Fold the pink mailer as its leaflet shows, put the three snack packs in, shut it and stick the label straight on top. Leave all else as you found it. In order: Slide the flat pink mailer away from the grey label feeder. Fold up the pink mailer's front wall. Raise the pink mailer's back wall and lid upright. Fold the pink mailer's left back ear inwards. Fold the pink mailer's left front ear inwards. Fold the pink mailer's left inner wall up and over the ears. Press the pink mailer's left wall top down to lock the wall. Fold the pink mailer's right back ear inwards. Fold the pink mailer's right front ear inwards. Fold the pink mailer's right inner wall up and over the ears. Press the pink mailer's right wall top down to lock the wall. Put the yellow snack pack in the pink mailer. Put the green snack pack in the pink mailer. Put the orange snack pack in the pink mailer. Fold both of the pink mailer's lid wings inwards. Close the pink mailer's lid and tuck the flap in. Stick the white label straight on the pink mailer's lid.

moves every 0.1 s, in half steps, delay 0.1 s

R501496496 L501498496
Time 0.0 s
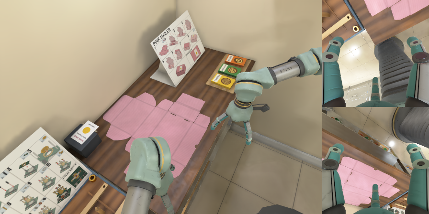C550 R558673362500600500446500416142t500418647i571541647m429541647e627597363 L482658298500600500554500584142t500582647i571459647m429459647e473605228

B500497500
B502490500
R502498500 B504480499
B506469499
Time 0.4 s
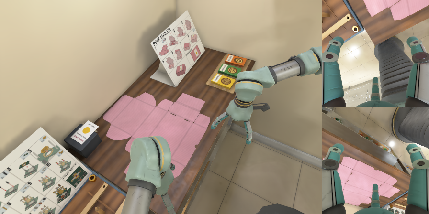C550 R559672364500600501446500416142t500418647i571541647m429541647e628597366 L483658300500600500554500584142t500582647i571459647m429459647e475605232

B507459499
B508451499
B510445498
B511441498
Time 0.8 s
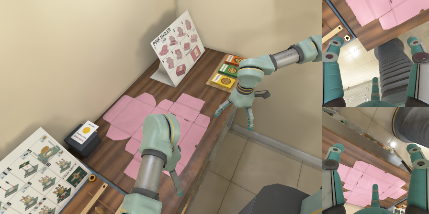C550 R567673383500600500446500416142t500418647i571541647m429541647e636597384 L491658320500600500554500584142t500582647i571459647m429459647e482605250

B511438498
B511437499
B511438499
B510441498
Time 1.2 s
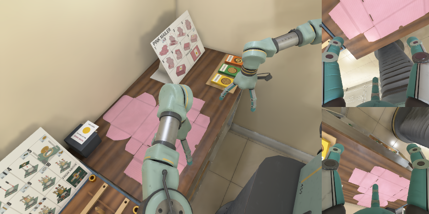C550 R578673407500600500446500416142t500418647i571541647m429541647e646597408 L502658344500600500554500584142t500582647i571459647m429459647e492605274

B509446498
B508452498
B507459499
B506468499
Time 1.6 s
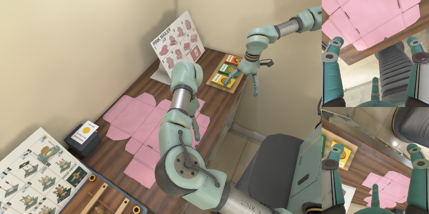C550 R587673427500600500445500416142t500418647i571541647m429541647e655596426 L510658364500600499555501584142t500582647i571459647m429459647e500605293

B504479500
B502490500
hold
hold
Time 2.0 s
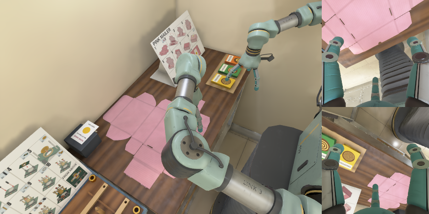C550 R589673432500600500445500416142t500418647i571541647m429541647e657596431 L512658369500600499555500584142t500582647i571459647m429459647e502605298

hold
hold
hold
hold
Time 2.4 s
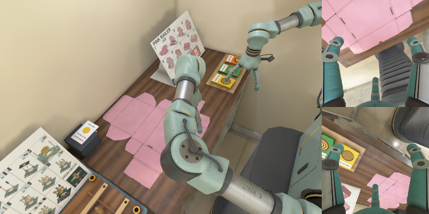C550 R589673431500600500445500416142t500418647i571541647m429541647e657597431 L512658369500600500555500584142t500582647i571459647m429459647e502605299

hold
hold
hold
hold
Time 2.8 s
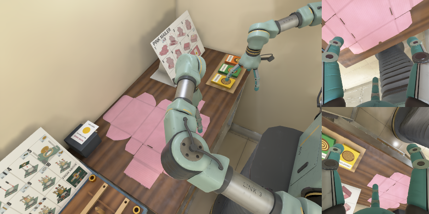C550 R589673431500600500445500416142t500418647i571541647m429541647e657597431 L512658369500600500555500584142t500582647i571459647m429459647e502605299

hold
hold
hold
R504496501500502500500
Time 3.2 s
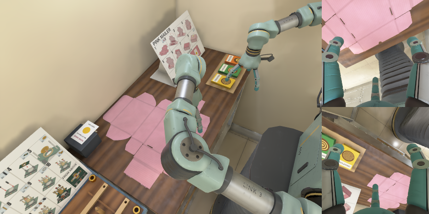C550 R589673432500600500445500416142t500418647i571541647m429541647e657597431 L512658369500600500555500584142t500582647i571459647m429459647e502605299

R508494503502504502500
R514492511502508502500
R520492516502510502500
R527492523502512502500
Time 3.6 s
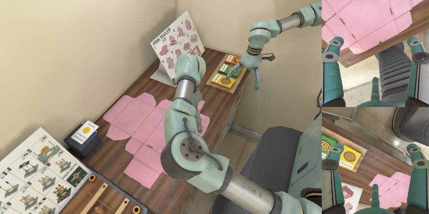C550 R591672433499600500442500419142t500418647i571541647m429541647e660598431 L512658369500600500555500584142t500582647i571459647m429459647e502605299

R530492525501514504500e533512495
R536492528501518506500e539518495
R538494529499520506500e543524495
R542498529499522508500e548530494
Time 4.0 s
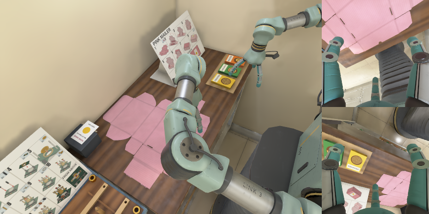C550 R596672439495600501434498425142t500418647i571541647m429541647e668601430 L512658369500600500555500584142t500582647i571459647m429459647e502605299

R542502529499522508500
R542506527497524508500
R538512525495522507500
R535518520492522509500
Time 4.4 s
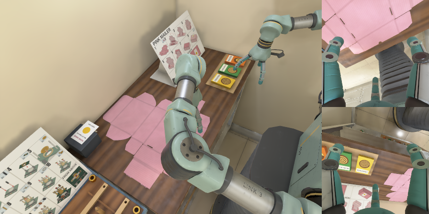C550 R603673444490600499424492435142t500418647i571541647m429541647e678609429 L512658369500600500555500584142t500582647i571459647m429459647e502605299

R530524517492520511500
R522528512490520510500e528570503
R511532506488516510500e517576507
R502536502487514508500e509578510
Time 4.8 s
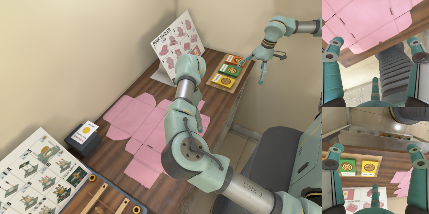C550 R607677447484599495419484444142t500418647i571541647m429541647e683618429 L512658369500600500555500584142t500582647i571459647m429459647e502605299

R489538496487510508500e498582514
R479538492487508508500e485580518
R466534488488504508500e474584520
R456532484489502506500e461580524
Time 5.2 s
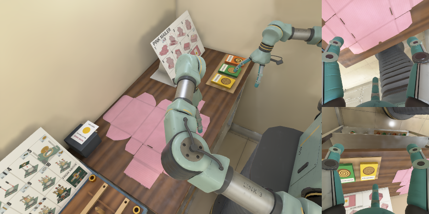C550 R603685447478597487416475452142t500418647i571541647m429541647e682634432 L512658369500600500555500584142t500582647i571459647m429459647e502605299

R444526480489498504500e449576526
R437520479491496505500e439562526
R431512478493492503500e431552527
R427506475498490502500e427538526
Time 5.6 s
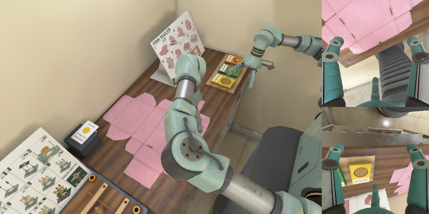C550 R592690444476595481418469452142t500418647i571541647m429541647e673646436 L512658369500600500555500584142t500582647i571459647m429459647e502605299

R425498475500490500500e423526525
R425492475502490500500e421520523
R429484476502488498500e421508521
R433480476504488499500e420500519
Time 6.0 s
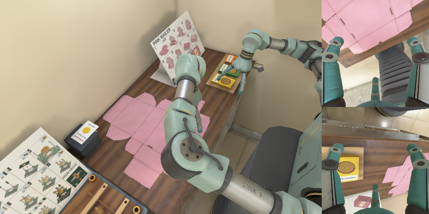C550 R579689440478595479421470446142t500418647i571541647m429541647e660649440 L512658369500600500555500584142t500582647i571459647m429459647e502605299

R437476479507488497500e422488517
R443476480509490497500e425488514
R446474481509490495500e433482511
R454472482511492496500e440480508
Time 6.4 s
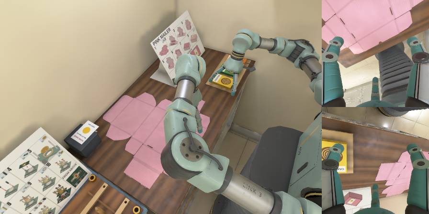C550 R568686436481597482425474440142t500418647i571541647m429541647e647647442 L512658369500600500555500584142t500582647i571459647m429459647e502605299

R460472485511494498500e444474507
R467474488511494498500
R473478489509496497500
R477480492507496497500
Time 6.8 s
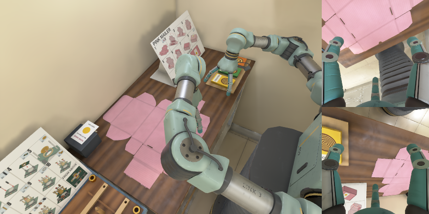C550 R562682435484598487427479435142t500418647i571541647m429541647e639643443 L512658369500600500555500584142t500582647i571459647m429459647e502605299

R483484493504498499500
R489488494
R497492495502498500500
hold
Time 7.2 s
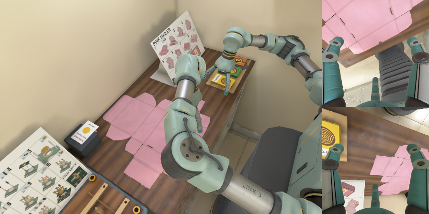C550 R559680434484598489427481434142t500418647i571541647m429541647e636642443 L512658369500600500555500584142t500582647i571459647m429459647e502605299

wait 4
R501496494
R501494494
hold
hold
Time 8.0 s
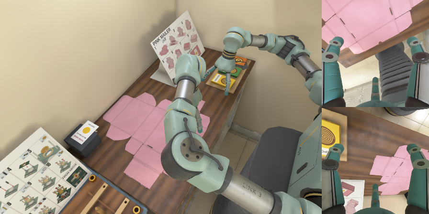C550 R560680434484598489428481434142t500418647i571541647m429541647e636642443 L512658369500600500555500584142t500582647i571459647m429459647e502605299

hold
R483500495498504502500t500505500i496498500m504498500 L488502488504470499500t500495500i496503500m505503500
R465502494495506503500t500512500i490494500m510494500 L477506482511440498500t500488500i489506500m511506500
R448504493495506505500i490494500m510494500 L466510476515418496500t500488500i490506500m510506500
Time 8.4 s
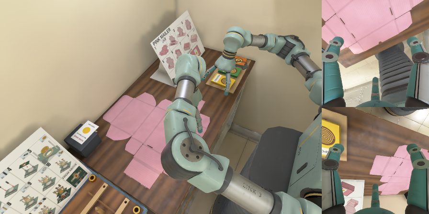C550 R558680434484598489427480435142t500421647i569540647m431540647e634642443 L511658368500600501547499588142t500579647i569461647m432461647e500606296

R444504493495506505500t500510499i491495499m509495499 L464510474515412494500t500490500i490505500m509505500
R446504493495508505500t500507500i491495500m509495500 L466510474513412494500t500494500i491505500m510506500
R448504493493508505500t500506500i490495500m510495500 L468510474513412494500t500495500i490506500m510506500
R448504493495508505500t500505500i490494500m510494500 L469510477513412496500t500495500i490506500m510506500
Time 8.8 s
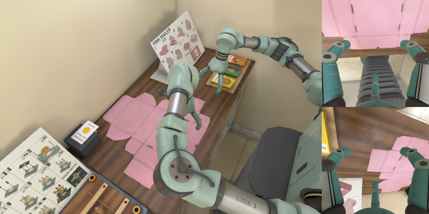C550 R549681433481597486425477438117t500433646i558533647m442533647e628644442 L506660365500600509503491600117t500567647i557467647m443467647e496611290

R448504493495506505500t500506500i490494500m510494500 L468510476515412496500t500494500i490506500m510506500
R448504493495506505500t500507500i490494500m510494500 L467510478515412496500t500493500i490506500m510506500
R446504493493506505500t500508500i490494500m510494500 L465512478513412494500t500492500i490506500m509505500
R446504493493508505500t500508500i496498500m504498500 L465514480513412492500t500491500i496502500m504502500e484540475
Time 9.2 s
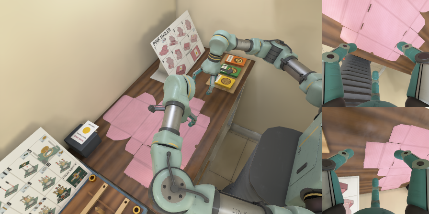C550 R539682432477596483423472443091t500441647i544526647m456526647e619646441 L499663361495598517445483582091t500559647i544475647m456475647e492617281

R446504493495508505500t500508500i496498500m504498500 L462514483512414490500t500491500i496502500m504502500e485546479
R448504493495508505500t500509500 L460516487513414486500t500491500e488542486
R446506493495508505500t500499500i496497499m504497499 L459520489513416484500t500501499i496503499m504503499e491542484
R444506497493510507500t500510498i483490496m517490496 L457522493513416482500t500490498i484510496m516509496
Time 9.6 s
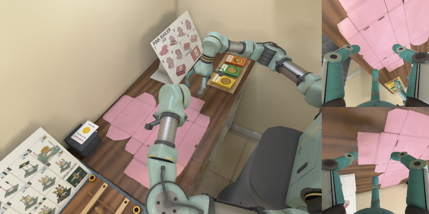C550 R529683431474595480421467448078t500451647i540523647m460523647e611648439 L492666359491597521411483541077t500548647i540477647m461477647e490624277

R439508502492514509500t500502500i498498500m502498500 L454522496514416480500t500498500i498501500m502501500
R430514508492520513500t500513498i490494498m510494498 L449524500514416478500t500487499i490505498m510505498
R418522515489528514500t500500501i509505502m491505502 L449526502514418476500t500501501i508495502m492495502
R407528523489536518500i507504501m493504501 L447528503515420474500
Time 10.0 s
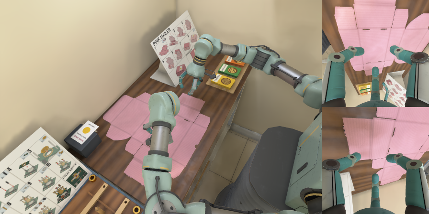C550 R519685431468592478419462455062t500456646i532518646m468518646e605650436 L484669358491597524400492497063t500544646i532481646m468481646e489630275

R398534529486544520500 L444530507517420470500
R395538533486548522500t500498500 L441532510518420468500t500502500
R399538534486548522500 L441534512520420467500
R431526523489534514500 L437536514520422465500
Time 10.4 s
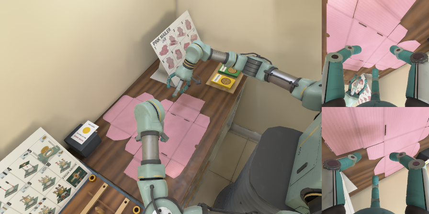C550 R499692437451585481416448483073t500456647i539522647m461522647e592658428 L473676360496595531418514445073t500545647i538478647m462478647e488641275

L431538511522422465500
L426540508522424463500
R502496498 L422540503522424463500
L419542498522424463500
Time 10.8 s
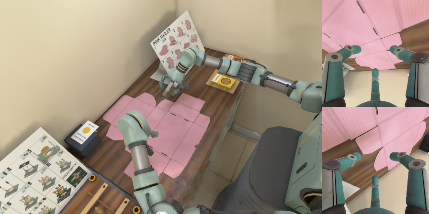C550 R492695439446582483417444494073t500455646i539522647m461522647e590659426 L460683363499591542457538418073t500545647i538478647m462477647e489651276

L418544494522422463500
L418548490522422463500
L423546487522426465500
L447532489516450476500
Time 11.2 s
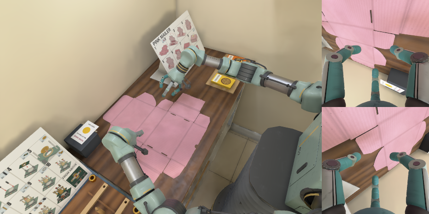C550 R492695440446582484417444494073t500455646i539522647m461522647e590659426 L445691362496584553509554416073t500545647i538478647m462477647e491659277

L475514494508474489500
hold
hold
hold
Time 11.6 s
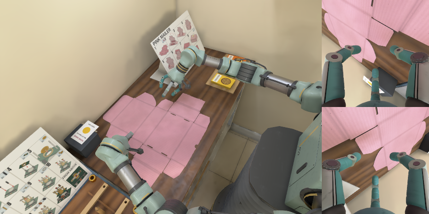C550 R492695439445582484417444494073t500455646i539522647m461522647e590659426 L440695361494582557527556422073t500545647i538478647m462477647e492661277

hold
hold
R502496498 L505494497
L507492497
hold
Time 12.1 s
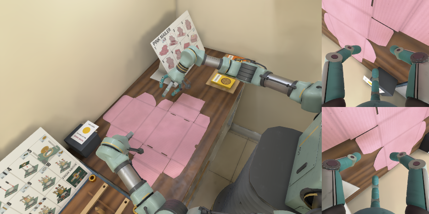C550 R492695440446582484417444494073t500455646i539522647m461522647e590659426 L440694361493582557527556422073t500545647i538478647m462477647e492661277

R502496498
hold
hold
R505518497502500502500 L504520501
R509540497 L504542503500502500500
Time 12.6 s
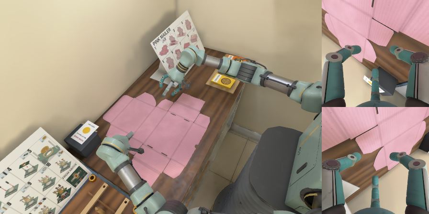C550 R492695440445582484418444494073t500455646i539522647m461522647e590660426 L440695361493582557527556422073t500545647i538478647m462477647e492661277

R513552496 L508554501
R513544494 L511544498
R518526489 L518528491e511532494
R525512482500498500500 L525512484500502502500
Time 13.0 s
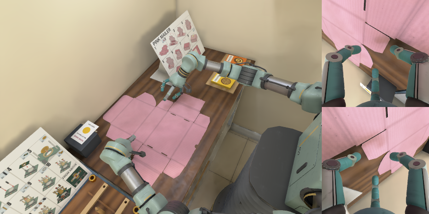C550 R493703439445582484418443493073t500456646i539522647m461522647e593666426 L442703361494582557526556421073t500545646i538478647m462477647e493666276

R535502471502492498500 L539502476499510504500
R543500463505484497500 L549500472497518506500
R548500457509476497500t500497501 L558500469495522505500
R550502456509474497500 L562502468493526505500t500503501
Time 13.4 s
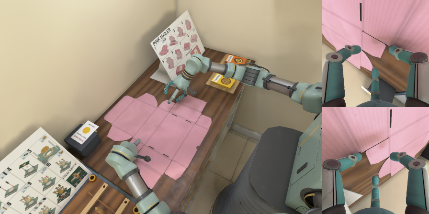C550 R500704434447583482418445485072t500457646i539522647m461522647e599668429 L449704357496583556518556419072t500543646i538478647m462477647e494670269

R552502456509472495500t500496501 L562502468493526505500t500504501
R554502454509472495500 L563502466493528507500
R554502454509472495500t500495501 L563502466493526507500
R552502456507474497500t500494500 L561502466493526507500t500505501
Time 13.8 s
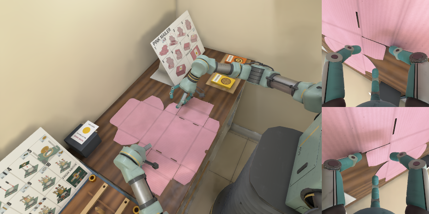C550 R509704426452585479421448468072t500457647i539522647m461522647e607668432 L460704352501585552502552415072t500543647i538478647m462477647e494671261

R543502465505478497500 L549502472495520503500
R531502475502484498500 L536502482498516502500t500506500
R516502487502492498500t500494501 L520502489
Lt500506500
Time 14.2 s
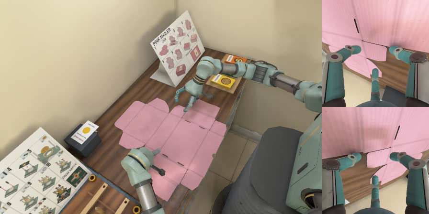C550 R515704421455586477424450458073t500456646i539522647m461522647e611668433 L467704348504586550492550414072t500544646i538478647m462477647e494671257

Rt500494501
hold
hold
Rt500493501 B495500500
Lt500506501 B483500500
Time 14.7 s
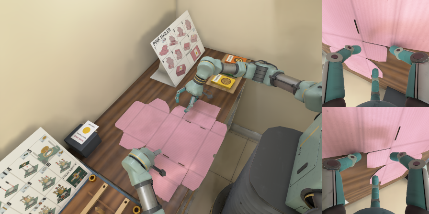C550 R515704421456587477424450458072t500456646i539522647m461522647e611668433 L467704348505586550491550414072t500544646i538478647m462477647e494671256

L505502497500500500500 B468500499
Rt500491501 L511500494 B458500499
Rt500490501 Lt500509501 B459500499
B471500500
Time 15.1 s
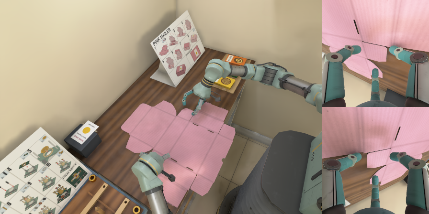C550 R529704412456587477424450458075t500453647i539522647m461522647e624668426 L481704339505587550491550414075t500547647i538478647m462477647e506671248

R493506503
Rt500498500 Lt500499500
Rt500499500
Rt500499500 Lt500499500
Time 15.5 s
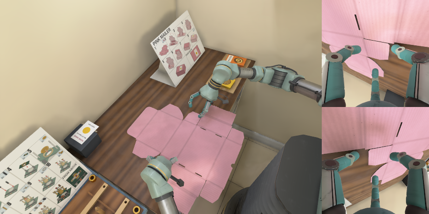C550 R531704411456587477424451459075t500453646i539522647m461522647e625667424 L482704338505587549492550414073t500545646i538478647m462477647e509671248

Rt500498501
hold
hold
hold
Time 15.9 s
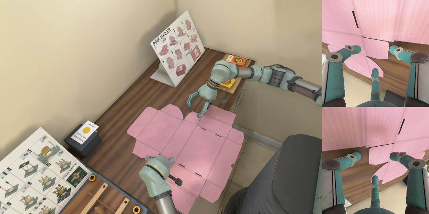C550 R531704412456587477424451458073t500455647i539522647m461522647e626668424 L482704338505587550491550414073t500544646i538478647m462477647e509671247

R504468489498502502500 L503472509498506502500t500506501i502499500m498499500
R509444473493504505500 L507450519493514505500t500516501i510495500m490495500
R526438444484506509500t500499500 L527452535486530510500t500524500i517490500m483491500
R547462415478508512500t500502500 L550478543479542515500t500522500i522487500m478488500
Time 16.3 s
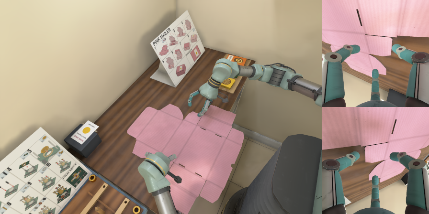C550 R532697407454585475424448461076t500452647i539522647m461522647e627666425 L483699341506589546483546413094t500558647i546474647m454474647e507666252

R562480395473508514500t500503499 L565500549475552516500t500515499
R565484389473508516500 L569506550473554518500t500506499
R565486389473508516500 L567508550473554518500m497498499
R564488387473510516500 L569508548473554518500
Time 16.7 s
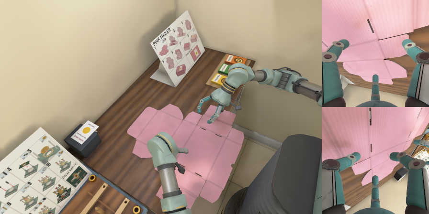C550 R543694389445576465428436475074t500455646i539522647m461522647e639676424 L495700350509596528452529417127t500572646i562464647m438465647e506658266

R564490387473510516500 L569508548473554518500
R564490387473508516500e549574462 L569508548473552518500
R566490387473508516500e540594442 L567510548473552518500
R563492389473508514500e533610422 L562514543475548516500
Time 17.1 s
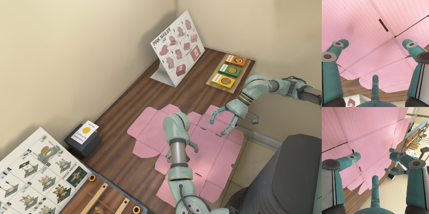C550 R554693369436564457433426490074t500455646i539522647m461522647e648689418 L506702358505599509425509434128t500572646i562464647m438464647e509651283

R556504394473510516500e535622398 L545524532482536511500
R545520404471510515500e546626374 L528532517491520507500
R530546416471512517500e565630341 L511526504
R520560430473514518500e577614322 L504512499500502500500
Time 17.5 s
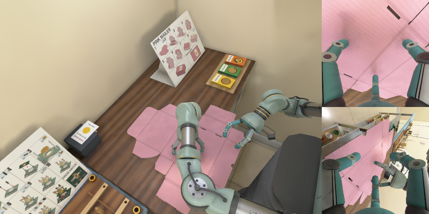C550 R562695352428549451441420508074t500455646i539522647m461522647e656711397 L512707363500600500415500448128t500572646i562464647m438464647e512650292

R514550456482512513500e561576364
Re532534428
hold
hold
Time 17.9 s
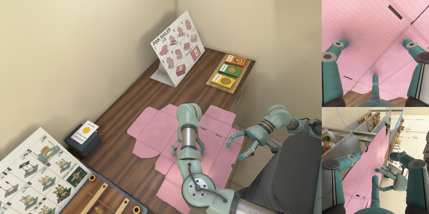C550 R564701346423541451446418518074t500455646i539522647m461522647e665720379 L512707363500600500415500448128t500572646i562464647m438464647e513650292

hold
hold
hold
L501498496
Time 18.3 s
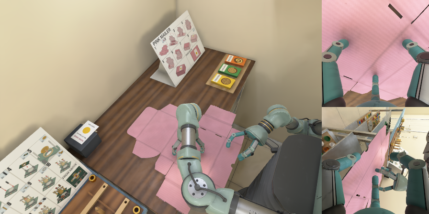C550 R564702346423541451446418517074t500455646i539522647m461522647e665720379 L512708363500600500415500448128t500572646i562464647m438464647e513650292

R500498498 L499498496
hold
hold
hold
R500518498e506508479 L503504496
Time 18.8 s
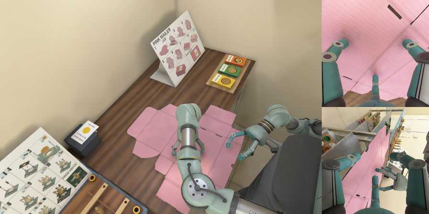C550 R564702346423541451446418517074t500455646i539522647m461522647e665720379 L512708363500600500415500448128t500572646i562464647m438464647e513650292

R496536501e509516459 L503512496
R484538509e498514465 L503518496
R471518517 L501518496
R468490519500500500500 L501516496
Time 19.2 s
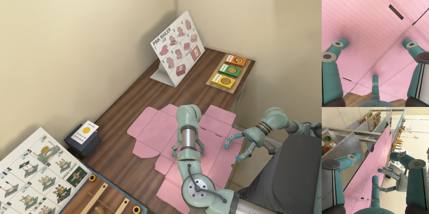C550 R561707348423541451446418517074t500455646i539522647m461522647e665722374 L512709362501600500415501448128t500572646i563464647m438464646e513651292

R473468516
R480446511502500498500 Lt500499501i500501500
R480432511505500497500
R471428513510500491500t500502500
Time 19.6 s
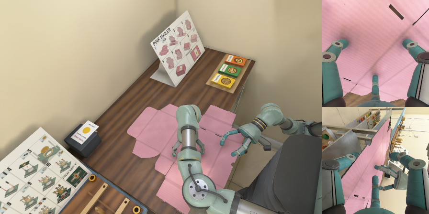C550 R557700350423542451445418517076t500452646i539522647m461522647e656720380 L512709362501600500415501448128t500573646i563464646m438464646e513651292

R461432516515500486500t500504500
R450442522517500483500t500506500
R440454528517500483500t500508500 L501516496
R434470533517500485500t500509500 Li499501501m499500501
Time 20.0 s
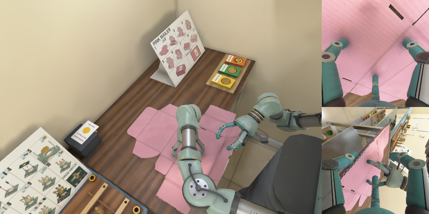C550 R550690354428553455438422510077t500450647i539522647m461522647e637711394 L512709362501600500415500447129t500573647i563464646m438464646e513651292

R431484537516500487500t500509500
R433498535512500490500t500509500 Lt500498501
R442508533507500493500t500509499
R462508522
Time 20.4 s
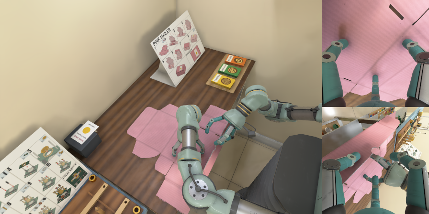C550 R539689360432561459432427504073t500455647i539522647m461522647e626703399 L512709362500600501415500447128t500573647i563464646m438464647e513651292

R480506513 Lt500498500
Lm499499500
hold
Rt500501500
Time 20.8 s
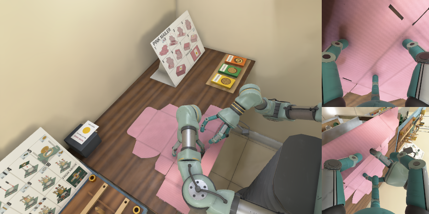C550 R537690361432562459431427504071t500459646i539522647m461522647e624703399 L512709362500600501415501447128t500572646i563463646m438464647e513651292

Lt500497501
Rt500499500 Li499502501
R503498496
R525486486502498502500t500499500 Lm499500499
R549470474506494503500t500498500
R563450476511482504500 Li498503501
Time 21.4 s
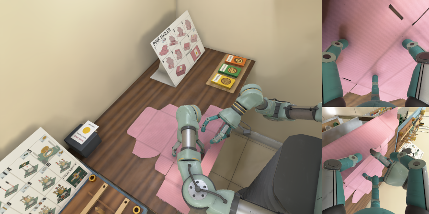C550 R540688360432561459432427502072t500458646i539522647m461522647e626702400 L512709362500600500415500447128t500572646i563463647m438464646e513651292

R559440490519472505500t500497500i501501500m499501500 L503512494500502502500t500494500i496504500m503502500
R541444521523466506500t500498500 L511490482505502507500t500489500i491506500m505503500
R522458548523464508500t500497500 L522468463510500514500t500494500i495503500
R507470568521462510500t500498500i501501500m499501500 L535458439516500523500i495504500m506503500
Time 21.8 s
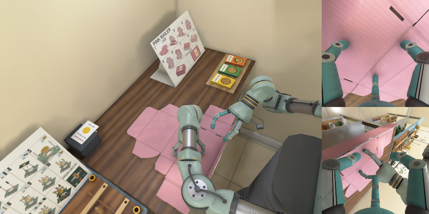C550 R548679362438564456436425482075t500454646i539523647m461523647e626693410 L513708360497600502415498448116t500564647i557467646m441466646e511651289

R501478577518462511500t500498500i502501500m498501500 L546460423521500530500t500501500i497502500m505503500
R498482583518462513500 L545478426520500528500
R496486586518464513500t500499500 L536496441515500521500t500498500e484496451
R485490587518466513500 L522512467508500512500e492498474
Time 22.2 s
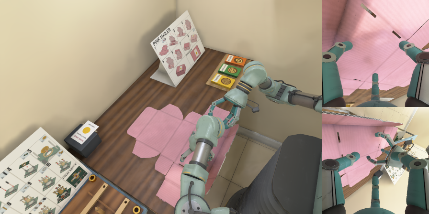C550 R548676374443565449447424462078t500453646i541523647m459523647e630687415 L519703350482598512416491447111t500565647i555468646m446468646e507650278

R475498585518468511500 L511520486t500490501i486508501m514508501
R458510578516470511500 L503518496t500498500i499501500m500500501
R444520570514472511500 Lm498499500
R428530563512476512500 Li505497500
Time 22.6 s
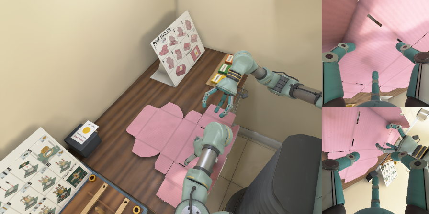C550 R543677389449566445461426445079t500452646i541524647m459524647e631679421 L521706347479597514416489446099t500560647i550471646m451472647e506650274

R417536559510478512500 Li505497500
R413538558510480512500 Li505497500
R411538558510482510500 Li505497500
R415538557510482510500 Li506497500
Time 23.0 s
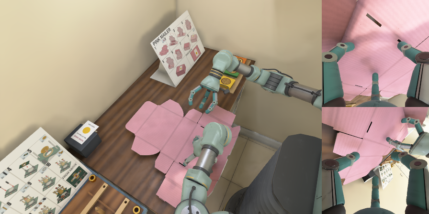C550 R526684402453566442476427436079t500452646i541524647m459524647e618671419 L521706347479597514416490446106t500562647i552470646m446469646e506650274

R418536555510484510500
R438528540509488508500
R466514521505494505500 Li505497500
hold
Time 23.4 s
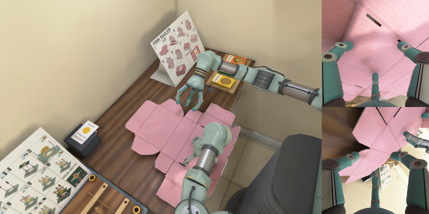C550 R515690410455567441486429431079t500452646i541524647m459524647e605663415 L521706347479597514416490446108t500562647i554469647m446469646e506650274

hold
hold
R502498498 Li502499500
hold
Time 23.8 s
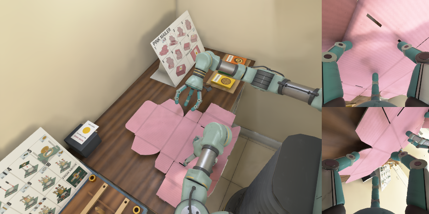C550 R515690410455567441486429431079t500452646i541524647m459524647e605663415 L521706347479597514416490447109t500562647i556468647m446469646e506650274

R501516496
R499540492 Li501500499
R497556481 Li500500499
R491552468
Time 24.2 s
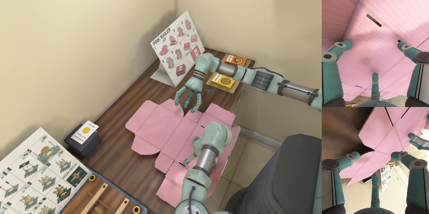C550 R514696409455567441486429431079t500452646i541524647m459524647e605666414 L521706347479597514416490446109t500562647i556468646m446469646e506650274

R484534453
R477518441 Li499501501
R474506437
R471498434
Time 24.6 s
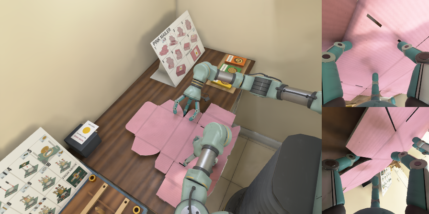C550 R511701400455567441486429431079t500452646i541524647m459524647e603671411 L521706347479597514416490446109t500562647i555468646m446469646e506650274

R476496447 Li498501501
R485498469
hold
Li498502500
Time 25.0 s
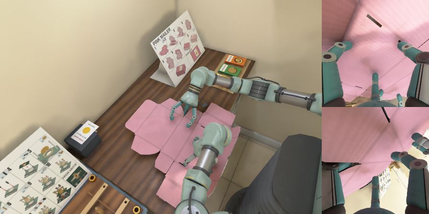C550 R507701394455567441486429431079t500452646i541524647m459524647e601672409 L521706347479597514416490447109t500562647i555468647m446469646e506650274

Li497502500
hold
L500500500498502498500i497502501
L496506501490502486500
L493512505482500475500
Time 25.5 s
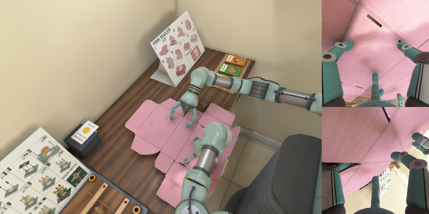C550 R507701394455567441486429431079t500452646i541524647m459524647e601672409 L521707347480597514416490447108t500562647i554469647m446469646e506650274

L493516505477500468500
L495518505479500470500
L498520502487500480500
R505494497504498503500t500499500i501501500m499501500e497504493 L500522498
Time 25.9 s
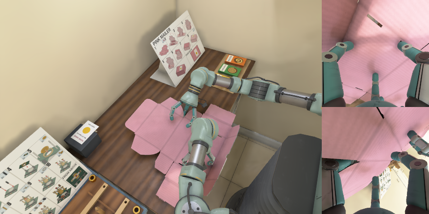C550 R507701394455567441486429431079t500452646i541524647m459524647e601672409 L520708348496600503415498448107t500562647i553470647m446469646e507651277

R512488492510492512500 L503520496i498500500m500499501
R518482487519486521500t500498500i502501500m498501500 L503520496
R525478484524484528500
R527474482525484531500i502501500m498501500 Li498499500
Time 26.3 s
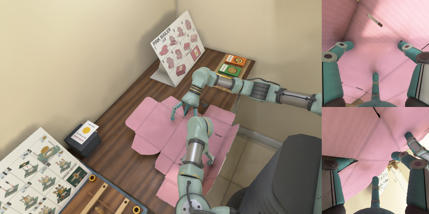C550 R509700393452567443495433426083t500449646i542524647m458524647e605676410 L520709348500600501415501448108t500563646i554470646m446470646e507651278

R532474481525484531500 Lt500499501m500498501
R532476479525482531500t500501501
R534480477525482531500
R534484477525482531500i502501500m498501500 Lt500498501m499498501
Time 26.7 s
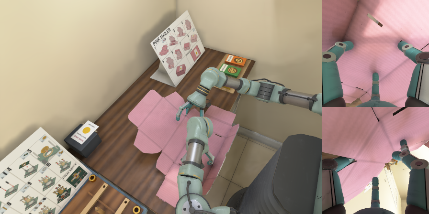C550 R514696390445565447515445418086t500447647i543525646m457525646e614681412 L520709348500600501415501448108t500563647i554470646m447470647e507651278

R536486478525482531500 Li498498502
R536492478525482531500i502501500 Lt500498500
R536496478526482529500t500503500
R537500476526482529500t500502500i501501500m499501500 Li498498501m499498500
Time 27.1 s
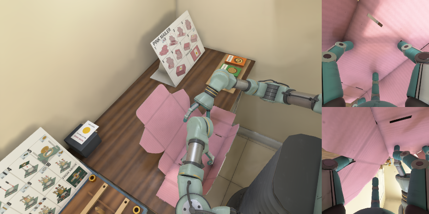C550 R520694387438561450533463413089t500446647i545526647m455526647e623685414 L520709348500600501415501448107t500562647i554470646m447469647e507651278

R539504476526482529500 Li497497501m498498500
R538508478523482530500i502501500m498501500
R536512480523482530500t500503499
R536516480523482530500t500502499i502501500m498501500 Lm498498500
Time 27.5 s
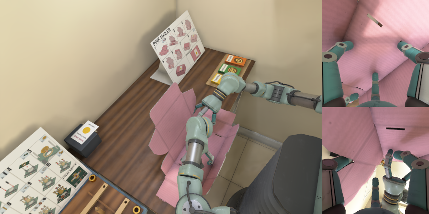C550 R526695384432556452548484413092t500445647i546527647m454527647e632689414 L520709348501600501415501448107t500562647i554470647m447469647e507651278

R536520482524482528500
R531520483522484526500
R520516489
R509510493t500503501 Li497497501
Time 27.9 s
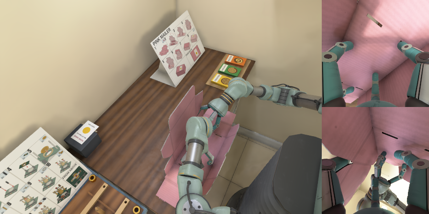C550 R532697381428551453557506418094t500444646i547527647m453527647e640693413 L520709348501600501415501448107t500562647i554469647m447469647e507651278

R502512498500500500500
R500518498t500504501
R498524500 Lm498498500
R498524498 Lt500499500
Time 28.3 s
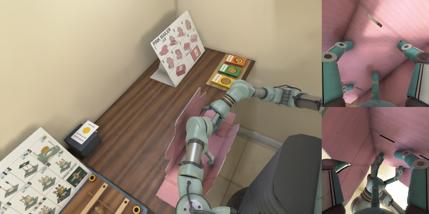C550 R532699381427550453558508419093t500445647i547527647m453527647e641694413 L520709348501600501415501448107t500562647i554469647m447469647e507651278

Lm497498500
Li497496501
R500512498i507501500
Ri509501500 Lm497497500
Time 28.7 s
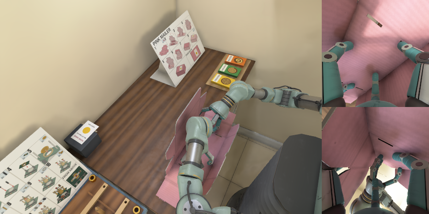C550 R532700381428550453558508419090t500446647i542527646m453527647e641694413 L520709348501600501414501448107t500562646i554469647m446469647e507651278

Ri510501500
Rt500502500i511501500 L503514496t500500501
Ri512501500 L501502494i498496501
Ri514501500 L500488490
Ri515501500 L498472488
Rt500501500i516501500 L492460485504502501500t500494500i497503500m504503500
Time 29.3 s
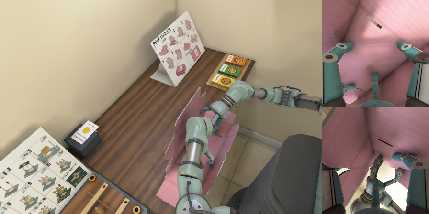C550 R532700381428550452558507419090t500446647i542527646m453527647e641694413 L520708347501600500415501448110t500562647i552465648m444467647e507650278

Ri517501500 L479460470513512494500t500489499i494508499m509506500
Ri518501500 L465470456522522490500m510506500
Ri519502500 L456476446529528485500t500493499i493507499m510506500
Ri520502499 L455478444531530483500i490507500m510506500
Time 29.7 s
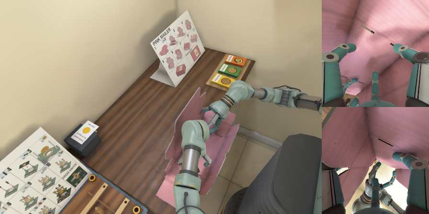C550 R532700381428550452558507419090t500445647i542527647m453527647e641694413 L515702341506599510410510458089t500551646i546473647m453473647e504649265

Ri521502499 L454478446533530483500t500497500i490506500m510506500
Ri522502498 L454476446533530483500t500496500i490506500m510506500
L456478448531530483500t500490500i490506500m510506500
Ri523503498 L456478448531530483500t500488500i495503500m509506500
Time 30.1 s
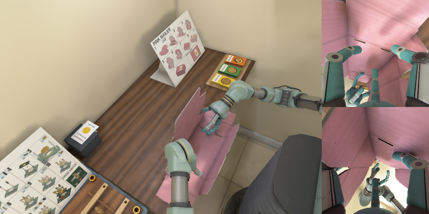C550 R532700381428550452558507419091t500445647i543526647m453527647e641694413 L507698332520594527406526479068t500546646i535480647m465479647e503652246

Rt500501499i524503497 L457482454531530485500t500488500i496502500m504503500
Ri525503497 L458484458530530489500t500496500i496502500m504503500
Ri525504497 L461490469531532495500t500496500m502501500
Rt500502500i526504497 L464496476530532501500t500493498i490506497m511506497
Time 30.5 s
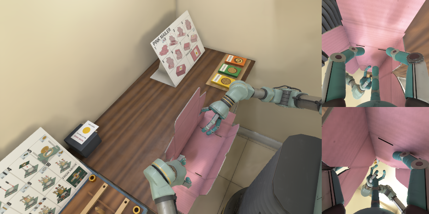C550 R532700381428550452558507419091t500445646i544526647m453527647e641694413 L500695325533586540406535502053t500536646i530483647m470483647e505654236

L464502486531532507500t500500501i499500500m501500500
Ri527505497 L465504492531532509500t500499500
Ri527505496 L466508496531532511500t500501501i504498501
Rt500502501i528505496 L466510498530532513500
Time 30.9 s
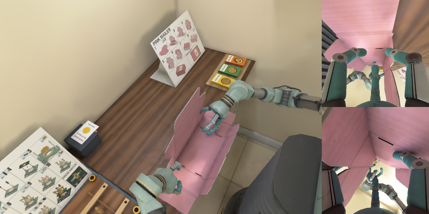C550 R532700381428550452558507419092t500445646i544526647m453527647e641694413 L494696323538579548408528527049t500534646i528484646m472484647e506656233

Ri528505496 L465512500530532513500
Ri529505496 L465512500530532513500
L465510502532532514500
Ri529506495 L467510505530532513500
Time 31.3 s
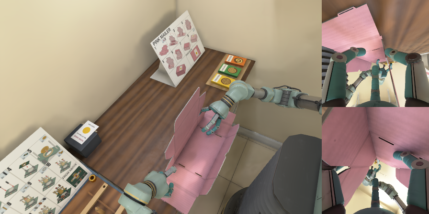C550 R532699381427550452558507419092t500445647i545527647m453527647e641694413 L487698323542572555414514549050t500533646i529484646m472483647e506658235

Ri530506495 L474510510529528511500
Rt500503500 L490510521521524510500
Ri531506495 L516508537513514506500
Ri531506494 L539506543502504502500
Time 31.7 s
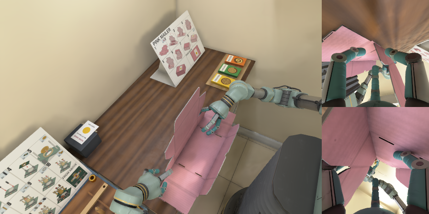C550 R532699381427550452558507419092t500445647i545527647m453527647e641694413 L485700326547567558422501562050t500533646i529484646m472483647e506660241

L555498523491488494500
Ri532506494 L559490498480476488500
Rt500502500 L560484482476468484500
L560484484474466483500
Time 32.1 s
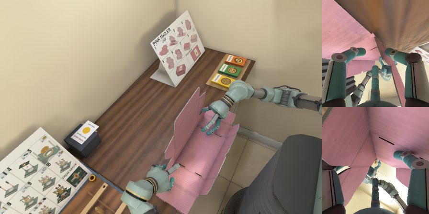C550 R532699381427550452558507419092t500445647i546527647m453527647e641694413 L494699328544570557416510553050t500533647i529484646m472483647e507661236

L560484492474466483500
Ri532507493 L559484502475466482500
L559486512477466480500
Ri533507493 L557486520481466481500
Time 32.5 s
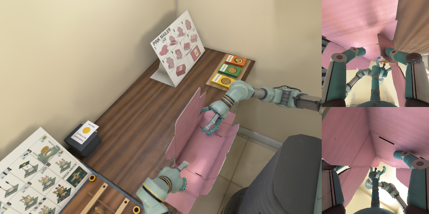C550 R532699381427550452558507419092t500446647i546527647m453527647e641694413 L504697328540574555409526531051t500534647i529484646m472483647e508661231

Rt500501500 L552488527488464478500t500498500
Ri533507493 L547488532494464477500
L539490535502464474500t500497499
Ri533508493 L532490538508464475500
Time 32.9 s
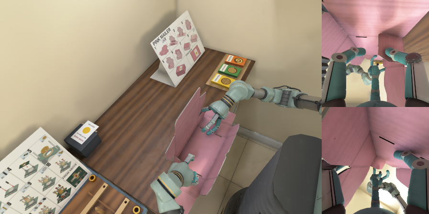C550 R532699381427550452558507419093t500445647i547527647m453527647e641694413 L512695333537571560409540510050t500534647i529484646m472483647e509664231

L524492539513464474500
L520492540515466474500e518550501
L513492541515466474500t500499500e520552503
Ri534508493 L509492542517466474500
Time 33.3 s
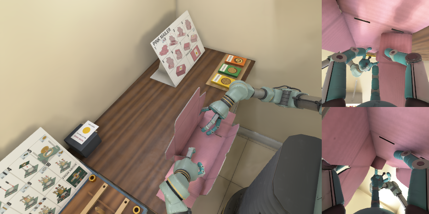C550 R532699381427550452558507419093t500445647i547527647m453527647e641694413 L515694340533560572416554494049t500532646i529484646m472483647e512672230

L503492543517466474500
Rt500501500 L499492542518468475500
L493492541519468473500
L492494537518472477500
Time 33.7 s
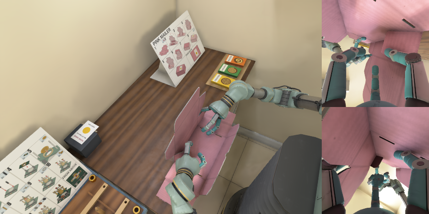C550 R532699381427550452558507419093t500445647i547527647m453527647e641694413 L515692348526547584428568485049t500532646i529484646m472483647e515681232

L494496525513480486500t500501501
Ri534509492 L498496512
Ri535509492 L502498502502498498500
Lt500501500
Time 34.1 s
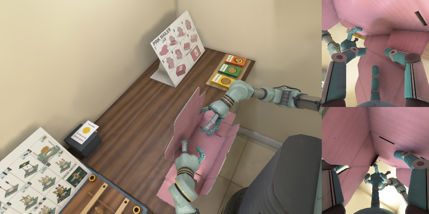C550 R532699381427550452558507419093t500445647i547527647m453527647e641694413 L514692351522540589434573483049t500532647i529484646m472483647e517684233

Rt500502500
hold
Lt500501500
hold
L501498504
Lt500501500
L501498504
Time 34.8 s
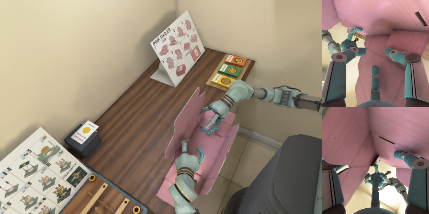C550 R532699381427549452558507419093t500445647i547527647m453527647e641694413 L514692351522540589434573483050t500533647i529484646m472483647e517685233

Ri536509492 Lt500501500
hold
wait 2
L502492498498500502500
Ri536509491 L511456486495508507500
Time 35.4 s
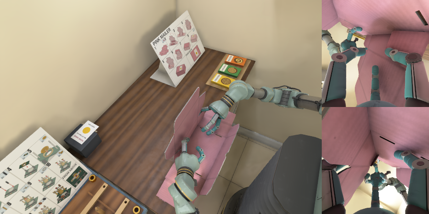C550 R532699381427549452558507419093t500445647i547527647m453527647e641694413 L514692352522540589434573483050t500533647i529484646m472483647e517684233

L521422469489518514500t500502500m499500500
L535420439486522510500
L545448412486522500500t500502500i502499500m498499500
L553478391488518490500
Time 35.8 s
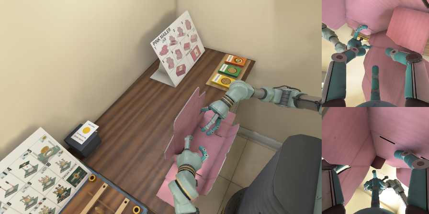C550 R532699381427549452558507419093t500445647i547527647m453527647e641694413 L518681345527547584429568485052t500535647i529484646m471483647e513674228

Rt500502500 L554492383490518486500t500501500i502498500m498499500
L557498382489518484500
Ri536510491 L557500382489518484500t500502500i502499500m498499500
L557500382489516484500
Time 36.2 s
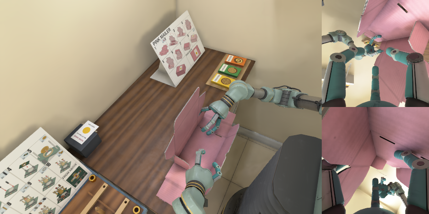C550 R532699381427549452558507419093t500445647i547527647m453527647e641694413 L527680324540550577433573487055t500536647i531482646m469482647e518669210

L554504385491516484500i502499500m498499500
L544524408492514487500
L533550439494510489500
L518580475495506493500
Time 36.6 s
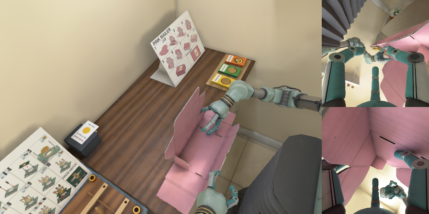C550 R532699381427549452558507419093t500445647i547527647m453527647e641694413 L536683305551550570438578489059t500538647i533481646m467481647e526664196

L506598501
L484582524
L465550539
L446506544496496497500
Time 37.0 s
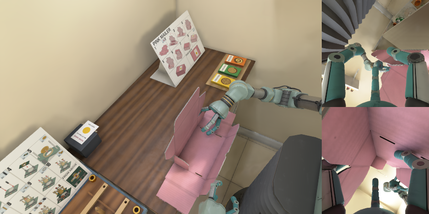C550 R532699381427549452558507419093t500445647i547527647m453527647e641694413 L536698305553549569440580489060t500538647i533481646m467481647e526671199

L438480544493494493500
Rt500502500 L443464551490492490500
L453462561490492488500
L470464572491492490500
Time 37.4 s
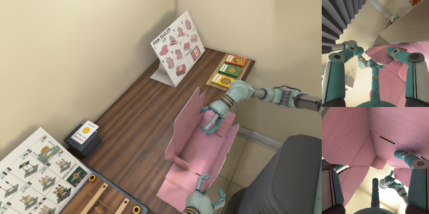C550 R532699381427550452558507419093t500445647i548527647m453527647e641694413 L526695313553550568445582484060t500538647i533481646m467481647e520672210

L485470579493492491500
L507476580495492493500
L525484577495494495500
L543496568496496497500
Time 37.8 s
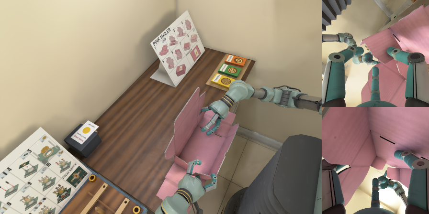C550 R532699381427550452558507419093t500445647i547527647m453527647e641694413 L523691326553550569450584478060t500538647i533481646m467481647e515674222

L555504558497496495500
L562512543
L562514529497498495500
L544512516498498498500
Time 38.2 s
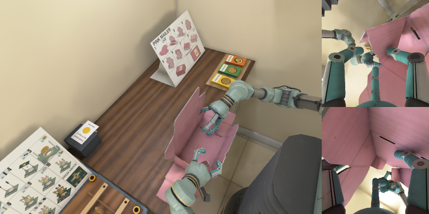C550 R532699381427549452558507419093t500445647i547527647m453527647e641694413 L532692336553550569453585475060t500538647i533481646m467481647e515678229

L521500506
L498460502
L484420499
L477396494502502502500
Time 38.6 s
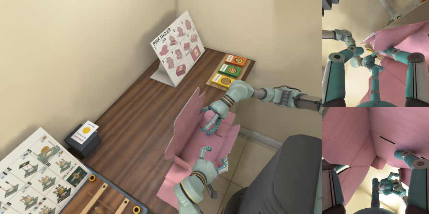C550 R532699381427549452558507419093t500445647i547527647m453527647e641694413 L535689337553550569454585474060t500538647i533481646m467481647e514677230

L472404483505502507500
L463444453512504514500t500501500
L454486423517504521500i501499500m499499500
L448518400520506524500
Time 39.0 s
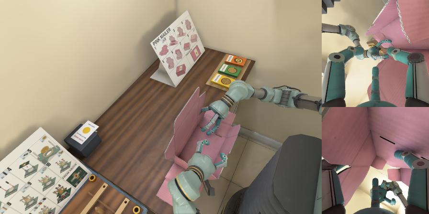C550 R532699381427549452558507419093t500445647i547528647m453527647e641694413 L530675333551550570449583478060t500538647i533481646m467481647e512669224

L447528394522504524500t500502500i502499500m498499500
L448536398519502517500m498499500
L448540402516498511500t500503500i503499500m497498500
L447546406514494502500
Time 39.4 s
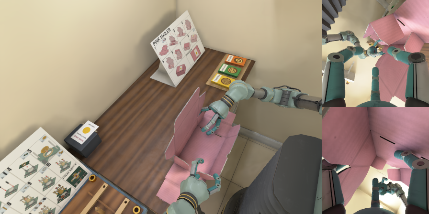C550 R532699381427549452558507419093t500445647i548527647m453527647e641694413 L520681314546547575438578489064t500540647i535480646m465480647e521667205

L447550406512490498500t500503500i503498500m497498500
L447554408513488494500
L447554408513488494500t500503500i503498500m497499500
L446552410513488494500m498499500
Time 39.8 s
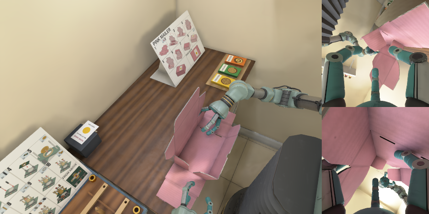C550 R532699381427549452558507419093t500445647i548527647m453527647e641694413 L510690297542540582440579492070t500543647i537478646m463478647e529665192

L452548415511488494500t500502500
L467534442
L487514471
Rt500501501
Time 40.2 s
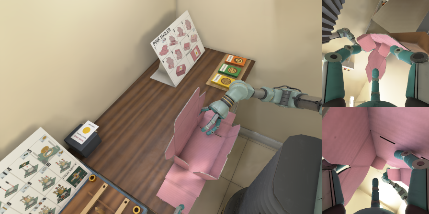C550 R532699381427550452558507419093t500445647i548527647m453527647e641694413 L502697284538533586443582494074t500545647i539477646m461478647e533664188

hold
L502498502
Rt500502500
hold
L502504500502500500500
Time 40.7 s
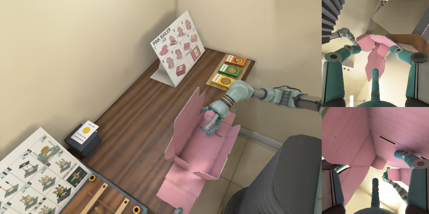C550 R532699381427549453558507419094t500445647i548528647m453527647e641694413 L502698283538533586443582494074t500545647i539477646m461478647e533664188

L502540498509494497500
L501580496517490495500
Rt500502499 L499612494522486492500
L497620491524484492500
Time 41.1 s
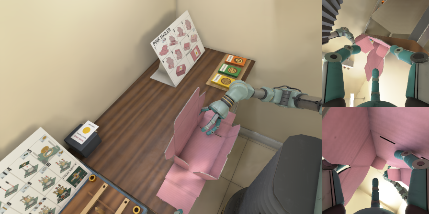C550 R532699381427549452558507419094t500445647i548528647m453527647e641694413 L502704283536529589444583496074t500545647i539477646m461478647e534668189

L499622492524484492500
L501614494522484492500
L503578496515490494500
L504538503
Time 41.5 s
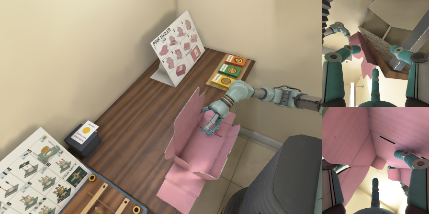C550 R532699381427550452558507419093t500445646i548527647m453527647e641694413 L501727282528512595449586504074t500545647i539477646m461478647e540688197

L515506521
L528498541
L539496555
Rt500501501 L539492557t500501500i501500500m499499500
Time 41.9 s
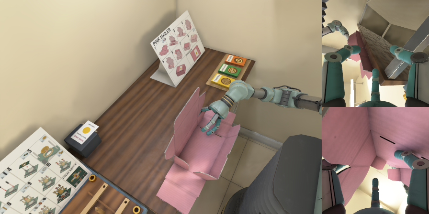C550 R532699381427550452558507419093t500445646i548527647m453527647e641694413 L503730286527510596450586505074t500545647i539477646m461478647e541691198

L533464546494498501500e509494485
Ri535510491 L523434534489498502500t500502500i502499500m498499500
L522414528489500504500t500502500m498499500
Rt500502500 L525414533
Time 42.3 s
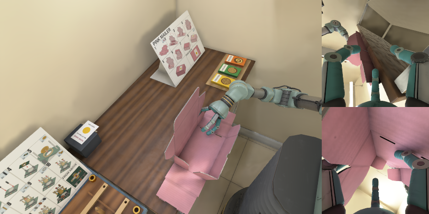C550 R532699381427549452558507419094t500445647i548528647m453527647e641694413 L508723294526514596449586502076t500546647i540477646m460477647e542687194

L533424542506500499500
L538434549515498496500t500502500i502499500m497498500
L545442556521496495500m497497500
L549444561521492497500t500503500i503498500m495496500
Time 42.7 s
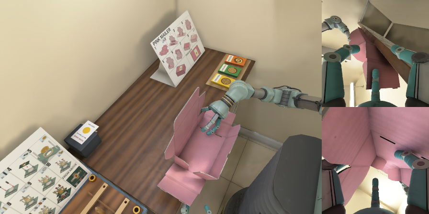C550 R532699381427549452558507419094t500445647i548528647m453527647e641694413 L514710301526510596449586504079t500548647i541476646m458477647e543686193

L550448565513494504500m496496500
L549454567506494511500t500503500i503498500m496495500
L547464571499494516500
Ri535509491 L543472570495492515500t500501500i501499500
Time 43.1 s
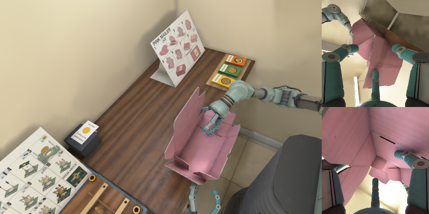C550 R532699381427549452558507419094t500445647i548528647m453527647e641694413 L522702312522503598447584509087t500551647i544475646m454474647e543689195

Rt500503499 L522478563492496513500m500498500
L497480554490498510500t500499500i499500500m502500500
L476484547487504508500t500496500i495503500m505503500
L471484542481508505500t500492500i490506500m509506500
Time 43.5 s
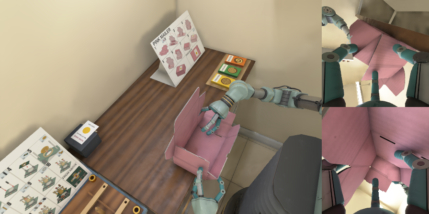C550 R532699381427549452558507419093t500446646i548527647m453527647e641694413 L524698323519509598440580504088t500551647i545474646m454472646e535686200

L477484531473516506500t500490499i486508499m513508499
Ri534509491 L486484520464520506500t500502500i500500501m500501500
R504522499t500501501 L496486511460524507500i504497500
L499488508458526507500t500505500i504496500m496499501e444440543
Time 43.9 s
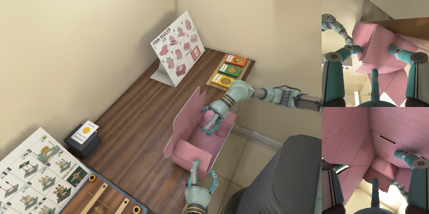C550 R532699381427550453558507419093t500446646i548527646m453527647e641694413 L521696328527525593438578498075t500545646i540478647m461476646e523674206

Ri534510492 L501488508458526509500t500502500m497500501
L501488508460524507500
L501492506471518505500m499500501
Ri533510492
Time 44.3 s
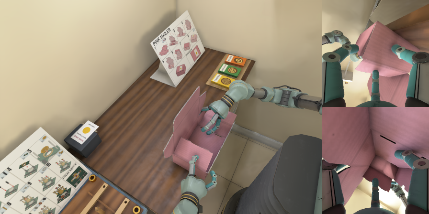C550 R532699381427550453558507419094t500445647i548527646m453527647e641693413 L521695328537544582434574490083t500549646i543475647m456476646e517668212

L504500501
Lm501500501
Ri533510493
L504500503496502501500i500501500m501499500
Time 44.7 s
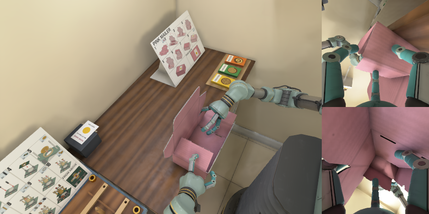C550 R532699381427550453558507419094t500445647i548527646m453527647e641693413 L521694328540550577433573488084t500549646i543475647m455475647e515665215

L505498505485508504500t500496500i495503500m505502500
Ri532509493 L509496510472514509500t500492500i490506499m510505499
L510498512461514514500t500489499i487507498m514507498
L512500514458508519500t500501500i501499500m503500500
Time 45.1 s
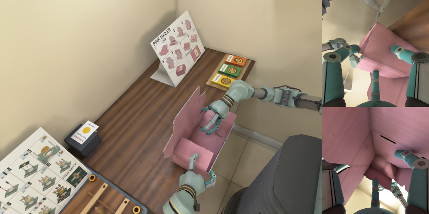C550 R532699381427550453558507419094t500445647i548527646m453527647e641693413 L521694329542558570430569485075t500544646i539478646m458477647e511661220

L514504513458504523500i503497500
L514506513459502526500t500503501i503497501m500499501
Ri532509494 L513510508459500528500i500500501
L513510506459500526500t500496500i497502500m501500500
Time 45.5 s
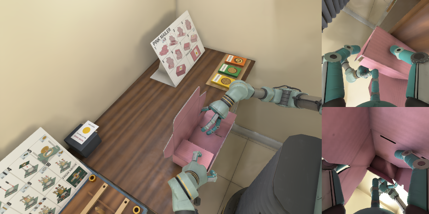C550 R532699381427550453558507419094t500445647i548527646m453527647e641693413 L523696330534578552421554471075t500545647i540477646m460477647e506653231

Ri531509494 L513510504461502526500i495503499m505503499
L513510504461504526500t500495499i493504499m508505499
L512512502465510527500
L510510500467516527500
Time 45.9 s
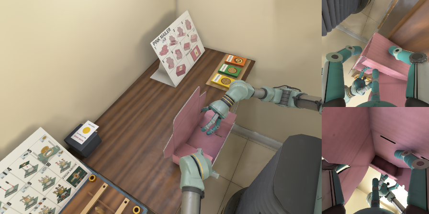C550 R532699381427550453558507419094t500445647i548527647m453527647e641693413 L524698331521593532414533462067t500541646i534480646m462478646e503645244

Rt500501499 L507510497469522525500t500501501i502499501m502501501
L504510499471526526500
L503514496476532524500
Rt500501500 L503516496478536521500t500499500i501500500m503501500
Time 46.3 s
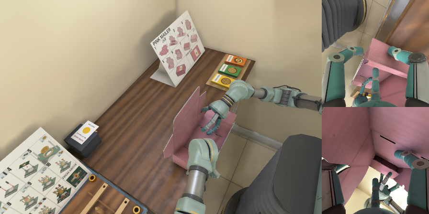C550 R532699381427550453558507419094t500445646i548527647m453527647e641693413 L525700330509599512405512470066t500541647i535480647m463479647e502638256

L499520494484540513500
Ri531509493 L497524493490542510500i499501500m502500500
L491526492495540505500t500495499i494504499m507503499
L489524494497534504500t500494498i492504498m508504498
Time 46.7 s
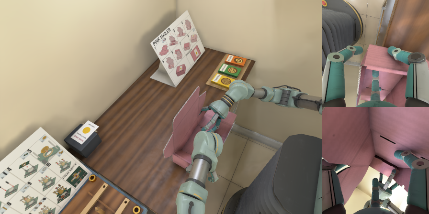C550 R532699381427550452558507419094t500445646i548527647m453527647e641693413 L524704329501600502400501493065t500540647i535480647m464479647e503635261

Rt500502501 L486518498498522502500t500494499i492504498m509505498
L489514502t500495499i494503498m508504498
L491508503t500496500i495503499m506503499
L491506503498500502500t500495499i494503499m506504499
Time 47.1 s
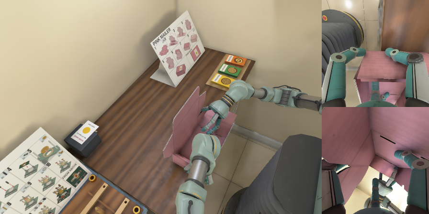C550 R532699381427550453558507419094t500445647i548528647m453527647e641693413 L522707328501600501400501506050t500533645i528484645m470483645e503636261

L491502503t500495499i492504499m507505499
Lt500494499i492504498m508506498
L496498501t500494499i491504498m508506498
Ri530509493 L496498499t500493498i491504497m509506497
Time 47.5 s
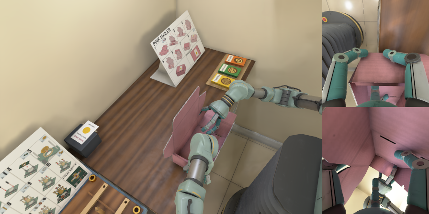C550 R532699381427550453558507419094t500445647i548528647m453527647e641693413 L521708329500600500400500506038t500527644i523488644m476485645e503636262

Lt500493498i490504497m510507497
Ri530509492 L496498499t500492498i489504497m511508496
Lt500493498i489503497m512509495
L496496499t500492498i489503496m514511494
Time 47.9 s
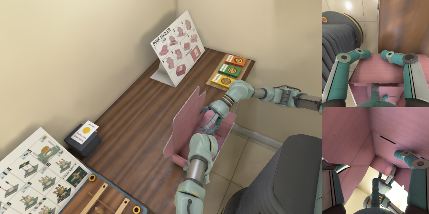C550 R532699381427550453558508419094t500445647i547528647m453527647e641693413 L520708329500600500400500506030t500523644i519491643m478485645e503636262

Lt500491498i488503496m516513493
Rt500503500 L496496499t500491497i487503495m517514492
Lt500490496i486503494m518515490
Rt500503499i531509494 L498496500t500489496i485503494m519515490
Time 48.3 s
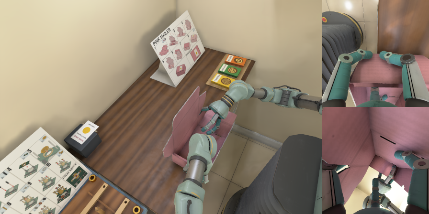C550 R532699381427549453558508419093t500445647i547528646m453527647e641694413 L519708328500600500400500506021t500518644i515494643m481488644e503636262

Lt500489496i485503494m518513490
L500496502t500489496i484503493m517513490
Lt500489495i484503493m516511490
Rt500501500 Lt500489495i484503493m516511490
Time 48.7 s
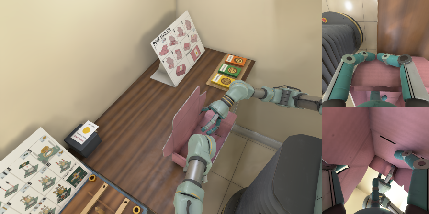C550 R532699381427550453558507419093t500446646i547527646m453527647e641693413 L519708328500600500400500506008t500512642i510497641m488493642e503636261

Lt500488495i483503492m517512489
Rt500501501i531509495 Lt500488494i482503491m519514487
Lt500486493i481504489m521515485
Lt500485492i480504489
Lt500487493i482502490m520514486
Lt500491495i487499494m516512490
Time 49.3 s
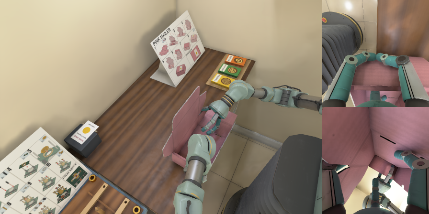C550 R532699381427550453558507419093t500445647i548527647m453527647e641693413 L519708328500600500400500506005t500510643i508499642m488492644e503636261

Lt500494497i491496497m511510493
Lt500497499i495496499m507507496
Rt500501500 L504492503500502500500t500499499i498499499m503503498
L504490503500504500500t500500499i500500499m500500499
L504486503500506500500t500501499i501499499m499499499
L504478503502506498500t500502500i502498500m498499500
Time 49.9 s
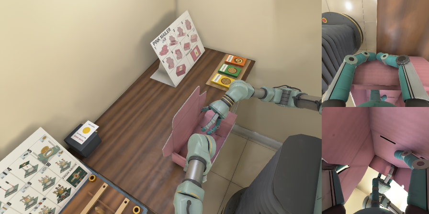C550 R532699381427550453558507419093t500445647i547527647m453527647e641693413 L519707328500600499400500507008t500512644i509498643m487491644e503635261

L502444500509502493500t500503500i503497500m497498500
L500408498516494489500t500509501i509492502m493497501
L498390500521488483500t500511502i511490503m494497502
L498402502522482479500t500512502i512489504
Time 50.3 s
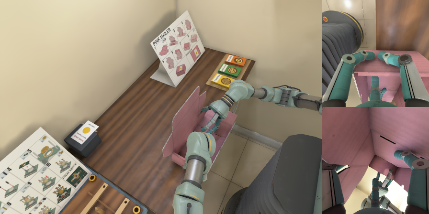C550 R532699381428550453558507419093t500445647i547527647m453527647e641693413 L519700328503600504400503507017t500517644i513496643m484489644e502632258

L497434508520478475500t500505501i506495502
Rt500502500 L496464513521474473500t500500501i501499501m499500501
L493484515519474471500
L493490515519472471500m499500500
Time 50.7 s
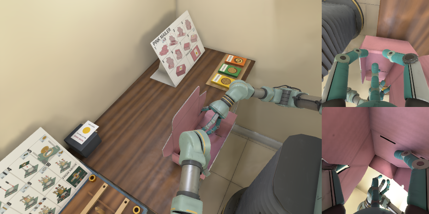C550 R532699381427550453558507419093t500445647i547527647m453527647e641693413 L518686330517597520402518494035t500526646i523487646m479487646e502633248

L491490517521472469500m499500500
L493490517521472469500
L491490517521472469500
L491492515521474471500
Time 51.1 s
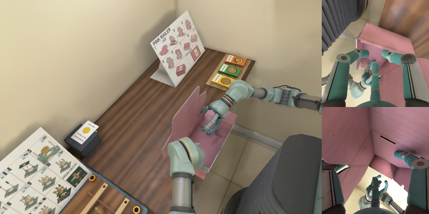C550 R532699381428550453558507419093t500445647i547527647m453527647e641693413 L517684334529589536409538482033t500525647i522487646m479487646e503640242

L492498513518476477500
L494506509513482482500
Ri531509493 L499520506508488489500
L500530502e503522494
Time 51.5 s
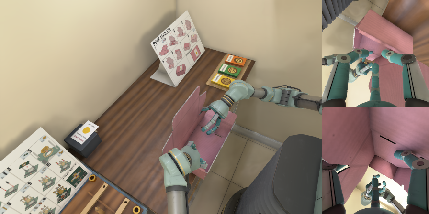C550 R532699381428550453558507419093t500445647i548527647m453527647e641693413 L516684336535580549419552474034t500525647i522487646m478487646e504647238

L502538500e502518500
L502538498t500501500e502516500
L504546499
L505550497t500509503
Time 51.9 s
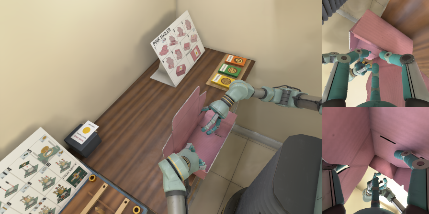C550 R532699381427550453558507419093t500445647i548527647m453527647e641693413 L515689337535579551419553474028t500516643i522487646m478487646e504649237

L509546497t500514506
Rt500502499 Lt500520509
Lt500526511
Lt500530512
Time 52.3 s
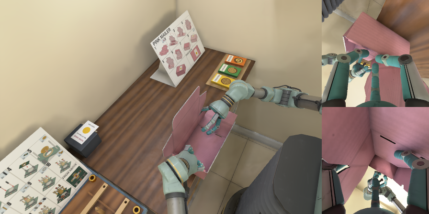C550 R532699381427550453558507419093t500445646i548527647m453527647e641693413 L514691337534579552419552474023t500509638i522487646m478487646e504650237

Lt500534513
Lt500537513
Lt500540513
Rt500502501 Lt500543512
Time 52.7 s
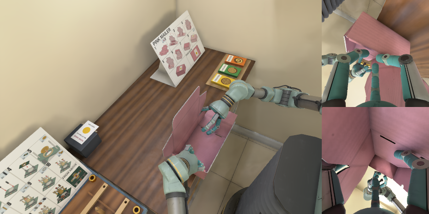C550 R532699381428550453558507419093t500445646i548527647m453527647e640693413 L514690337533579552418552474024t500511640i522487646m478487646e504649237

L512516498t500544511
Rt500502501 L512478498t500545510
Ri531510493 L510452500t500544509
L502440500t500539506
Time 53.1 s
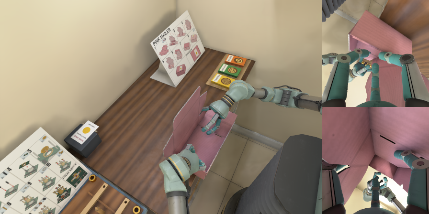C550 R532699381427549453558507419093t500446647i547527647m453527647e641694413 L516687337535579550419552474035t500526647i522487646m478487646e504647238

Ri531510493 L499452504491498503500t500535499i507496500m493496500
Rt500501500 L508470513480496509500t500513496i514492500m486492500
L514486527469494517500t500497496i521488500m479488500
L519498534462492520500t500488498
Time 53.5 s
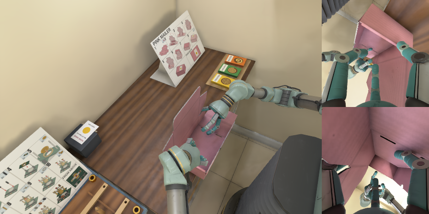C550 R532699381427550453558507419093t500446647i548527647m453527647e641693413 L516680338532583545418549469071t500563648i529483647m470483647e502640244

L518504539460490524500t500490499
L517510543461488524500t500494500
Rt500500499 L516514549461488526500
Rt500500499 L517520556461488524500
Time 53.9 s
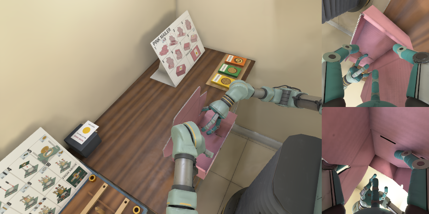C550 R532699381427550453558507419093t500446647i548528647m453527647e641693413 L518681345518595525416528454084t500551647i543475646m457475647e503630262

Rt500499500 L519526558463488524500
L517536556468490523500
Rt500500501 L513554543477492518500
L508578526486496510500
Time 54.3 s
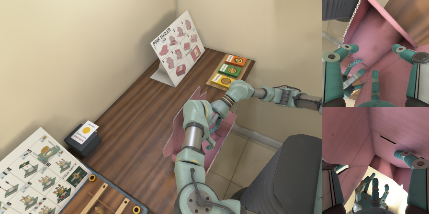C550 R532699381427550453558507419094t500445646i547528647m453527647e641693413 L521686353505600506416507446084t500550647i543475646m457475646e507625280

L503596509
L500606500
L500594498
L500572498
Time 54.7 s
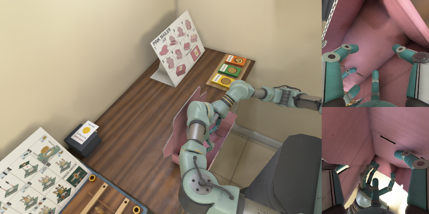C550 R532699381427550453558508419094t500445647i548527647m453527647e641693413 L521703356500600500417500444084t500550647i543475646m457475646e510635288

R502516498498500498500t500497500i533511492m497502500 L502542498
R501508504495498495500i534511491 L500518498
R500498510491496492500t500494499i536513490m496502500 Lt500499500
R499492518491496490500t500496500i535514490
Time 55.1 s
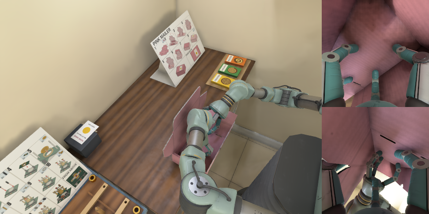C550 R532698381428550451558506419099t500443647i551528646m451529647e640693413 L521709356500600501417500444084t500551647i544475646m457475646e510638288

R502492525494494489500t500501500i528510492m500499500
R508496534496492485500i522507493m501499500 Li500500501m499500501
R513500541501492484500t500506500i494496501m504498500
R517502545503492482500t500505500i489495503m505497500 Li499499502m498500501
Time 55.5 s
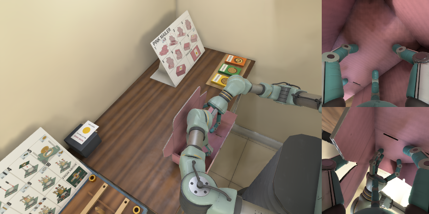C550 R533696385433552446562498421112t500442647i567537643m450529647e638688417 L521709356500600500417500444084t500550646i544475646m457475646e510638288

R517502545503490482500t500512499i475488504m515492499 Lt500499500
R515496543503490484500t500522497i465482500m528484495
R513498541502488486500t500521497i468483498m527485495 Lm498499501
R514498539504488490500t500491501i501501500m494503501 Lt500498500
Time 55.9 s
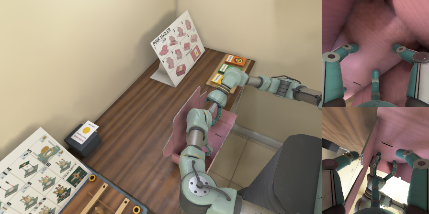C550 R536696393442559444566493425065t500459645i539522647m469518645e637681421 L521709356501600500417501444084t500551646i544476646m458475646e510638288

R514502535505488495500t500490502i506504501m486508503 L501518496500500502500m497499501
R515502533506488499500t500491502m485509503
R513504531506486499500t500503500i500500499m496502501 Lm497499502
R513504531506486501500
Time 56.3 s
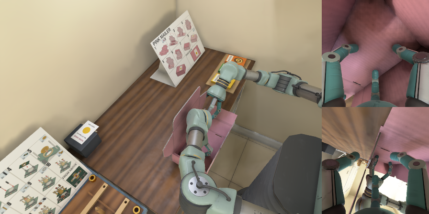C550 R538697400448562441571493430076t500453647i540523647m461522647e636676423 L521709356501600500417501444084t500550646i544475646m458475646e510638288

R513504531506486501500t500505500i496498500m503498500
R513504531504486501500t500507499i491495499m509495498 L501518496m496499501
R511504530504486501500t500503500i498498501m503498500 Li498498502
R511504530506486501500t500505499i494496499m506497499 Lt500499501m495498501
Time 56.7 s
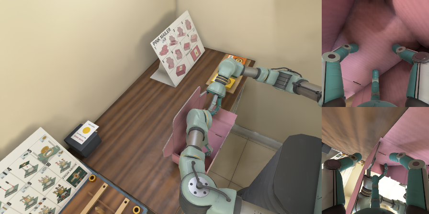C550 R541698406453564439577496436063t500460646i534520646m466519646e635673424 L521709356501600501417501444083t500550646i544476647m458476647e509638287

R511504528506486501500t500513497i486492496m515492496
R511502528506486501500t500502500i497499500m502499500
R511502528506486501500t500508498i489494497m511494497 Lm494498500
R511502528506484501500t500499502i503502502m496502502 Li498497501
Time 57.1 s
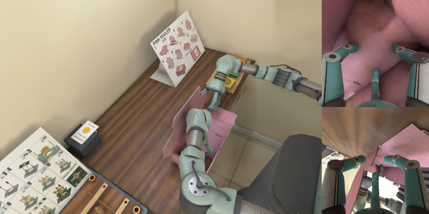C550 R543699411458565437582498443046t500467645i526515645m474515645e633669425 L521709356501600501417501444083t500549647i544475647m458475647e510638288

R508502522504488501500t500505500i494496499m506497499
R504500513t500498502i505503502m495503502 Lt500500499i498497500
hold
L503518496
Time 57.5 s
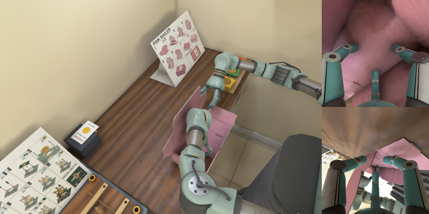C550 R545699415462566436586500449043t500469646i525514646m475515645e632667426 L521709356501600500417501444084t500549647i544475647m456475646e510638288

Ri502501501m498501501
hold
Li497497501m497499501
R500500498
Lt500500501
R498500498 Lm498499501
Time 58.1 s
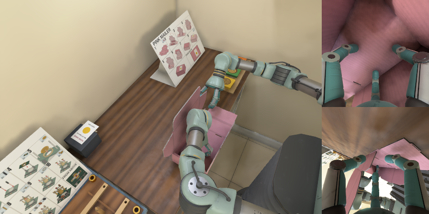C550 R545699415462567436586500449050t500467647i528516647m471517647e632667426 L521709356501600501417501444085t500550646i544475646m455475646e510638287

R498500498
Lt500501500
hold
Lm499499501
R499498496
R491500480
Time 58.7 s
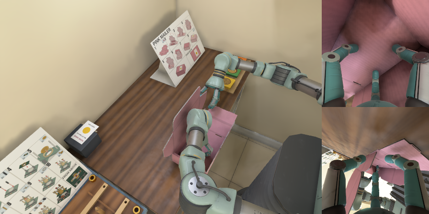C550 R544700415462567436586500449050t500467647i528516647m471517647e632667426 L521709356501600501417501444085t500550646i544475646m456475647e510638287

R482502464
R474504451 Li496496502
R476502449500502498500e480524486 Lm500499501
R496496451498512489500e501522492
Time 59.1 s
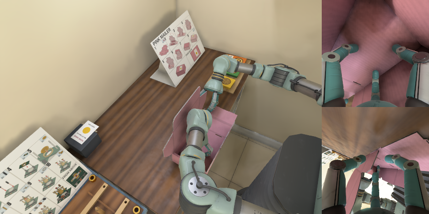C550 R541700409462567436586500449050t500467647i528516647m471517647e630669425 L521709356501600501417501444085t500550646i544475646m456475647e510638287

R521490451495522479500
R537484451494530473500 Li496496501
R537484449493532468500
R529486448493532468500 Lm501500501
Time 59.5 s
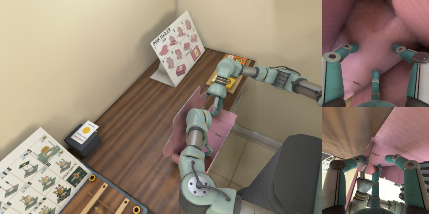C550 R545699400462571440576487436051t500466647i528516647m471517647e635672424 L521709356501600501417501444085t500550647i544476647m456475647e510638287

R518486444491534470500 Li496495501
R510486443491534472500t500502499
R502486441488536476500 Lm501500500
R494488442485536479500t500503499 Lm502500500
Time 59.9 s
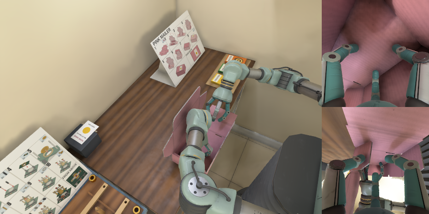C550 R548697390462574444557471423051t500466647i528516647m471517647e637674424 L521709356501600501417501444085t500550647i544475647m456475647e510638287

R487488445480536484500 Li496495500
R480490450475536492500
R477490458474536498500 Lt500501501
R474492463471536501500
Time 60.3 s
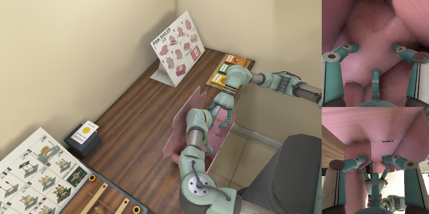C550 R545695381455569444537457417050t500467647i528516647m471517647e636680421 L521709356501600501417501444085t500550646i544475646m456475646e510638288

R471492469471534505500t500502500 Lm503500501
R466494474470534507500e496562461
R463492478470534507500
R460492483470534507500 Lt500501500i496495501
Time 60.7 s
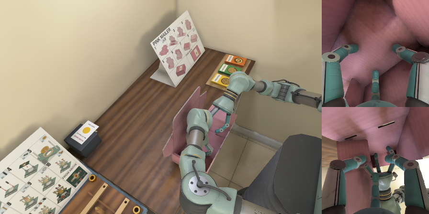C550 R539694377441558444521443420049t500468647i528516647m471517647e636690415 L521709357500600500417500444085t500550647i543474646m456475647e510638288

R458492485470532509500 Li496496501
R457494491470532509500 Li497497501m503500500
R458496495470530509500 Li497498501
R472496499479522507500 Li497499501m504500500
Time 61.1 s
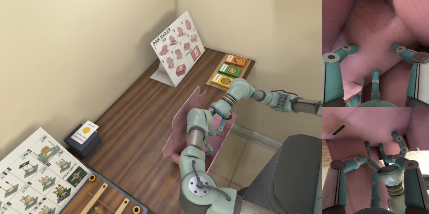C550 R531692375428544447509430429049t500468647i528516647m471517647e635700407 L521709357500600501417501444085t500550647i542473646m456475647e510638288

Rt500499500
hold
Li498500502
Rt500499500
Li498501502
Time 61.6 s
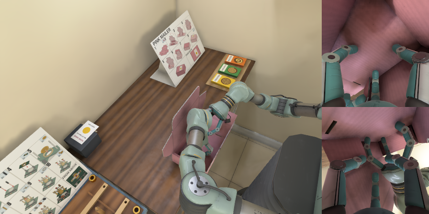C550 R529692375424541449507427432049t500468646i528516647m471517647e635702404 L521709357501600500417501444085t500550647i542473646m456475646e510638288

Rt500498500
R502492498502498500500 Li499501501
R517456495511490498500 Li499501501
R536420490517482495500t500498500i501501500m499500500 Lt500500499i499502501m503501501
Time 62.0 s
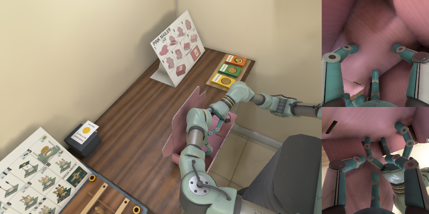C550 R529692375425541448507427432050t500467646i528516647m471517647e635702404 L521709357501600500417501444084t500551647i542473647m457475646e510638288

R568418491516476491500t500498500
R599448492506476489500t500498500i502501500m498501500 Li499502501
R620478496498476488500 Lt500499500
R631490496494476489500t500498500i503501500m498502500 Li499502501
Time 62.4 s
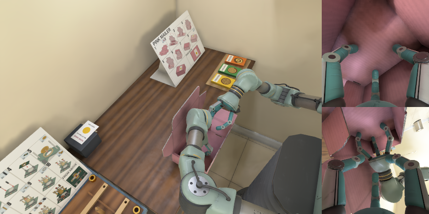C550 R543680374434549443513432428053t500465646i530517647m470517647e637692414 L521709357501600501417502444084t500551646i543474647m457475647e510638288

R634494496492476488500t500499500m498501500 Lm502500501
R633498496492476488500t500498500i502501500m498501500 Li499502501
R629502495492478488500m498501500e601484505
R616512495492480488500 Lt500500501m502499501
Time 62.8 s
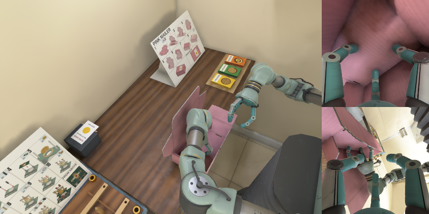C550 R566679374446550432517428433058t500463646i532518647m468518647e654688418 L521709357501600501417502444083t500550646i543474647m458476647e510638288

R576544495493486493500 Li499503501
R529578495497492495500
R490596498 Lm501499500
R471588505
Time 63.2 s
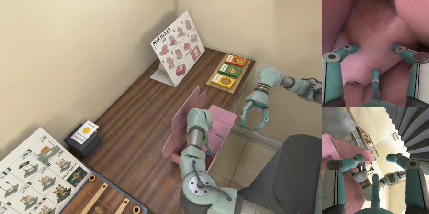C550 R579691373454550427519425437059t500462646i532518647m467519647e669690415 L521709357501600501418501443083t500550647i543474647m458476647e510638288

R456556523 Li500503500
R445524535 Lm500498500
R433500537
R424494528
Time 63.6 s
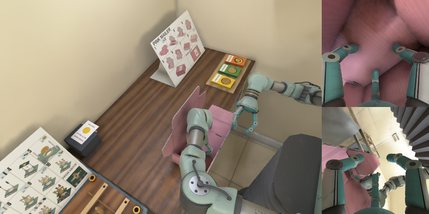C550 R570698378454550426519425437059t500462646i532518647m467519647e663691415 L521709357500600501418500443083t500550647i543474646m458475646e510638288

R419492509 Li500504501
R420492491
R426494469e421514487
R435496452e428520480 Lm499498501
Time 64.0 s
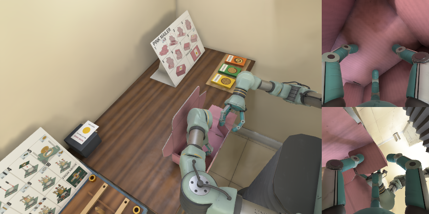C550 R558697379454550426519425437059t500462646i532518647m467519647e652691416 L521709357500600501418500443083t500550647i543474646m458475646e510638288

R450498435
R464498425 Lt500500499
R482500424i497500499 Li499505502
R498500431
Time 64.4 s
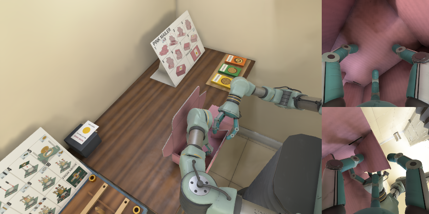C550 R549697368454550427519425437060t500462646i533519647m467519647e641695412 L521709357500600501418501443083t500550646i543474646m458475646e510638288

R506502452t500500501 Lm498498500
R504494476i501500500
R498460502 Li500505501m498497500
R493420515 Lt500500501
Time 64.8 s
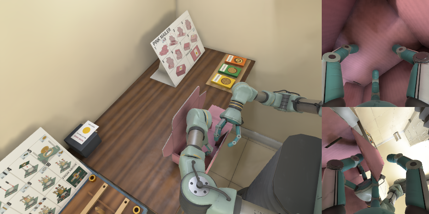C550 R549696361454550427519425437060t500461647i533519646m467519647e639697410 L522709357502600501418502443083t500550646i543475647m457476646e510638288

R497400528 Lm498497501
R508406536500502500500t500501499
R536438551498506500500 Li501505501m498497501
R562470563498510502500t500499499i501501500m499501500e574488521
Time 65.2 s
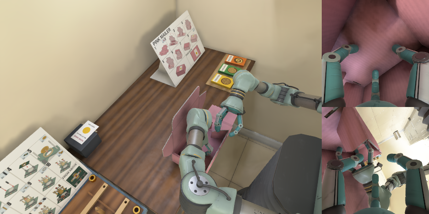C550 R551680367453550427518425436060t500462647i533519646m467519647e637689416 L522709357501600500418501443083t500550647i543475647m457475646e510638288

R581496573498512502500e605500514
R587506576497514504500t500497500i502501500m498501500
R582518577495514503500t500498500i502501500m498501500
R576528576493512505500t500497500i503502500m497501500 Lm498496501
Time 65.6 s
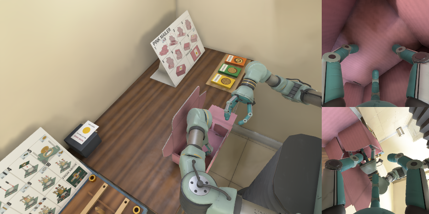C550 R565680381446548431514424437064t500460646i534520646m466520647e657689418 L522709357501600500418501443083t500550647i543475647m457476646e510638288

R572540577491512507500m498501500 Lt500501500
R570548579490512509500t500497500i503502500m497502500
R568552580490512509500e588508470 Li502505501m497496501
R568552578490510509500t500497500i503501500m497502500
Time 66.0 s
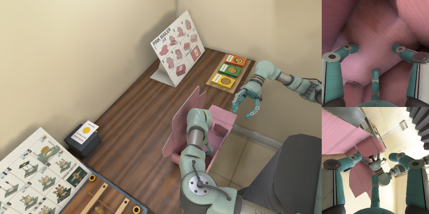C550 R578688395439541432513421440070t500457646i537522646m463521647e676689414 L522709357501600501418501443083t500550647i543475647m457476647e510638288

R566552578490510509500i502501500
R563548573490510509500
R544532552493508507500
hold
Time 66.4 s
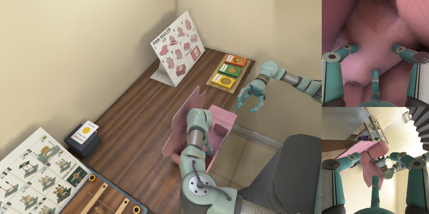C550 R588697409433533434514418444074t500455646i539522646m461522647e686689410 L522709357501600501418501443083t500550647i543475647m457476647e510638288

R504502503
Lm496495500
hold
R500498498
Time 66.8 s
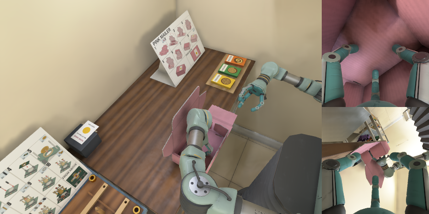C550 R589697409432533434514418445074t500455646i539522646m461523647e686689410 L522709357501600501418501443084t500550647i543475647m457475647e510638288

hold
R500520500497504504500 Li503505500
R502560502492508509500
R504600503487514516500
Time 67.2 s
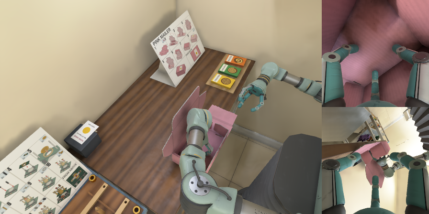C550 R589699410431532435515418445074t500455646i539522646m461523647e687689409 L522709357501600500418501443085t500550646i543475646m455473646e510638288

R506618503485514518500e490570439 Lm499498501
R505622505484516520500 Lt500501501m499499501
R503622505484516520500 Li501503501
R504598503487514516500 Lm500500501
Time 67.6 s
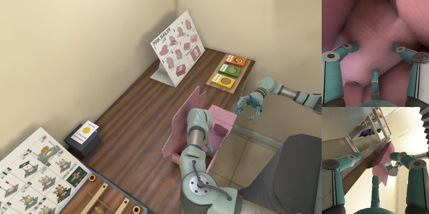C550 R590722411422515439520415452074t500455646i539522646m461523647e685703397 L522709357500600501418501443086t500550647i545477646m455473647e510638288

R502558500
R491518490 Li500502501
R477500470 Li499501502m500501501
R464496451
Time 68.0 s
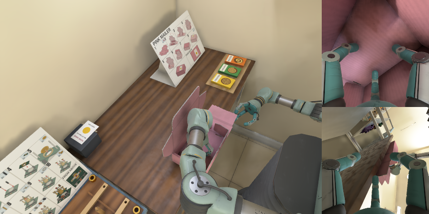C550 R589729410419510442522414454074t500455646i539522646m461523647e682707394 L522709357500600501418500443085t500550647i545477646m455473647e510638288

R459498442 Lt500501500i499500502m501502501
R464480449503500496500t500499500i501501500m499501500e494520475 Li499500501m501502500
R472450461505500493500 Li498499501m502502500
R479424470506500491500t500498500i502501500m498501500
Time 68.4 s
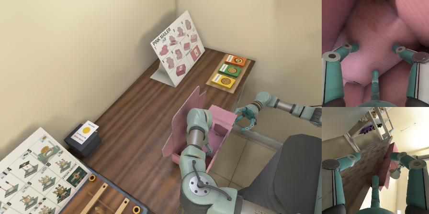C550 R583728402420511442521414454075t500454646i539523646m461523647e682710390 L522709357501600501417501444085t500550647i545477647m455473647e510638288

R479416470505500493500m498501500 Lt500502500m502503500
R474422463500500500500m498501500 Li498498501m503503500
R469430454494500509500m498501500
R464436449489496514500 Lm504504500
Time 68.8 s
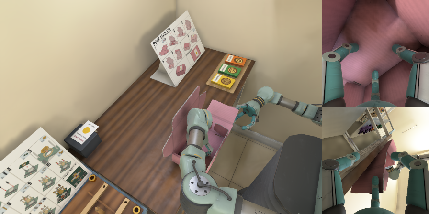C550 R578713395420514442519414453078t500453646i540523646m459523647e683709390 L522709357501600500417501444085t500550647i544477647m455474647e510638288

R460440447489492514500m499502500 Li497497501
R460442451495488507500m499503500
R461446457504486499500
R463454465514484488500 Lt500502500i497496501m504503500
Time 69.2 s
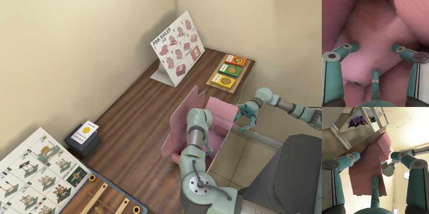C550 R572703387423507437527413457078t500453646i541523646m459524646e677712390 L522709357501600500417501444084t500550647i544477647m456475646e510638288

R466460474522484477500e458466566
R469464479527484470500m500501500
R471466479530486469500 Li496496501
R471468479532486469500t500501500m500499500 Li496495501
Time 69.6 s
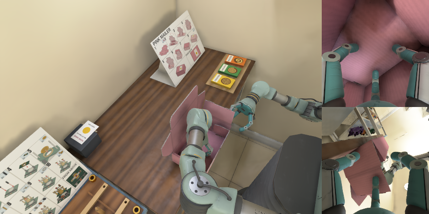C550 R566697382432528433518417447078t500453646i541523646m460524646e669704402 L521709357501600500417501444084t500550646i544476647m456475646e510638288

R469470479532486469500
R464476476529486470500t500499500i501501500m498500500
R456486472524484476500 Li496495501
R450494469524484480500m497502500 Lm504502501
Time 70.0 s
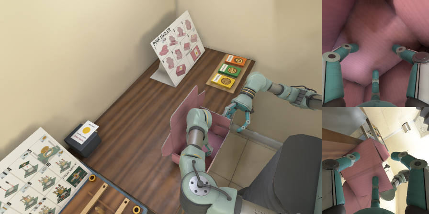C550 R561694378444551434510426434078t500453646i541524646m461523646e656694414 L521709357501600500417501444084t500550646i544476647m457475646e510638288

R450500469524486480500m496502501 Li495494501
R458502471528490476500
R469506477533494473500m496502501
R481506483537498472500t500502500i497498500m503498500 Lm503502501
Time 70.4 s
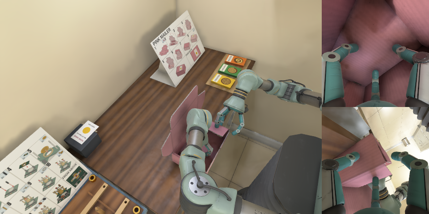C550 R554694374457568441505436423081t500452646i541524646m457525646e641686418 L521709357501600501417501444084t500550646i544475647m457475647e510638288

R490508486537500472500t500507499i491495499m511493499
R494508485537500472500t500515498i482489496m521487496
R498510486537498472500t500525494i470483490m533481490
R500510488537498474500t500515497i482489495m522487494 Li494494500
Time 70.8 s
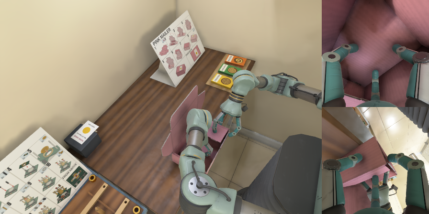C550 R553697372470586458496455411050t500465645i528516644m472516644e629676421 L521709357501600501417501444085t500550646i544475647m457475647e510638287

R499510492537496476500t500493502i509505503m492505503
R499508494528496480500t500488503i515507504m482509505
R499508496516496487500t500486503i517508504m479511505
Rt500496501i506503501m485506502 Li496497501
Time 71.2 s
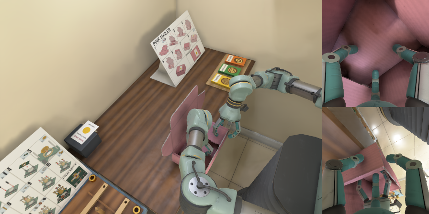C550 R553698372482595474494473404067t500458647i536521647m464522647e619668421 L521709357501600501417501444085t500551646i542472646m457475647e510638288

Ri499500500m491503501 Lt500500501m503502500
Rt500503500m496501501
Rm500499500
R498500498502498498500m503498500 Li498500501
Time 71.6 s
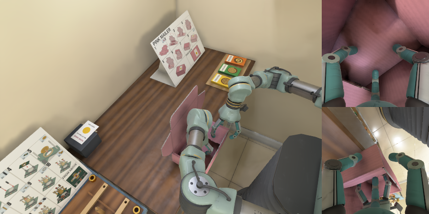C550 R553698372482595475494473404073t500459647i536521647m456525648e619667421 L521709357500600501417501444085t500551647i541471646m457475647e510638288

R498504498513490494500m505497499
R499506496524482488500m506496499 Lt500499500i498501501
R498510498531476485500m507496499 Li499502501
R500512498531472483500t500502499i498499499m502499499
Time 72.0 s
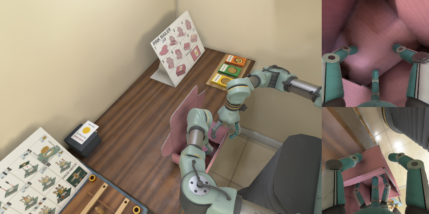C550 R553700372489598484502484401070t500459647i535521647m459523647e613662421 L521709357500600500417501444085t500551647i541471646m457475647e510638288

R502516500527466484500t500506499i493496499m506498499 Li499503501m502501500
R504518501520462487500t500506499i492495498m506498499 Li500504501
R505522505513458492500t500505499i494496499 Lt500498499
R505524509509458495500 Li500505501
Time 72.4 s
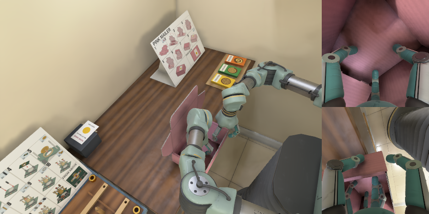C550 R554703373498600497523497403059t500465646i529517645m461521646e607656419 L521709357501600500417501444085t500551647i541471646m457475646e510638288

R502524512504464499500t500505499i496497499m508497499 Li501505502
R498520512504474499500i496497500 Li501506502
R494516511t500504500m507497500 Li501507502m501500501
R493510507502494498500t500503500i496498500m505497500 Lt500499501
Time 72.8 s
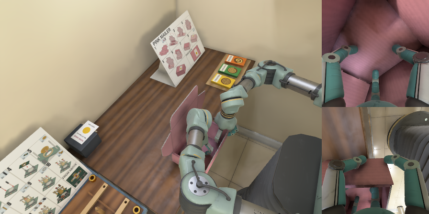C550 R554707375500600499540499408049t500470645i525514645m467519645e608655419 L522709357501600501418501443083t500550646i543473647m457476646e510638288

R493506507t500504500i496498499m505497500 Li501506501
R495504505t500504500i496498499 Li501506501
R497502506502500500500t500504500m505496499
R497500504t500503500i497499500m505496499 Lm500499501
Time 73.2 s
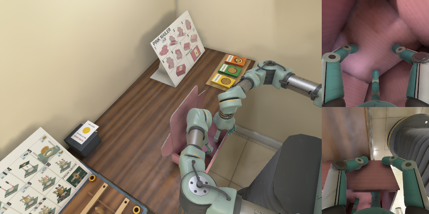C550 R553708376500600499541499409041t500474645i521512644m470519646e608655419 L522709357501600501418501443083t500549647i543474647m458476647e510638288

R497498504t500503500i497498500m506495499
Rt500504499i495497499m507495498 Lt500500501
R500498502t500505499i494497498m508494498 Lt500501500i501507500
R500498502t500506499i494497498m509494498 Lm499498500
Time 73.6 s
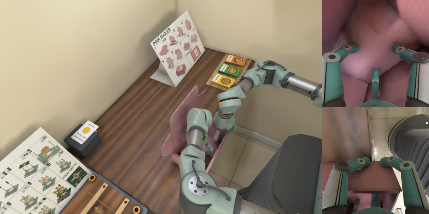C550 R553708377500600500541500409033t500478644i517510644m473517645e608655419 L522709357501600501418501443083t500549647i543474647m458476647e510638288

R499498504t500505499i493497498m510493498
Rt500505499i493496498m512492497
R499496504t500506498i492496497m514490495
R499498504t500506498i492496497 Li500504501
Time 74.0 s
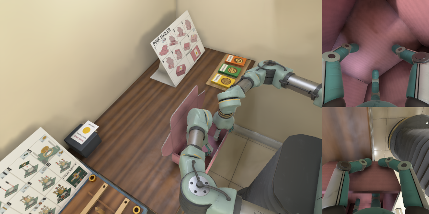C550 R553708377500600500541500409027t500482644i514506643m473518646e608655419 L521709357500600501417501443082t500549646i544477646m457475646e510638288

R499498506t500507497i491497496m515489494 Li499503501
Ri491497496m516488493 Lt500502500i499502501
Rt500507497i491497496m517487493 Lm499498500
Ri491497495m518486492 Li499501502m499498501
Rt500508496i490497495m519486491 Lt500503501i498500502
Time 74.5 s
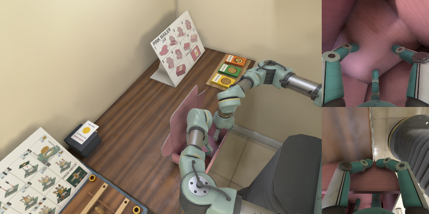C550 R552708377500600500541500409023t500485643i511503642m474518646e608655420 L521709357501600501417501444083t500549646i544478646m457475646e510638288

Ri490497495m520485491 Lm499498501
Rt500509495i490497494m521484490 Li498499502
Ri489497494m522484489 Lt500503500i498499501
Rt500509495i489498494m523483489
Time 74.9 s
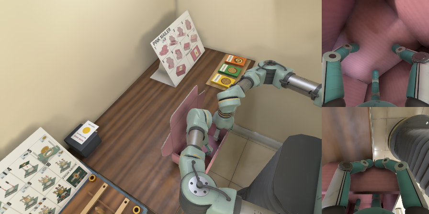C550 R552708377500600500541500409020t500486643i509501641m474518646e608655420 L521709357501600500417501444083t500549647i544477647m457475647e510638288

R500496502t500512494i487497493m525482487 Li498498501
Rt500512494i486496492 Lt500502500
Rt500513494i485496492m522484488 L501518496i498497501
Rt500513494i485494491
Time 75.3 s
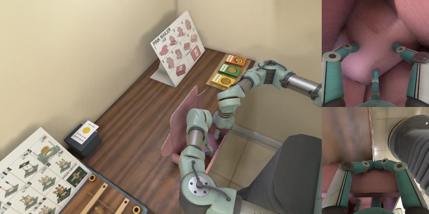C550 R553708378500600500541500409007t500490641i506501640m485511643e608655420 L521709357501600501417501444084t500551647i544477647m457475647e510638288

Rt500513494i483493489m516489491
Rt500514492i482492488m519488488 Li498496501
Rt500516491i481491487m520486487
Rt500517490i480490485m522486485 Li498495501
Rt500518489i479490484m523485484 Lt500501500m499499500
Rt500519488i477489482m524484482
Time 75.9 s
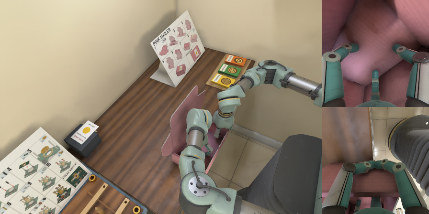C550 R553708378500600500540500409003t500492643i505501641m488510643e608655420 L521709357501600500417501444084t500550646i544476646m456474646e510638288

Rt500520487i476488481m525484481 Li497495500
Ri476488480 Li497494500
Rm526483480 Li497494501
Rt500521486i475488479
Li497494501
Rt500514492i483492488m518488489 Lm500500501
Rt500503498i496498498m505497498 Li497493501
Rt500500499i499500500m501500500
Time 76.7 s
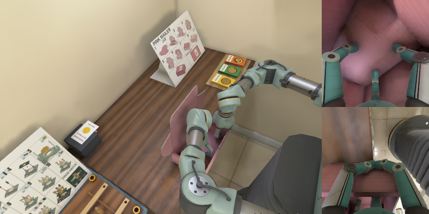C550 R553708378500600500540500409004t500492643i506501641m488510644e608654420 L521709356501600500417501444084t500550646i544476646m456474646e510638288

Rt500500499i499500500
Rt500501499i499500499m501500499 Lt500501501
R498496498t500500499i501501499m500500499 Li497493502m500501501
R498492498t500491501i509506501m493503500
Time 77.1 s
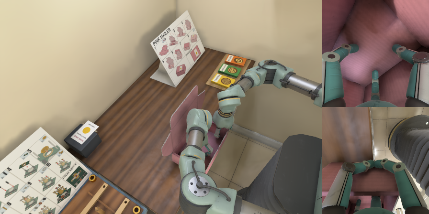C550 R553708378500600500540500409007t500490643i507501642m486511645e608654420 L521709356501600501417501444084t500550646i544476646m456474646e510638288

R498488498t500486502i514510503m489504501 Lm500501501
R500476498498502502500t500484503i516512505m488504502
R502440500491506505500t500491502i509507504m495501502
R504406503482512511500t500497501i503503502m501499501e522474516 Li499498501
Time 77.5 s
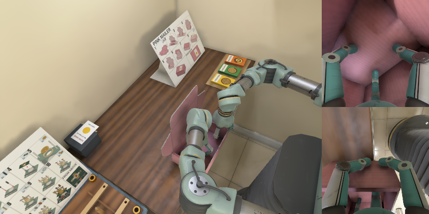C550 R552705378499600499540500408035t500475646i520511645m476515646e609652420 L521709357501600500417501444086t500551647i543471647m457475647e510638288

R501392504477516514500m503498501e529478519 Lt500497500i497505500m505503500
R500408502473518514500t500501500 Lt500493499i493508499m509506499
R492442501470522511500 Lt500491499i490510499m511507499
R486470498468524511500 Li491509499m510506499
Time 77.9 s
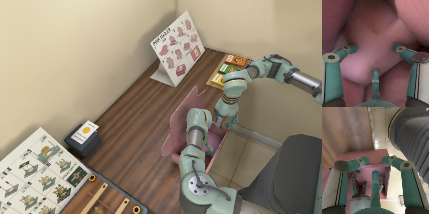C550 R552688378491599486532490406035t500475646i522512646m478513647e614650424 L521709357501600500417501444083t500549647i543472646m458476646e510638288

R484486499466528510500 Lt500495500i492507500m505502500
R484490499466528510500 Lt500498500i496504500m500500501
R484490499466528510500 Lt500500501i499502501m497499501
R484490499466528510500 Lt500501500i501500501m496498501
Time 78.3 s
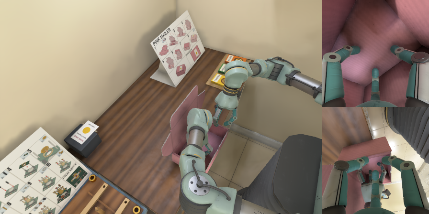C550 R549685378481593468517471406034t500475646i522512646m478513647e619659424 L521709357500600500417500444073t500546646i539477645m464479646e510638288

R486490500466528510500 Li502500501
R486494500468528511500 Lt500502500m495497501
R488500500472522509500 Li503499501
R492510499479518507500
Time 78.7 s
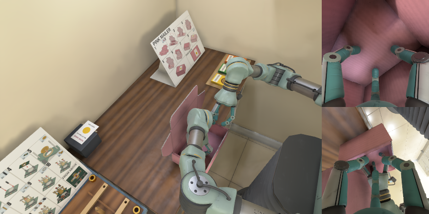C550 R546683377469583454504453412034t500475646i522512646m478513647e624668423 L521709357500600500417500444073t500547646i539477645m464479646e510638288

R496522499
R498532498 Lm494497501
R498538498500500502500 Li504499501
R498540498 Lt500503500
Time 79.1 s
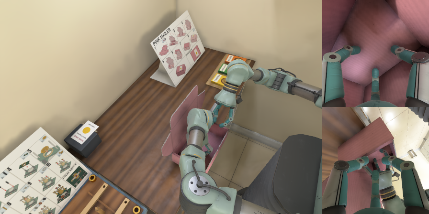C550 R545687378464579450500447415033t500477645i522512646m478513647e627673422 L521709357500600500417500444073t500547646i539477645m464479646e510638288

R501548494t500496502
R502550490t500491505
R502542488t500485508
Rt500478511 Lt500502501
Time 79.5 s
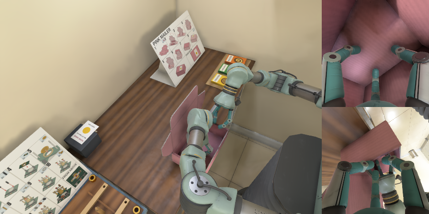C550 R545690379462578451501447415024t500490638i522512646m478513647e628675422 L521709357500600501417500444074t500547646i539478645m462479646e510638288

Rt500472513 Lm496497501
Rt500468513
Rt500464514
Rt500460513
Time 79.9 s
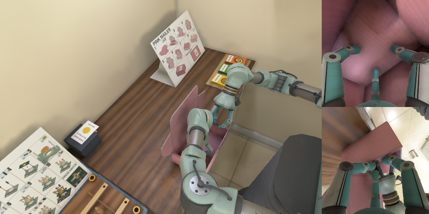C550 R545691379462579452501448415023t500492638i522512646m478513647e629675422 L521709357500600501417500444074t500547646i539477645m462478646e510638288

Rt500457513
R500522486t500454512
R500486488t500453512
R500454490t500453510
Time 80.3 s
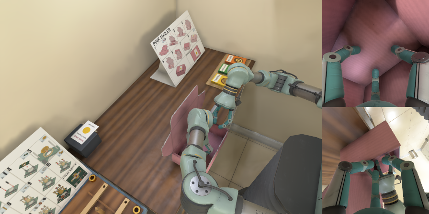C550 R545689378463579451501448415029t500483643i522512646m478513647e628674422 L521709357500600501417500444074t500547646i539477645m462478646e510638288

R497436495t500457507
R504436511503500496500t500462501i504502500m496502500 L499512494
R526448541512498490500t500494497i511507500m489506500 L497496493
R547464573525496482500t500507497i518511500m482510500 L497482495503504505500
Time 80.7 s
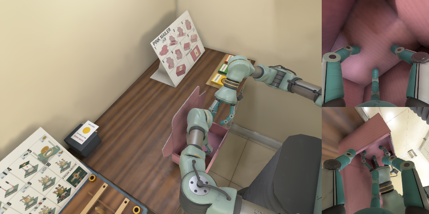C550 R546679380465581452499449414063t500439649i525514646m475515647e625666424 L521709357500600500417500444076t500547646i539476646m462477646e510638288

R559476593532494477500t500505497i523513500m478513499 L497474504508510513500
R563482596534490477500t500492498i525514500m476514499 L500472512514516523500t500501500i502499500m497499500
R559488595534482481500i518510500 L499478518519518530500
R553500592531474485500t500493500 L497486520521518532500i501499500
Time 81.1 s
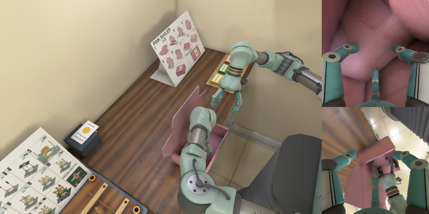C550 R557676398479592468499467406102t500439646i551529647m450529647e632650430 L520705359489599507414494450082t500549647i543476646m457475646e509634287

R545512591528462489500m496502500 L492488523521518532500
R540522588524454492500 L481490527517516529500
R538530586523446496500 L459492538511508518500
R537534583521442497500 L435496546
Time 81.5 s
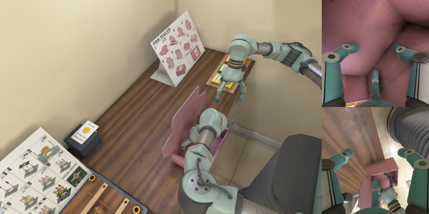C550 R564679412489597478519480404109t500437647i554531647m446531646e636643432 L517704363474595519411484457083t500550647i543475646m457475646e510633287

R537534583520440499500 L420498551502496502500
R535534583520440499500 L419498549500494500500
R537534583520440499500 L426496544502494500500
R537534583521440497500 L446490531502496500500
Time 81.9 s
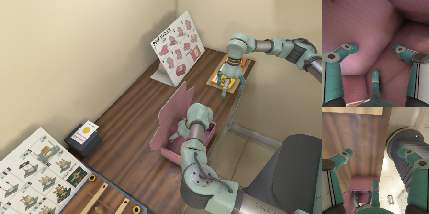C550 R571686430497599488556492417109t500437647i554531647m446531647e642639433 L502704374472594519413483455083t500550647i543475646m457475646e512635293

R537534583521440497500 L489474504
R534530573520446499500 L526450480e497462493
R523518544514464500500 L544416467
R513506518 L543392465500498500500
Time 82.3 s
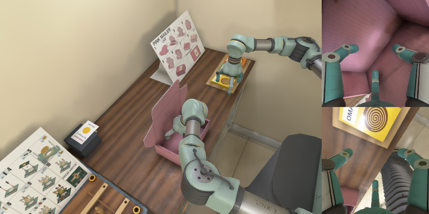C550 R577692444500600499579499439109t500437647i554531647m446531647e647638433 L503697373472594519413483454083t500550647i543475646m457475646e512629292

L538382466500498498500
L525390460499496492500
L506410442501494482500
L482432424501488472500
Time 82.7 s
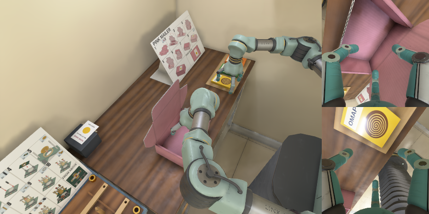C550 R577693445500600500580500440109t500437647i554531647m446531647e647638433 L508677366475595519413487452083t500550647i543475646m457475646e511617285

R499496496 L465450407502484464500
L458458400501482460500
L455462397501482458500
L453464397501484458500t500499500i499501500m501500500
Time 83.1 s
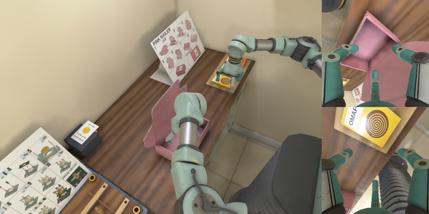C550 R577692444500600500580500440109t500437647i554531647m446531647e647638433 L503670352493598518417504444083t500550647i543475646m457475646e507616272

L450468398504486462500t500492499i491505499m509505499
L447472396505490468500t500497500i497502500m503502500
L441478393508494477500t500491499i489506499m511507499
L434482387509498483500t500501501i502499501m498499501
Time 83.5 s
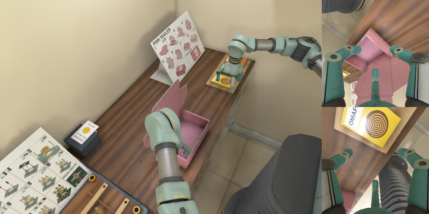C550 R577692444500600500580500440109t500437647i554531647m446531647e647638433 L493665332514596522425525438071t500544646i538478646m462478646e504618251

L430486387510502490500t500502500
L428488386511506494500
L428488386511506498500t500502500
L428488386512506498500
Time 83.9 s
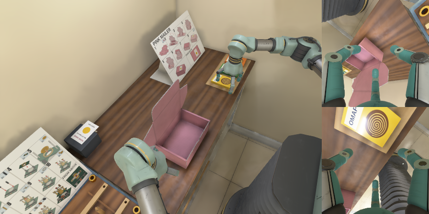C550 R577692444500600500580500440109t500437647i554531647m446531647e647638433 L481663312520594528426533442076t500546646i540477647m460477647e505619235

L430488387512506498500
L436490398511506498500
L459492432
hold
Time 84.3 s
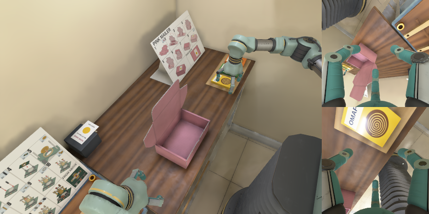C550 R577692444500600500580500440109t500437647i554531647m446531647e647638433 L469661294522591534425538447076t500546647i540477647m460477647e507620226

L499496496500500500500
hold
L504498501
hold
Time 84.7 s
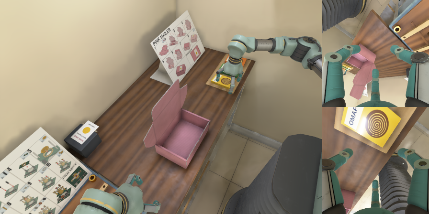C550 R577692444500600500580500440109t500437647i554531647m446531647e647638433 L469661294523591534425538447076t500546647i540477647m460477647e507620226

hold
R502496498
hold
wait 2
B502498500
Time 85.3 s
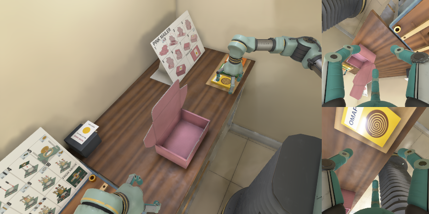C550 R577692444500600500580500440109t500437647i554531647m446531647e647638433 L469661294522591534425538447076t500546647i540477647m460477647e507620226

B508491500
B519479499
B528468499
R502508512 B533463499
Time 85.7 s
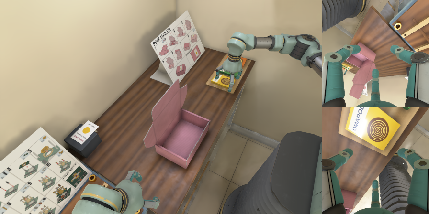C550 R576691452500600501580501440109t500437647i554531647m446531647e645638443 L467661302522591535425539447076t500546647i540477647m460477647e506620237

B531465499
B523474499
B511487499
hold
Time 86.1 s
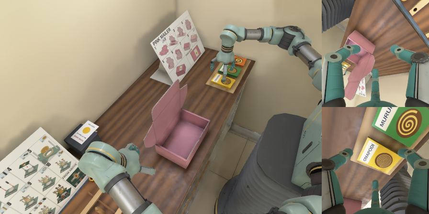C550 R574694471500600499580499440109t500437647i554531647m446531647e644638457 L465661321523592533424538447076t500546647i540477647m460477647e504620251

hold
hold
hold
hold
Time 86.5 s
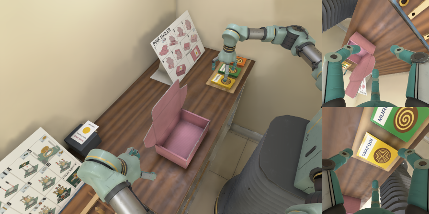C550 R574691467500600501580500440109t500437647i554531647m446531647e644638457 L466661317523591534424539447076t500546647i540477647m460477647e504620250

hold
hold
hold
hold
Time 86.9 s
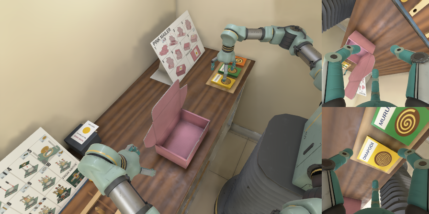C550 R574692468500600500580500440109t500437647i554531647m446531647e644638457 L466661318523591534424538447076t500546647i540477647m460477647e504620251

hold
hold
R500532502500498500500 L502498500
R502560502500496500500
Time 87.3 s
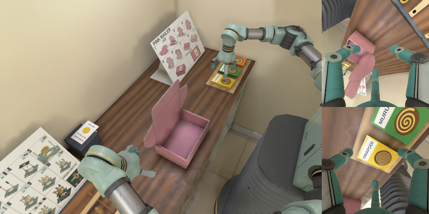C550 R574692468500600500580500440109t500437647i554531647m446531647e644638457 L465661318523591534424538447076t500546647i540477647m460477647e504620251

R502570500
R502554500
R500542500
R500534500
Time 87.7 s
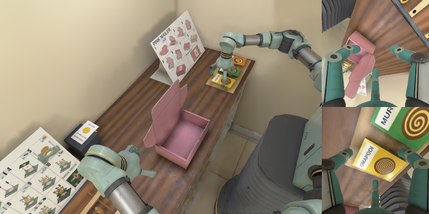C550 R574704469500600500581500441109t500437647i554531647m446531647e644644457 L465661318523591534424538447076t500546647i540477647m460477647e504620251

R502522498
R502508498
hold
hold
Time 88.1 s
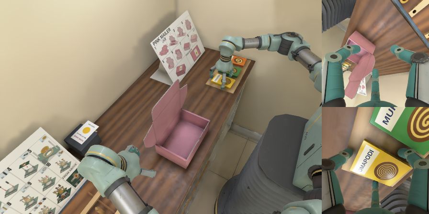C550 R574708469500600500581500441109t500437647i554531647m446531647e644645456 L465661318523591534424538447076t500546647i540477647m460477647e504620251

Rt500511500i493496500m507496500
Rt500515500i490494500m511494500
Rt500513500i490494500
Rt500506500i490494500m510495500
Rt500491500i499499500m501499500
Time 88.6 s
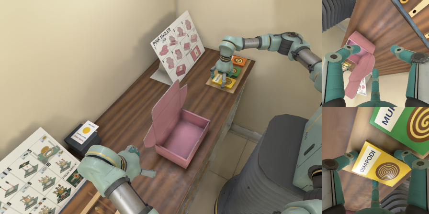C550 R574707469500600500581500441089t500450647i547527647m454527647e644645456 L465661318523591534424538447076t500546647i540477647m460477647e504620251

Rt500495500i495497500m506497500
Rt500499500i490495499m510495499
Rt500506500i487494499m513494499
hold
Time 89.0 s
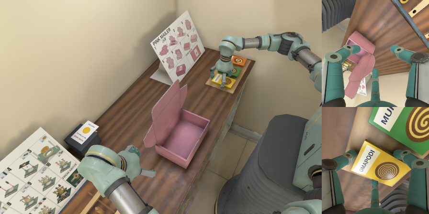C550 R574708469500600500581500441088t500447647i546524647m455524646e644645456 L465661318523591534424538447076t500546647i540477647m460477647e504620251

hold
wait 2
R502470498
R501444492500502500500
R497426469500510500500
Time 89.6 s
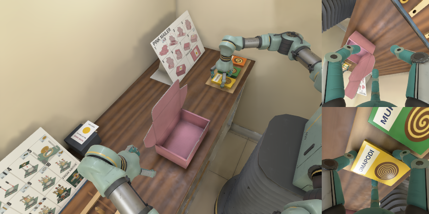C550 R574704468500600500581500441087t500447647i546524647m455523646e644643457 L465661318523591534424538447076t500546647i540477647m460477647e504620251

R494430438500518500500
R488440413500526500500
R482450402500532500500
R473462406500538500500
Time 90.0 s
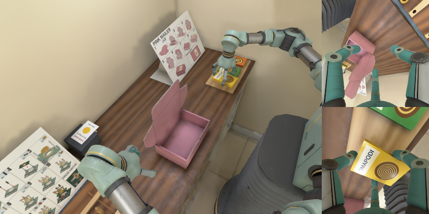C550 R572693456500600500572500430087t500447647i546524647m455523646e643640457 L466661318523591534424538447076t500546647i540477647m460477647e504620251

R466472413498542500500
R460480422498544500500
R455484428498546500500
R455486430500546500500
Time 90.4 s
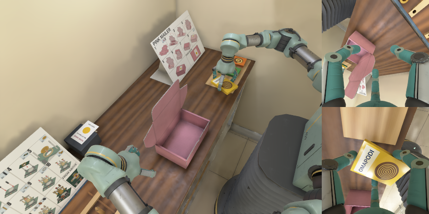C550 R565689441500600500551500414087t500447647i546524647m455523646e634640456 L465661318523591534424538447076t500546647i540477647m460477647e504620251

R455488430500546500500m512497499
R455488430500546500500
R455488430500546500500
R455486430498546500500i488497499
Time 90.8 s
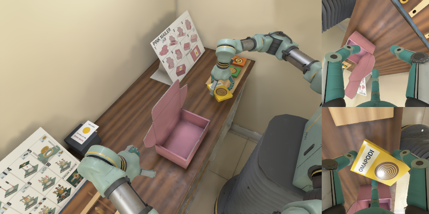C550 R557687429500600500525500403087t500447647i546524647m455524646e622641453 L465661318523591534424538447076t500546647i540477647m460477647e504620251

R455486432500544500500
R455486432500544500500
R455488430500544500500
R453488429500546502500e427502463
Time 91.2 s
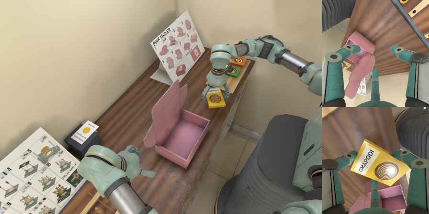C550 R549685416501600500498500400087t500447647i546524647m455524646e610643447 L465661318523591534424538447076t500546647i540477647m460477647e504620251

R450490427500544502500e426498459
R444490422500540502500e424488455
R437494414498536500500
R429496407500532500500
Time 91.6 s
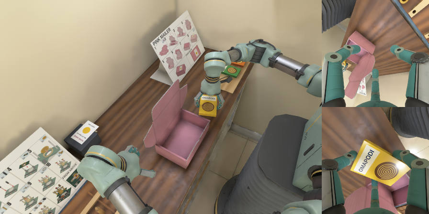C550 R539684403500600500473500404087t500447647i546524647m455524646e596641440 L465661318523591534424538447076t500546647i540477647m460477647e504620251

R423500402500532500500e406496421
R422500400500530502500e407492413
R422500400500530502500
R423500402500528502500
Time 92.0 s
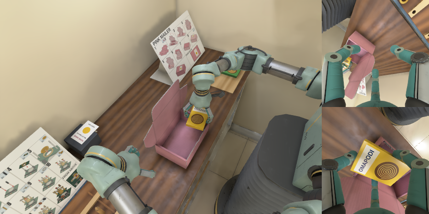C550 R524684385500600500455500411087t500447647i546524647m455524646e580640425 L465661318523591534424538447076t500546647i540477647m460477647e504620250

R429500407500526502500
R452498435500518502500
R477496468
Rm512498499
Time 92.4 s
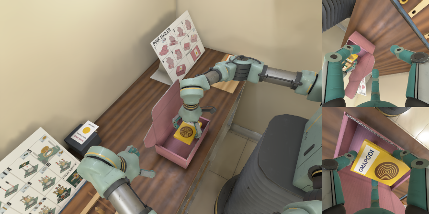C550 R514685372500600500444500417087t500447647i546524647m455524646e571640412 L465661318523591534424539447076t500546647i540477647m460477647e504620250

hold
hold
hold
hold
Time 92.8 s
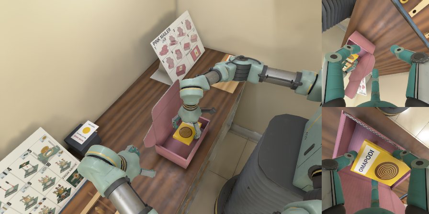C550 R514685372500600500444500417087t500447647i546524647m455524646e571640412 L465661318523591534424538447076t500546647i540477647m460477647e504620250

hold
R504498501
hold
hold
R495528507i487498499
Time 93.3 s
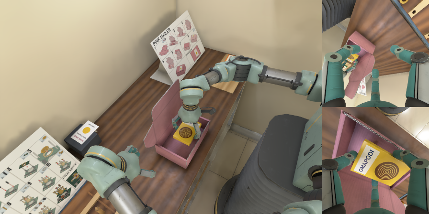C550 R514685372500600500444500417087t500447647i546524647m455524646e571640412 L465661318523591534424538447076t500546647i540477647m460477647e504620250

R484560513
R481584515
R486582512
R493574507m513497499
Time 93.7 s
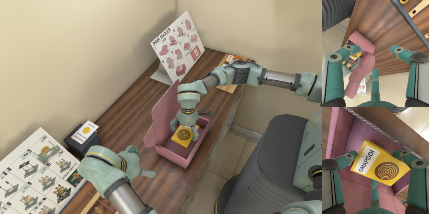C550 R511695374500600500444500417087t500448647i546525647m455524646e571648411 L465661318523591534424538447076t500546647i540477647m460477647e504620250

R497564504500500500500i488497499e499530492
R502550502
R502534502
hold
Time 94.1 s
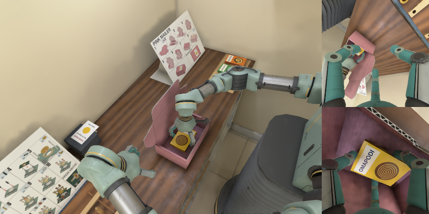C550 R510707375500600500444500417087t500448647i546525647m455524646e571653410 L465661318523591534424538447076t500546647i540477647m460477647e504620250

R504506501t500502500i491498500m510498500
Rt500501500i497499500m503499500
Rt500499500i501500500m499500500
Rt500498500i502501500m498501500
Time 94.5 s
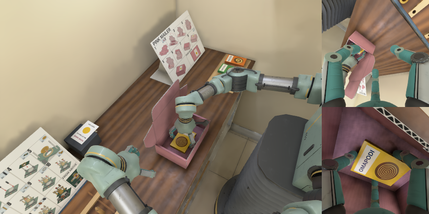C550 R510709375500600500444500417088t500448647i547525647m455524647e572653410 L465661318523591534424538447076t500546647i540477647m460477647e504620251

Rt500496500i502502500m497502500
Rt500495500i503503500m497502500
Rt500495500i505504500m493505500
Rt500496500i504503500m495505500
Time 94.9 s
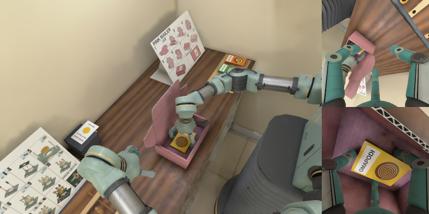C550 R510709375500600500444500417098t500442647i550527647m451526647e572653410 L465661318523591534424538447076t500546647i540477647m460477647e504620251

Ri502502500
Rm500501500
Ri500501500
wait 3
R502460500
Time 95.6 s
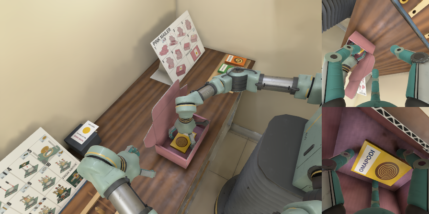C550 R510709375500600500444500417104t500440647i552530647m448530647e572653410 L465661318523591534424538447076t500546647i540477647m460477647e504620251

R502422500t500497500i503502500m498502500
R504392499
R512392500500498500500
R534408504500494500500
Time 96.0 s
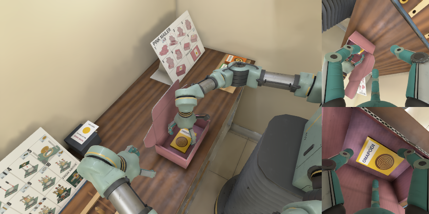C550 R511694374500600500444500417109t500438647i554531647m446531647e571643411 L465661318523591534424538447076t500546647i540477647m460477647e504620251

R556430516500488500500m499500500
R576458545500480500500
R582478577500474500500
R583492597500470500500
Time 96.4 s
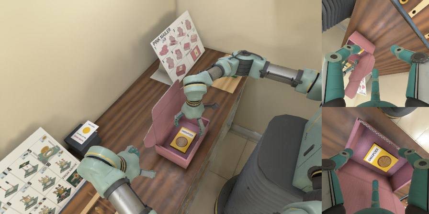C550 R522685381499600500453500412109t500437647i555531647m446531647e578637422 L465661318523591534424539447076t500546647i540477647m460477647e504620251

R582496603500468498500
R582496603500468498500
R582496601500468498500
R580496603500466500500
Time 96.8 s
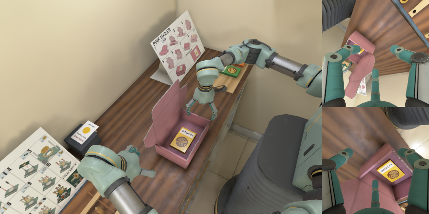C550 R535684399500600500471500404109t500437647i555531647m446531647e594636438 L465661318523591534424538447076t500546647i540477647m460477647e504620251

R580498605500462500500
R575500606500458500500
R573502608500456500500
R571502607500456498500
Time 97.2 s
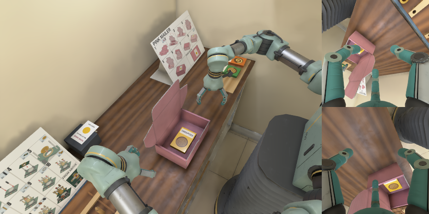C550 R549684418499600500496500400109t500437647i555531647m446531647e612633449 L465661318523591534424538447076t500546647i540477647m460477647e504620251

R571502607500456498500
R571502607500454500500
R571502607500454500500
R571504609500454500500
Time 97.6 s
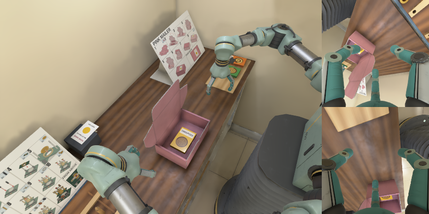C550 R561685438500600500523500403109t500437647i555531647m446531647e629631454 L465661318523591534424538447076t500546647i540477647m460477647e504620251

R569502609500454500500
R569502609500454500500
R569502607502454500500
R569504607502454500500
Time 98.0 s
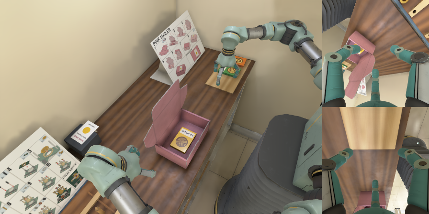C550 R572686457500600499549499413109t500437647i555531647m446531647e643630456 L465661318523591534424538447076t500546647i540477647m460477647e504620251

R569506607502454500500
R565510608500454500500
R561516610500456500500
R552524612502456500500
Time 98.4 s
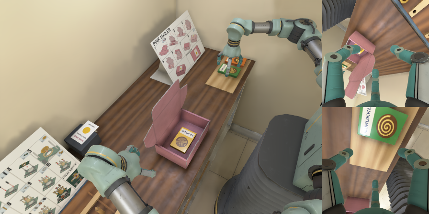C550 R584688477500600499571499430109t500437647i555531647m446531647e652630457 L466661318523591534424538447076t500546647i540477647m460477647e504620251

R545526607502458500500
R530520574502470500500
R516508535
hold
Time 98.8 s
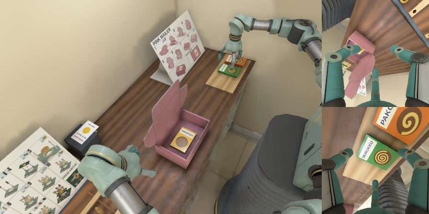C550 R590692492500600499583500445109t500437647i555531647m446531647e651631457 L465661318523591534424538447076t500546647i540477647m460477647e504620251

hold
hold
R500498498
hold
R498516498
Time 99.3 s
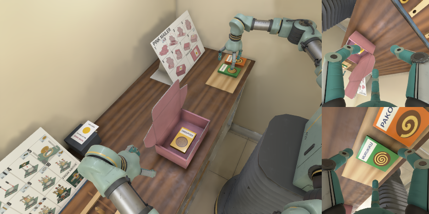C550 R590692492500600500583500445109t500437647i555531647m446531647e652631457 L466661318523591534424538447076t500546647i540477647m460477647e504620251

R496546497500502500500
R498564498
R498560498
R500546498
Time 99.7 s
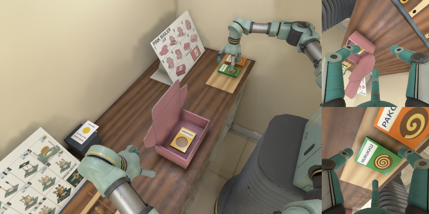C550 R589701492500600500583500444109t500437647i555531647m446531647e651635457 L465661318523591534424538447076t500546647i540477647m460477647e504620251

R500538498
R502528498
hold
hold
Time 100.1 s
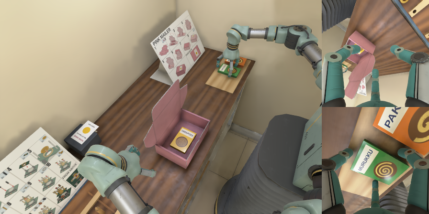C550 R589707492500600500583500444109t500437647i555531647m446531647e650638457 L466661318523591534424538447076t500546647i540477647m460477647e504620251

hold
Rt500508500i493496500m507496500
Rt500512500i490494500m510495500
Ri490494500m510495500
Rt500507499i490494500m510494500
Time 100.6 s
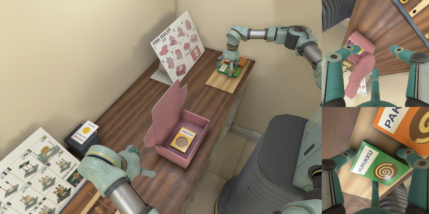C550 R589707492500600500583500444095t500446647i549528647m452528647e650638457 L466661318523591534424538447076t500546647i540477647m460477647e504620251

Rt500500499i499500500m500500499
Rt500495500i496498500m504498500
Rt500499500i491496499m508496499
Rt500503500i487493499m513493499
Rm512494499
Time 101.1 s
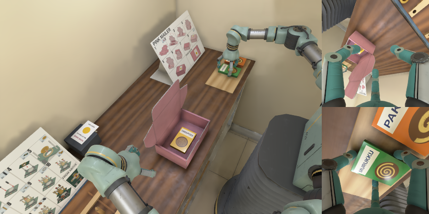C550 R589708492500600500583500444090t500445647i546525646m454525646e650638457 L466661318523591534424538447076t500546647i540477647m460477647e504620251

hold
hold
R501470496
R499444492500502500500i489496499
R497426467500510500500
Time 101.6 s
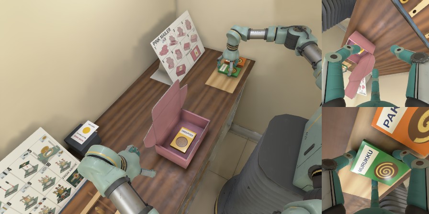C550 R589706492500600500583500444088t500446647i546524646m455524646e651636457 L465661318523591534424538447076t500546647i540477647m460477647e504620251

R495428436500518500500
R487438407500528500500
R478448393500534500500
R462462390500540500500
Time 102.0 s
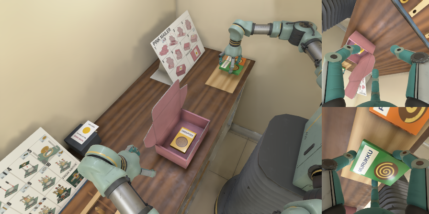C550 R587694480500600500576500435089t500446647i546524646m455524646e655632457 L466661318523591534424538447076t500546647i540477647m460477647e504620251

R449472392500544500500
R439482394498546500500m511497499
R433486393498546500500
R431488395498546500500
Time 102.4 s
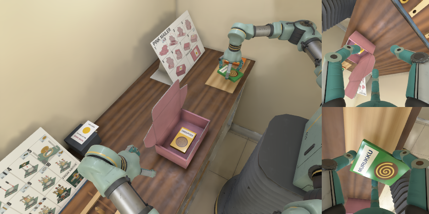C550 R578689461500600500556500417089t500446647i546524646m455524646e648632457 L465661318523591534424538447076t500546647i540477647m460477647e504620251

R431486395500546500500i488497499
R433486395500546500500
R433486395500546500500
R432486397498546500500
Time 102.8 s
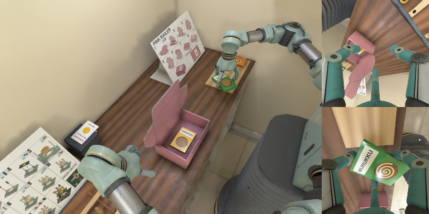C550 R566688443500600500531500405089t500446647i545524646m455524646e633633455 L465661318523591534424538447076t500546647i540477647m460477647e504620251

R430488397498546500500
R430488397500548502500m512497499
R431488395500548502500
R432486397500546502500
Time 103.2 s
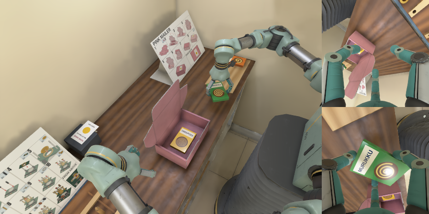C550 R553686424500600500503500400088t500446647i545524646m455524646e616634450 L465661318523591534424538447076t500546647i540477647m460477647e504620251

R432488397500544500500
R428490399500540500500
R426494396500538500500
R424496398498534502500
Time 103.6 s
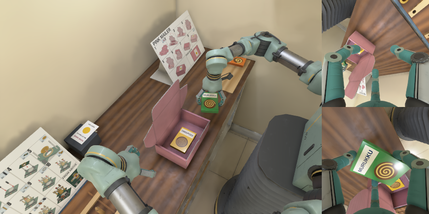C550 R540684406500600500476500403088t500446647i545524646m455524646e598635441 L465661318523591534424538447076t500546647i540477647m460477647e504620251

R422500398498532502500
R422500400500530502500
R422500398500528500500
R422500398500528500500
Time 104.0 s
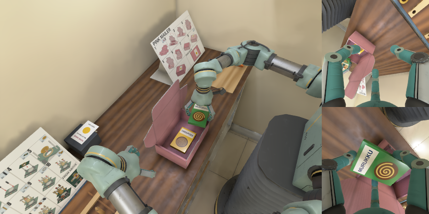C550 R526685388500600500458500409088t500446647i545524646m455524646e581636426 L465661318523591534424538447076t500546647i540477647m460477647e504620251

R427500404500528502500
R451498433500520502500
R477498468
hold
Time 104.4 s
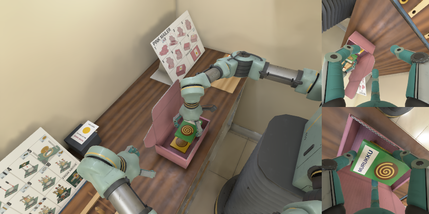C550 R514685372501600500445500417088t500446647i545524646m455524646e571636412 L465661318523591534424539447076t500546647i540477647m460477647e504620251

hold
hold
hold
hold
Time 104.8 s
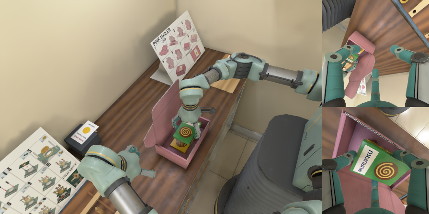C550 R514685372500600500444500417088t500446647i545524646m455524646e571636413 L465661318523591534424538447076t500546647i540477647m460477647e504620251

R493522507
R485548514
R483570515
R488570512
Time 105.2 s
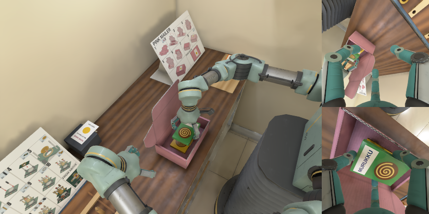C550 R512690373500600500445500417088t500446647i545524646m455524646e571641412 L465661318523591534424538447076t500546647i540477647m460477647e504620251

R493562507
R497550504m512498499
R502538500
R502528500
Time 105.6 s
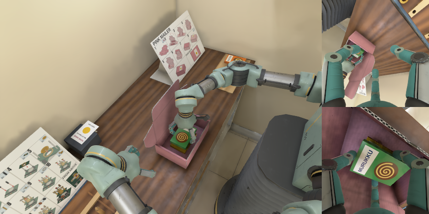C550 R510701375500600500445500417088t500446647i546524646m455524646e571647411 L465661318523591534424538447076t500546647i540477647m460477647e504620251

R504516501m512497499
Rt500503501i491497500m509498500
Rt500501500i497499500m503499500
Rt500499500i501500500m499500500
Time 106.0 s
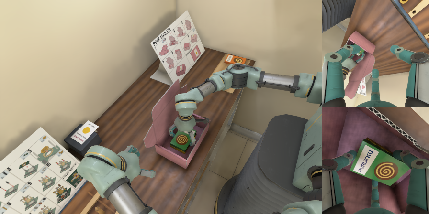C550 R510705375500600500445500417090t500446647i547525646m454525647e571649411 L465661318523591534424538447076t500546647i540477647m460477647e504620251

Rt500497500i502501500m498501500
Rt500496500i503502500m497502500
Rt500495500i503502500m497503500
Ri505504500m495504500
Ri503504500
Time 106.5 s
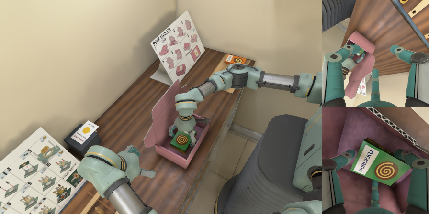C550 R510705375500600500445500417099t500441647i550527647m451527647e571649411 L465661318523591534424538447076t500546647i540477647m460477647e504620251

hold
hold
Rm500501500
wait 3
R502460500
R504424501t500497500i503502500m497502500
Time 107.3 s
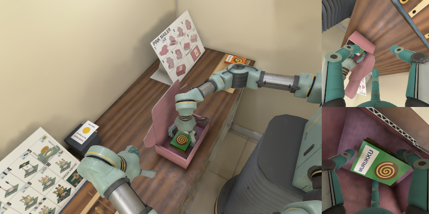C550 R510705375500600500445500417103t500440647i552530647m448530647e571648411 L465661318523591534424538447076t500546647i540477647m460477647e504620251

R513396494
R532402491500502500500
R553426513500504500500
R569454546500508500500
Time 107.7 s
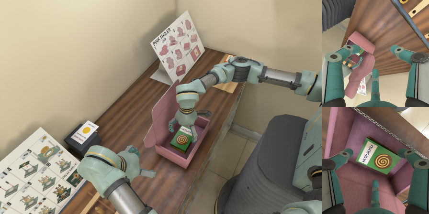C550 R513688374500600500444500417109t500438647i554531647m446531647e572637414 L465661318523591534424539447076t500546647i540477647m460477647e504620251

R578478578500512500500e561502583
R581490595500514500500e573508585
R582496601500514498500e579512584
R582496601500516498500
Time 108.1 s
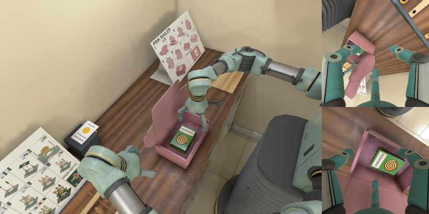C550 R526685387499600500439500421109t500437647i554532647m446531647e585638430 L465661318523591534424538447076t500546647i540477647m460477647e504620251

R583496599500516498500
R580496601500520500500
R580496603500524500500
R577500606500530500500
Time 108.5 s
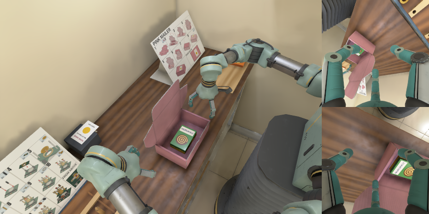C550 R540684405499600500430500428109t500437647i554532647m446531647e601639443 L465661318523591534424539447076t500546647i540477647m460477647e504620251

R575500606500536498500
R571500607500538498500
R571500607500540500500
R571502607500540500500
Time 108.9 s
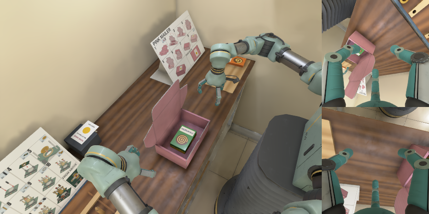C550 R552685424500600500417500445109t500437647i554532647m446531647e619639451 L465661318523591534424538447076t500546647i540477647m460477647e504620251

R573502608500542500500
R571502607500542500500
R571502607500542500500
R571502607500542500500
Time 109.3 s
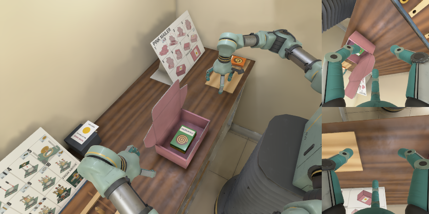C550 R565685444500600500405499468109t500437647i554532647m446531647e635640456 L465661318523591534424538447076t500546647i540477647m460477647e504620251

R571502607500540498500
R571500607500540498500
R571502607502540500500
R571500607502542500500
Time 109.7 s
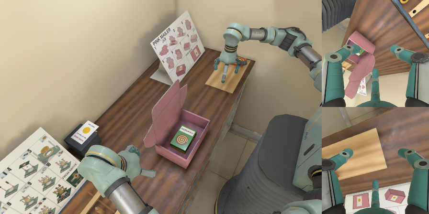C550 R577686463500600499400500492109t500437647i554532647m446531647e647640457 L465661318523591534424538447076t500546647i540477647m460477647e504620251

R571502607502542500500
R571502607500542500500
R571502605500540500500
R572504603500540500500
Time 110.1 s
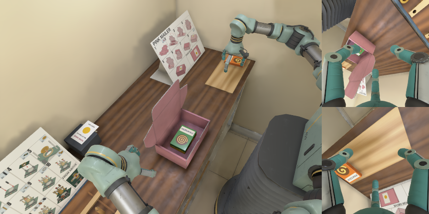C550 R589687483500600499402500518109t500437647i554532647m446531647e655639457 L466661318523591534424538447076t500546647i540477647m460477647e504620251

R574508602502538498500
R574514600502538498500
R577522596502534498500
R574528588502532500500
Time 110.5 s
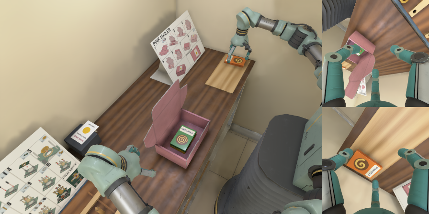C550 R600688499500600499408500538109t500437647i554532647m446531647e656639457 L466661318523591534424538447076t500546647i540477647m460477647e504620251

R553522560502522500500
hold
hold
hold
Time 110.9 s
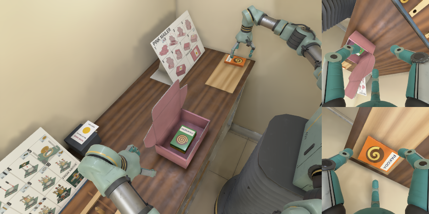C550 R610693511500600499415500552109t500437647i554532647m446531647e655640457 L466661318523591534424538447076t500546647i540477647m460477647e504620251

hold
hold
hold
hold
R501496496
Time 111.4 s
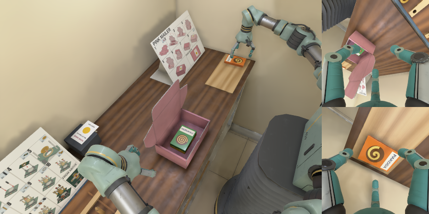C550 R610693511500600500414500552109t500437647i554532647m446531647e655640457 L466661318523591534424538447076t500546647i540477647m460477647e504620251

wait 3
R498528498500498500500
R498558500
R498570500
R500556500
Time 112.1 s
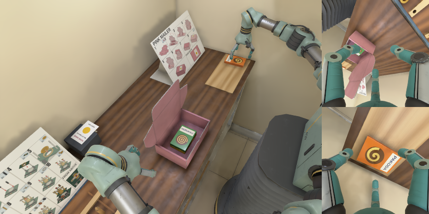C550 R610699511500600500414500551109t500437647i554532647m446531647e654644457 L466661318523591534424538447076t500546647i540477647m460477647e504620251

R500540498
R503532496
R501520496
hold
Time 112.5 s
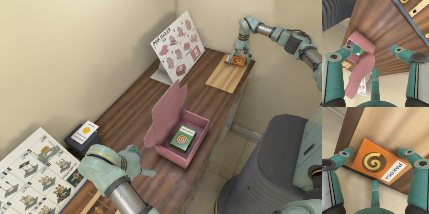C550 R610707511500600500414500551109t500437647i554532647m446531647e654647456 L466661318523591534424538447076t500546647i540477647m460477647e504620251

R500500498
hold
Rt500506500i496498500m504498500
Rt500514500i490494500m511494500
Ri490494500
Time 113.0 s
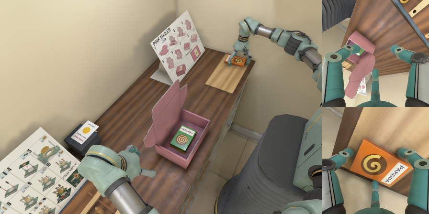C550 R609708511500600500414500551106t500440647i553531647m446531646e654647456 L466661318523591534424538447076t500546647i540477647m460477647e504620251

Rt500508500i489494500m511494500
Rt500494500i498499500m502499500
Rt500496500i495497500m505497500
Rt500501500i490494500m510495500
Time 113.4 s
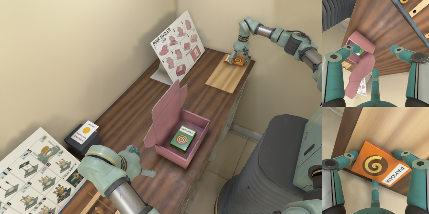C550 R609708511500600500414500551091t500446647i547527646m453526646e654647456 L466661318523591534424538447076t500546647i540477647m460477647e504620251

Rt500506499i489494499m511494499
Rt500509499i486493499m514493499
hold
Ri486494499m514494499
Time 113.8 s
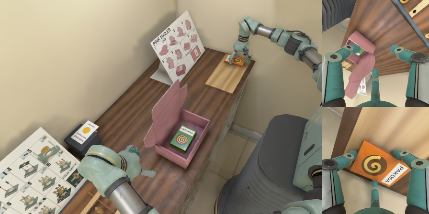C550 R609708511500600500414500551087t500448646i545524647m454525646e654647456 L466661318523591534424538447076t500546647i540477647m460477647e504620251

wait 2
R501472496
R499444492500498500500
R487424471500488500500
R473424443500480500500
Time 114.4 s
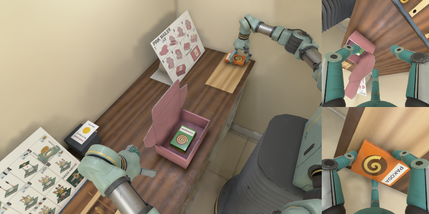C550 R609701510500600500413500549087t500448646i545524647m455524646e656644457 L466661318523591534424538447076t500546647i540477647m460477647e504620251

R457436416500470500500
R448448402500466500500
R439464394498462500500
R433476391498460500500
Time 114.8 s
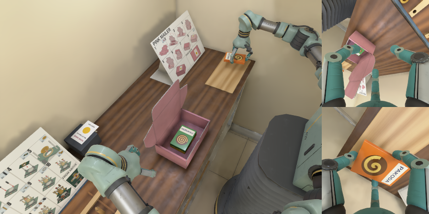C550 R600691495500600500405500531087t500448646i545524647m455524646e660641456 L466661318523591534424538447076t500546647i540477647m460477647e504620251

R429484391498460500500
R427488390500460500500i486496499m515496499
R427488390500460502500i485497498
R427488390500460502500t500501500i485498498m516498498
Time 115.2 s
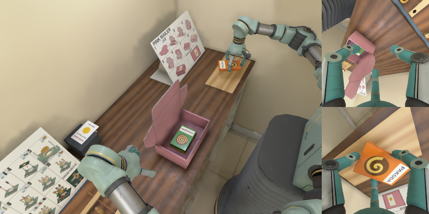C550 R588689475500600501400500507082t500453646i545522647m455522647e655641457 L465661318523591534424538447076t500546647i540477647m460477647e504620251

R427488390498460502500i485499498m515499498
R427488390498460500500
R429490391498460500500
R429490391500460500500t500502500i487496499m513495499
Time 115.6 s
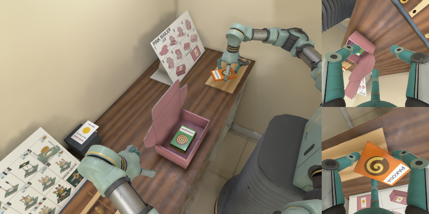C550 R575688456500600500402500482082t500453646i545523646m455523646e644641457 L465661318523591534424538447076t500546647i540477647m460477647e504620251

R429488393500460500500
R429488393500460500500
R429488393498460502500m514497499
R429490391498460502500
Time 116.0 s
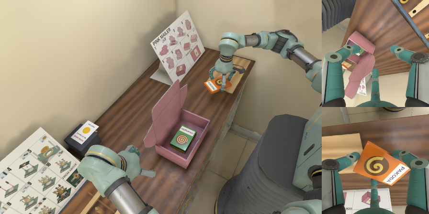C550 R562686437501600500409501459082t500453646i545522646m455522646e628641454 L465661318523591534424538447076t500546647i540477647m460477647e504620251

R427488392500460502500
R429488393500460500500
R429490393500462500500
R429492393500464500500
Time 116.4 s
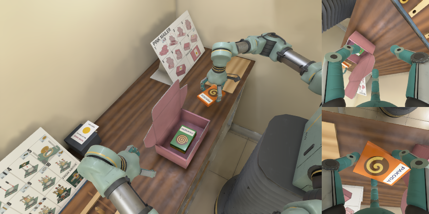C550 R549685418501600500422501438082t500453646i545522646m455522646e610639448 L465661318523591534424538447076t500546647i540477647m460477647e504620251

R427492394500468502500
R424494396500474502500
R424498398498480502500
R422500398498484500500
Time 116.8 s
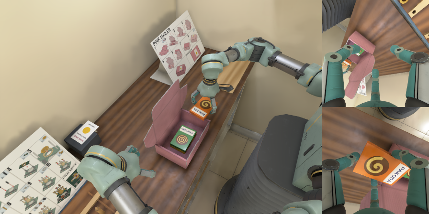C550 R535684399500600500434500425082t500453646i545522646m455522646e593638437 L465661318523591534424538447076t500546647i540477647m460477647e504620251

R422500398500484502500m514498499
R422500398500484502500
R424500400500486502500
R427498406500486502500i486497499
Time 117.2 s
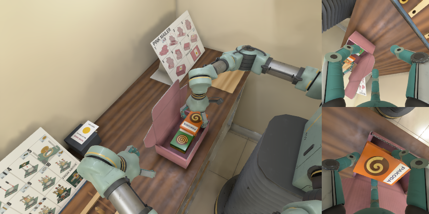C550 R521685380501600500441500419082t500453646i545522646m455523646e577637421 L465661318523591534424538447076t500546647i540477647m460477647e504620251

R450498435
R477498468
hold
hold
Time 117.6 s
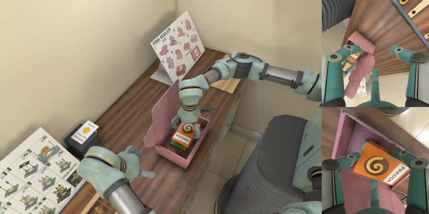C550 R514685372500600500444500417082t500453646i545522647m455523646e571636412 L465661318523591534424539447076t500546647i540477647m460477647e504620251

hold
Ri486498499
R502496498
R497512504
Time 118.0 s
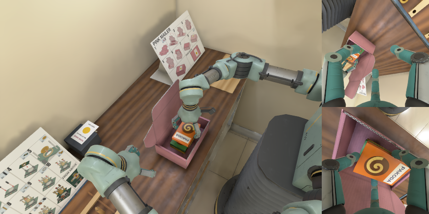C550 R514685372500600500444500417082t500453646i545522647m455523646e571636412 L465661318523591534424538447076t500546647i540477647m460477647e504620251

R486538512
R481562517
R484568513
R493560507
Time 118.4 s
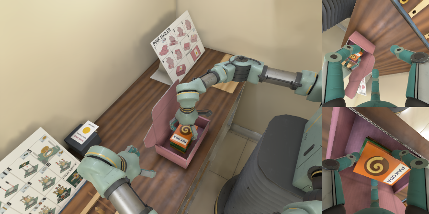C550 R511694374500600500444500417082t500453646i545523647m455523647e571642411 L465661318523591534424538447076t500546647i540477647m460477647e504620251

R499544504
R502526502
R504510501
Rt500501500i493499500m507499500
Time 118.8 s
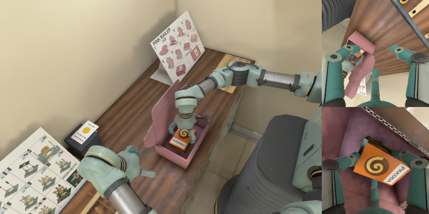C550 R510700375500600500444500417082t500453646i545523647m455523646e571646411 L465661318523591534424538447076t500546647i540477647m460477647e504620251

Rt500501500i500500501m500500501
Rt500498500i501501500m499501500
Rt500497500i502501500m498501500
Rt500495500i503502500m497502500
Rt500490500i506505500m494505500
Rt500489500i507506500m493507500
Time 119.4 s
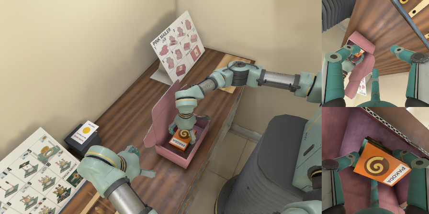C550 R510700374500600500444500417088t500451646i548524647m452524647e571646411 L465661318523591534424538447076t500546647i540477647m460477647e504620251

Rt500492500i503505499m497505499
hold
Ri499501500m501501500
hold
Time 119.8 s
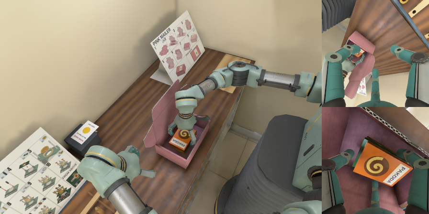C550 R510700374500600500444500417104t500440646i552530647m448530647e571646411 L465661318523591534424538447076t500546647i540477647m460477647e504620251

hold
hold
hold
hold
R504498501
R506498503
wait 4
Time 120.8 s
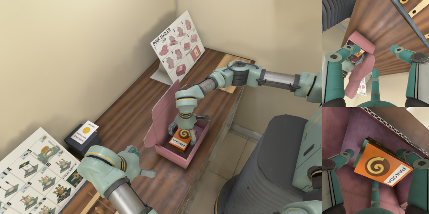C550 R511700375500600500444500417104t500440646i552530647m448530647e571646411 L465661318523591534424538447076t500546647i540477647m460477647e504620251

R504462501
R506428499t500497500i502502500m498501500
R523404496500498502500
R545414496497492504500
R566432519493482507500e540482562
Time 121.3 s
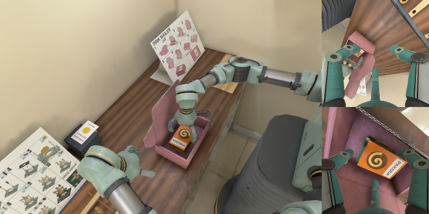C550 R512689374499600500445499417108t500438646i554531647m446531647e572637414 L465661318523591534424539447076t500546647i540477647m460477647e504620251

R575452549488472510500
R579462572485466514500
R580468578483464515500
R578466578483464515500
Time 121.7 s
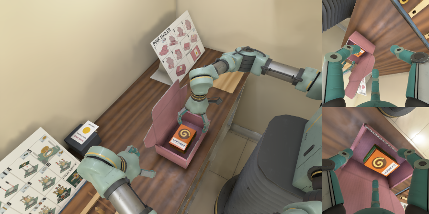C550 R525681382493599492460490409109t500438646i554531647m446531647e586638431 L465661318523591534424538447076t500546647i540477647m460477647e504620251

R574468577483464515500t500506500i497498500m503498500
R565464582485470516500t500514500i490494500m510494500
R554462590485478514500
R536458601486490510500t500508500i490494500m510494500
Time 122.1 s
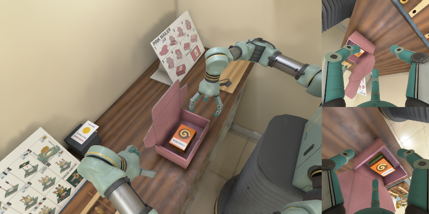C550 R536675396486597480481478404095t500446647i549528647m451528647e604639445 L465661318523591534424538447076t500546647i540477647m460477647e504620251

R522458609487498508500t500503500i496498500m504498500
R513456616487504506500t500502500i496498500m504498500
R511454617487508506500t500494500i499499500m501500500
R509452617487508506500t500499500i492495499m508495499
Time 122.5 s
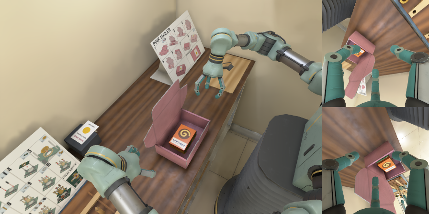C550 R540669413482595473484470406082t500451647i543525647m457525647e613637449 L465661318523591534424538447076t500546647i540477647m460477647e504620251

R510456609487508506500t500503500i498499500m502499500
R507468576491506505500i497498500m503498500
Rt500503500i502501500m498501500
Rt500502500
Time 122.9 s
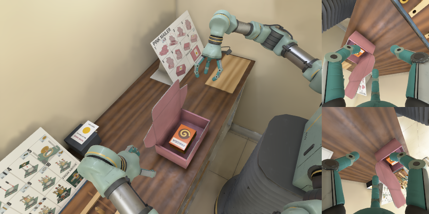C550 R541661433477591466481461410075t500453647i539522647m461522647e620632452 L465661318523591534424538447076t500546647i540477647m460477647e504620251

Rt500501500
R502498498
R496496499 L501496506
R459486503498500498500 L484486534498500500500
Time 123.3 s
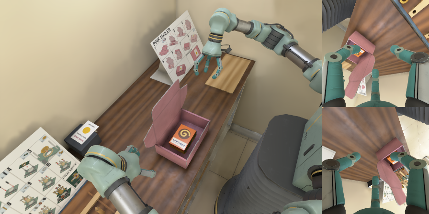C550 R541661433477591466480462410076t500454647i540523646m460523646e620632452 L465661318523591534424538447076t500546647i540477647m460477647e504620251

R418476502497500495500 L468478568498502498500
R391480484 L466476594497502495500
R391494461 L477486602
R402510433498504498500 L505498602
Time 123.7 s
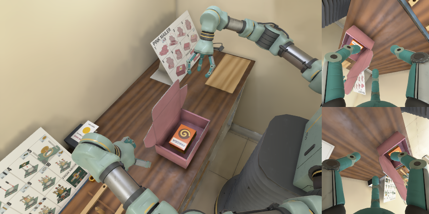C550 R527658432479591464480460410076t500454647i540523646m460523646e603627443 L460658330525591533425539447076t500546647i540477647m460477647e501616271

R415516415498510498500 L532510601
R430518409497518493500 L552516598498492498500
R441516417495526491500 L559518595497486495500
R457512444494534489500 L551514582493476493500
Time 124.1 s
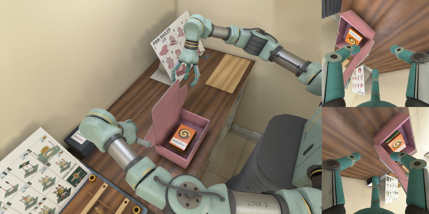C550 R513661420480591465474460412076t500454647i540523646m460523646e592628436 L463660345525591532425539446076t500546647i540477647m460477647e501617279

R473508469494540487500 L540512564491472492500
R484504487494544485500 L525506543491466490500
R490502490494542485500 L516504525491464490500
R495500493495528491500 L508502515490462490500
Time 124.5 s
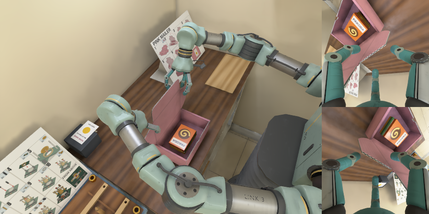C550 R506663412480592466449461424076t500454647i540523646m460523646e585629430 L470662359524592532439540431076t500546647i540477647m460477647e501619286

L506502513490464490500
R502498498 L505500509493474493500
L505500505
R504498499500500500500
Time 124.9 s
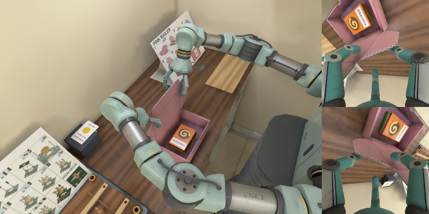C550 R505663412479592467441461429076t500454647i540523646m460523646e585629430 L471663361523592531456539419076t500546647i540477647m460477647e501620287

hold
hold
hold
hold
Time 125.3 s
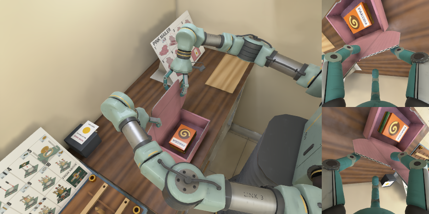C550 R505663411479592467441461429076t500454647i540523646m460523646e585629430 L471663361523592532457539419076t500546647i540477647m460477647e501620287

L506496499
L507496497
hold
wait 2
R504498503495510493500 L502496498495492493500
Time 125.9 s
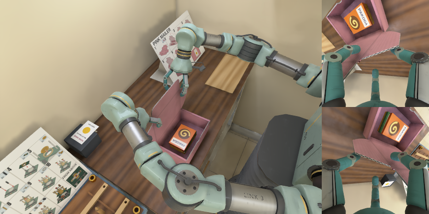C550 R505663411479592467441461429076t500454647i540523646m460523646e585629430 L471663361523592532457539419076t500546647i540477647m460477647e501620287

R503496505490520486500 L500496498490484486500
R505496507485526481500 L498496498487478482500
R507496507485530483500 L498498498487474482500
R513496504484538487500e503520505 L502496488493464483500
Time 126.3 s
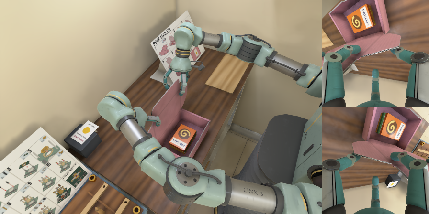C550 R505663413483591463429463441076t500454647i540523646m460523646e583628428 L470663360528591529470537412076t500546647i540477647m460477647e502619292

R522494500485548491500 L509496481497452483500
R527496496483552495500 L515496474503446482500
R525494494478550498500i499500500 L518496477506446477500
R523498494465548502500 L517498481514448468500
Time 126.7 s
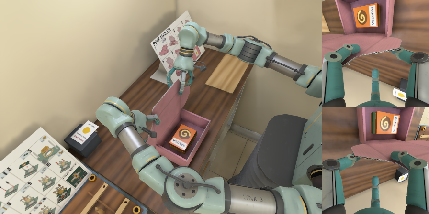C550 R508663412475588459414461468077t500454647i542522647m460523646e589636434 L471663357529588537501539408077t500546647i542478647m460477647e500622281

R521502493457544505500t500499500i497501500 L517502485521452459500i497499500
R515506494457536505500i497502500 L514504490521464461500
R511504494465526502500i496502500 L511504494516474468500i496498499
R507502493471518501500 L511502498512482476500
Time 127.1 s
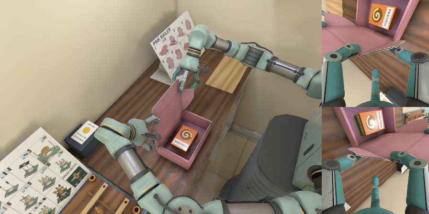C550 R510663411463576447411455499076t500454646i541522647m460523646e596649439 L474663356536576554532545416076t500546647i541478647m460477647e499631271

R506502491475516502500 L512502500510484477500i497498499
R504504489477512504500i497502500 L514502502514486480500
R500504488477510506500 L515504507514490480500i498497500
R498504488476508508500 L513502508515492482500
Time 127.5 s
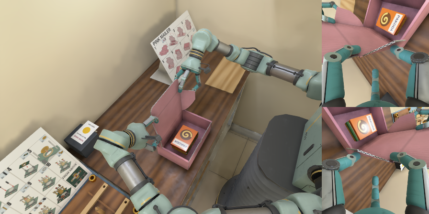C550 R511664409457567439412455512075t500454646i538522647m460523646e599656439 L475664356540567563544546423075t500546647i539477646m460477647e499636267

R494504485476506510500i499502500 L514504513517494483500
R492506478473504516500i500502500 L515506517525496482500i500498500
R488506474472502522500i501502500 L521506522530498481500
R492502474486492522500 L521502518523508494500i501499501
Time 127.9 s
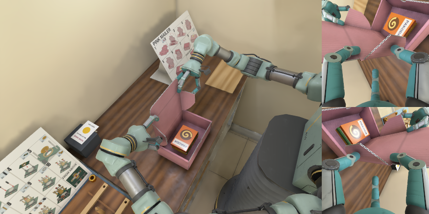C550 R509664406451553431416450522076t500453646i538524647m460523646e600666437 L478664359545553571551550430076t500547647i538476646m460477647e499643266

R498496477507480517500i502500500 L522496512514518513500i501500501
R504492478524474514500i502499500 L523492506506526527500i501501501
R506492479530472513500t500502500 L526494504503530533500i501502500
R508494479530472513500 L526492504500530535500t500499500
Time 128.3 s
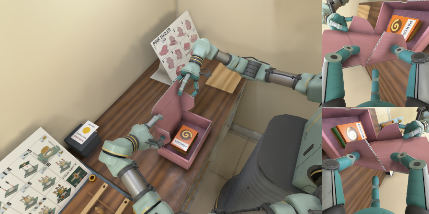C550 R509664402455554429419441506077t500453647i539523647m460523646e598664436 L481664360549554568536559428076t500547647i539476647m460477647e499643268

R507494481530470513500 L524494504500530535500
R510496479530468513500 L526494502500532535500
R512498476530466515500 L529498499503534533500t500499500
R515498472530464515500t500502500 L533498497505536533500
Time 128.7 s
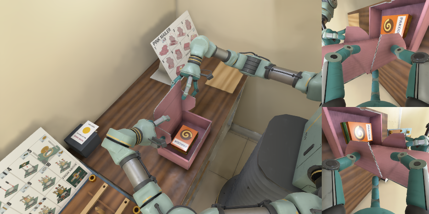C550 R510664399464564432426436479076t500454647i540523647m460523646e595657436 L485664360549564559508564423076t500547647i540477647m460477647e499638270

R517498472532462518500 L533500495504538535500
R517500472532462518500 L533500495504538535500
R517502472530464515500 L531500495503536533500t500499500
R520506475521470510500 L532504493502530525500
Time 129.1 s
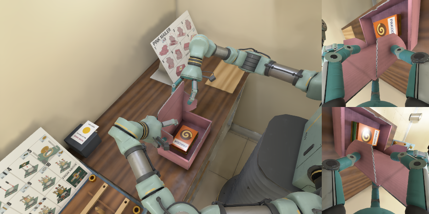C550 R513665394472573438441436451076t500454646i540523647m460523646e594651436 L490664359547573549477564427076t500547647i540477647m460477647e499635271

R524510476513476504500 L532510489500524514500t500498500
R528514478508480501500 L533514485499518508500
R528516478506484501500t500501501 L531518483499516506500
R528518480505486507500e504526499 L529520483503514507500
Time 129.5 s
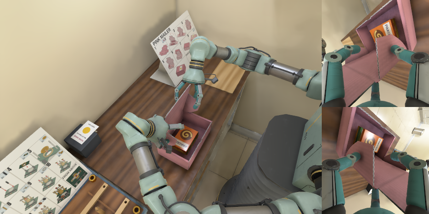C550 R517667391479577440449439439076t500454647i540523647m460523646e594650437 L495667357547577542463561430076t500546647i540477647m460477647e499634270

R528522480504488513500e515534505 L527522482509512508500t500498500
R527524482503488517500e521542506 L527522482514512511500
R527524484503490519500t500501500 L525524482516512511500
R526524488501486518500 L523522482519514507500m501501500
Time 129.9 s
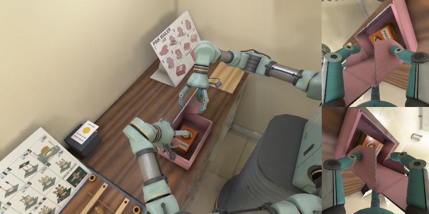C550 R522671388476577441460437434077t500454647i540523647m459523646e597656438 L499671354546577544454563438076t500546647i540477647m459477647e499638264

R524524492497484520500t500501499m501499500 L519524483518516503500
R523524494495482519500 L517524483520518501500
R523524494495480519500m502499500 L517524483520520503500m502501500
R526526492498478524500 L517528481523522506500m502501499
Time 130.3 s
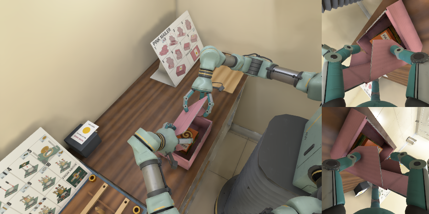C550 R526676386474573437474432432076t500455646i540523647m459523646e603663439 L502676351549573548446568451076t500545647i540477647m459476647e500643258

R528530493500476526500 L518530479525522510500
R521522493501484520500 L513522484519516507500m503502499
R513510496500492510500 L510510490
hold
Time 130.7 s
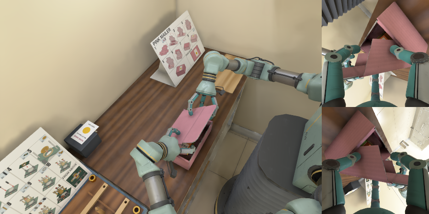C550 R529680385472570434490430430076t500455646i540523647m459523646e607668440 L504680348551569551439571465076t500545647i540477647m460477646e502647253

Rm503499500 Lt500500499
Rt500499500 Lt500501500m503501500
hold
hold
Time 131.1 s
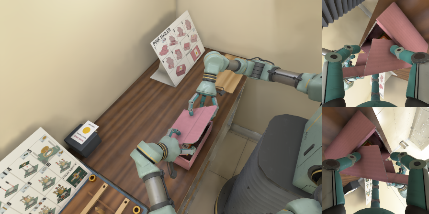C550 R529680385472570434490430430076t500454646i540523647m460523647e607668440 L504680348551569551439571465076t500546646i540477647m460477646e502647253

hold
R502498498 Lt500499500
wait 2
R513478492t500501501
R525456486503500496500 Lm503502501
R536426480508504489500
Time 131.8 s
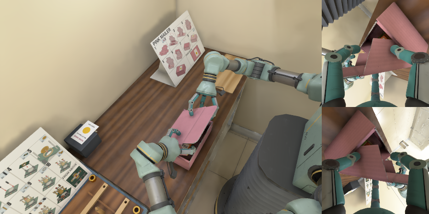C550 R530678385472570434490430430076t500453647i540523647m461523647e607667441 L504680348551569551439571465076t500546646i540477647m460477646e502647253

R543412475513508482500m499500500
R548416470516512478500 Lt500499501
R551434464516514476500t500500499
R549462460512516478500
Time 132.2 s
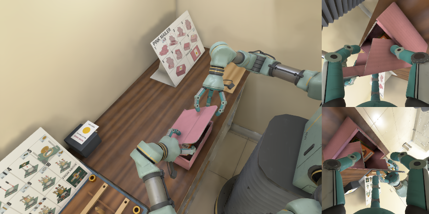C550 R537665380476577441479437425075t500454647i540523647m461522646e604655442 L504680348551569551439571465076t500546647i540477647m460477647e502647253

R547484459509516481500 L498496498t500503500i504498500m499500499
R533498471504510487500 L476484472t500514500i511494500m490495500
R519502485 L452470447t500525499i518490500m480489499
R514512488 L435458442495498503500t500529498i522487500m475485499
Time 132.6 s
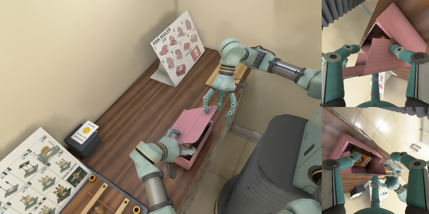C550 R544662375480583447467444424076t500454646i540523647m460523646e601652442 L502679345551569551439571465089t500554647i546474647m456475647e502645251

R517524483500500500500 L436456459491494507500t500520499i519489499m480488499
R524534480 L443456499482490513500i512493499
R524538480 L454458533473484518500
R525540482m501501500 L462462556468482519500
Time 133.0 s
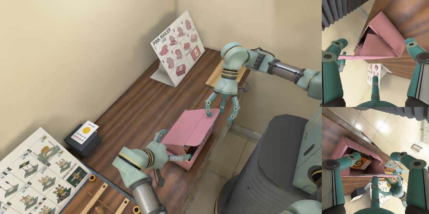C550 R547666372480583448466444424076t500454646i540523647m460523646e603656442 L490672339546575548437565458139t500578646i567462647m432461646e501638254

R523542484 L467468563468482519500
R523542486 L482480572475486516500
R521542485 L500492583482490511500
R520544487 L522508597491496507500
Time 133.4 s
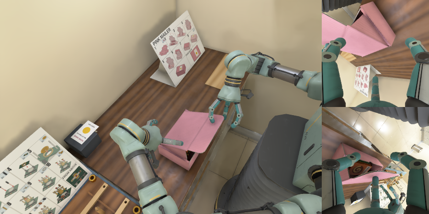C550 R550674369480583447466444424076t500454646i540523647m459524646e605663441 L484668351533587537437550441140t500578646i567461647m432461646e499629270

R518544489 L535520605495500503500
R516546491m502499501 L544528611
R513546492 L546530611498502500500
R512546492 L546528611
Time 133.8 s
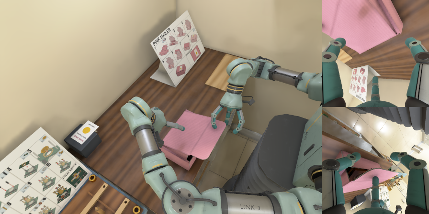C550 R553682367480583447466444424077t500454646i540523647m459524647e608668441 L489671370532589534436546439140t500578646i567461647m432461646e500631288

R512544492m502498500 L547532607
R507530495 L547542591500500498500
R505514497 L549554571
Rm503498499 L549568549
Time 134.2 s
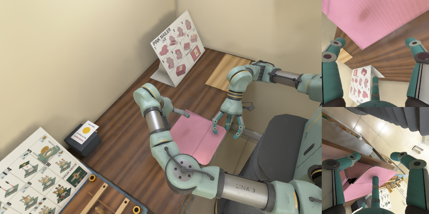C550 R555689366480583447467444424076t500454646i540523647m460524647e611673440 L497678388533588533436547439140t500578646i567461647m432461646e503635303

Rm503497499 L545574532
L533568518
R502500498 L519552507
R500514498 L508528499
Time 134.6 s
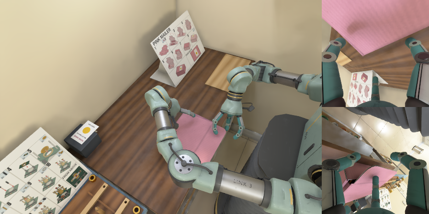C550 R555690366480583447467444424075t500454646i540523647m461523646e611673440 L504691394533588533436547439140t500578646i567461647m432461646e504643306

R498528498m501497500
R498540498
R498542500m500498500
R498546500m498498500
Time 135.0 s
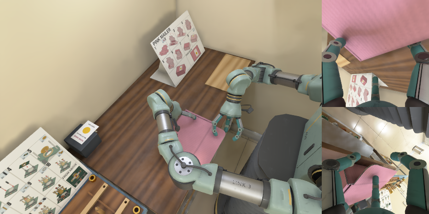C550 R554694366480583447467444424074t500454646i540523647m463523646e613676440 L505694394533588534436547439140t500578646i567461647m432461646e504644306

R496546499m496497501
R496536497m495496502
Rm495496502
Rm492493502
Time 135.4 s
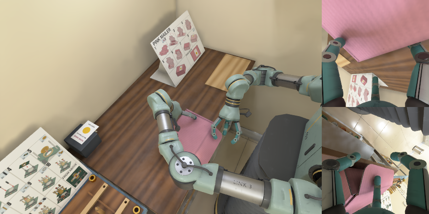C550 R554700366480582447468443424074t500454646i540523647m466527645e615679439 L505693394533588533436547439141t500578646i568461646m432461646e504644306

Rm491492502
Rm490491502
Rm491493502
Rm491493501
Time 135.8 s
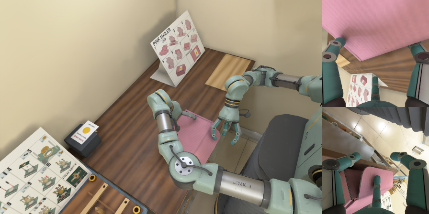C550 R554701366480582447468443424075t500454646i540523647m464526647e615679439 L505693394533588533436547439141t500578646i568461646m432461646e504644306

Rm490492501 L498498500
hold
Rm489491500 L498498498
Rm491493499
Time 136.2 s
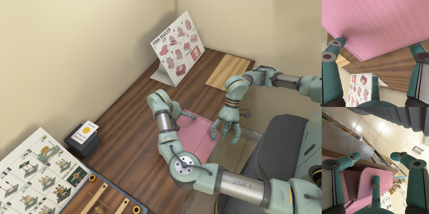C550 R554701366480582447467443424076t500454646i540523647m459522648e615679439 L504694394533588533436547439141t500578646i568461646m432461646e504644306

Rm494495499
Rm495496499 Lt500499500
Rm496496500
Rm497496500 L502498498500500500500
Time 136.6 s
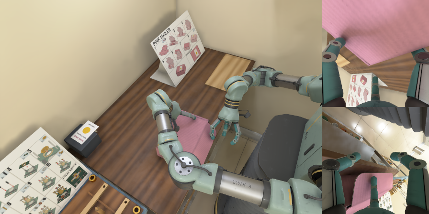C550 R554701366480583447467444424077t500454646i540523647m456520647e615679439 L504694394533588534436547439141t500578646i568461646m432461646e504644306

Rm498497500
R500494500m499497500 Lt500499501
R501474496500502498500m499498500
R503452494503504496500m500498500
R503436492503506496500
R503426492505504497500m499500500 L504492501502500498500
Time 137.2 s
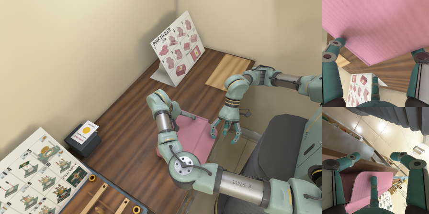C550 R554698366481583448466444424076t500454646i540523647m458519647e613677439 L504694394533588533436547439141t500578647i568461646m432461646e504644306

R500406498508496499500m501503500 L509476508510500491500
R502394502513484504500m503504500 L510458512517500485500
R512408498516470511500m503504500 L507446507522500477500t500499500
R526440492520460516500 L501446496522500477500
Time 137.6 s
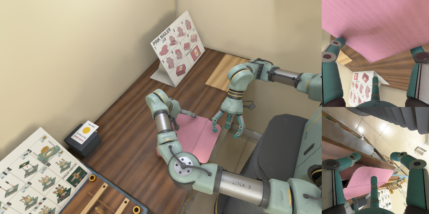C550 R554681366482586452469449420076t500454646i540523647m459522647e604662441 L505689396538584539439554442141t500578647i568461646m432461646e504645305

R537472488521452518500 L502454486519498481500
R539498486519452517500 L507468485512498488500
R533532487518460513500 L508482489507500493500
R524550490513472508500 L505492495
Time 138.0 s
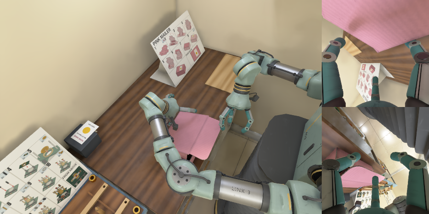C550 R560676364485590458498457410076t500454646i540523647m460523647e602655441 L506682395546575547445566449140t500578647i568461646m432461646e502646300

R513542494
R504518499504494501500
R502502498
hold
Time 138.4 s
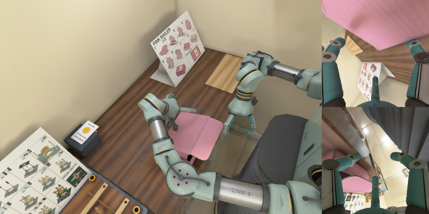C550 R562683364487591461507462408076t500454646i540523647m460523647e602657441 L506682394547574548446567449140t500578647i568461646m432461646e502646300

R502498498
hold
hold
L504498499
hold
L504498499t500500499
L504498499
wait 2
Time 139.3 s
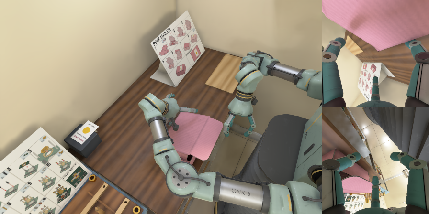C550 R562683364487591462507462408076t500454646i540523647m460523647e602657441 L506682394547574548445567449140t500578646i568461646m432461646e502646300

R489508502500502502500
R477516504500506500500 Lt500500501
R468516507500508500500
R468510511500510500500
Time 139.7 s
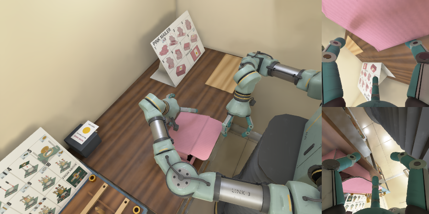C550 R558685365486591462505462408076t500454646i540523647m460523647e602658441 L506682395547574548445567450141t500578646i568461646m432461646e502646300

R472508511500510500500
R473512514498514498500
R473516514498516498500
R471516515498518498500m493499500
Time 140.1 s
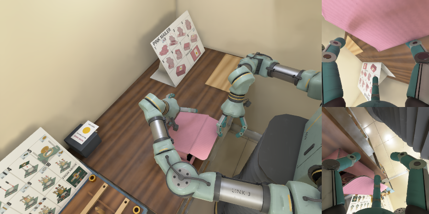C550 R554688367485591462498461408073t500454646i540523647m468526646e602660440 L506682395546574548445567450141t500579646i568461646m432461646e502646300

R469516515498518498500m491499501 Lt500498501
R469514513499518496500m488498501
R472512511499520496500m487497501
R474508510499522496500m486497501 Lt500497501
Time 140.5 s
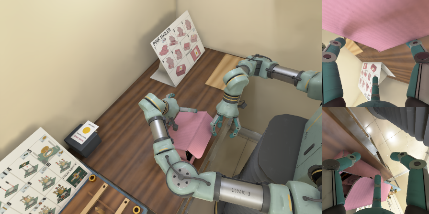C550 R549691369483591463489461409073t500454646i540523647m466525646e602662440 L506682395546575548444567450142t500580646i568461646m432461646e502646300

R474508510499524496500m486497500
R476506510499524496500m487496500 Lt500497501
R483504507498518498500m489496500 Lt500497501
hold
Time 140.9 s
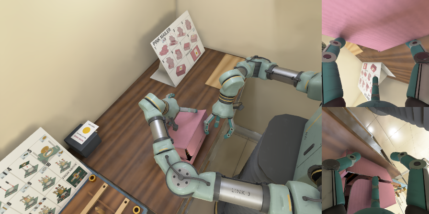C550 R545692371481591464476460411077t500454646i540523647m457522647e601663439 L506682395546575548445567450141t500579647i568461646m432461646e502646300

hold
Rm496499500 Lt500497500
hold
Rm497499499 L504500499
Rm498500499 L506510499t500497501
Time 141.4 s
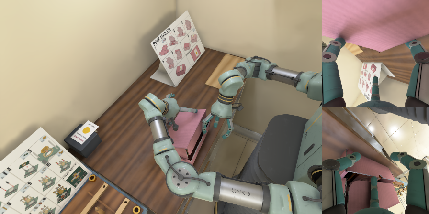C550 R544693371480591464475460412078t500454646i540523647m456521647e602663439 L506682395547575548445567450141t500578646i568461646m432461646e502646300

Rm499500499 L506522499498498500500
Rm499501500 L508532499496498501500
Rm499501500 L510538502493498505500
L510540504491498507500i498504501
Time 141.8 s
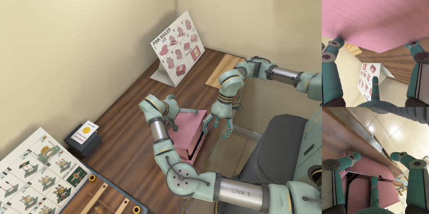C550 R544693371480591464475460412076t500454646i540523647m460522646e602663439 L506685395546575547444566449141t500576647i570457645m432461646e503648301

R500494500m496501500 L510542504491498507500t500501500i496506502
R502492498 L506540501490498510500i495508503
R507490497m493501500 L502536498488498512500t500501500i493510504
R515488494500500500500m492501500 L498532498485498514500t500501500i491512505
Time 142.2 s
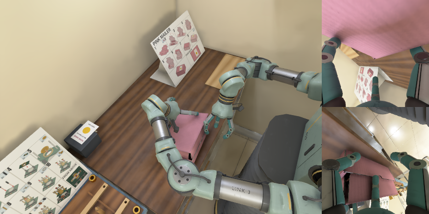C550 R545692370480591465475460412074t500454646i540523647m463522647e602663439 L506690395543579543442561446142t500577647i573455643m432461646e504648303

R524486492500496500500 L494528497485498516500i490513506
R532486489500492500500m497501500 L492520497487498516500t500501500i491510505
R532486489500492502500m502500500 L490516496489498516500
R524490492m504500500e506506501 L494510497492500511500
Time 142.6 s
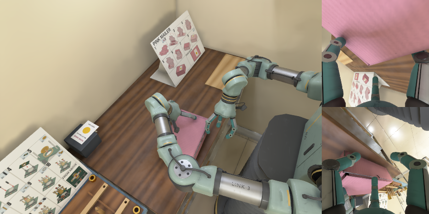C550 R549691369481591464478460411078t500454646i540523647m456523647e603662440 L505695395536586536438551441140t500578647i567463647m432461646e504646306

R514490500502496502500 L496502497t500497500i494504501m504502500
R525478520503488507500 L495476503500500502500t500489500i490506500m511506500
R540462541506478513500t500504500i496498500m504498500 L488446508504500501500m511506500
R535448559509470520500t500505500i496497500m504498500 L481412519512498492500t500491500i491505500m510506500
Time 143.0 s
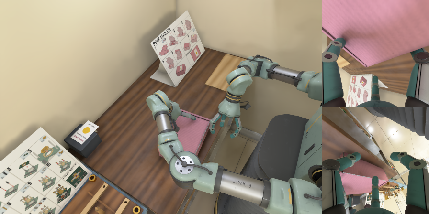C550 R553688371480591464483461410076t500454646i540523647m460523647e607661443 L503694395534588533436548439126t500571647i562464647m439464647e505643308

R514446561512468522500i496497500m504498500 L474396524521498485500t500494499i492505499m510506500
R473448562516468525500t500505500i496497500m504498500 L458404511528490480500i491505499m510506500
R439452561518468525500t500505500i496498500m504498500 L441426490534482481500t500495500i491505500m510506500
R418454563520468526500i495498500m504498500 L424456459537470484500t500493500i490506500m510506500
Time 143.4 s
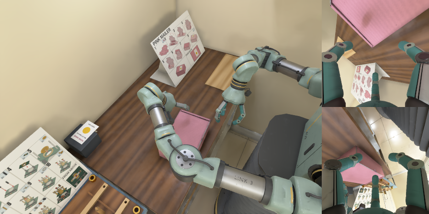C550 R554680381475590466504466406067t500459646i536520647m463521647e613654447 L499679399539582542441558443106t500564647i553470647m449470647e505638309

R410454562520470526500t500505500i495498500m504497500 L412478434541460487500t500492500i489506500m510506500
R412454562520470526500t500505500i496497500m504497500 L408490422543454487500t500491500i490506500m510506500
R414452563520470528500i496497500m504497500 L408492420545452487500t500492500i490506500m510506500
R416452563520470528500t500504500i496497500m505498500 L410492422545452487500t500492500i490506500m510506500
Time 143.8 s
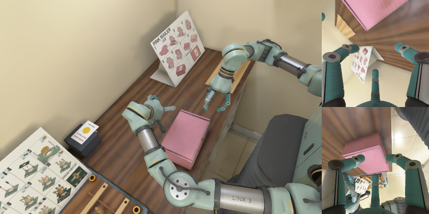C550 R537671393466589471529481406054t500466646i530518647m468518647e610644448 L482673389532563571461577450080t500554647i540477647m462478647e500650284

R421456562520470528500t500504500i495498500m505498500 L411494424543452487500t500492500i489506500m510506500
R444470543513480518500t500504500i495498500m505498500 L411494424542452489500t500488500i489506500m511506500
Rt500504500i495498500m504497500 L411496426542452489500t500488500i489506500m511506500
R495494503t500504500i496497500m504497500 L411494426542452489500t500488500i489506500m510506500
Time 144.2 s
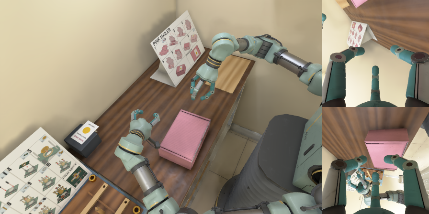C550 R524665403458587473545494411044t500471646i526515647m473516647e608640447 L467672377514542590479590461058t500545647i530483647m472484647e502660269

R502496498502500502500t500504500i496497500m504497500 L416494431540456489500t500488500i495503500m505503500
Rt500504500i496497500m504498500 L443494452530468493500t500488500i495503500m504502500
R504498501t500504500i496497500m505498500 L473498477t500488500i497502500
Rt500504500i495497500m505498500 Lt500494498i489506496m510506496
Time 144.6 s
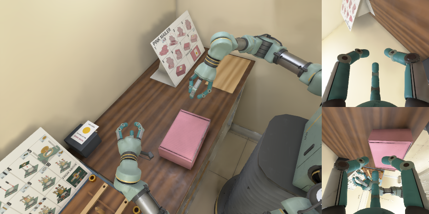C550 R523665403457587474546496411032t500476646i520512647m478512647e608640447 L451671365490518598493598481033t500528647i520488647m481489647e507672258

Rt500504500i495497500m504497500 Lt500497500i498501500m501501500
Rt500504500i495498500m504497500 Lt500495498i493504497m506504497
Rt500504500i495497500m504497500 Lt500488496i488507494m512507494
Rt500504500i495497500m505498500 L504496499t500499500i501500500m499499500
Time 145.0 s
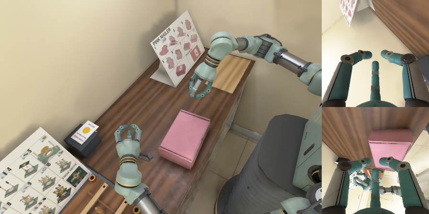C550 R523665403457587474545496411021t500481646i515509647m483510647e608640447 L451671365489517598493598482019t500521646i514492645m486492645e507672258

R504496499t500504500i495497500m505498500 Lt500503502i506496503m494496503
R504496499t500504501i495497500m505497500 L504494501t500506503
Rt500504501i495497500m505497500
Rt500505500i495497500m505497500
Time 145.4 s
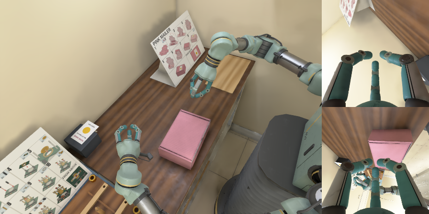C550 R524665403457587474545496411010t500485647i510506647m488507647e608640447 L451671365489517598493598482023t500521646i516490646m483490646e507672258

Rt500506500i495497500m505497500
Rt500506499i496498499m505497499 Li501500500m499500500
Rt500506499m505497499
Rt500502499i496498498m503498498 B501501495
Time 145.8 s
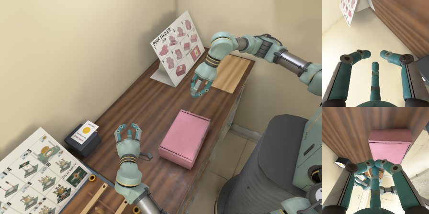C550 R524665403457587474545496411000t500491647i506503648m492504647e608640447 L451670365489517598493598482025t500521647i518489647m482490647e507672258

Rt500504498i493496497m506497497 B503504481
Rt500504498 B506508462
Ri493496496m506497497 B508512449
L502498500 B509513446
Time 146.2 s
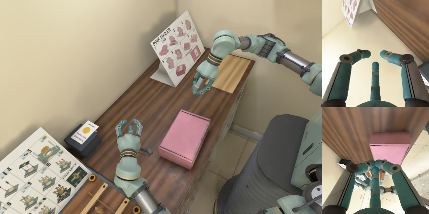C550 R528664409455587477539496408000t500492647i506503648m493504647e616640447 L453670376496517598492598482026t500521647i518490647m482490647e499672268

B508511453
B505506470
hold
hold
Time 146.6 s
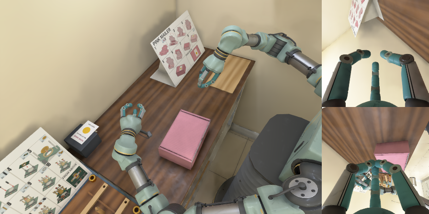C550 R534665419453587482528496404000t500492647i505503647m493504647e625640446 L456671394507517598490598483026t500521647i518490647m482490647e492672279

Ri494496497m505497497
hold
hold
Ri494497496
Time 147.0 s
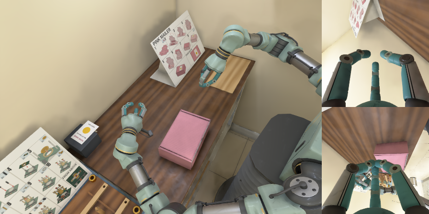C550 R535664418453587482529496404000t500492647i506503648m493503647e625640446 L457670394507517598490598483026t500521647i518490647m482490647e492672278

Rt500503498
hold
hold
hold
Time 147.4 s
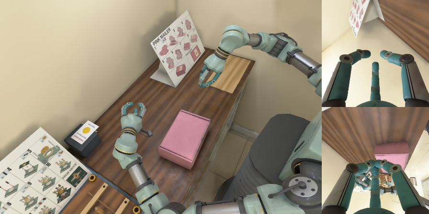C550 R534665418453587482529496404000t500491647i506503647m493503647e625640446 L456670394507517598490598483026t500521647i518490647m482490647e492672278

hold
L502496500
Ri495497497 L501494504502498500500
L496488510506496501500
Rm504498497 L489482516510492500500e501502520
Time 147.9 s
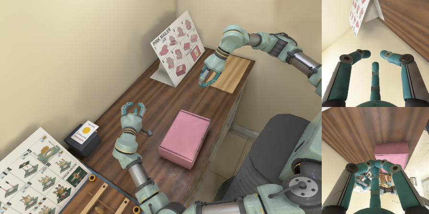C550 R534665418453587482529496404000t500491647i506503647m493503647e625640446 L456670395506516598490598484026t500521647i518490647m482490647e492672279

L480476523516488499500e500500524
L471472530520482499500e501500531
L462468534523476498500e504506537
L451468536525470496500e505506543
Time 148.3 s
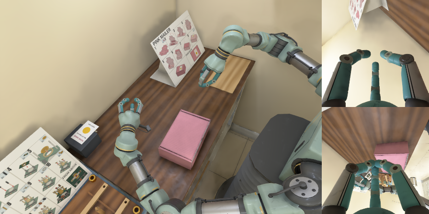C550 R534664418453587482529496404000t500491647i506503647m493503646e625639446 L450665400497505600492599494026t500521647i518490647m482490647e492672283

L443468535525466496500e504504547
L434472533523460494500e505502552
L426478528521456493500e507502556
L421490523518450491500e510502559
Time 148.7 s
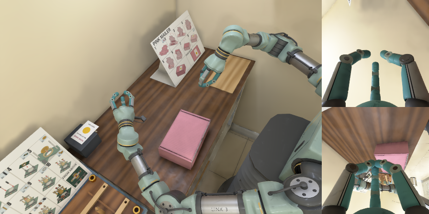C550 R534665418453587482529496404000t500491647i506503647m493503646e625640446 L438660406474491596495600508026t500521647i518490647m482490647e493672290

Rt500503498 L418502515514446488500
L418512506509444485500e512500561
L421526497503442484500e514500561
L428542492497442483500e516498563
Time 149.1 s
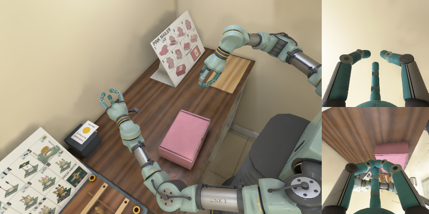C550 R535665418453587482529496404000t500491646i506503647m493503646e625640446 L422663407444489582499599513026t500521647i518490647m482490647e494672299

L438550485491442480500e516494563
Ri495498497 L451554479487446480500
L464558476483450479500
L474558473479456480500
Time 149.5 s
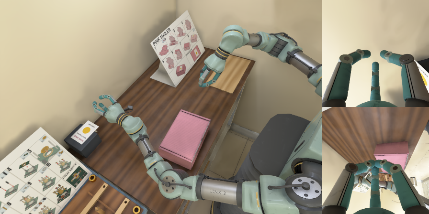C550 R535665419453587482529496404000t500491646i506503647m493503646e625640446 L411673404420502560507599507026t500521647i518490647m482490647e497672308

L484556473479460482500e516492549
L493550472478466484500e513488545
L498544475480472484500e514490539
L502534478484478487500e510490534
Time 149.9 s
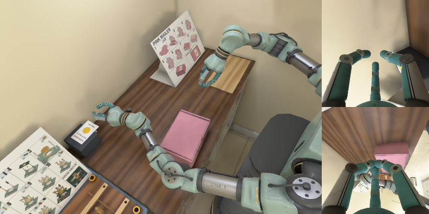C550 R535664419453587482529496404000t500491646i506503647m493503646e625639446 L408683399410517540517598497026t500521647i518490647m482490647e499671315

L505526483488484490500
L504516487491488492500
hold
hold
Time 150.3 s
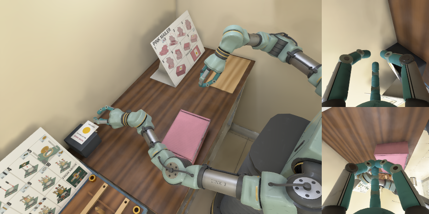C550 R535665419453587482529496404000t500491646i506503647m493503646e625640446 L408688396408524531523597493026t500521647i518490647m482490647e500670317

hold
Rt500502499
hold
Ri496497498m504497498
L503496496
hold
hold
Ri495498497
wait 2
L499508494
L494524487
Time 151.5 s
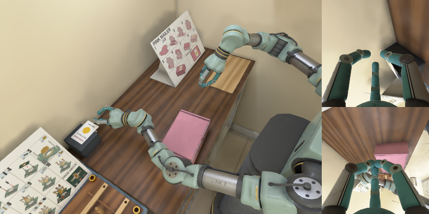C550 R535665419453587482529496404000t500491646i506503647m493503646e625640446 L408688396408524531523597493026t500521647i518490647m482490647e500670317

L488530476498500502500
L483522467
L478508462
L478500460
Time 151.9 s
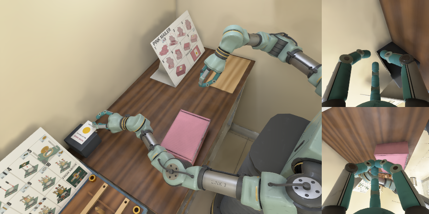C550 R535665419453587482529496404000t500491646i506503647m493503646e625640446 L406693392408524531522597492026t500521647i518490647m482490647e500672316

L483498467
hold
hold
hold
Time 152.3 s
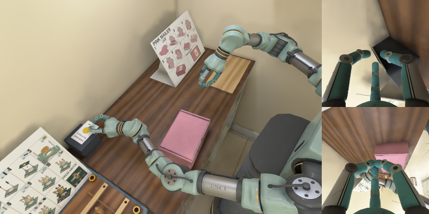C550 R535665418453587482529496404000t500491646i506503647m493503646e625640446 L402693388408524531523597492026t500521647i518490647m482490647e498672312

Lt500495500i495503500m505503500
hold
Lt500495500i495503500
Lt500495500i495503500m505503500
Lt500495500i495503500m505503500
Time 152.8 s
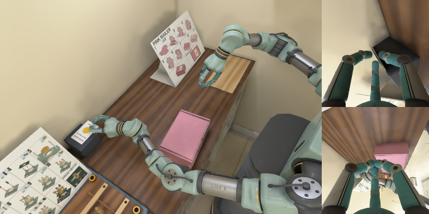C550 R535665418453587482529496404000t500491646i506503647m493503646e625640446 L402693388408524531523597492016t500516647i514492647m486492647e498672312

Lt500495500i495503500m505503500
Lt500495500i495503499m505503499
Lt500495500i495503499m505503499
Lt500495500i495503500m505503500
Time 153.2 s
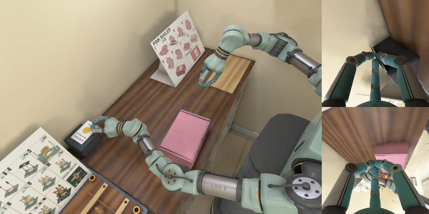C550 R535665418453587482529496404000t500491646i506503647m493503646e625640446 L403693388408524531522597492004t500510647i508495647m491495647e498672312

Li500501500m505503500
Lt500496498i496503497m504503497
L500496498t500493495i492506493m508506493
Li491506494
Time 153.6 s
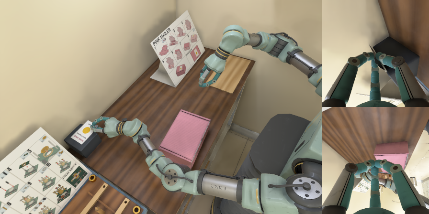C550 R535665419453587482529496404000t500491646i506503647m493503646e625640446 L403693388408524531523597492001t500509648i507495647m494495648e498672312

Lt500491496i490506495m508507495
Lt500492496m508506495
hold
Lt500492496
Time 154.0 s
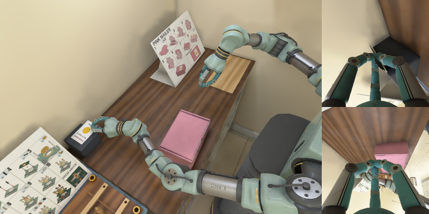C550 R535665418453587482529496404000t500491646i506503647m493503646e625640446 L402693388408524531522597492000t500509647i506496647m494496647e498672312

hold
L506494501
L512484510
L522470524
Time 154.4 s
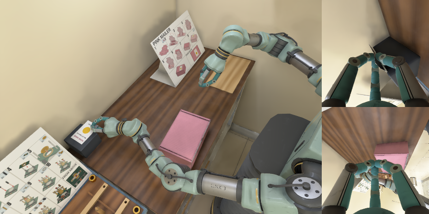C550 R535665418453587482529496404000t500491646i506503647m493503646e625640446 L402693388408524531522597492000t500509647i505496647m494496647e498672312

L532450540m509505495
L535436543504502501500
L532428536513510504500e491480503
Rt500503499 L526424525523520506500e484488473
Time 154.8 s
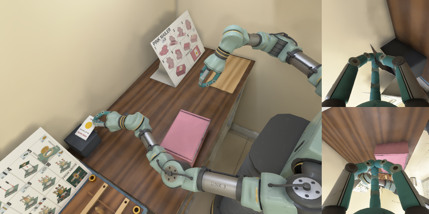C550 R535665419453587482529496404000t500491646i506503647m493503646e625640446 L407685394408523532522597493000t500508647i505496647m493496647e498670315

L526424513535534510500e475498441
L532424503541542511500
Rt500503498i496498497 L549426496543550511500
L566426493539554509500
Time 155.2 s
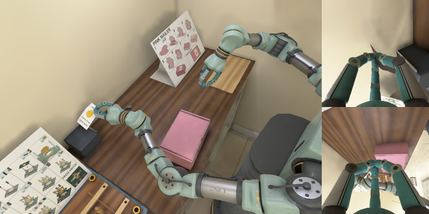C550 R535664419453587482529496404000t500491647i506503647m493503646e625640446 L411673398414512549517598506000t500508647i505496647m493496647e495670306

L585432488535558506500
L598438484530560503500
L611450478524560500500
L618458473518558499500
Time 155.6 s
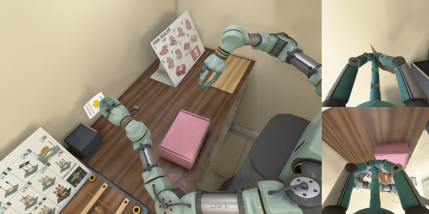C550 R535665418453587482529496404000t500491646i506503646m493503646e625640446 L425661397435495576519596522000t500508647i505496647m493496647e492672288

L623470470513556496500
Rt500503499 L625476466507554495500
L624486462503552494500
Rm504498498 L625492458499550494500
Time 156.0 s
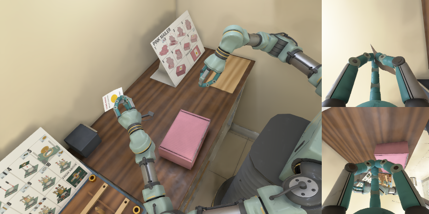C550 R534665418453587482529496404000t500491646i506503646m493503646e625640446 L450655392467488594530593522000t500508647i505496647m493496647e492668268

L623498456497548491500
L621500454493548491500
L620506449491546490500
R497498495 L619510445490544490500e503454446
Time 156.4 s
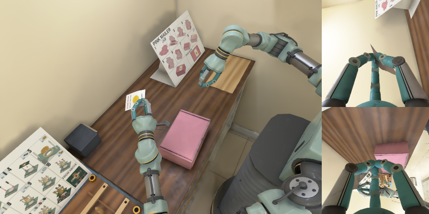C550 R534665418453587482529496404000t500491646i506503646m493503646e625640446 L472655385495491600539591510000t500508647i505496647m493496647e492660256

R471498481500498500500 L617512443488542490500e505454448
R443498466500496500500 L614512440485540491500e506454454
R424496455 L610514437483538491500e507452457
R419496454500496500500 L604518438481536491500e509458461
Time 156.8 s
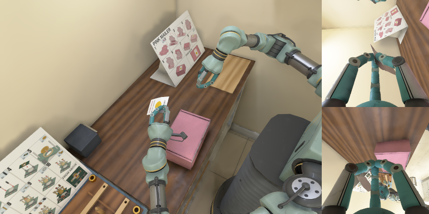C550 R528665415454587481530495405000t500491646i506503646m493503646e616639443 L493657375520498598545589492000t500508647i505496647m493496647e493652246

R419496452500496500500 L595524443482532489500e509472469
R421498454500494502500 L579532453482526487500
R421498454 L552546470485518483500
R421498454500496502500 L525552486487508482500
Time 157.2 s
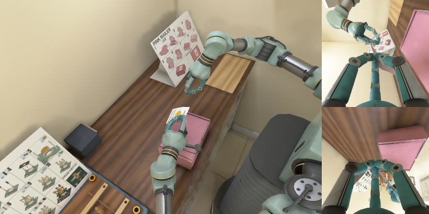C550 R515665407455587480532495406000t500491646i506503646m493503646e605638438 L508662366536506593548584476000t500508647i505496647m493496647e495649241

R419498452502496500500i495498498 L509540497
R419498452502496500500t500504499 L504518501495500493500
R421496452500496500500
R428494457500496502500
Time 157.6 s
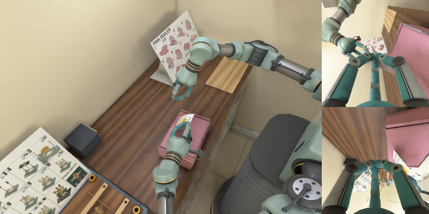C550 R498665398455587479535496407000t500491646i506503647m493503646e589635425 L511669364540508591555578470000t500508647i505496647m493496647e495650241

R454496472
R480498486t500503498i495497497
hold
hold
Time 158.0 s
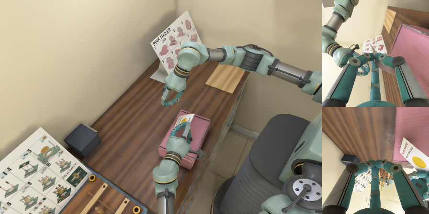C550 R490665393455587478537496407000t500492646i506503647m493503647e583633419 L511669364540508591555578469000t500508647i505496647m493496647e495650241

hold
hold
hold
L500498500
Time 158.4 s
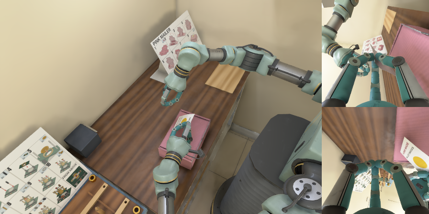C550 R490665393455587478537496407000t500492646i506503647m493503647e583634419 L511669364540508591555578469000t500508647i505496647m493496647e495650241

L502498502
L502498502
hold
hold
hold
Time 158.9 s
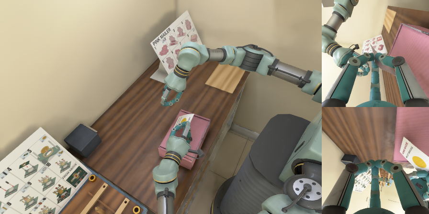C550 R490665393455587478537496407000t500492646i506503647m493503647e583634419 L511669364540508591554578469000t500508647i505496647m493496647e495650241

L500500500493500505500
L500504502487502508500
L498506502482502511500
R504498499 L497508504480502509500
R510510488 L498518502483502503500
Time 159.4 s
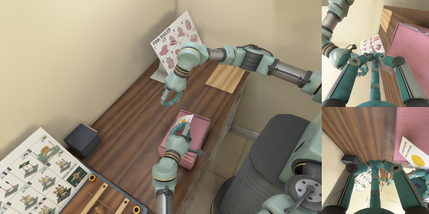C550 R490665393455587478537496407000t500492646i506503647m493503647e583634419 L510671364540517590551578463000t500508647i505496647m493496647e494646243

R518526477500498500500 L502528500487500496500
R524538468 L509536495488500488500
R526540466 L513536494487500482500
R526538464 L515534492486500477500
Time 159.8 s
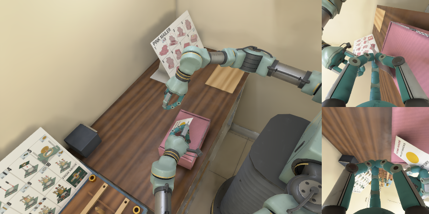C550 R493669389455587478537496407000t500492646i506503647m493503647e585638421 L510676364541523588553572456000t500508647i505496647m493496647e493646244

R526538464 L517534493486500475500
R526538464 L515532492484500473500
R526542464 L513528494484500473500
R525556460 L509516495487500480500
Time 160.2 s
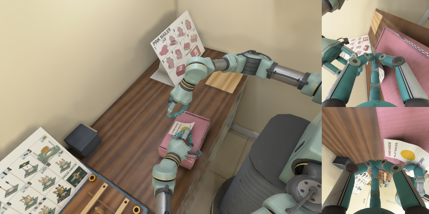C550 R496676383455587478537496407000t500492646i506503647m493503647e586643422 L512682363544524586562561451000t500508647i505496647m493496647e493647245

R524570455 L506506499
R518570467
R513554482
R507530495
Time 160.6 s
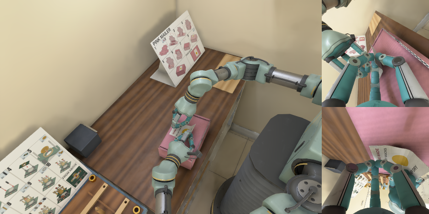C550 R500689376455587478538496407000t500492646i506503647m493503647e588653422 L513685362547525585568552448000t500508647i505496647m493496647e493647246

hold
Rt500506497i492495496m509496495
Rt500509496i489493493m512494493
hold
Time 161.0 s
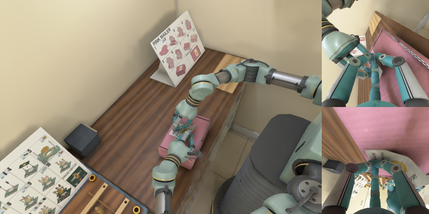C550 R500690376454586478538497407000t500492646i504503646m493503646e588653422 L513684362546525585567552448000t500508647i505496647m494496647e493647246

Ri489493493m512494493
hold
Ri488492493
Rm513494493
Lt500494497i494504496m507504496
Lt500498499i498501499m502501499
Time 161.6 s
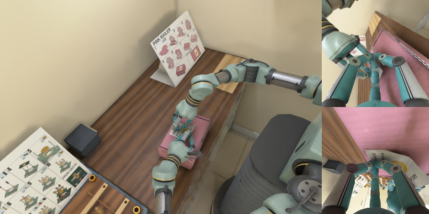C550 R500690376454586478538497407000t500493646i504503646m493503647e588653422 L513684362547525585567552448000t500508647i505496647m494496647e493647246

Lt500501500i501500500m499500500
Lt500502500i502499500m498499500
Lt500504500i503498500m497498500
Lt500505500i504498500m496498500
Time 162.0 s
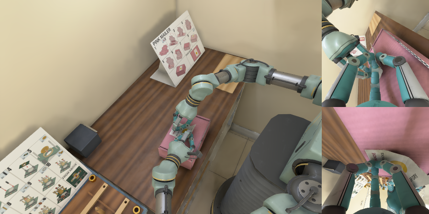C550 R500690376454586478538497407000t500493646i504503646m493503647e588653422 L513684362547525585567552448003t500511647i507495647m492495647e493647246

Lt500508500i507496500m494497500
Lt500508500
Lt500506499m496498500
Lt500504499
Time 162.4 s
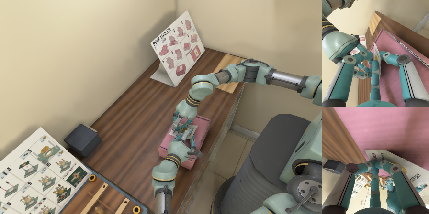C550 R500690376454586478538497407000t500493646i504503646m493503647e588653422 L513684363546525585567552448016t500518647i513492647m487492647e493647246

hold
hold
L504496499t500502501i502499500m499500500
L507492497
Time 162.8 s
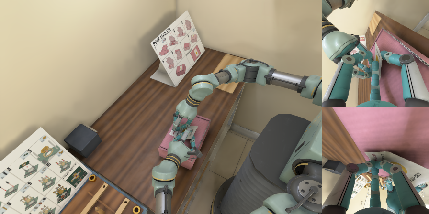C550 R500690376454586478538496407000t500493646i504504646m493503647e588653422 L513684363546525585567552448020t500520646i514491647m485491647e493647246

L511488494t500503501i503499500m498499500
L515484492m498499500
L520480491t500505501i503499500m497498500
L522478492t500506501i502499500
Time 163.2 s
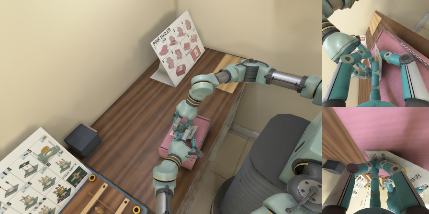C550 R501690376455586478538496408000t500494645i503505646m493503647e588653422 L514683362546525585567553448023t500520646i517490647m483490647e493646245

L522478492t500508501i502498500m497498500
L520480491t500507501i502499500
L514482488t500505501
L504482474502500502500
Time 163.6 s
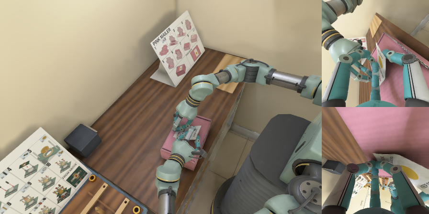C550 R501690376454586478538496408000t500494645i503504646m492503647e588653422 L517680360546525585567553448032t500527647i519489647m481489647e494645243

L494480454503500505500t500501500
L484480437507500509500t500499500
L481480432507502509500t500498500
L486486451t500497500
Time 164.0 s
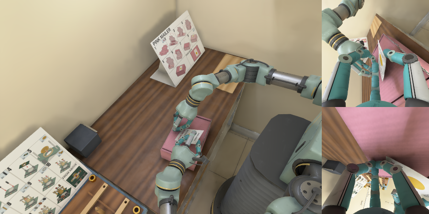C550 R501690376454586478538496407000t500494645i503504646m492503647e588653422 L515677351545524586565557450032t500527647i520489647m480488647e499643233

L494492477501500504500
Lt500497499
hold
L502498502t500498499
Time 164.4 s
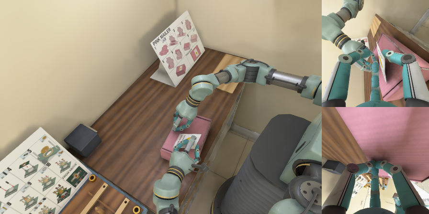C550 R501690376454586478538496408000t500494645i503504646m492503647e588653422 L514676348545524586564558450030t500524647i520489647m480488647e500642231

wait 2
L502498502
hold
L502498502
Lt500500501
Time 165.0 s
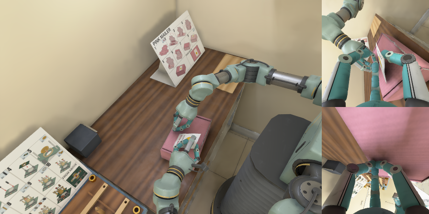C550 R501690376454586478538496408000t500494645i503504646m492503647e588653422 L514676348545524586564558450030t500523646i520489647m480488647e500642231

hold
hold
hold
R502484502 Lt500494500i495503500m505503500
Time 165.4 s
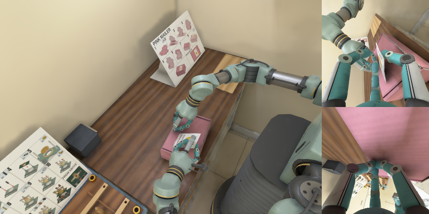C550 R501690376454586478538496408000t500494645i503504646m492503647e588653422 L514676348545524586564558450030t500523647i520489647m480488647e500642231

R499456508t500507497i490492494m512494493
R490430523t500507497 Lt500494500i495503500
R481418539500498500500t500507497i490493494m511495494 Lt500494500i495503500m505503500
R473418550500496500500 L504496499t500494500i495503500m505503500
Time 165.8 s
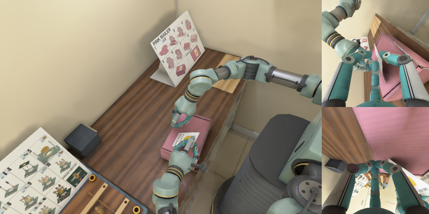C550 R499681379455587478538496407000t500493646i504504647m493503647e587646422 L514676348545524586564558450017t500516647i515492647m485491647e500642231

R470420556 Lt500494500i495503500m505503500
R468422557 Lt500494499i495503499m505503499
R470426556500498502500 Lt500500499i495503499m505503499
R481448537t500504498i494495496m507497496 Li495503500m505503500
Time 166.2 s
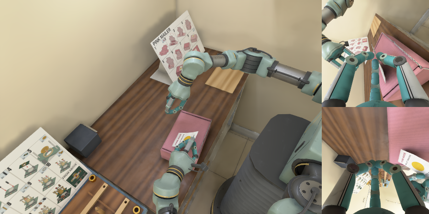C550 R493668389456587477539495408000t500493647i504504647m493503647e584636420 L514676348545524586564558450004t500510647i509495647m491495647e500642231

R493472519t500503498i495496497m506498497 L504496501502500502500t500502500i496502500m504503500
L506492501506500511500i496502500m504503500
Rt500503498m506498497 L510488500512500524500t500497499i497502497m504502497
L512486498517498533500t500493497i493504495m508504495
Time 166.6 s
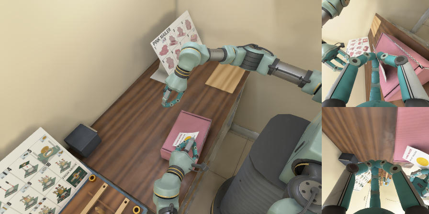C550 R491664391456586476540495408000t500492647i505504647m492503647e584633420 L514676348544524586562561451002t500512647i507497647m493497648e500642231

Rm505498497 L512484498520498536500i492504494m508504494
L510484500520498536500t500494497m508504495
L510484502518498536500
Ri495497497 L508488512517498531500
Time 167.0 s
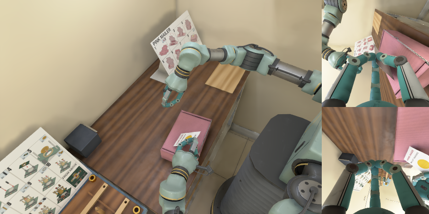C550 R491664391455586476540496408000t500492646i505503647m492503647e584633420 L516673348537523590545580461000t500510646i506497646m494497646e502642227

L507492521514498525500
Rt500503498 L504496539509500518500
L499498553506500513500
L498500560505500509500
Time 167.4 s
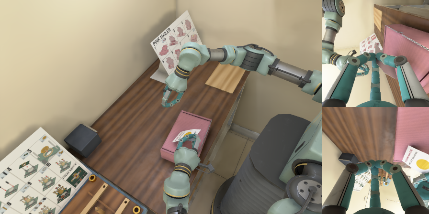C550 R491664391455586477540496408000t500492646i505504647m492503647e584633420 L516673354534521592534588467000t500510646i506497646m494497646e500643232

L496502558505500507500
Ri496497497 L499500540503500505500
hold
hold
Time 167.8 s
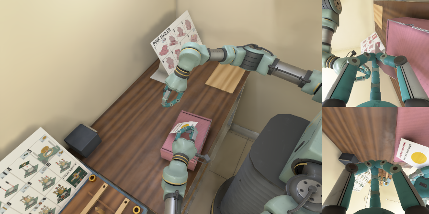C550 R491665391456586476540495408000t500492646i505504647m492503647e584633420 L515673362534520592531590469000t500510646i506497646m494497646e496645239

Rm505498497
hold
hold
hold
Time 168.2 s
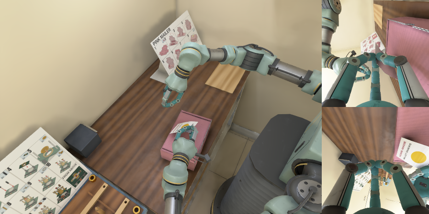C550 R491664391455586476540496408000t500492646i505504647m492503647e584633420 L515673362533520592531590469000t500510646i506497646m494497646e496645239

R504498501
R504498501
L504496499
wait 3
Rm504498498 L506498499507496497500
L509500497513492494500
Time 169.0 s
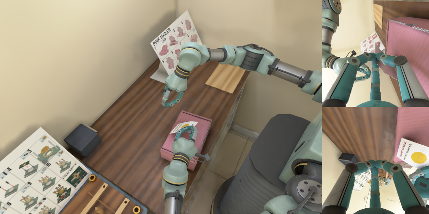C550 R491665392455586476540496408000t500492646i505504647m492503647e584633420 L515673362533520592532590470000t500510646i506497646m494497646e496646238

L511504496518490491500
L511504494518488489500
L511504494518488489500
R504498499 L509506495518488489500
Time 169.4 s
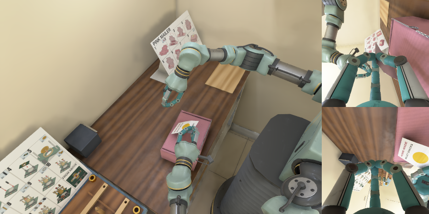C550 R491665391455586476540496408000t500492646i505504647m492503647e584633420 L516674361528509595538590480000t500510646i506497646m494497646e498653236

R510508491 L507512497512492492500
R517520483 L505520497505496493500
R520530475e503536505 L504520499494498485500
R523532471 L506518499487498471500
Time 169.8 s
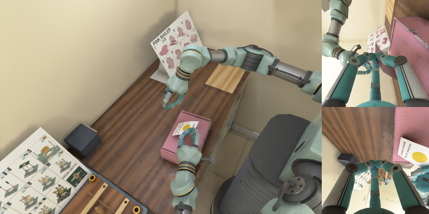C550 R493668389455586477540496408000t500492646i505504647m492503647e585636421 L517677360524502597545588487000t500510646i506497646m494497646e503664234

R521530471t500502499 L506514499482500462500
R523532471 L507512497480500460500
R521530471 L507512497478500460500
R521532471 L507514497478500460500
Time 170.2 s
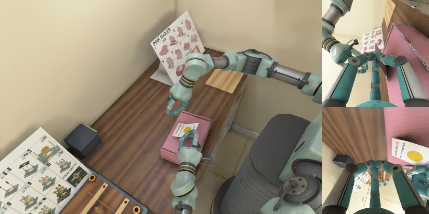C550 R496674384455586477540496408000t500491646i505503647m492503647e586642422 L517680360525507597564573478000t500510646i506497646m494497646e501661234

R521530471500498500500 L507516497478500460500
R521530473 L507516497480500462500
R516520480 L504510499484500473500
hold
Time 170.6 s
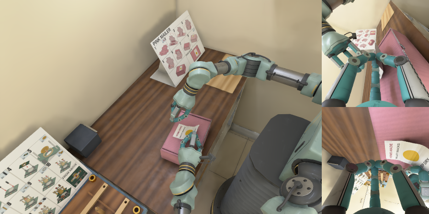C550 R499679379456586476541496409000t500491646i505503647m492503647e587646423 L518683360527513595579553470000t500510646i506497646m494497646e499656236

hold
R504496501t500503499 L504498499500500500500
hold
hold
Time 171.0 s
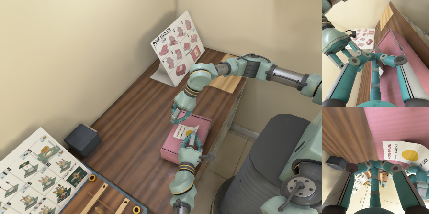C550 R500680379456586476541496409000t500491646i505503647m492503647e587647423 L518683360528513595580552470000t500510646i506497646m494497646e499656236

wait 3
R502496498
hold
hold
R515516482
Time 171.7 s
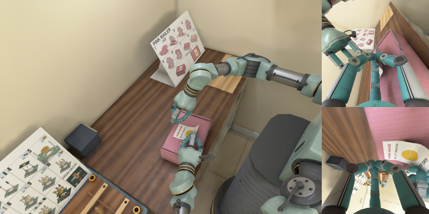C550 R499679379456586476541496409000t500491646i505503647m492503647e587646423 L518683360528513595580552470000t500510646i506498646m494497646e499656236

R526534466
R528546466
R518542479
R509540493
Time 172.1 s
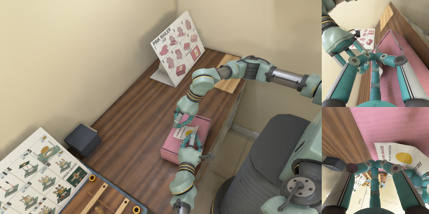C550 R503685374456586476541496409000t500491646i505503647m492503647e588652423 L518683360528513595580552470000t500510646i506498646m494497646e499656236

R505536497
R502524500
Rt500504498i495496497m507497496
Rt500506497i492494495m510495494
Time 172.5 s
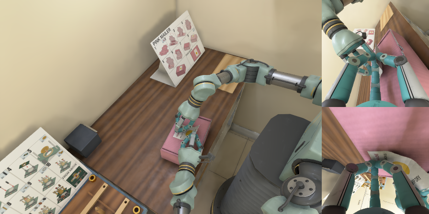C550 R503690374455586476541496409000t500492646i504504646m492503647e589654423 L518683360528513595580552470000t500510646i506498646m494497646e499656236

hold
hold
Ri492493495
Rm510496495
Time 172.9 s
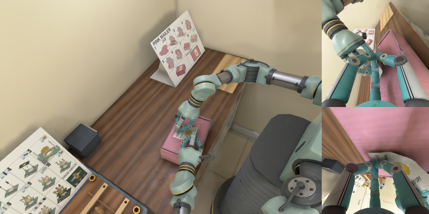C550 R503690374455586476541496409000t500493645i504504646m492503646e589654423 L518683360528513595580552470000t500510646i506498646m494497646e499656236

Rt500506498
Ri491493495m511496495
Lt500496498i494503497m506503497
Lt500499499i498501499m502501499
Lt500501500i501500500m499500500
Rm511495494 Lt500502500i502499500m498499500
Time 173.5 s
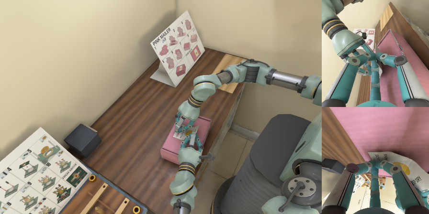C550 R503690374455586476541496409000t500493646i504504646m492503647e589654423 L518683360528513595580552470000t500511646i507498646m494497646e499656236

Lt500503500i503498500m497498500
Lt500505500i504498500m496498500
Lt500507500i506496500m493496500
Lt500507500i505496500
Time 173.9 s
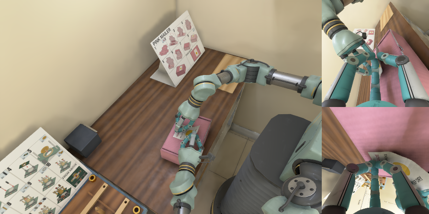C550 R503690374455586476541496409000t500493646i504504646m492503647e589654423 L518683360528513595580552470008t500514646i510496646m491495646e499656236

Lt500506501
Lt500505501
hold
Lt500503501
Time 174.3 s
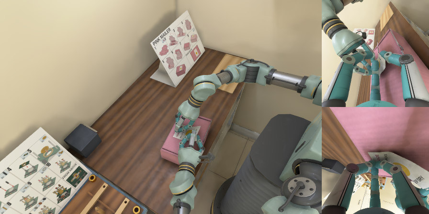C550 R503690374455586476541496409000t500493646i504504646m492503647e589654423 L518683360527513595580552470019t500520646i514492646m486492646e499656236

Lt500501501i502498500m498499500
L509494495
L512490492i503498500m497498500
L514488490t500499500i502499501
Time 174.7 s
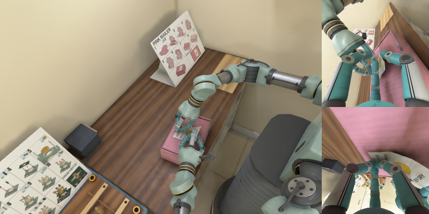C550 R503690374455586476541496409000t500493646i504504646m492503647e589654423 L519683359528513595580552470022t500522647i515491646m484491646e499656235

L514488490t500500499i503499501m498498501
L514488490m498499500
L514486490t500502500i503498500m497498500
L514486490m498499500
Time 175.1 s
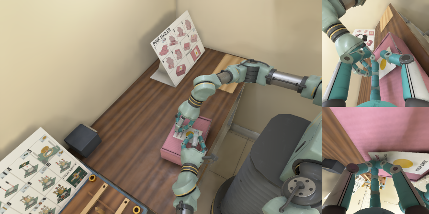C550 R503690374455586476541496409000t500493646i504504646m492503647e589654423 L520681358528513595580552470025t500521646i518490647m482490647e500655234

L514488490
L512492492
hold
hold
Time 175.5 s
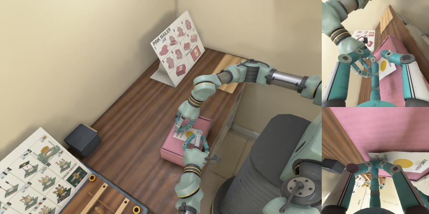C550 R503690374455586476541496409000t500493646i504504646m492503647e589654423 L523679356527513595580552470030t500523647i520488647m480489647e501654232

hold
R502492498501500496500t500509496i488491493m514493492 L479482468505500509500
R500474498501498494500t500512493i483488488m519491487 L456468434511500520500
R508470491509494483500t500508495i489492492m514494491 L437456406513500529500
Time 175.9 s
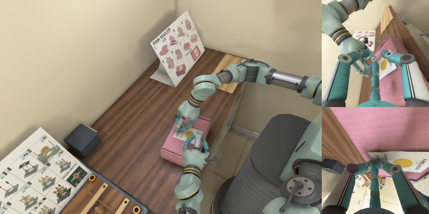C550 R503689374456587477541496409000t500493646i504504647m493502647e588653422 L519677352527512596578556471030t500523647i520488647m480489647e503650227

R519474481517490472500t500500499i500498497m503500497 L437454402515500529500
R533488475524486464500t500494501i507503500m496504500 L439452405515500529500
R535496475527484460500t500494501i508503500m495504500 L437454404515500529500
R535498475527484458500 L437454406515500529500
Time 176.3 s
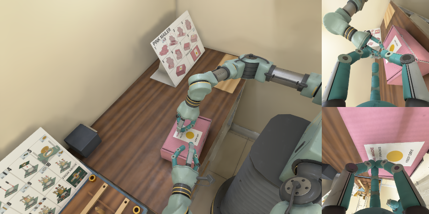C550 R507686371475596485547499412005t500489647i508505646m490505646e581640416 L507669334525508596566571477030t500523647i520488647m480489647e512635216

R533500475527484458500 L440456411516500527500
R526506478522486465500m499501500 L460468438511500520500
R521514483516490476500t500499500
R513522492508496487500 L499494494
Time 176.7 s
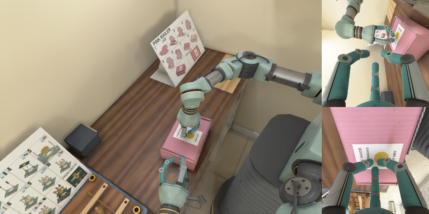C550 R512688367497600499554500416011t500486647i512507646m488507646e574631406 L499663322524505597556581482030t500523647i520488647m480489647e518627211

R509526497
R504518501500500498500
R504512499t500495500i504502500m497502500
Rt500484500i512507500m488507500
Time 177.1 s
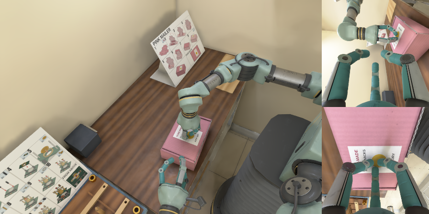C550 R513690367499600500555501416011t500487646i512507646m488507646e573632405 L499663322524505597556581482030t500523647i520488647m480489647e518627211

Rt500474500i522513500m478513500
Rt500465500i532519499m467520499
Rt500455498i539523497m460524497
Rt500453496i540524493m458525494
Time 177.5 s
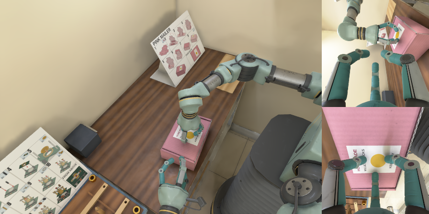C550 R513690367500600500555500416072t500458644i540523645m461522645e573632404 L499663322524505597556581482030t500523647i520488647m480489647e518627211

Rt500462496i523514497m472517496
Rt500476497i502501502m493504501
Rt500492500i490494505m509495505
Rt500516505i487492504m514491505
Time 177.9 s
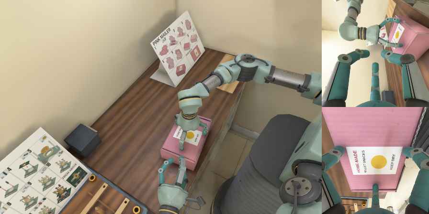C550 R513691367500600500555500416132t500420640i559534644m437537643e573633405 L499663322524505597556581482030t500523647i520488647m480489647e518627211

Rt500529506i481489503m522487504
Rt500538503i471484499m533481501
Rt500539500i466480496m536479497
Rt500533498i473484495
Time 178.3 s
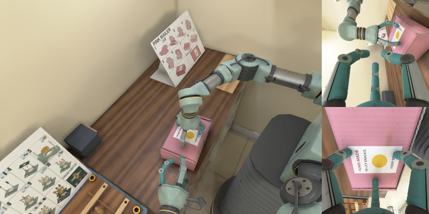C550 R512690368499600501555502416071t500449646i533519645m465520646e573632405 L499663322524505597556581482030t500523647i520488647m480489647e518627211

R507506495m516491496
R507484495t500502501i503502502m499501501
R508460499t500482503i524514505m478513504
R520444526494500501500t500470502i536521504m465520504
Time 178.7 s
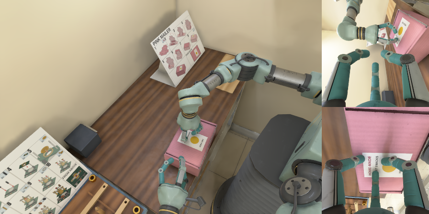C550 R513688367500600501555501416051t500460646i526515645m473516645e573630404 L499663322524505597556581482030t500523647i520488647m480489647e518627211

R533444558491500505500t500474501i531518502m470517502
R548452585489500506500
R552456598487500506500
R554458600487500506500e571498581
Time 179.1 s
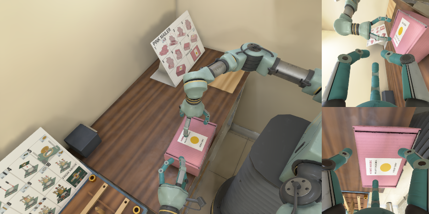C550 R518681377497600496555498416113t500435647i556532647m445532647e579627413 L499663322524505597556581482030t500523647i520488647m480489647e518627211

R554460600487500506500
R554462598489500506500
R554460598489500506500
R554460598487500506500
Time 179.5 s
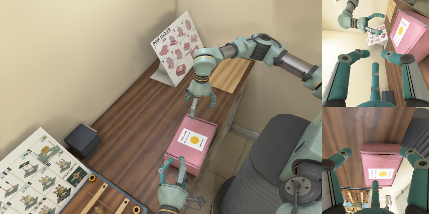C550 R528673397493599487555493417115t500435647i557533647m444533647e597626431 L499663322524505597556581482030t500523647i520488647m480489647e518627211

R551462594487500506500
R537474567
hold
hold
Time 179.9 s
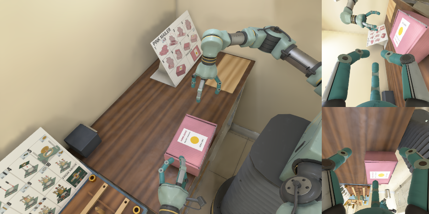C550 R535668410490598481555489417115t500435647i557533647m444533647e607624438 L499663322524505597556581482030t500523647i520488647m480489647e518627211

hold
hold
R498502475504498499500t500506500i498499500m503498500
R492508450506496499500t500513500i491495500m509494500
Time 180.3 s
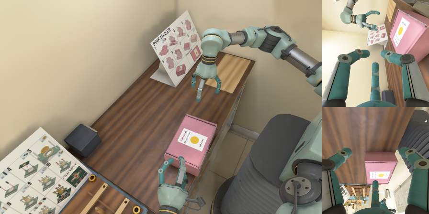C550 R534668409491598482555490417114t500435647i557533647m444533647e607624437 L499663322524505597556581482030t500523647i520488647m480489647e518627211

R486514427509492497500m509494500
R483516422509492497500i491495500m509495500
R485516422509492497500t500503500i491495500m510495500
R486514425508494499500t500502500i490494500m510495500
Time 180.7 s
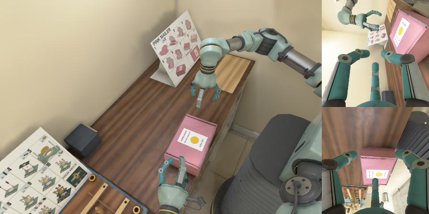C550 R531671396493599487559493420090t500447647i547527647m455526647e599624432 L499663322524505597556581482030t500523647i520488647m480489647e518627211

R488514427508494499500t500504500i490494500m510494500
R486514427509494497500t500506500i490494500m510494500
R486514425509494497500t500510500i490494500m511494500
R484514424511494498500t500512500i491495500m505497500
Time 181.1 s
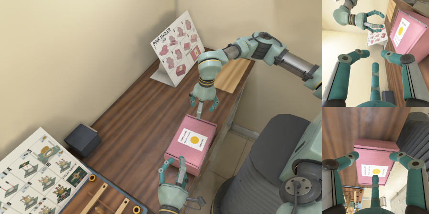C550 R528674383495600492562497422068t500453647i535520647m466519647e590624425 L499663322524505597556581482030t500523647i520488647m480489647e518627211

R486514425508494499500t500512500i495497500m505497500
R486514425509494497500t500503499i495497499m505497499
R486514427509494497500t500511497i483490494m517490494
R486516429509494497500t500504499i496498499m504498499e451508441
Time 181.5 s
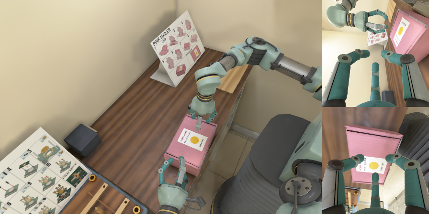C550 R525677370497600497565500424048t500464646i527515646m474515646e582624416 L499663322524505597556581482030t500523647i520488647m480489647e518627211

R488518439508494499500t500512497i489494496m510494496
R492522452t500499502i508505503m492505503
R498528473i507504502
R502532488500498500500t500495502
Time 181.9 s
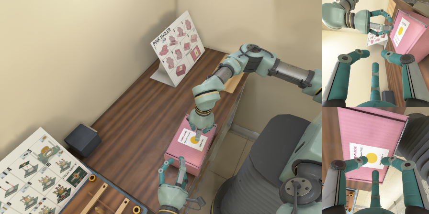C550 R523681361497600501567503426043t500469646i525514646m476514646e576626409 L499663322524505597556581482030t500523647i520488647m480489647e518627211

R502534498
R502532500
R502530498
R504526499
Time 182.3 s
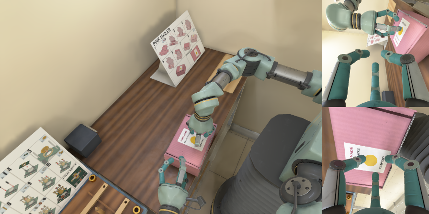C550 R523688360498600501567502426049t500467647i528516646m472517647e576630409 L499663322524505597556581482030t500523647i520488647m480489647e518627211

R504524499
R504520501
R504514501
hold
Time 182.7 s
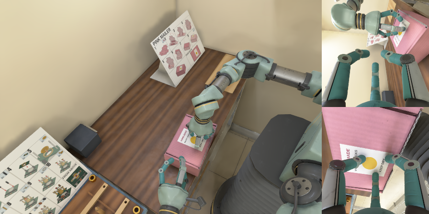C550 R523690360497600501567503426050t500467646i528516646m472516646e575632409 L499663322524505597556581482030t500523647i520488647m480489647e518627211

R502512502m499500500
hold
hold
Ri500500501
hold
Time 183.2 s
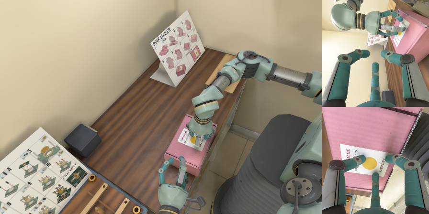C550 R523690360497600501567503426050t500467646i528517646m472517646e575632409 L499663322524505597556581482030t500523647i520488647m480489647e517627211

R504510501 Lt500504500i503498500m496498500
R504504501 Lt500513500i510494500m489494500
R504498501t500500501 Lt500520500i517490500m482490500
R504490501i501500502m499500501 Lt500518500i516491500m484491500
R504482501
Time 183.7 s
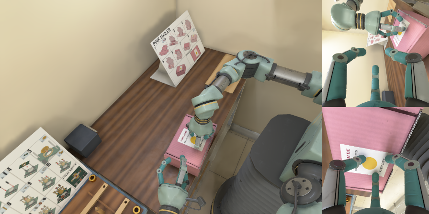C550 R523690360498600501567503426050t500467647i528517647m471517646e575632409 L499663322524505597556581482063t500541647i534480647m466481647e518627211

R504464501
R505448505t500497500i502501500m498501500
R512442522498502502500t500488500i509505499m491506500
R521444544493504503500t500480500i516510499m484510500
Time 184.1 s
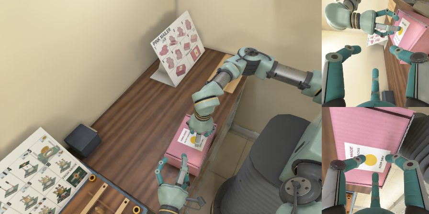C550 R524683361497600501567502426056t500464647i531518648m469518647e576627409 L499663322524505597556581482073t500545647i538478647m461478647e518627211

R532450564491506503500t500481500i516510499m484509500
R538452575489506504500t500488499
R539454580489506504500m494503499
R539454580487506504500
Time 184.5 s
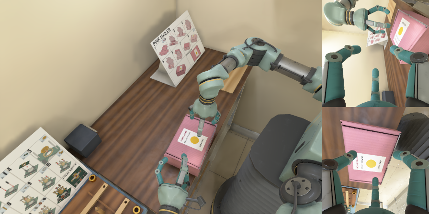C550 R529675373495600495564500424092t500445647i546527647m454527647e586624421 L499663322524505597556581482073t500545647i538478647m461478647e518627211

R539454580488506502500e563496557
R539454580488506502500i501500500
R539454580489506502500
R536456575489506502500
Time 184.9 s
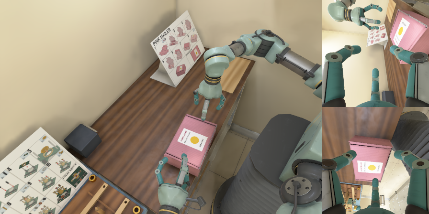C550 R535667388493599488562495421094t500445646i547527647m452527646e598622431 L499663322524505597556581482073t500545647i538478647m461478647e518627211

R526468551493504503500
R514484525
hold
hold
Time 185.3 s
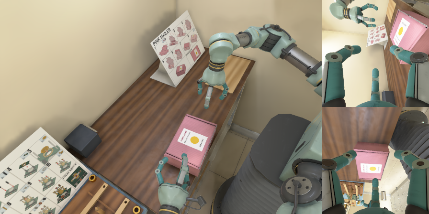C550 R538663394491598485560493421094t500445646i547527647m452527646e604621435 L499663322524505597556581482073t500545647i538478647m461478647e518627211

R502498500
hold
hold
hold
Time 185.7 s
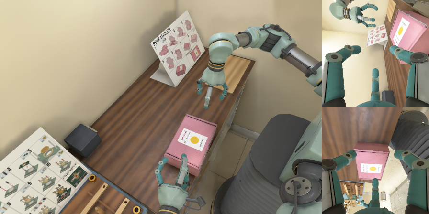C550 R538663394492598485560493421094t500445646i547527647m452527646e604621435 L499663322524505597556581482073t500545647i538478647m461478647e518627211

hold
hold
hold
hold
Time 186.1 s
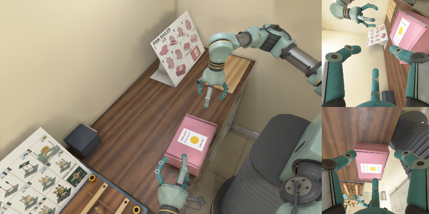C550 R538663394492598485560493421094t500445646i547527647m452527646e604621435 L499663322524505597556581482073t500545647i538478647m461478647e518627211

hold
hold
hold
hold
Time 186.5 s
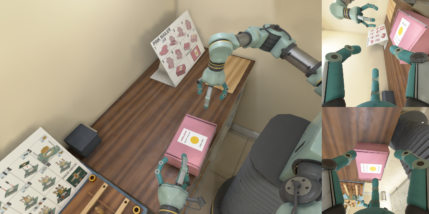C550 R538663394492598485560493421094t500445646i547527647m452527646e604621435 L499663322524505597556581482073t500545647i538478647m461478647e518627211

done
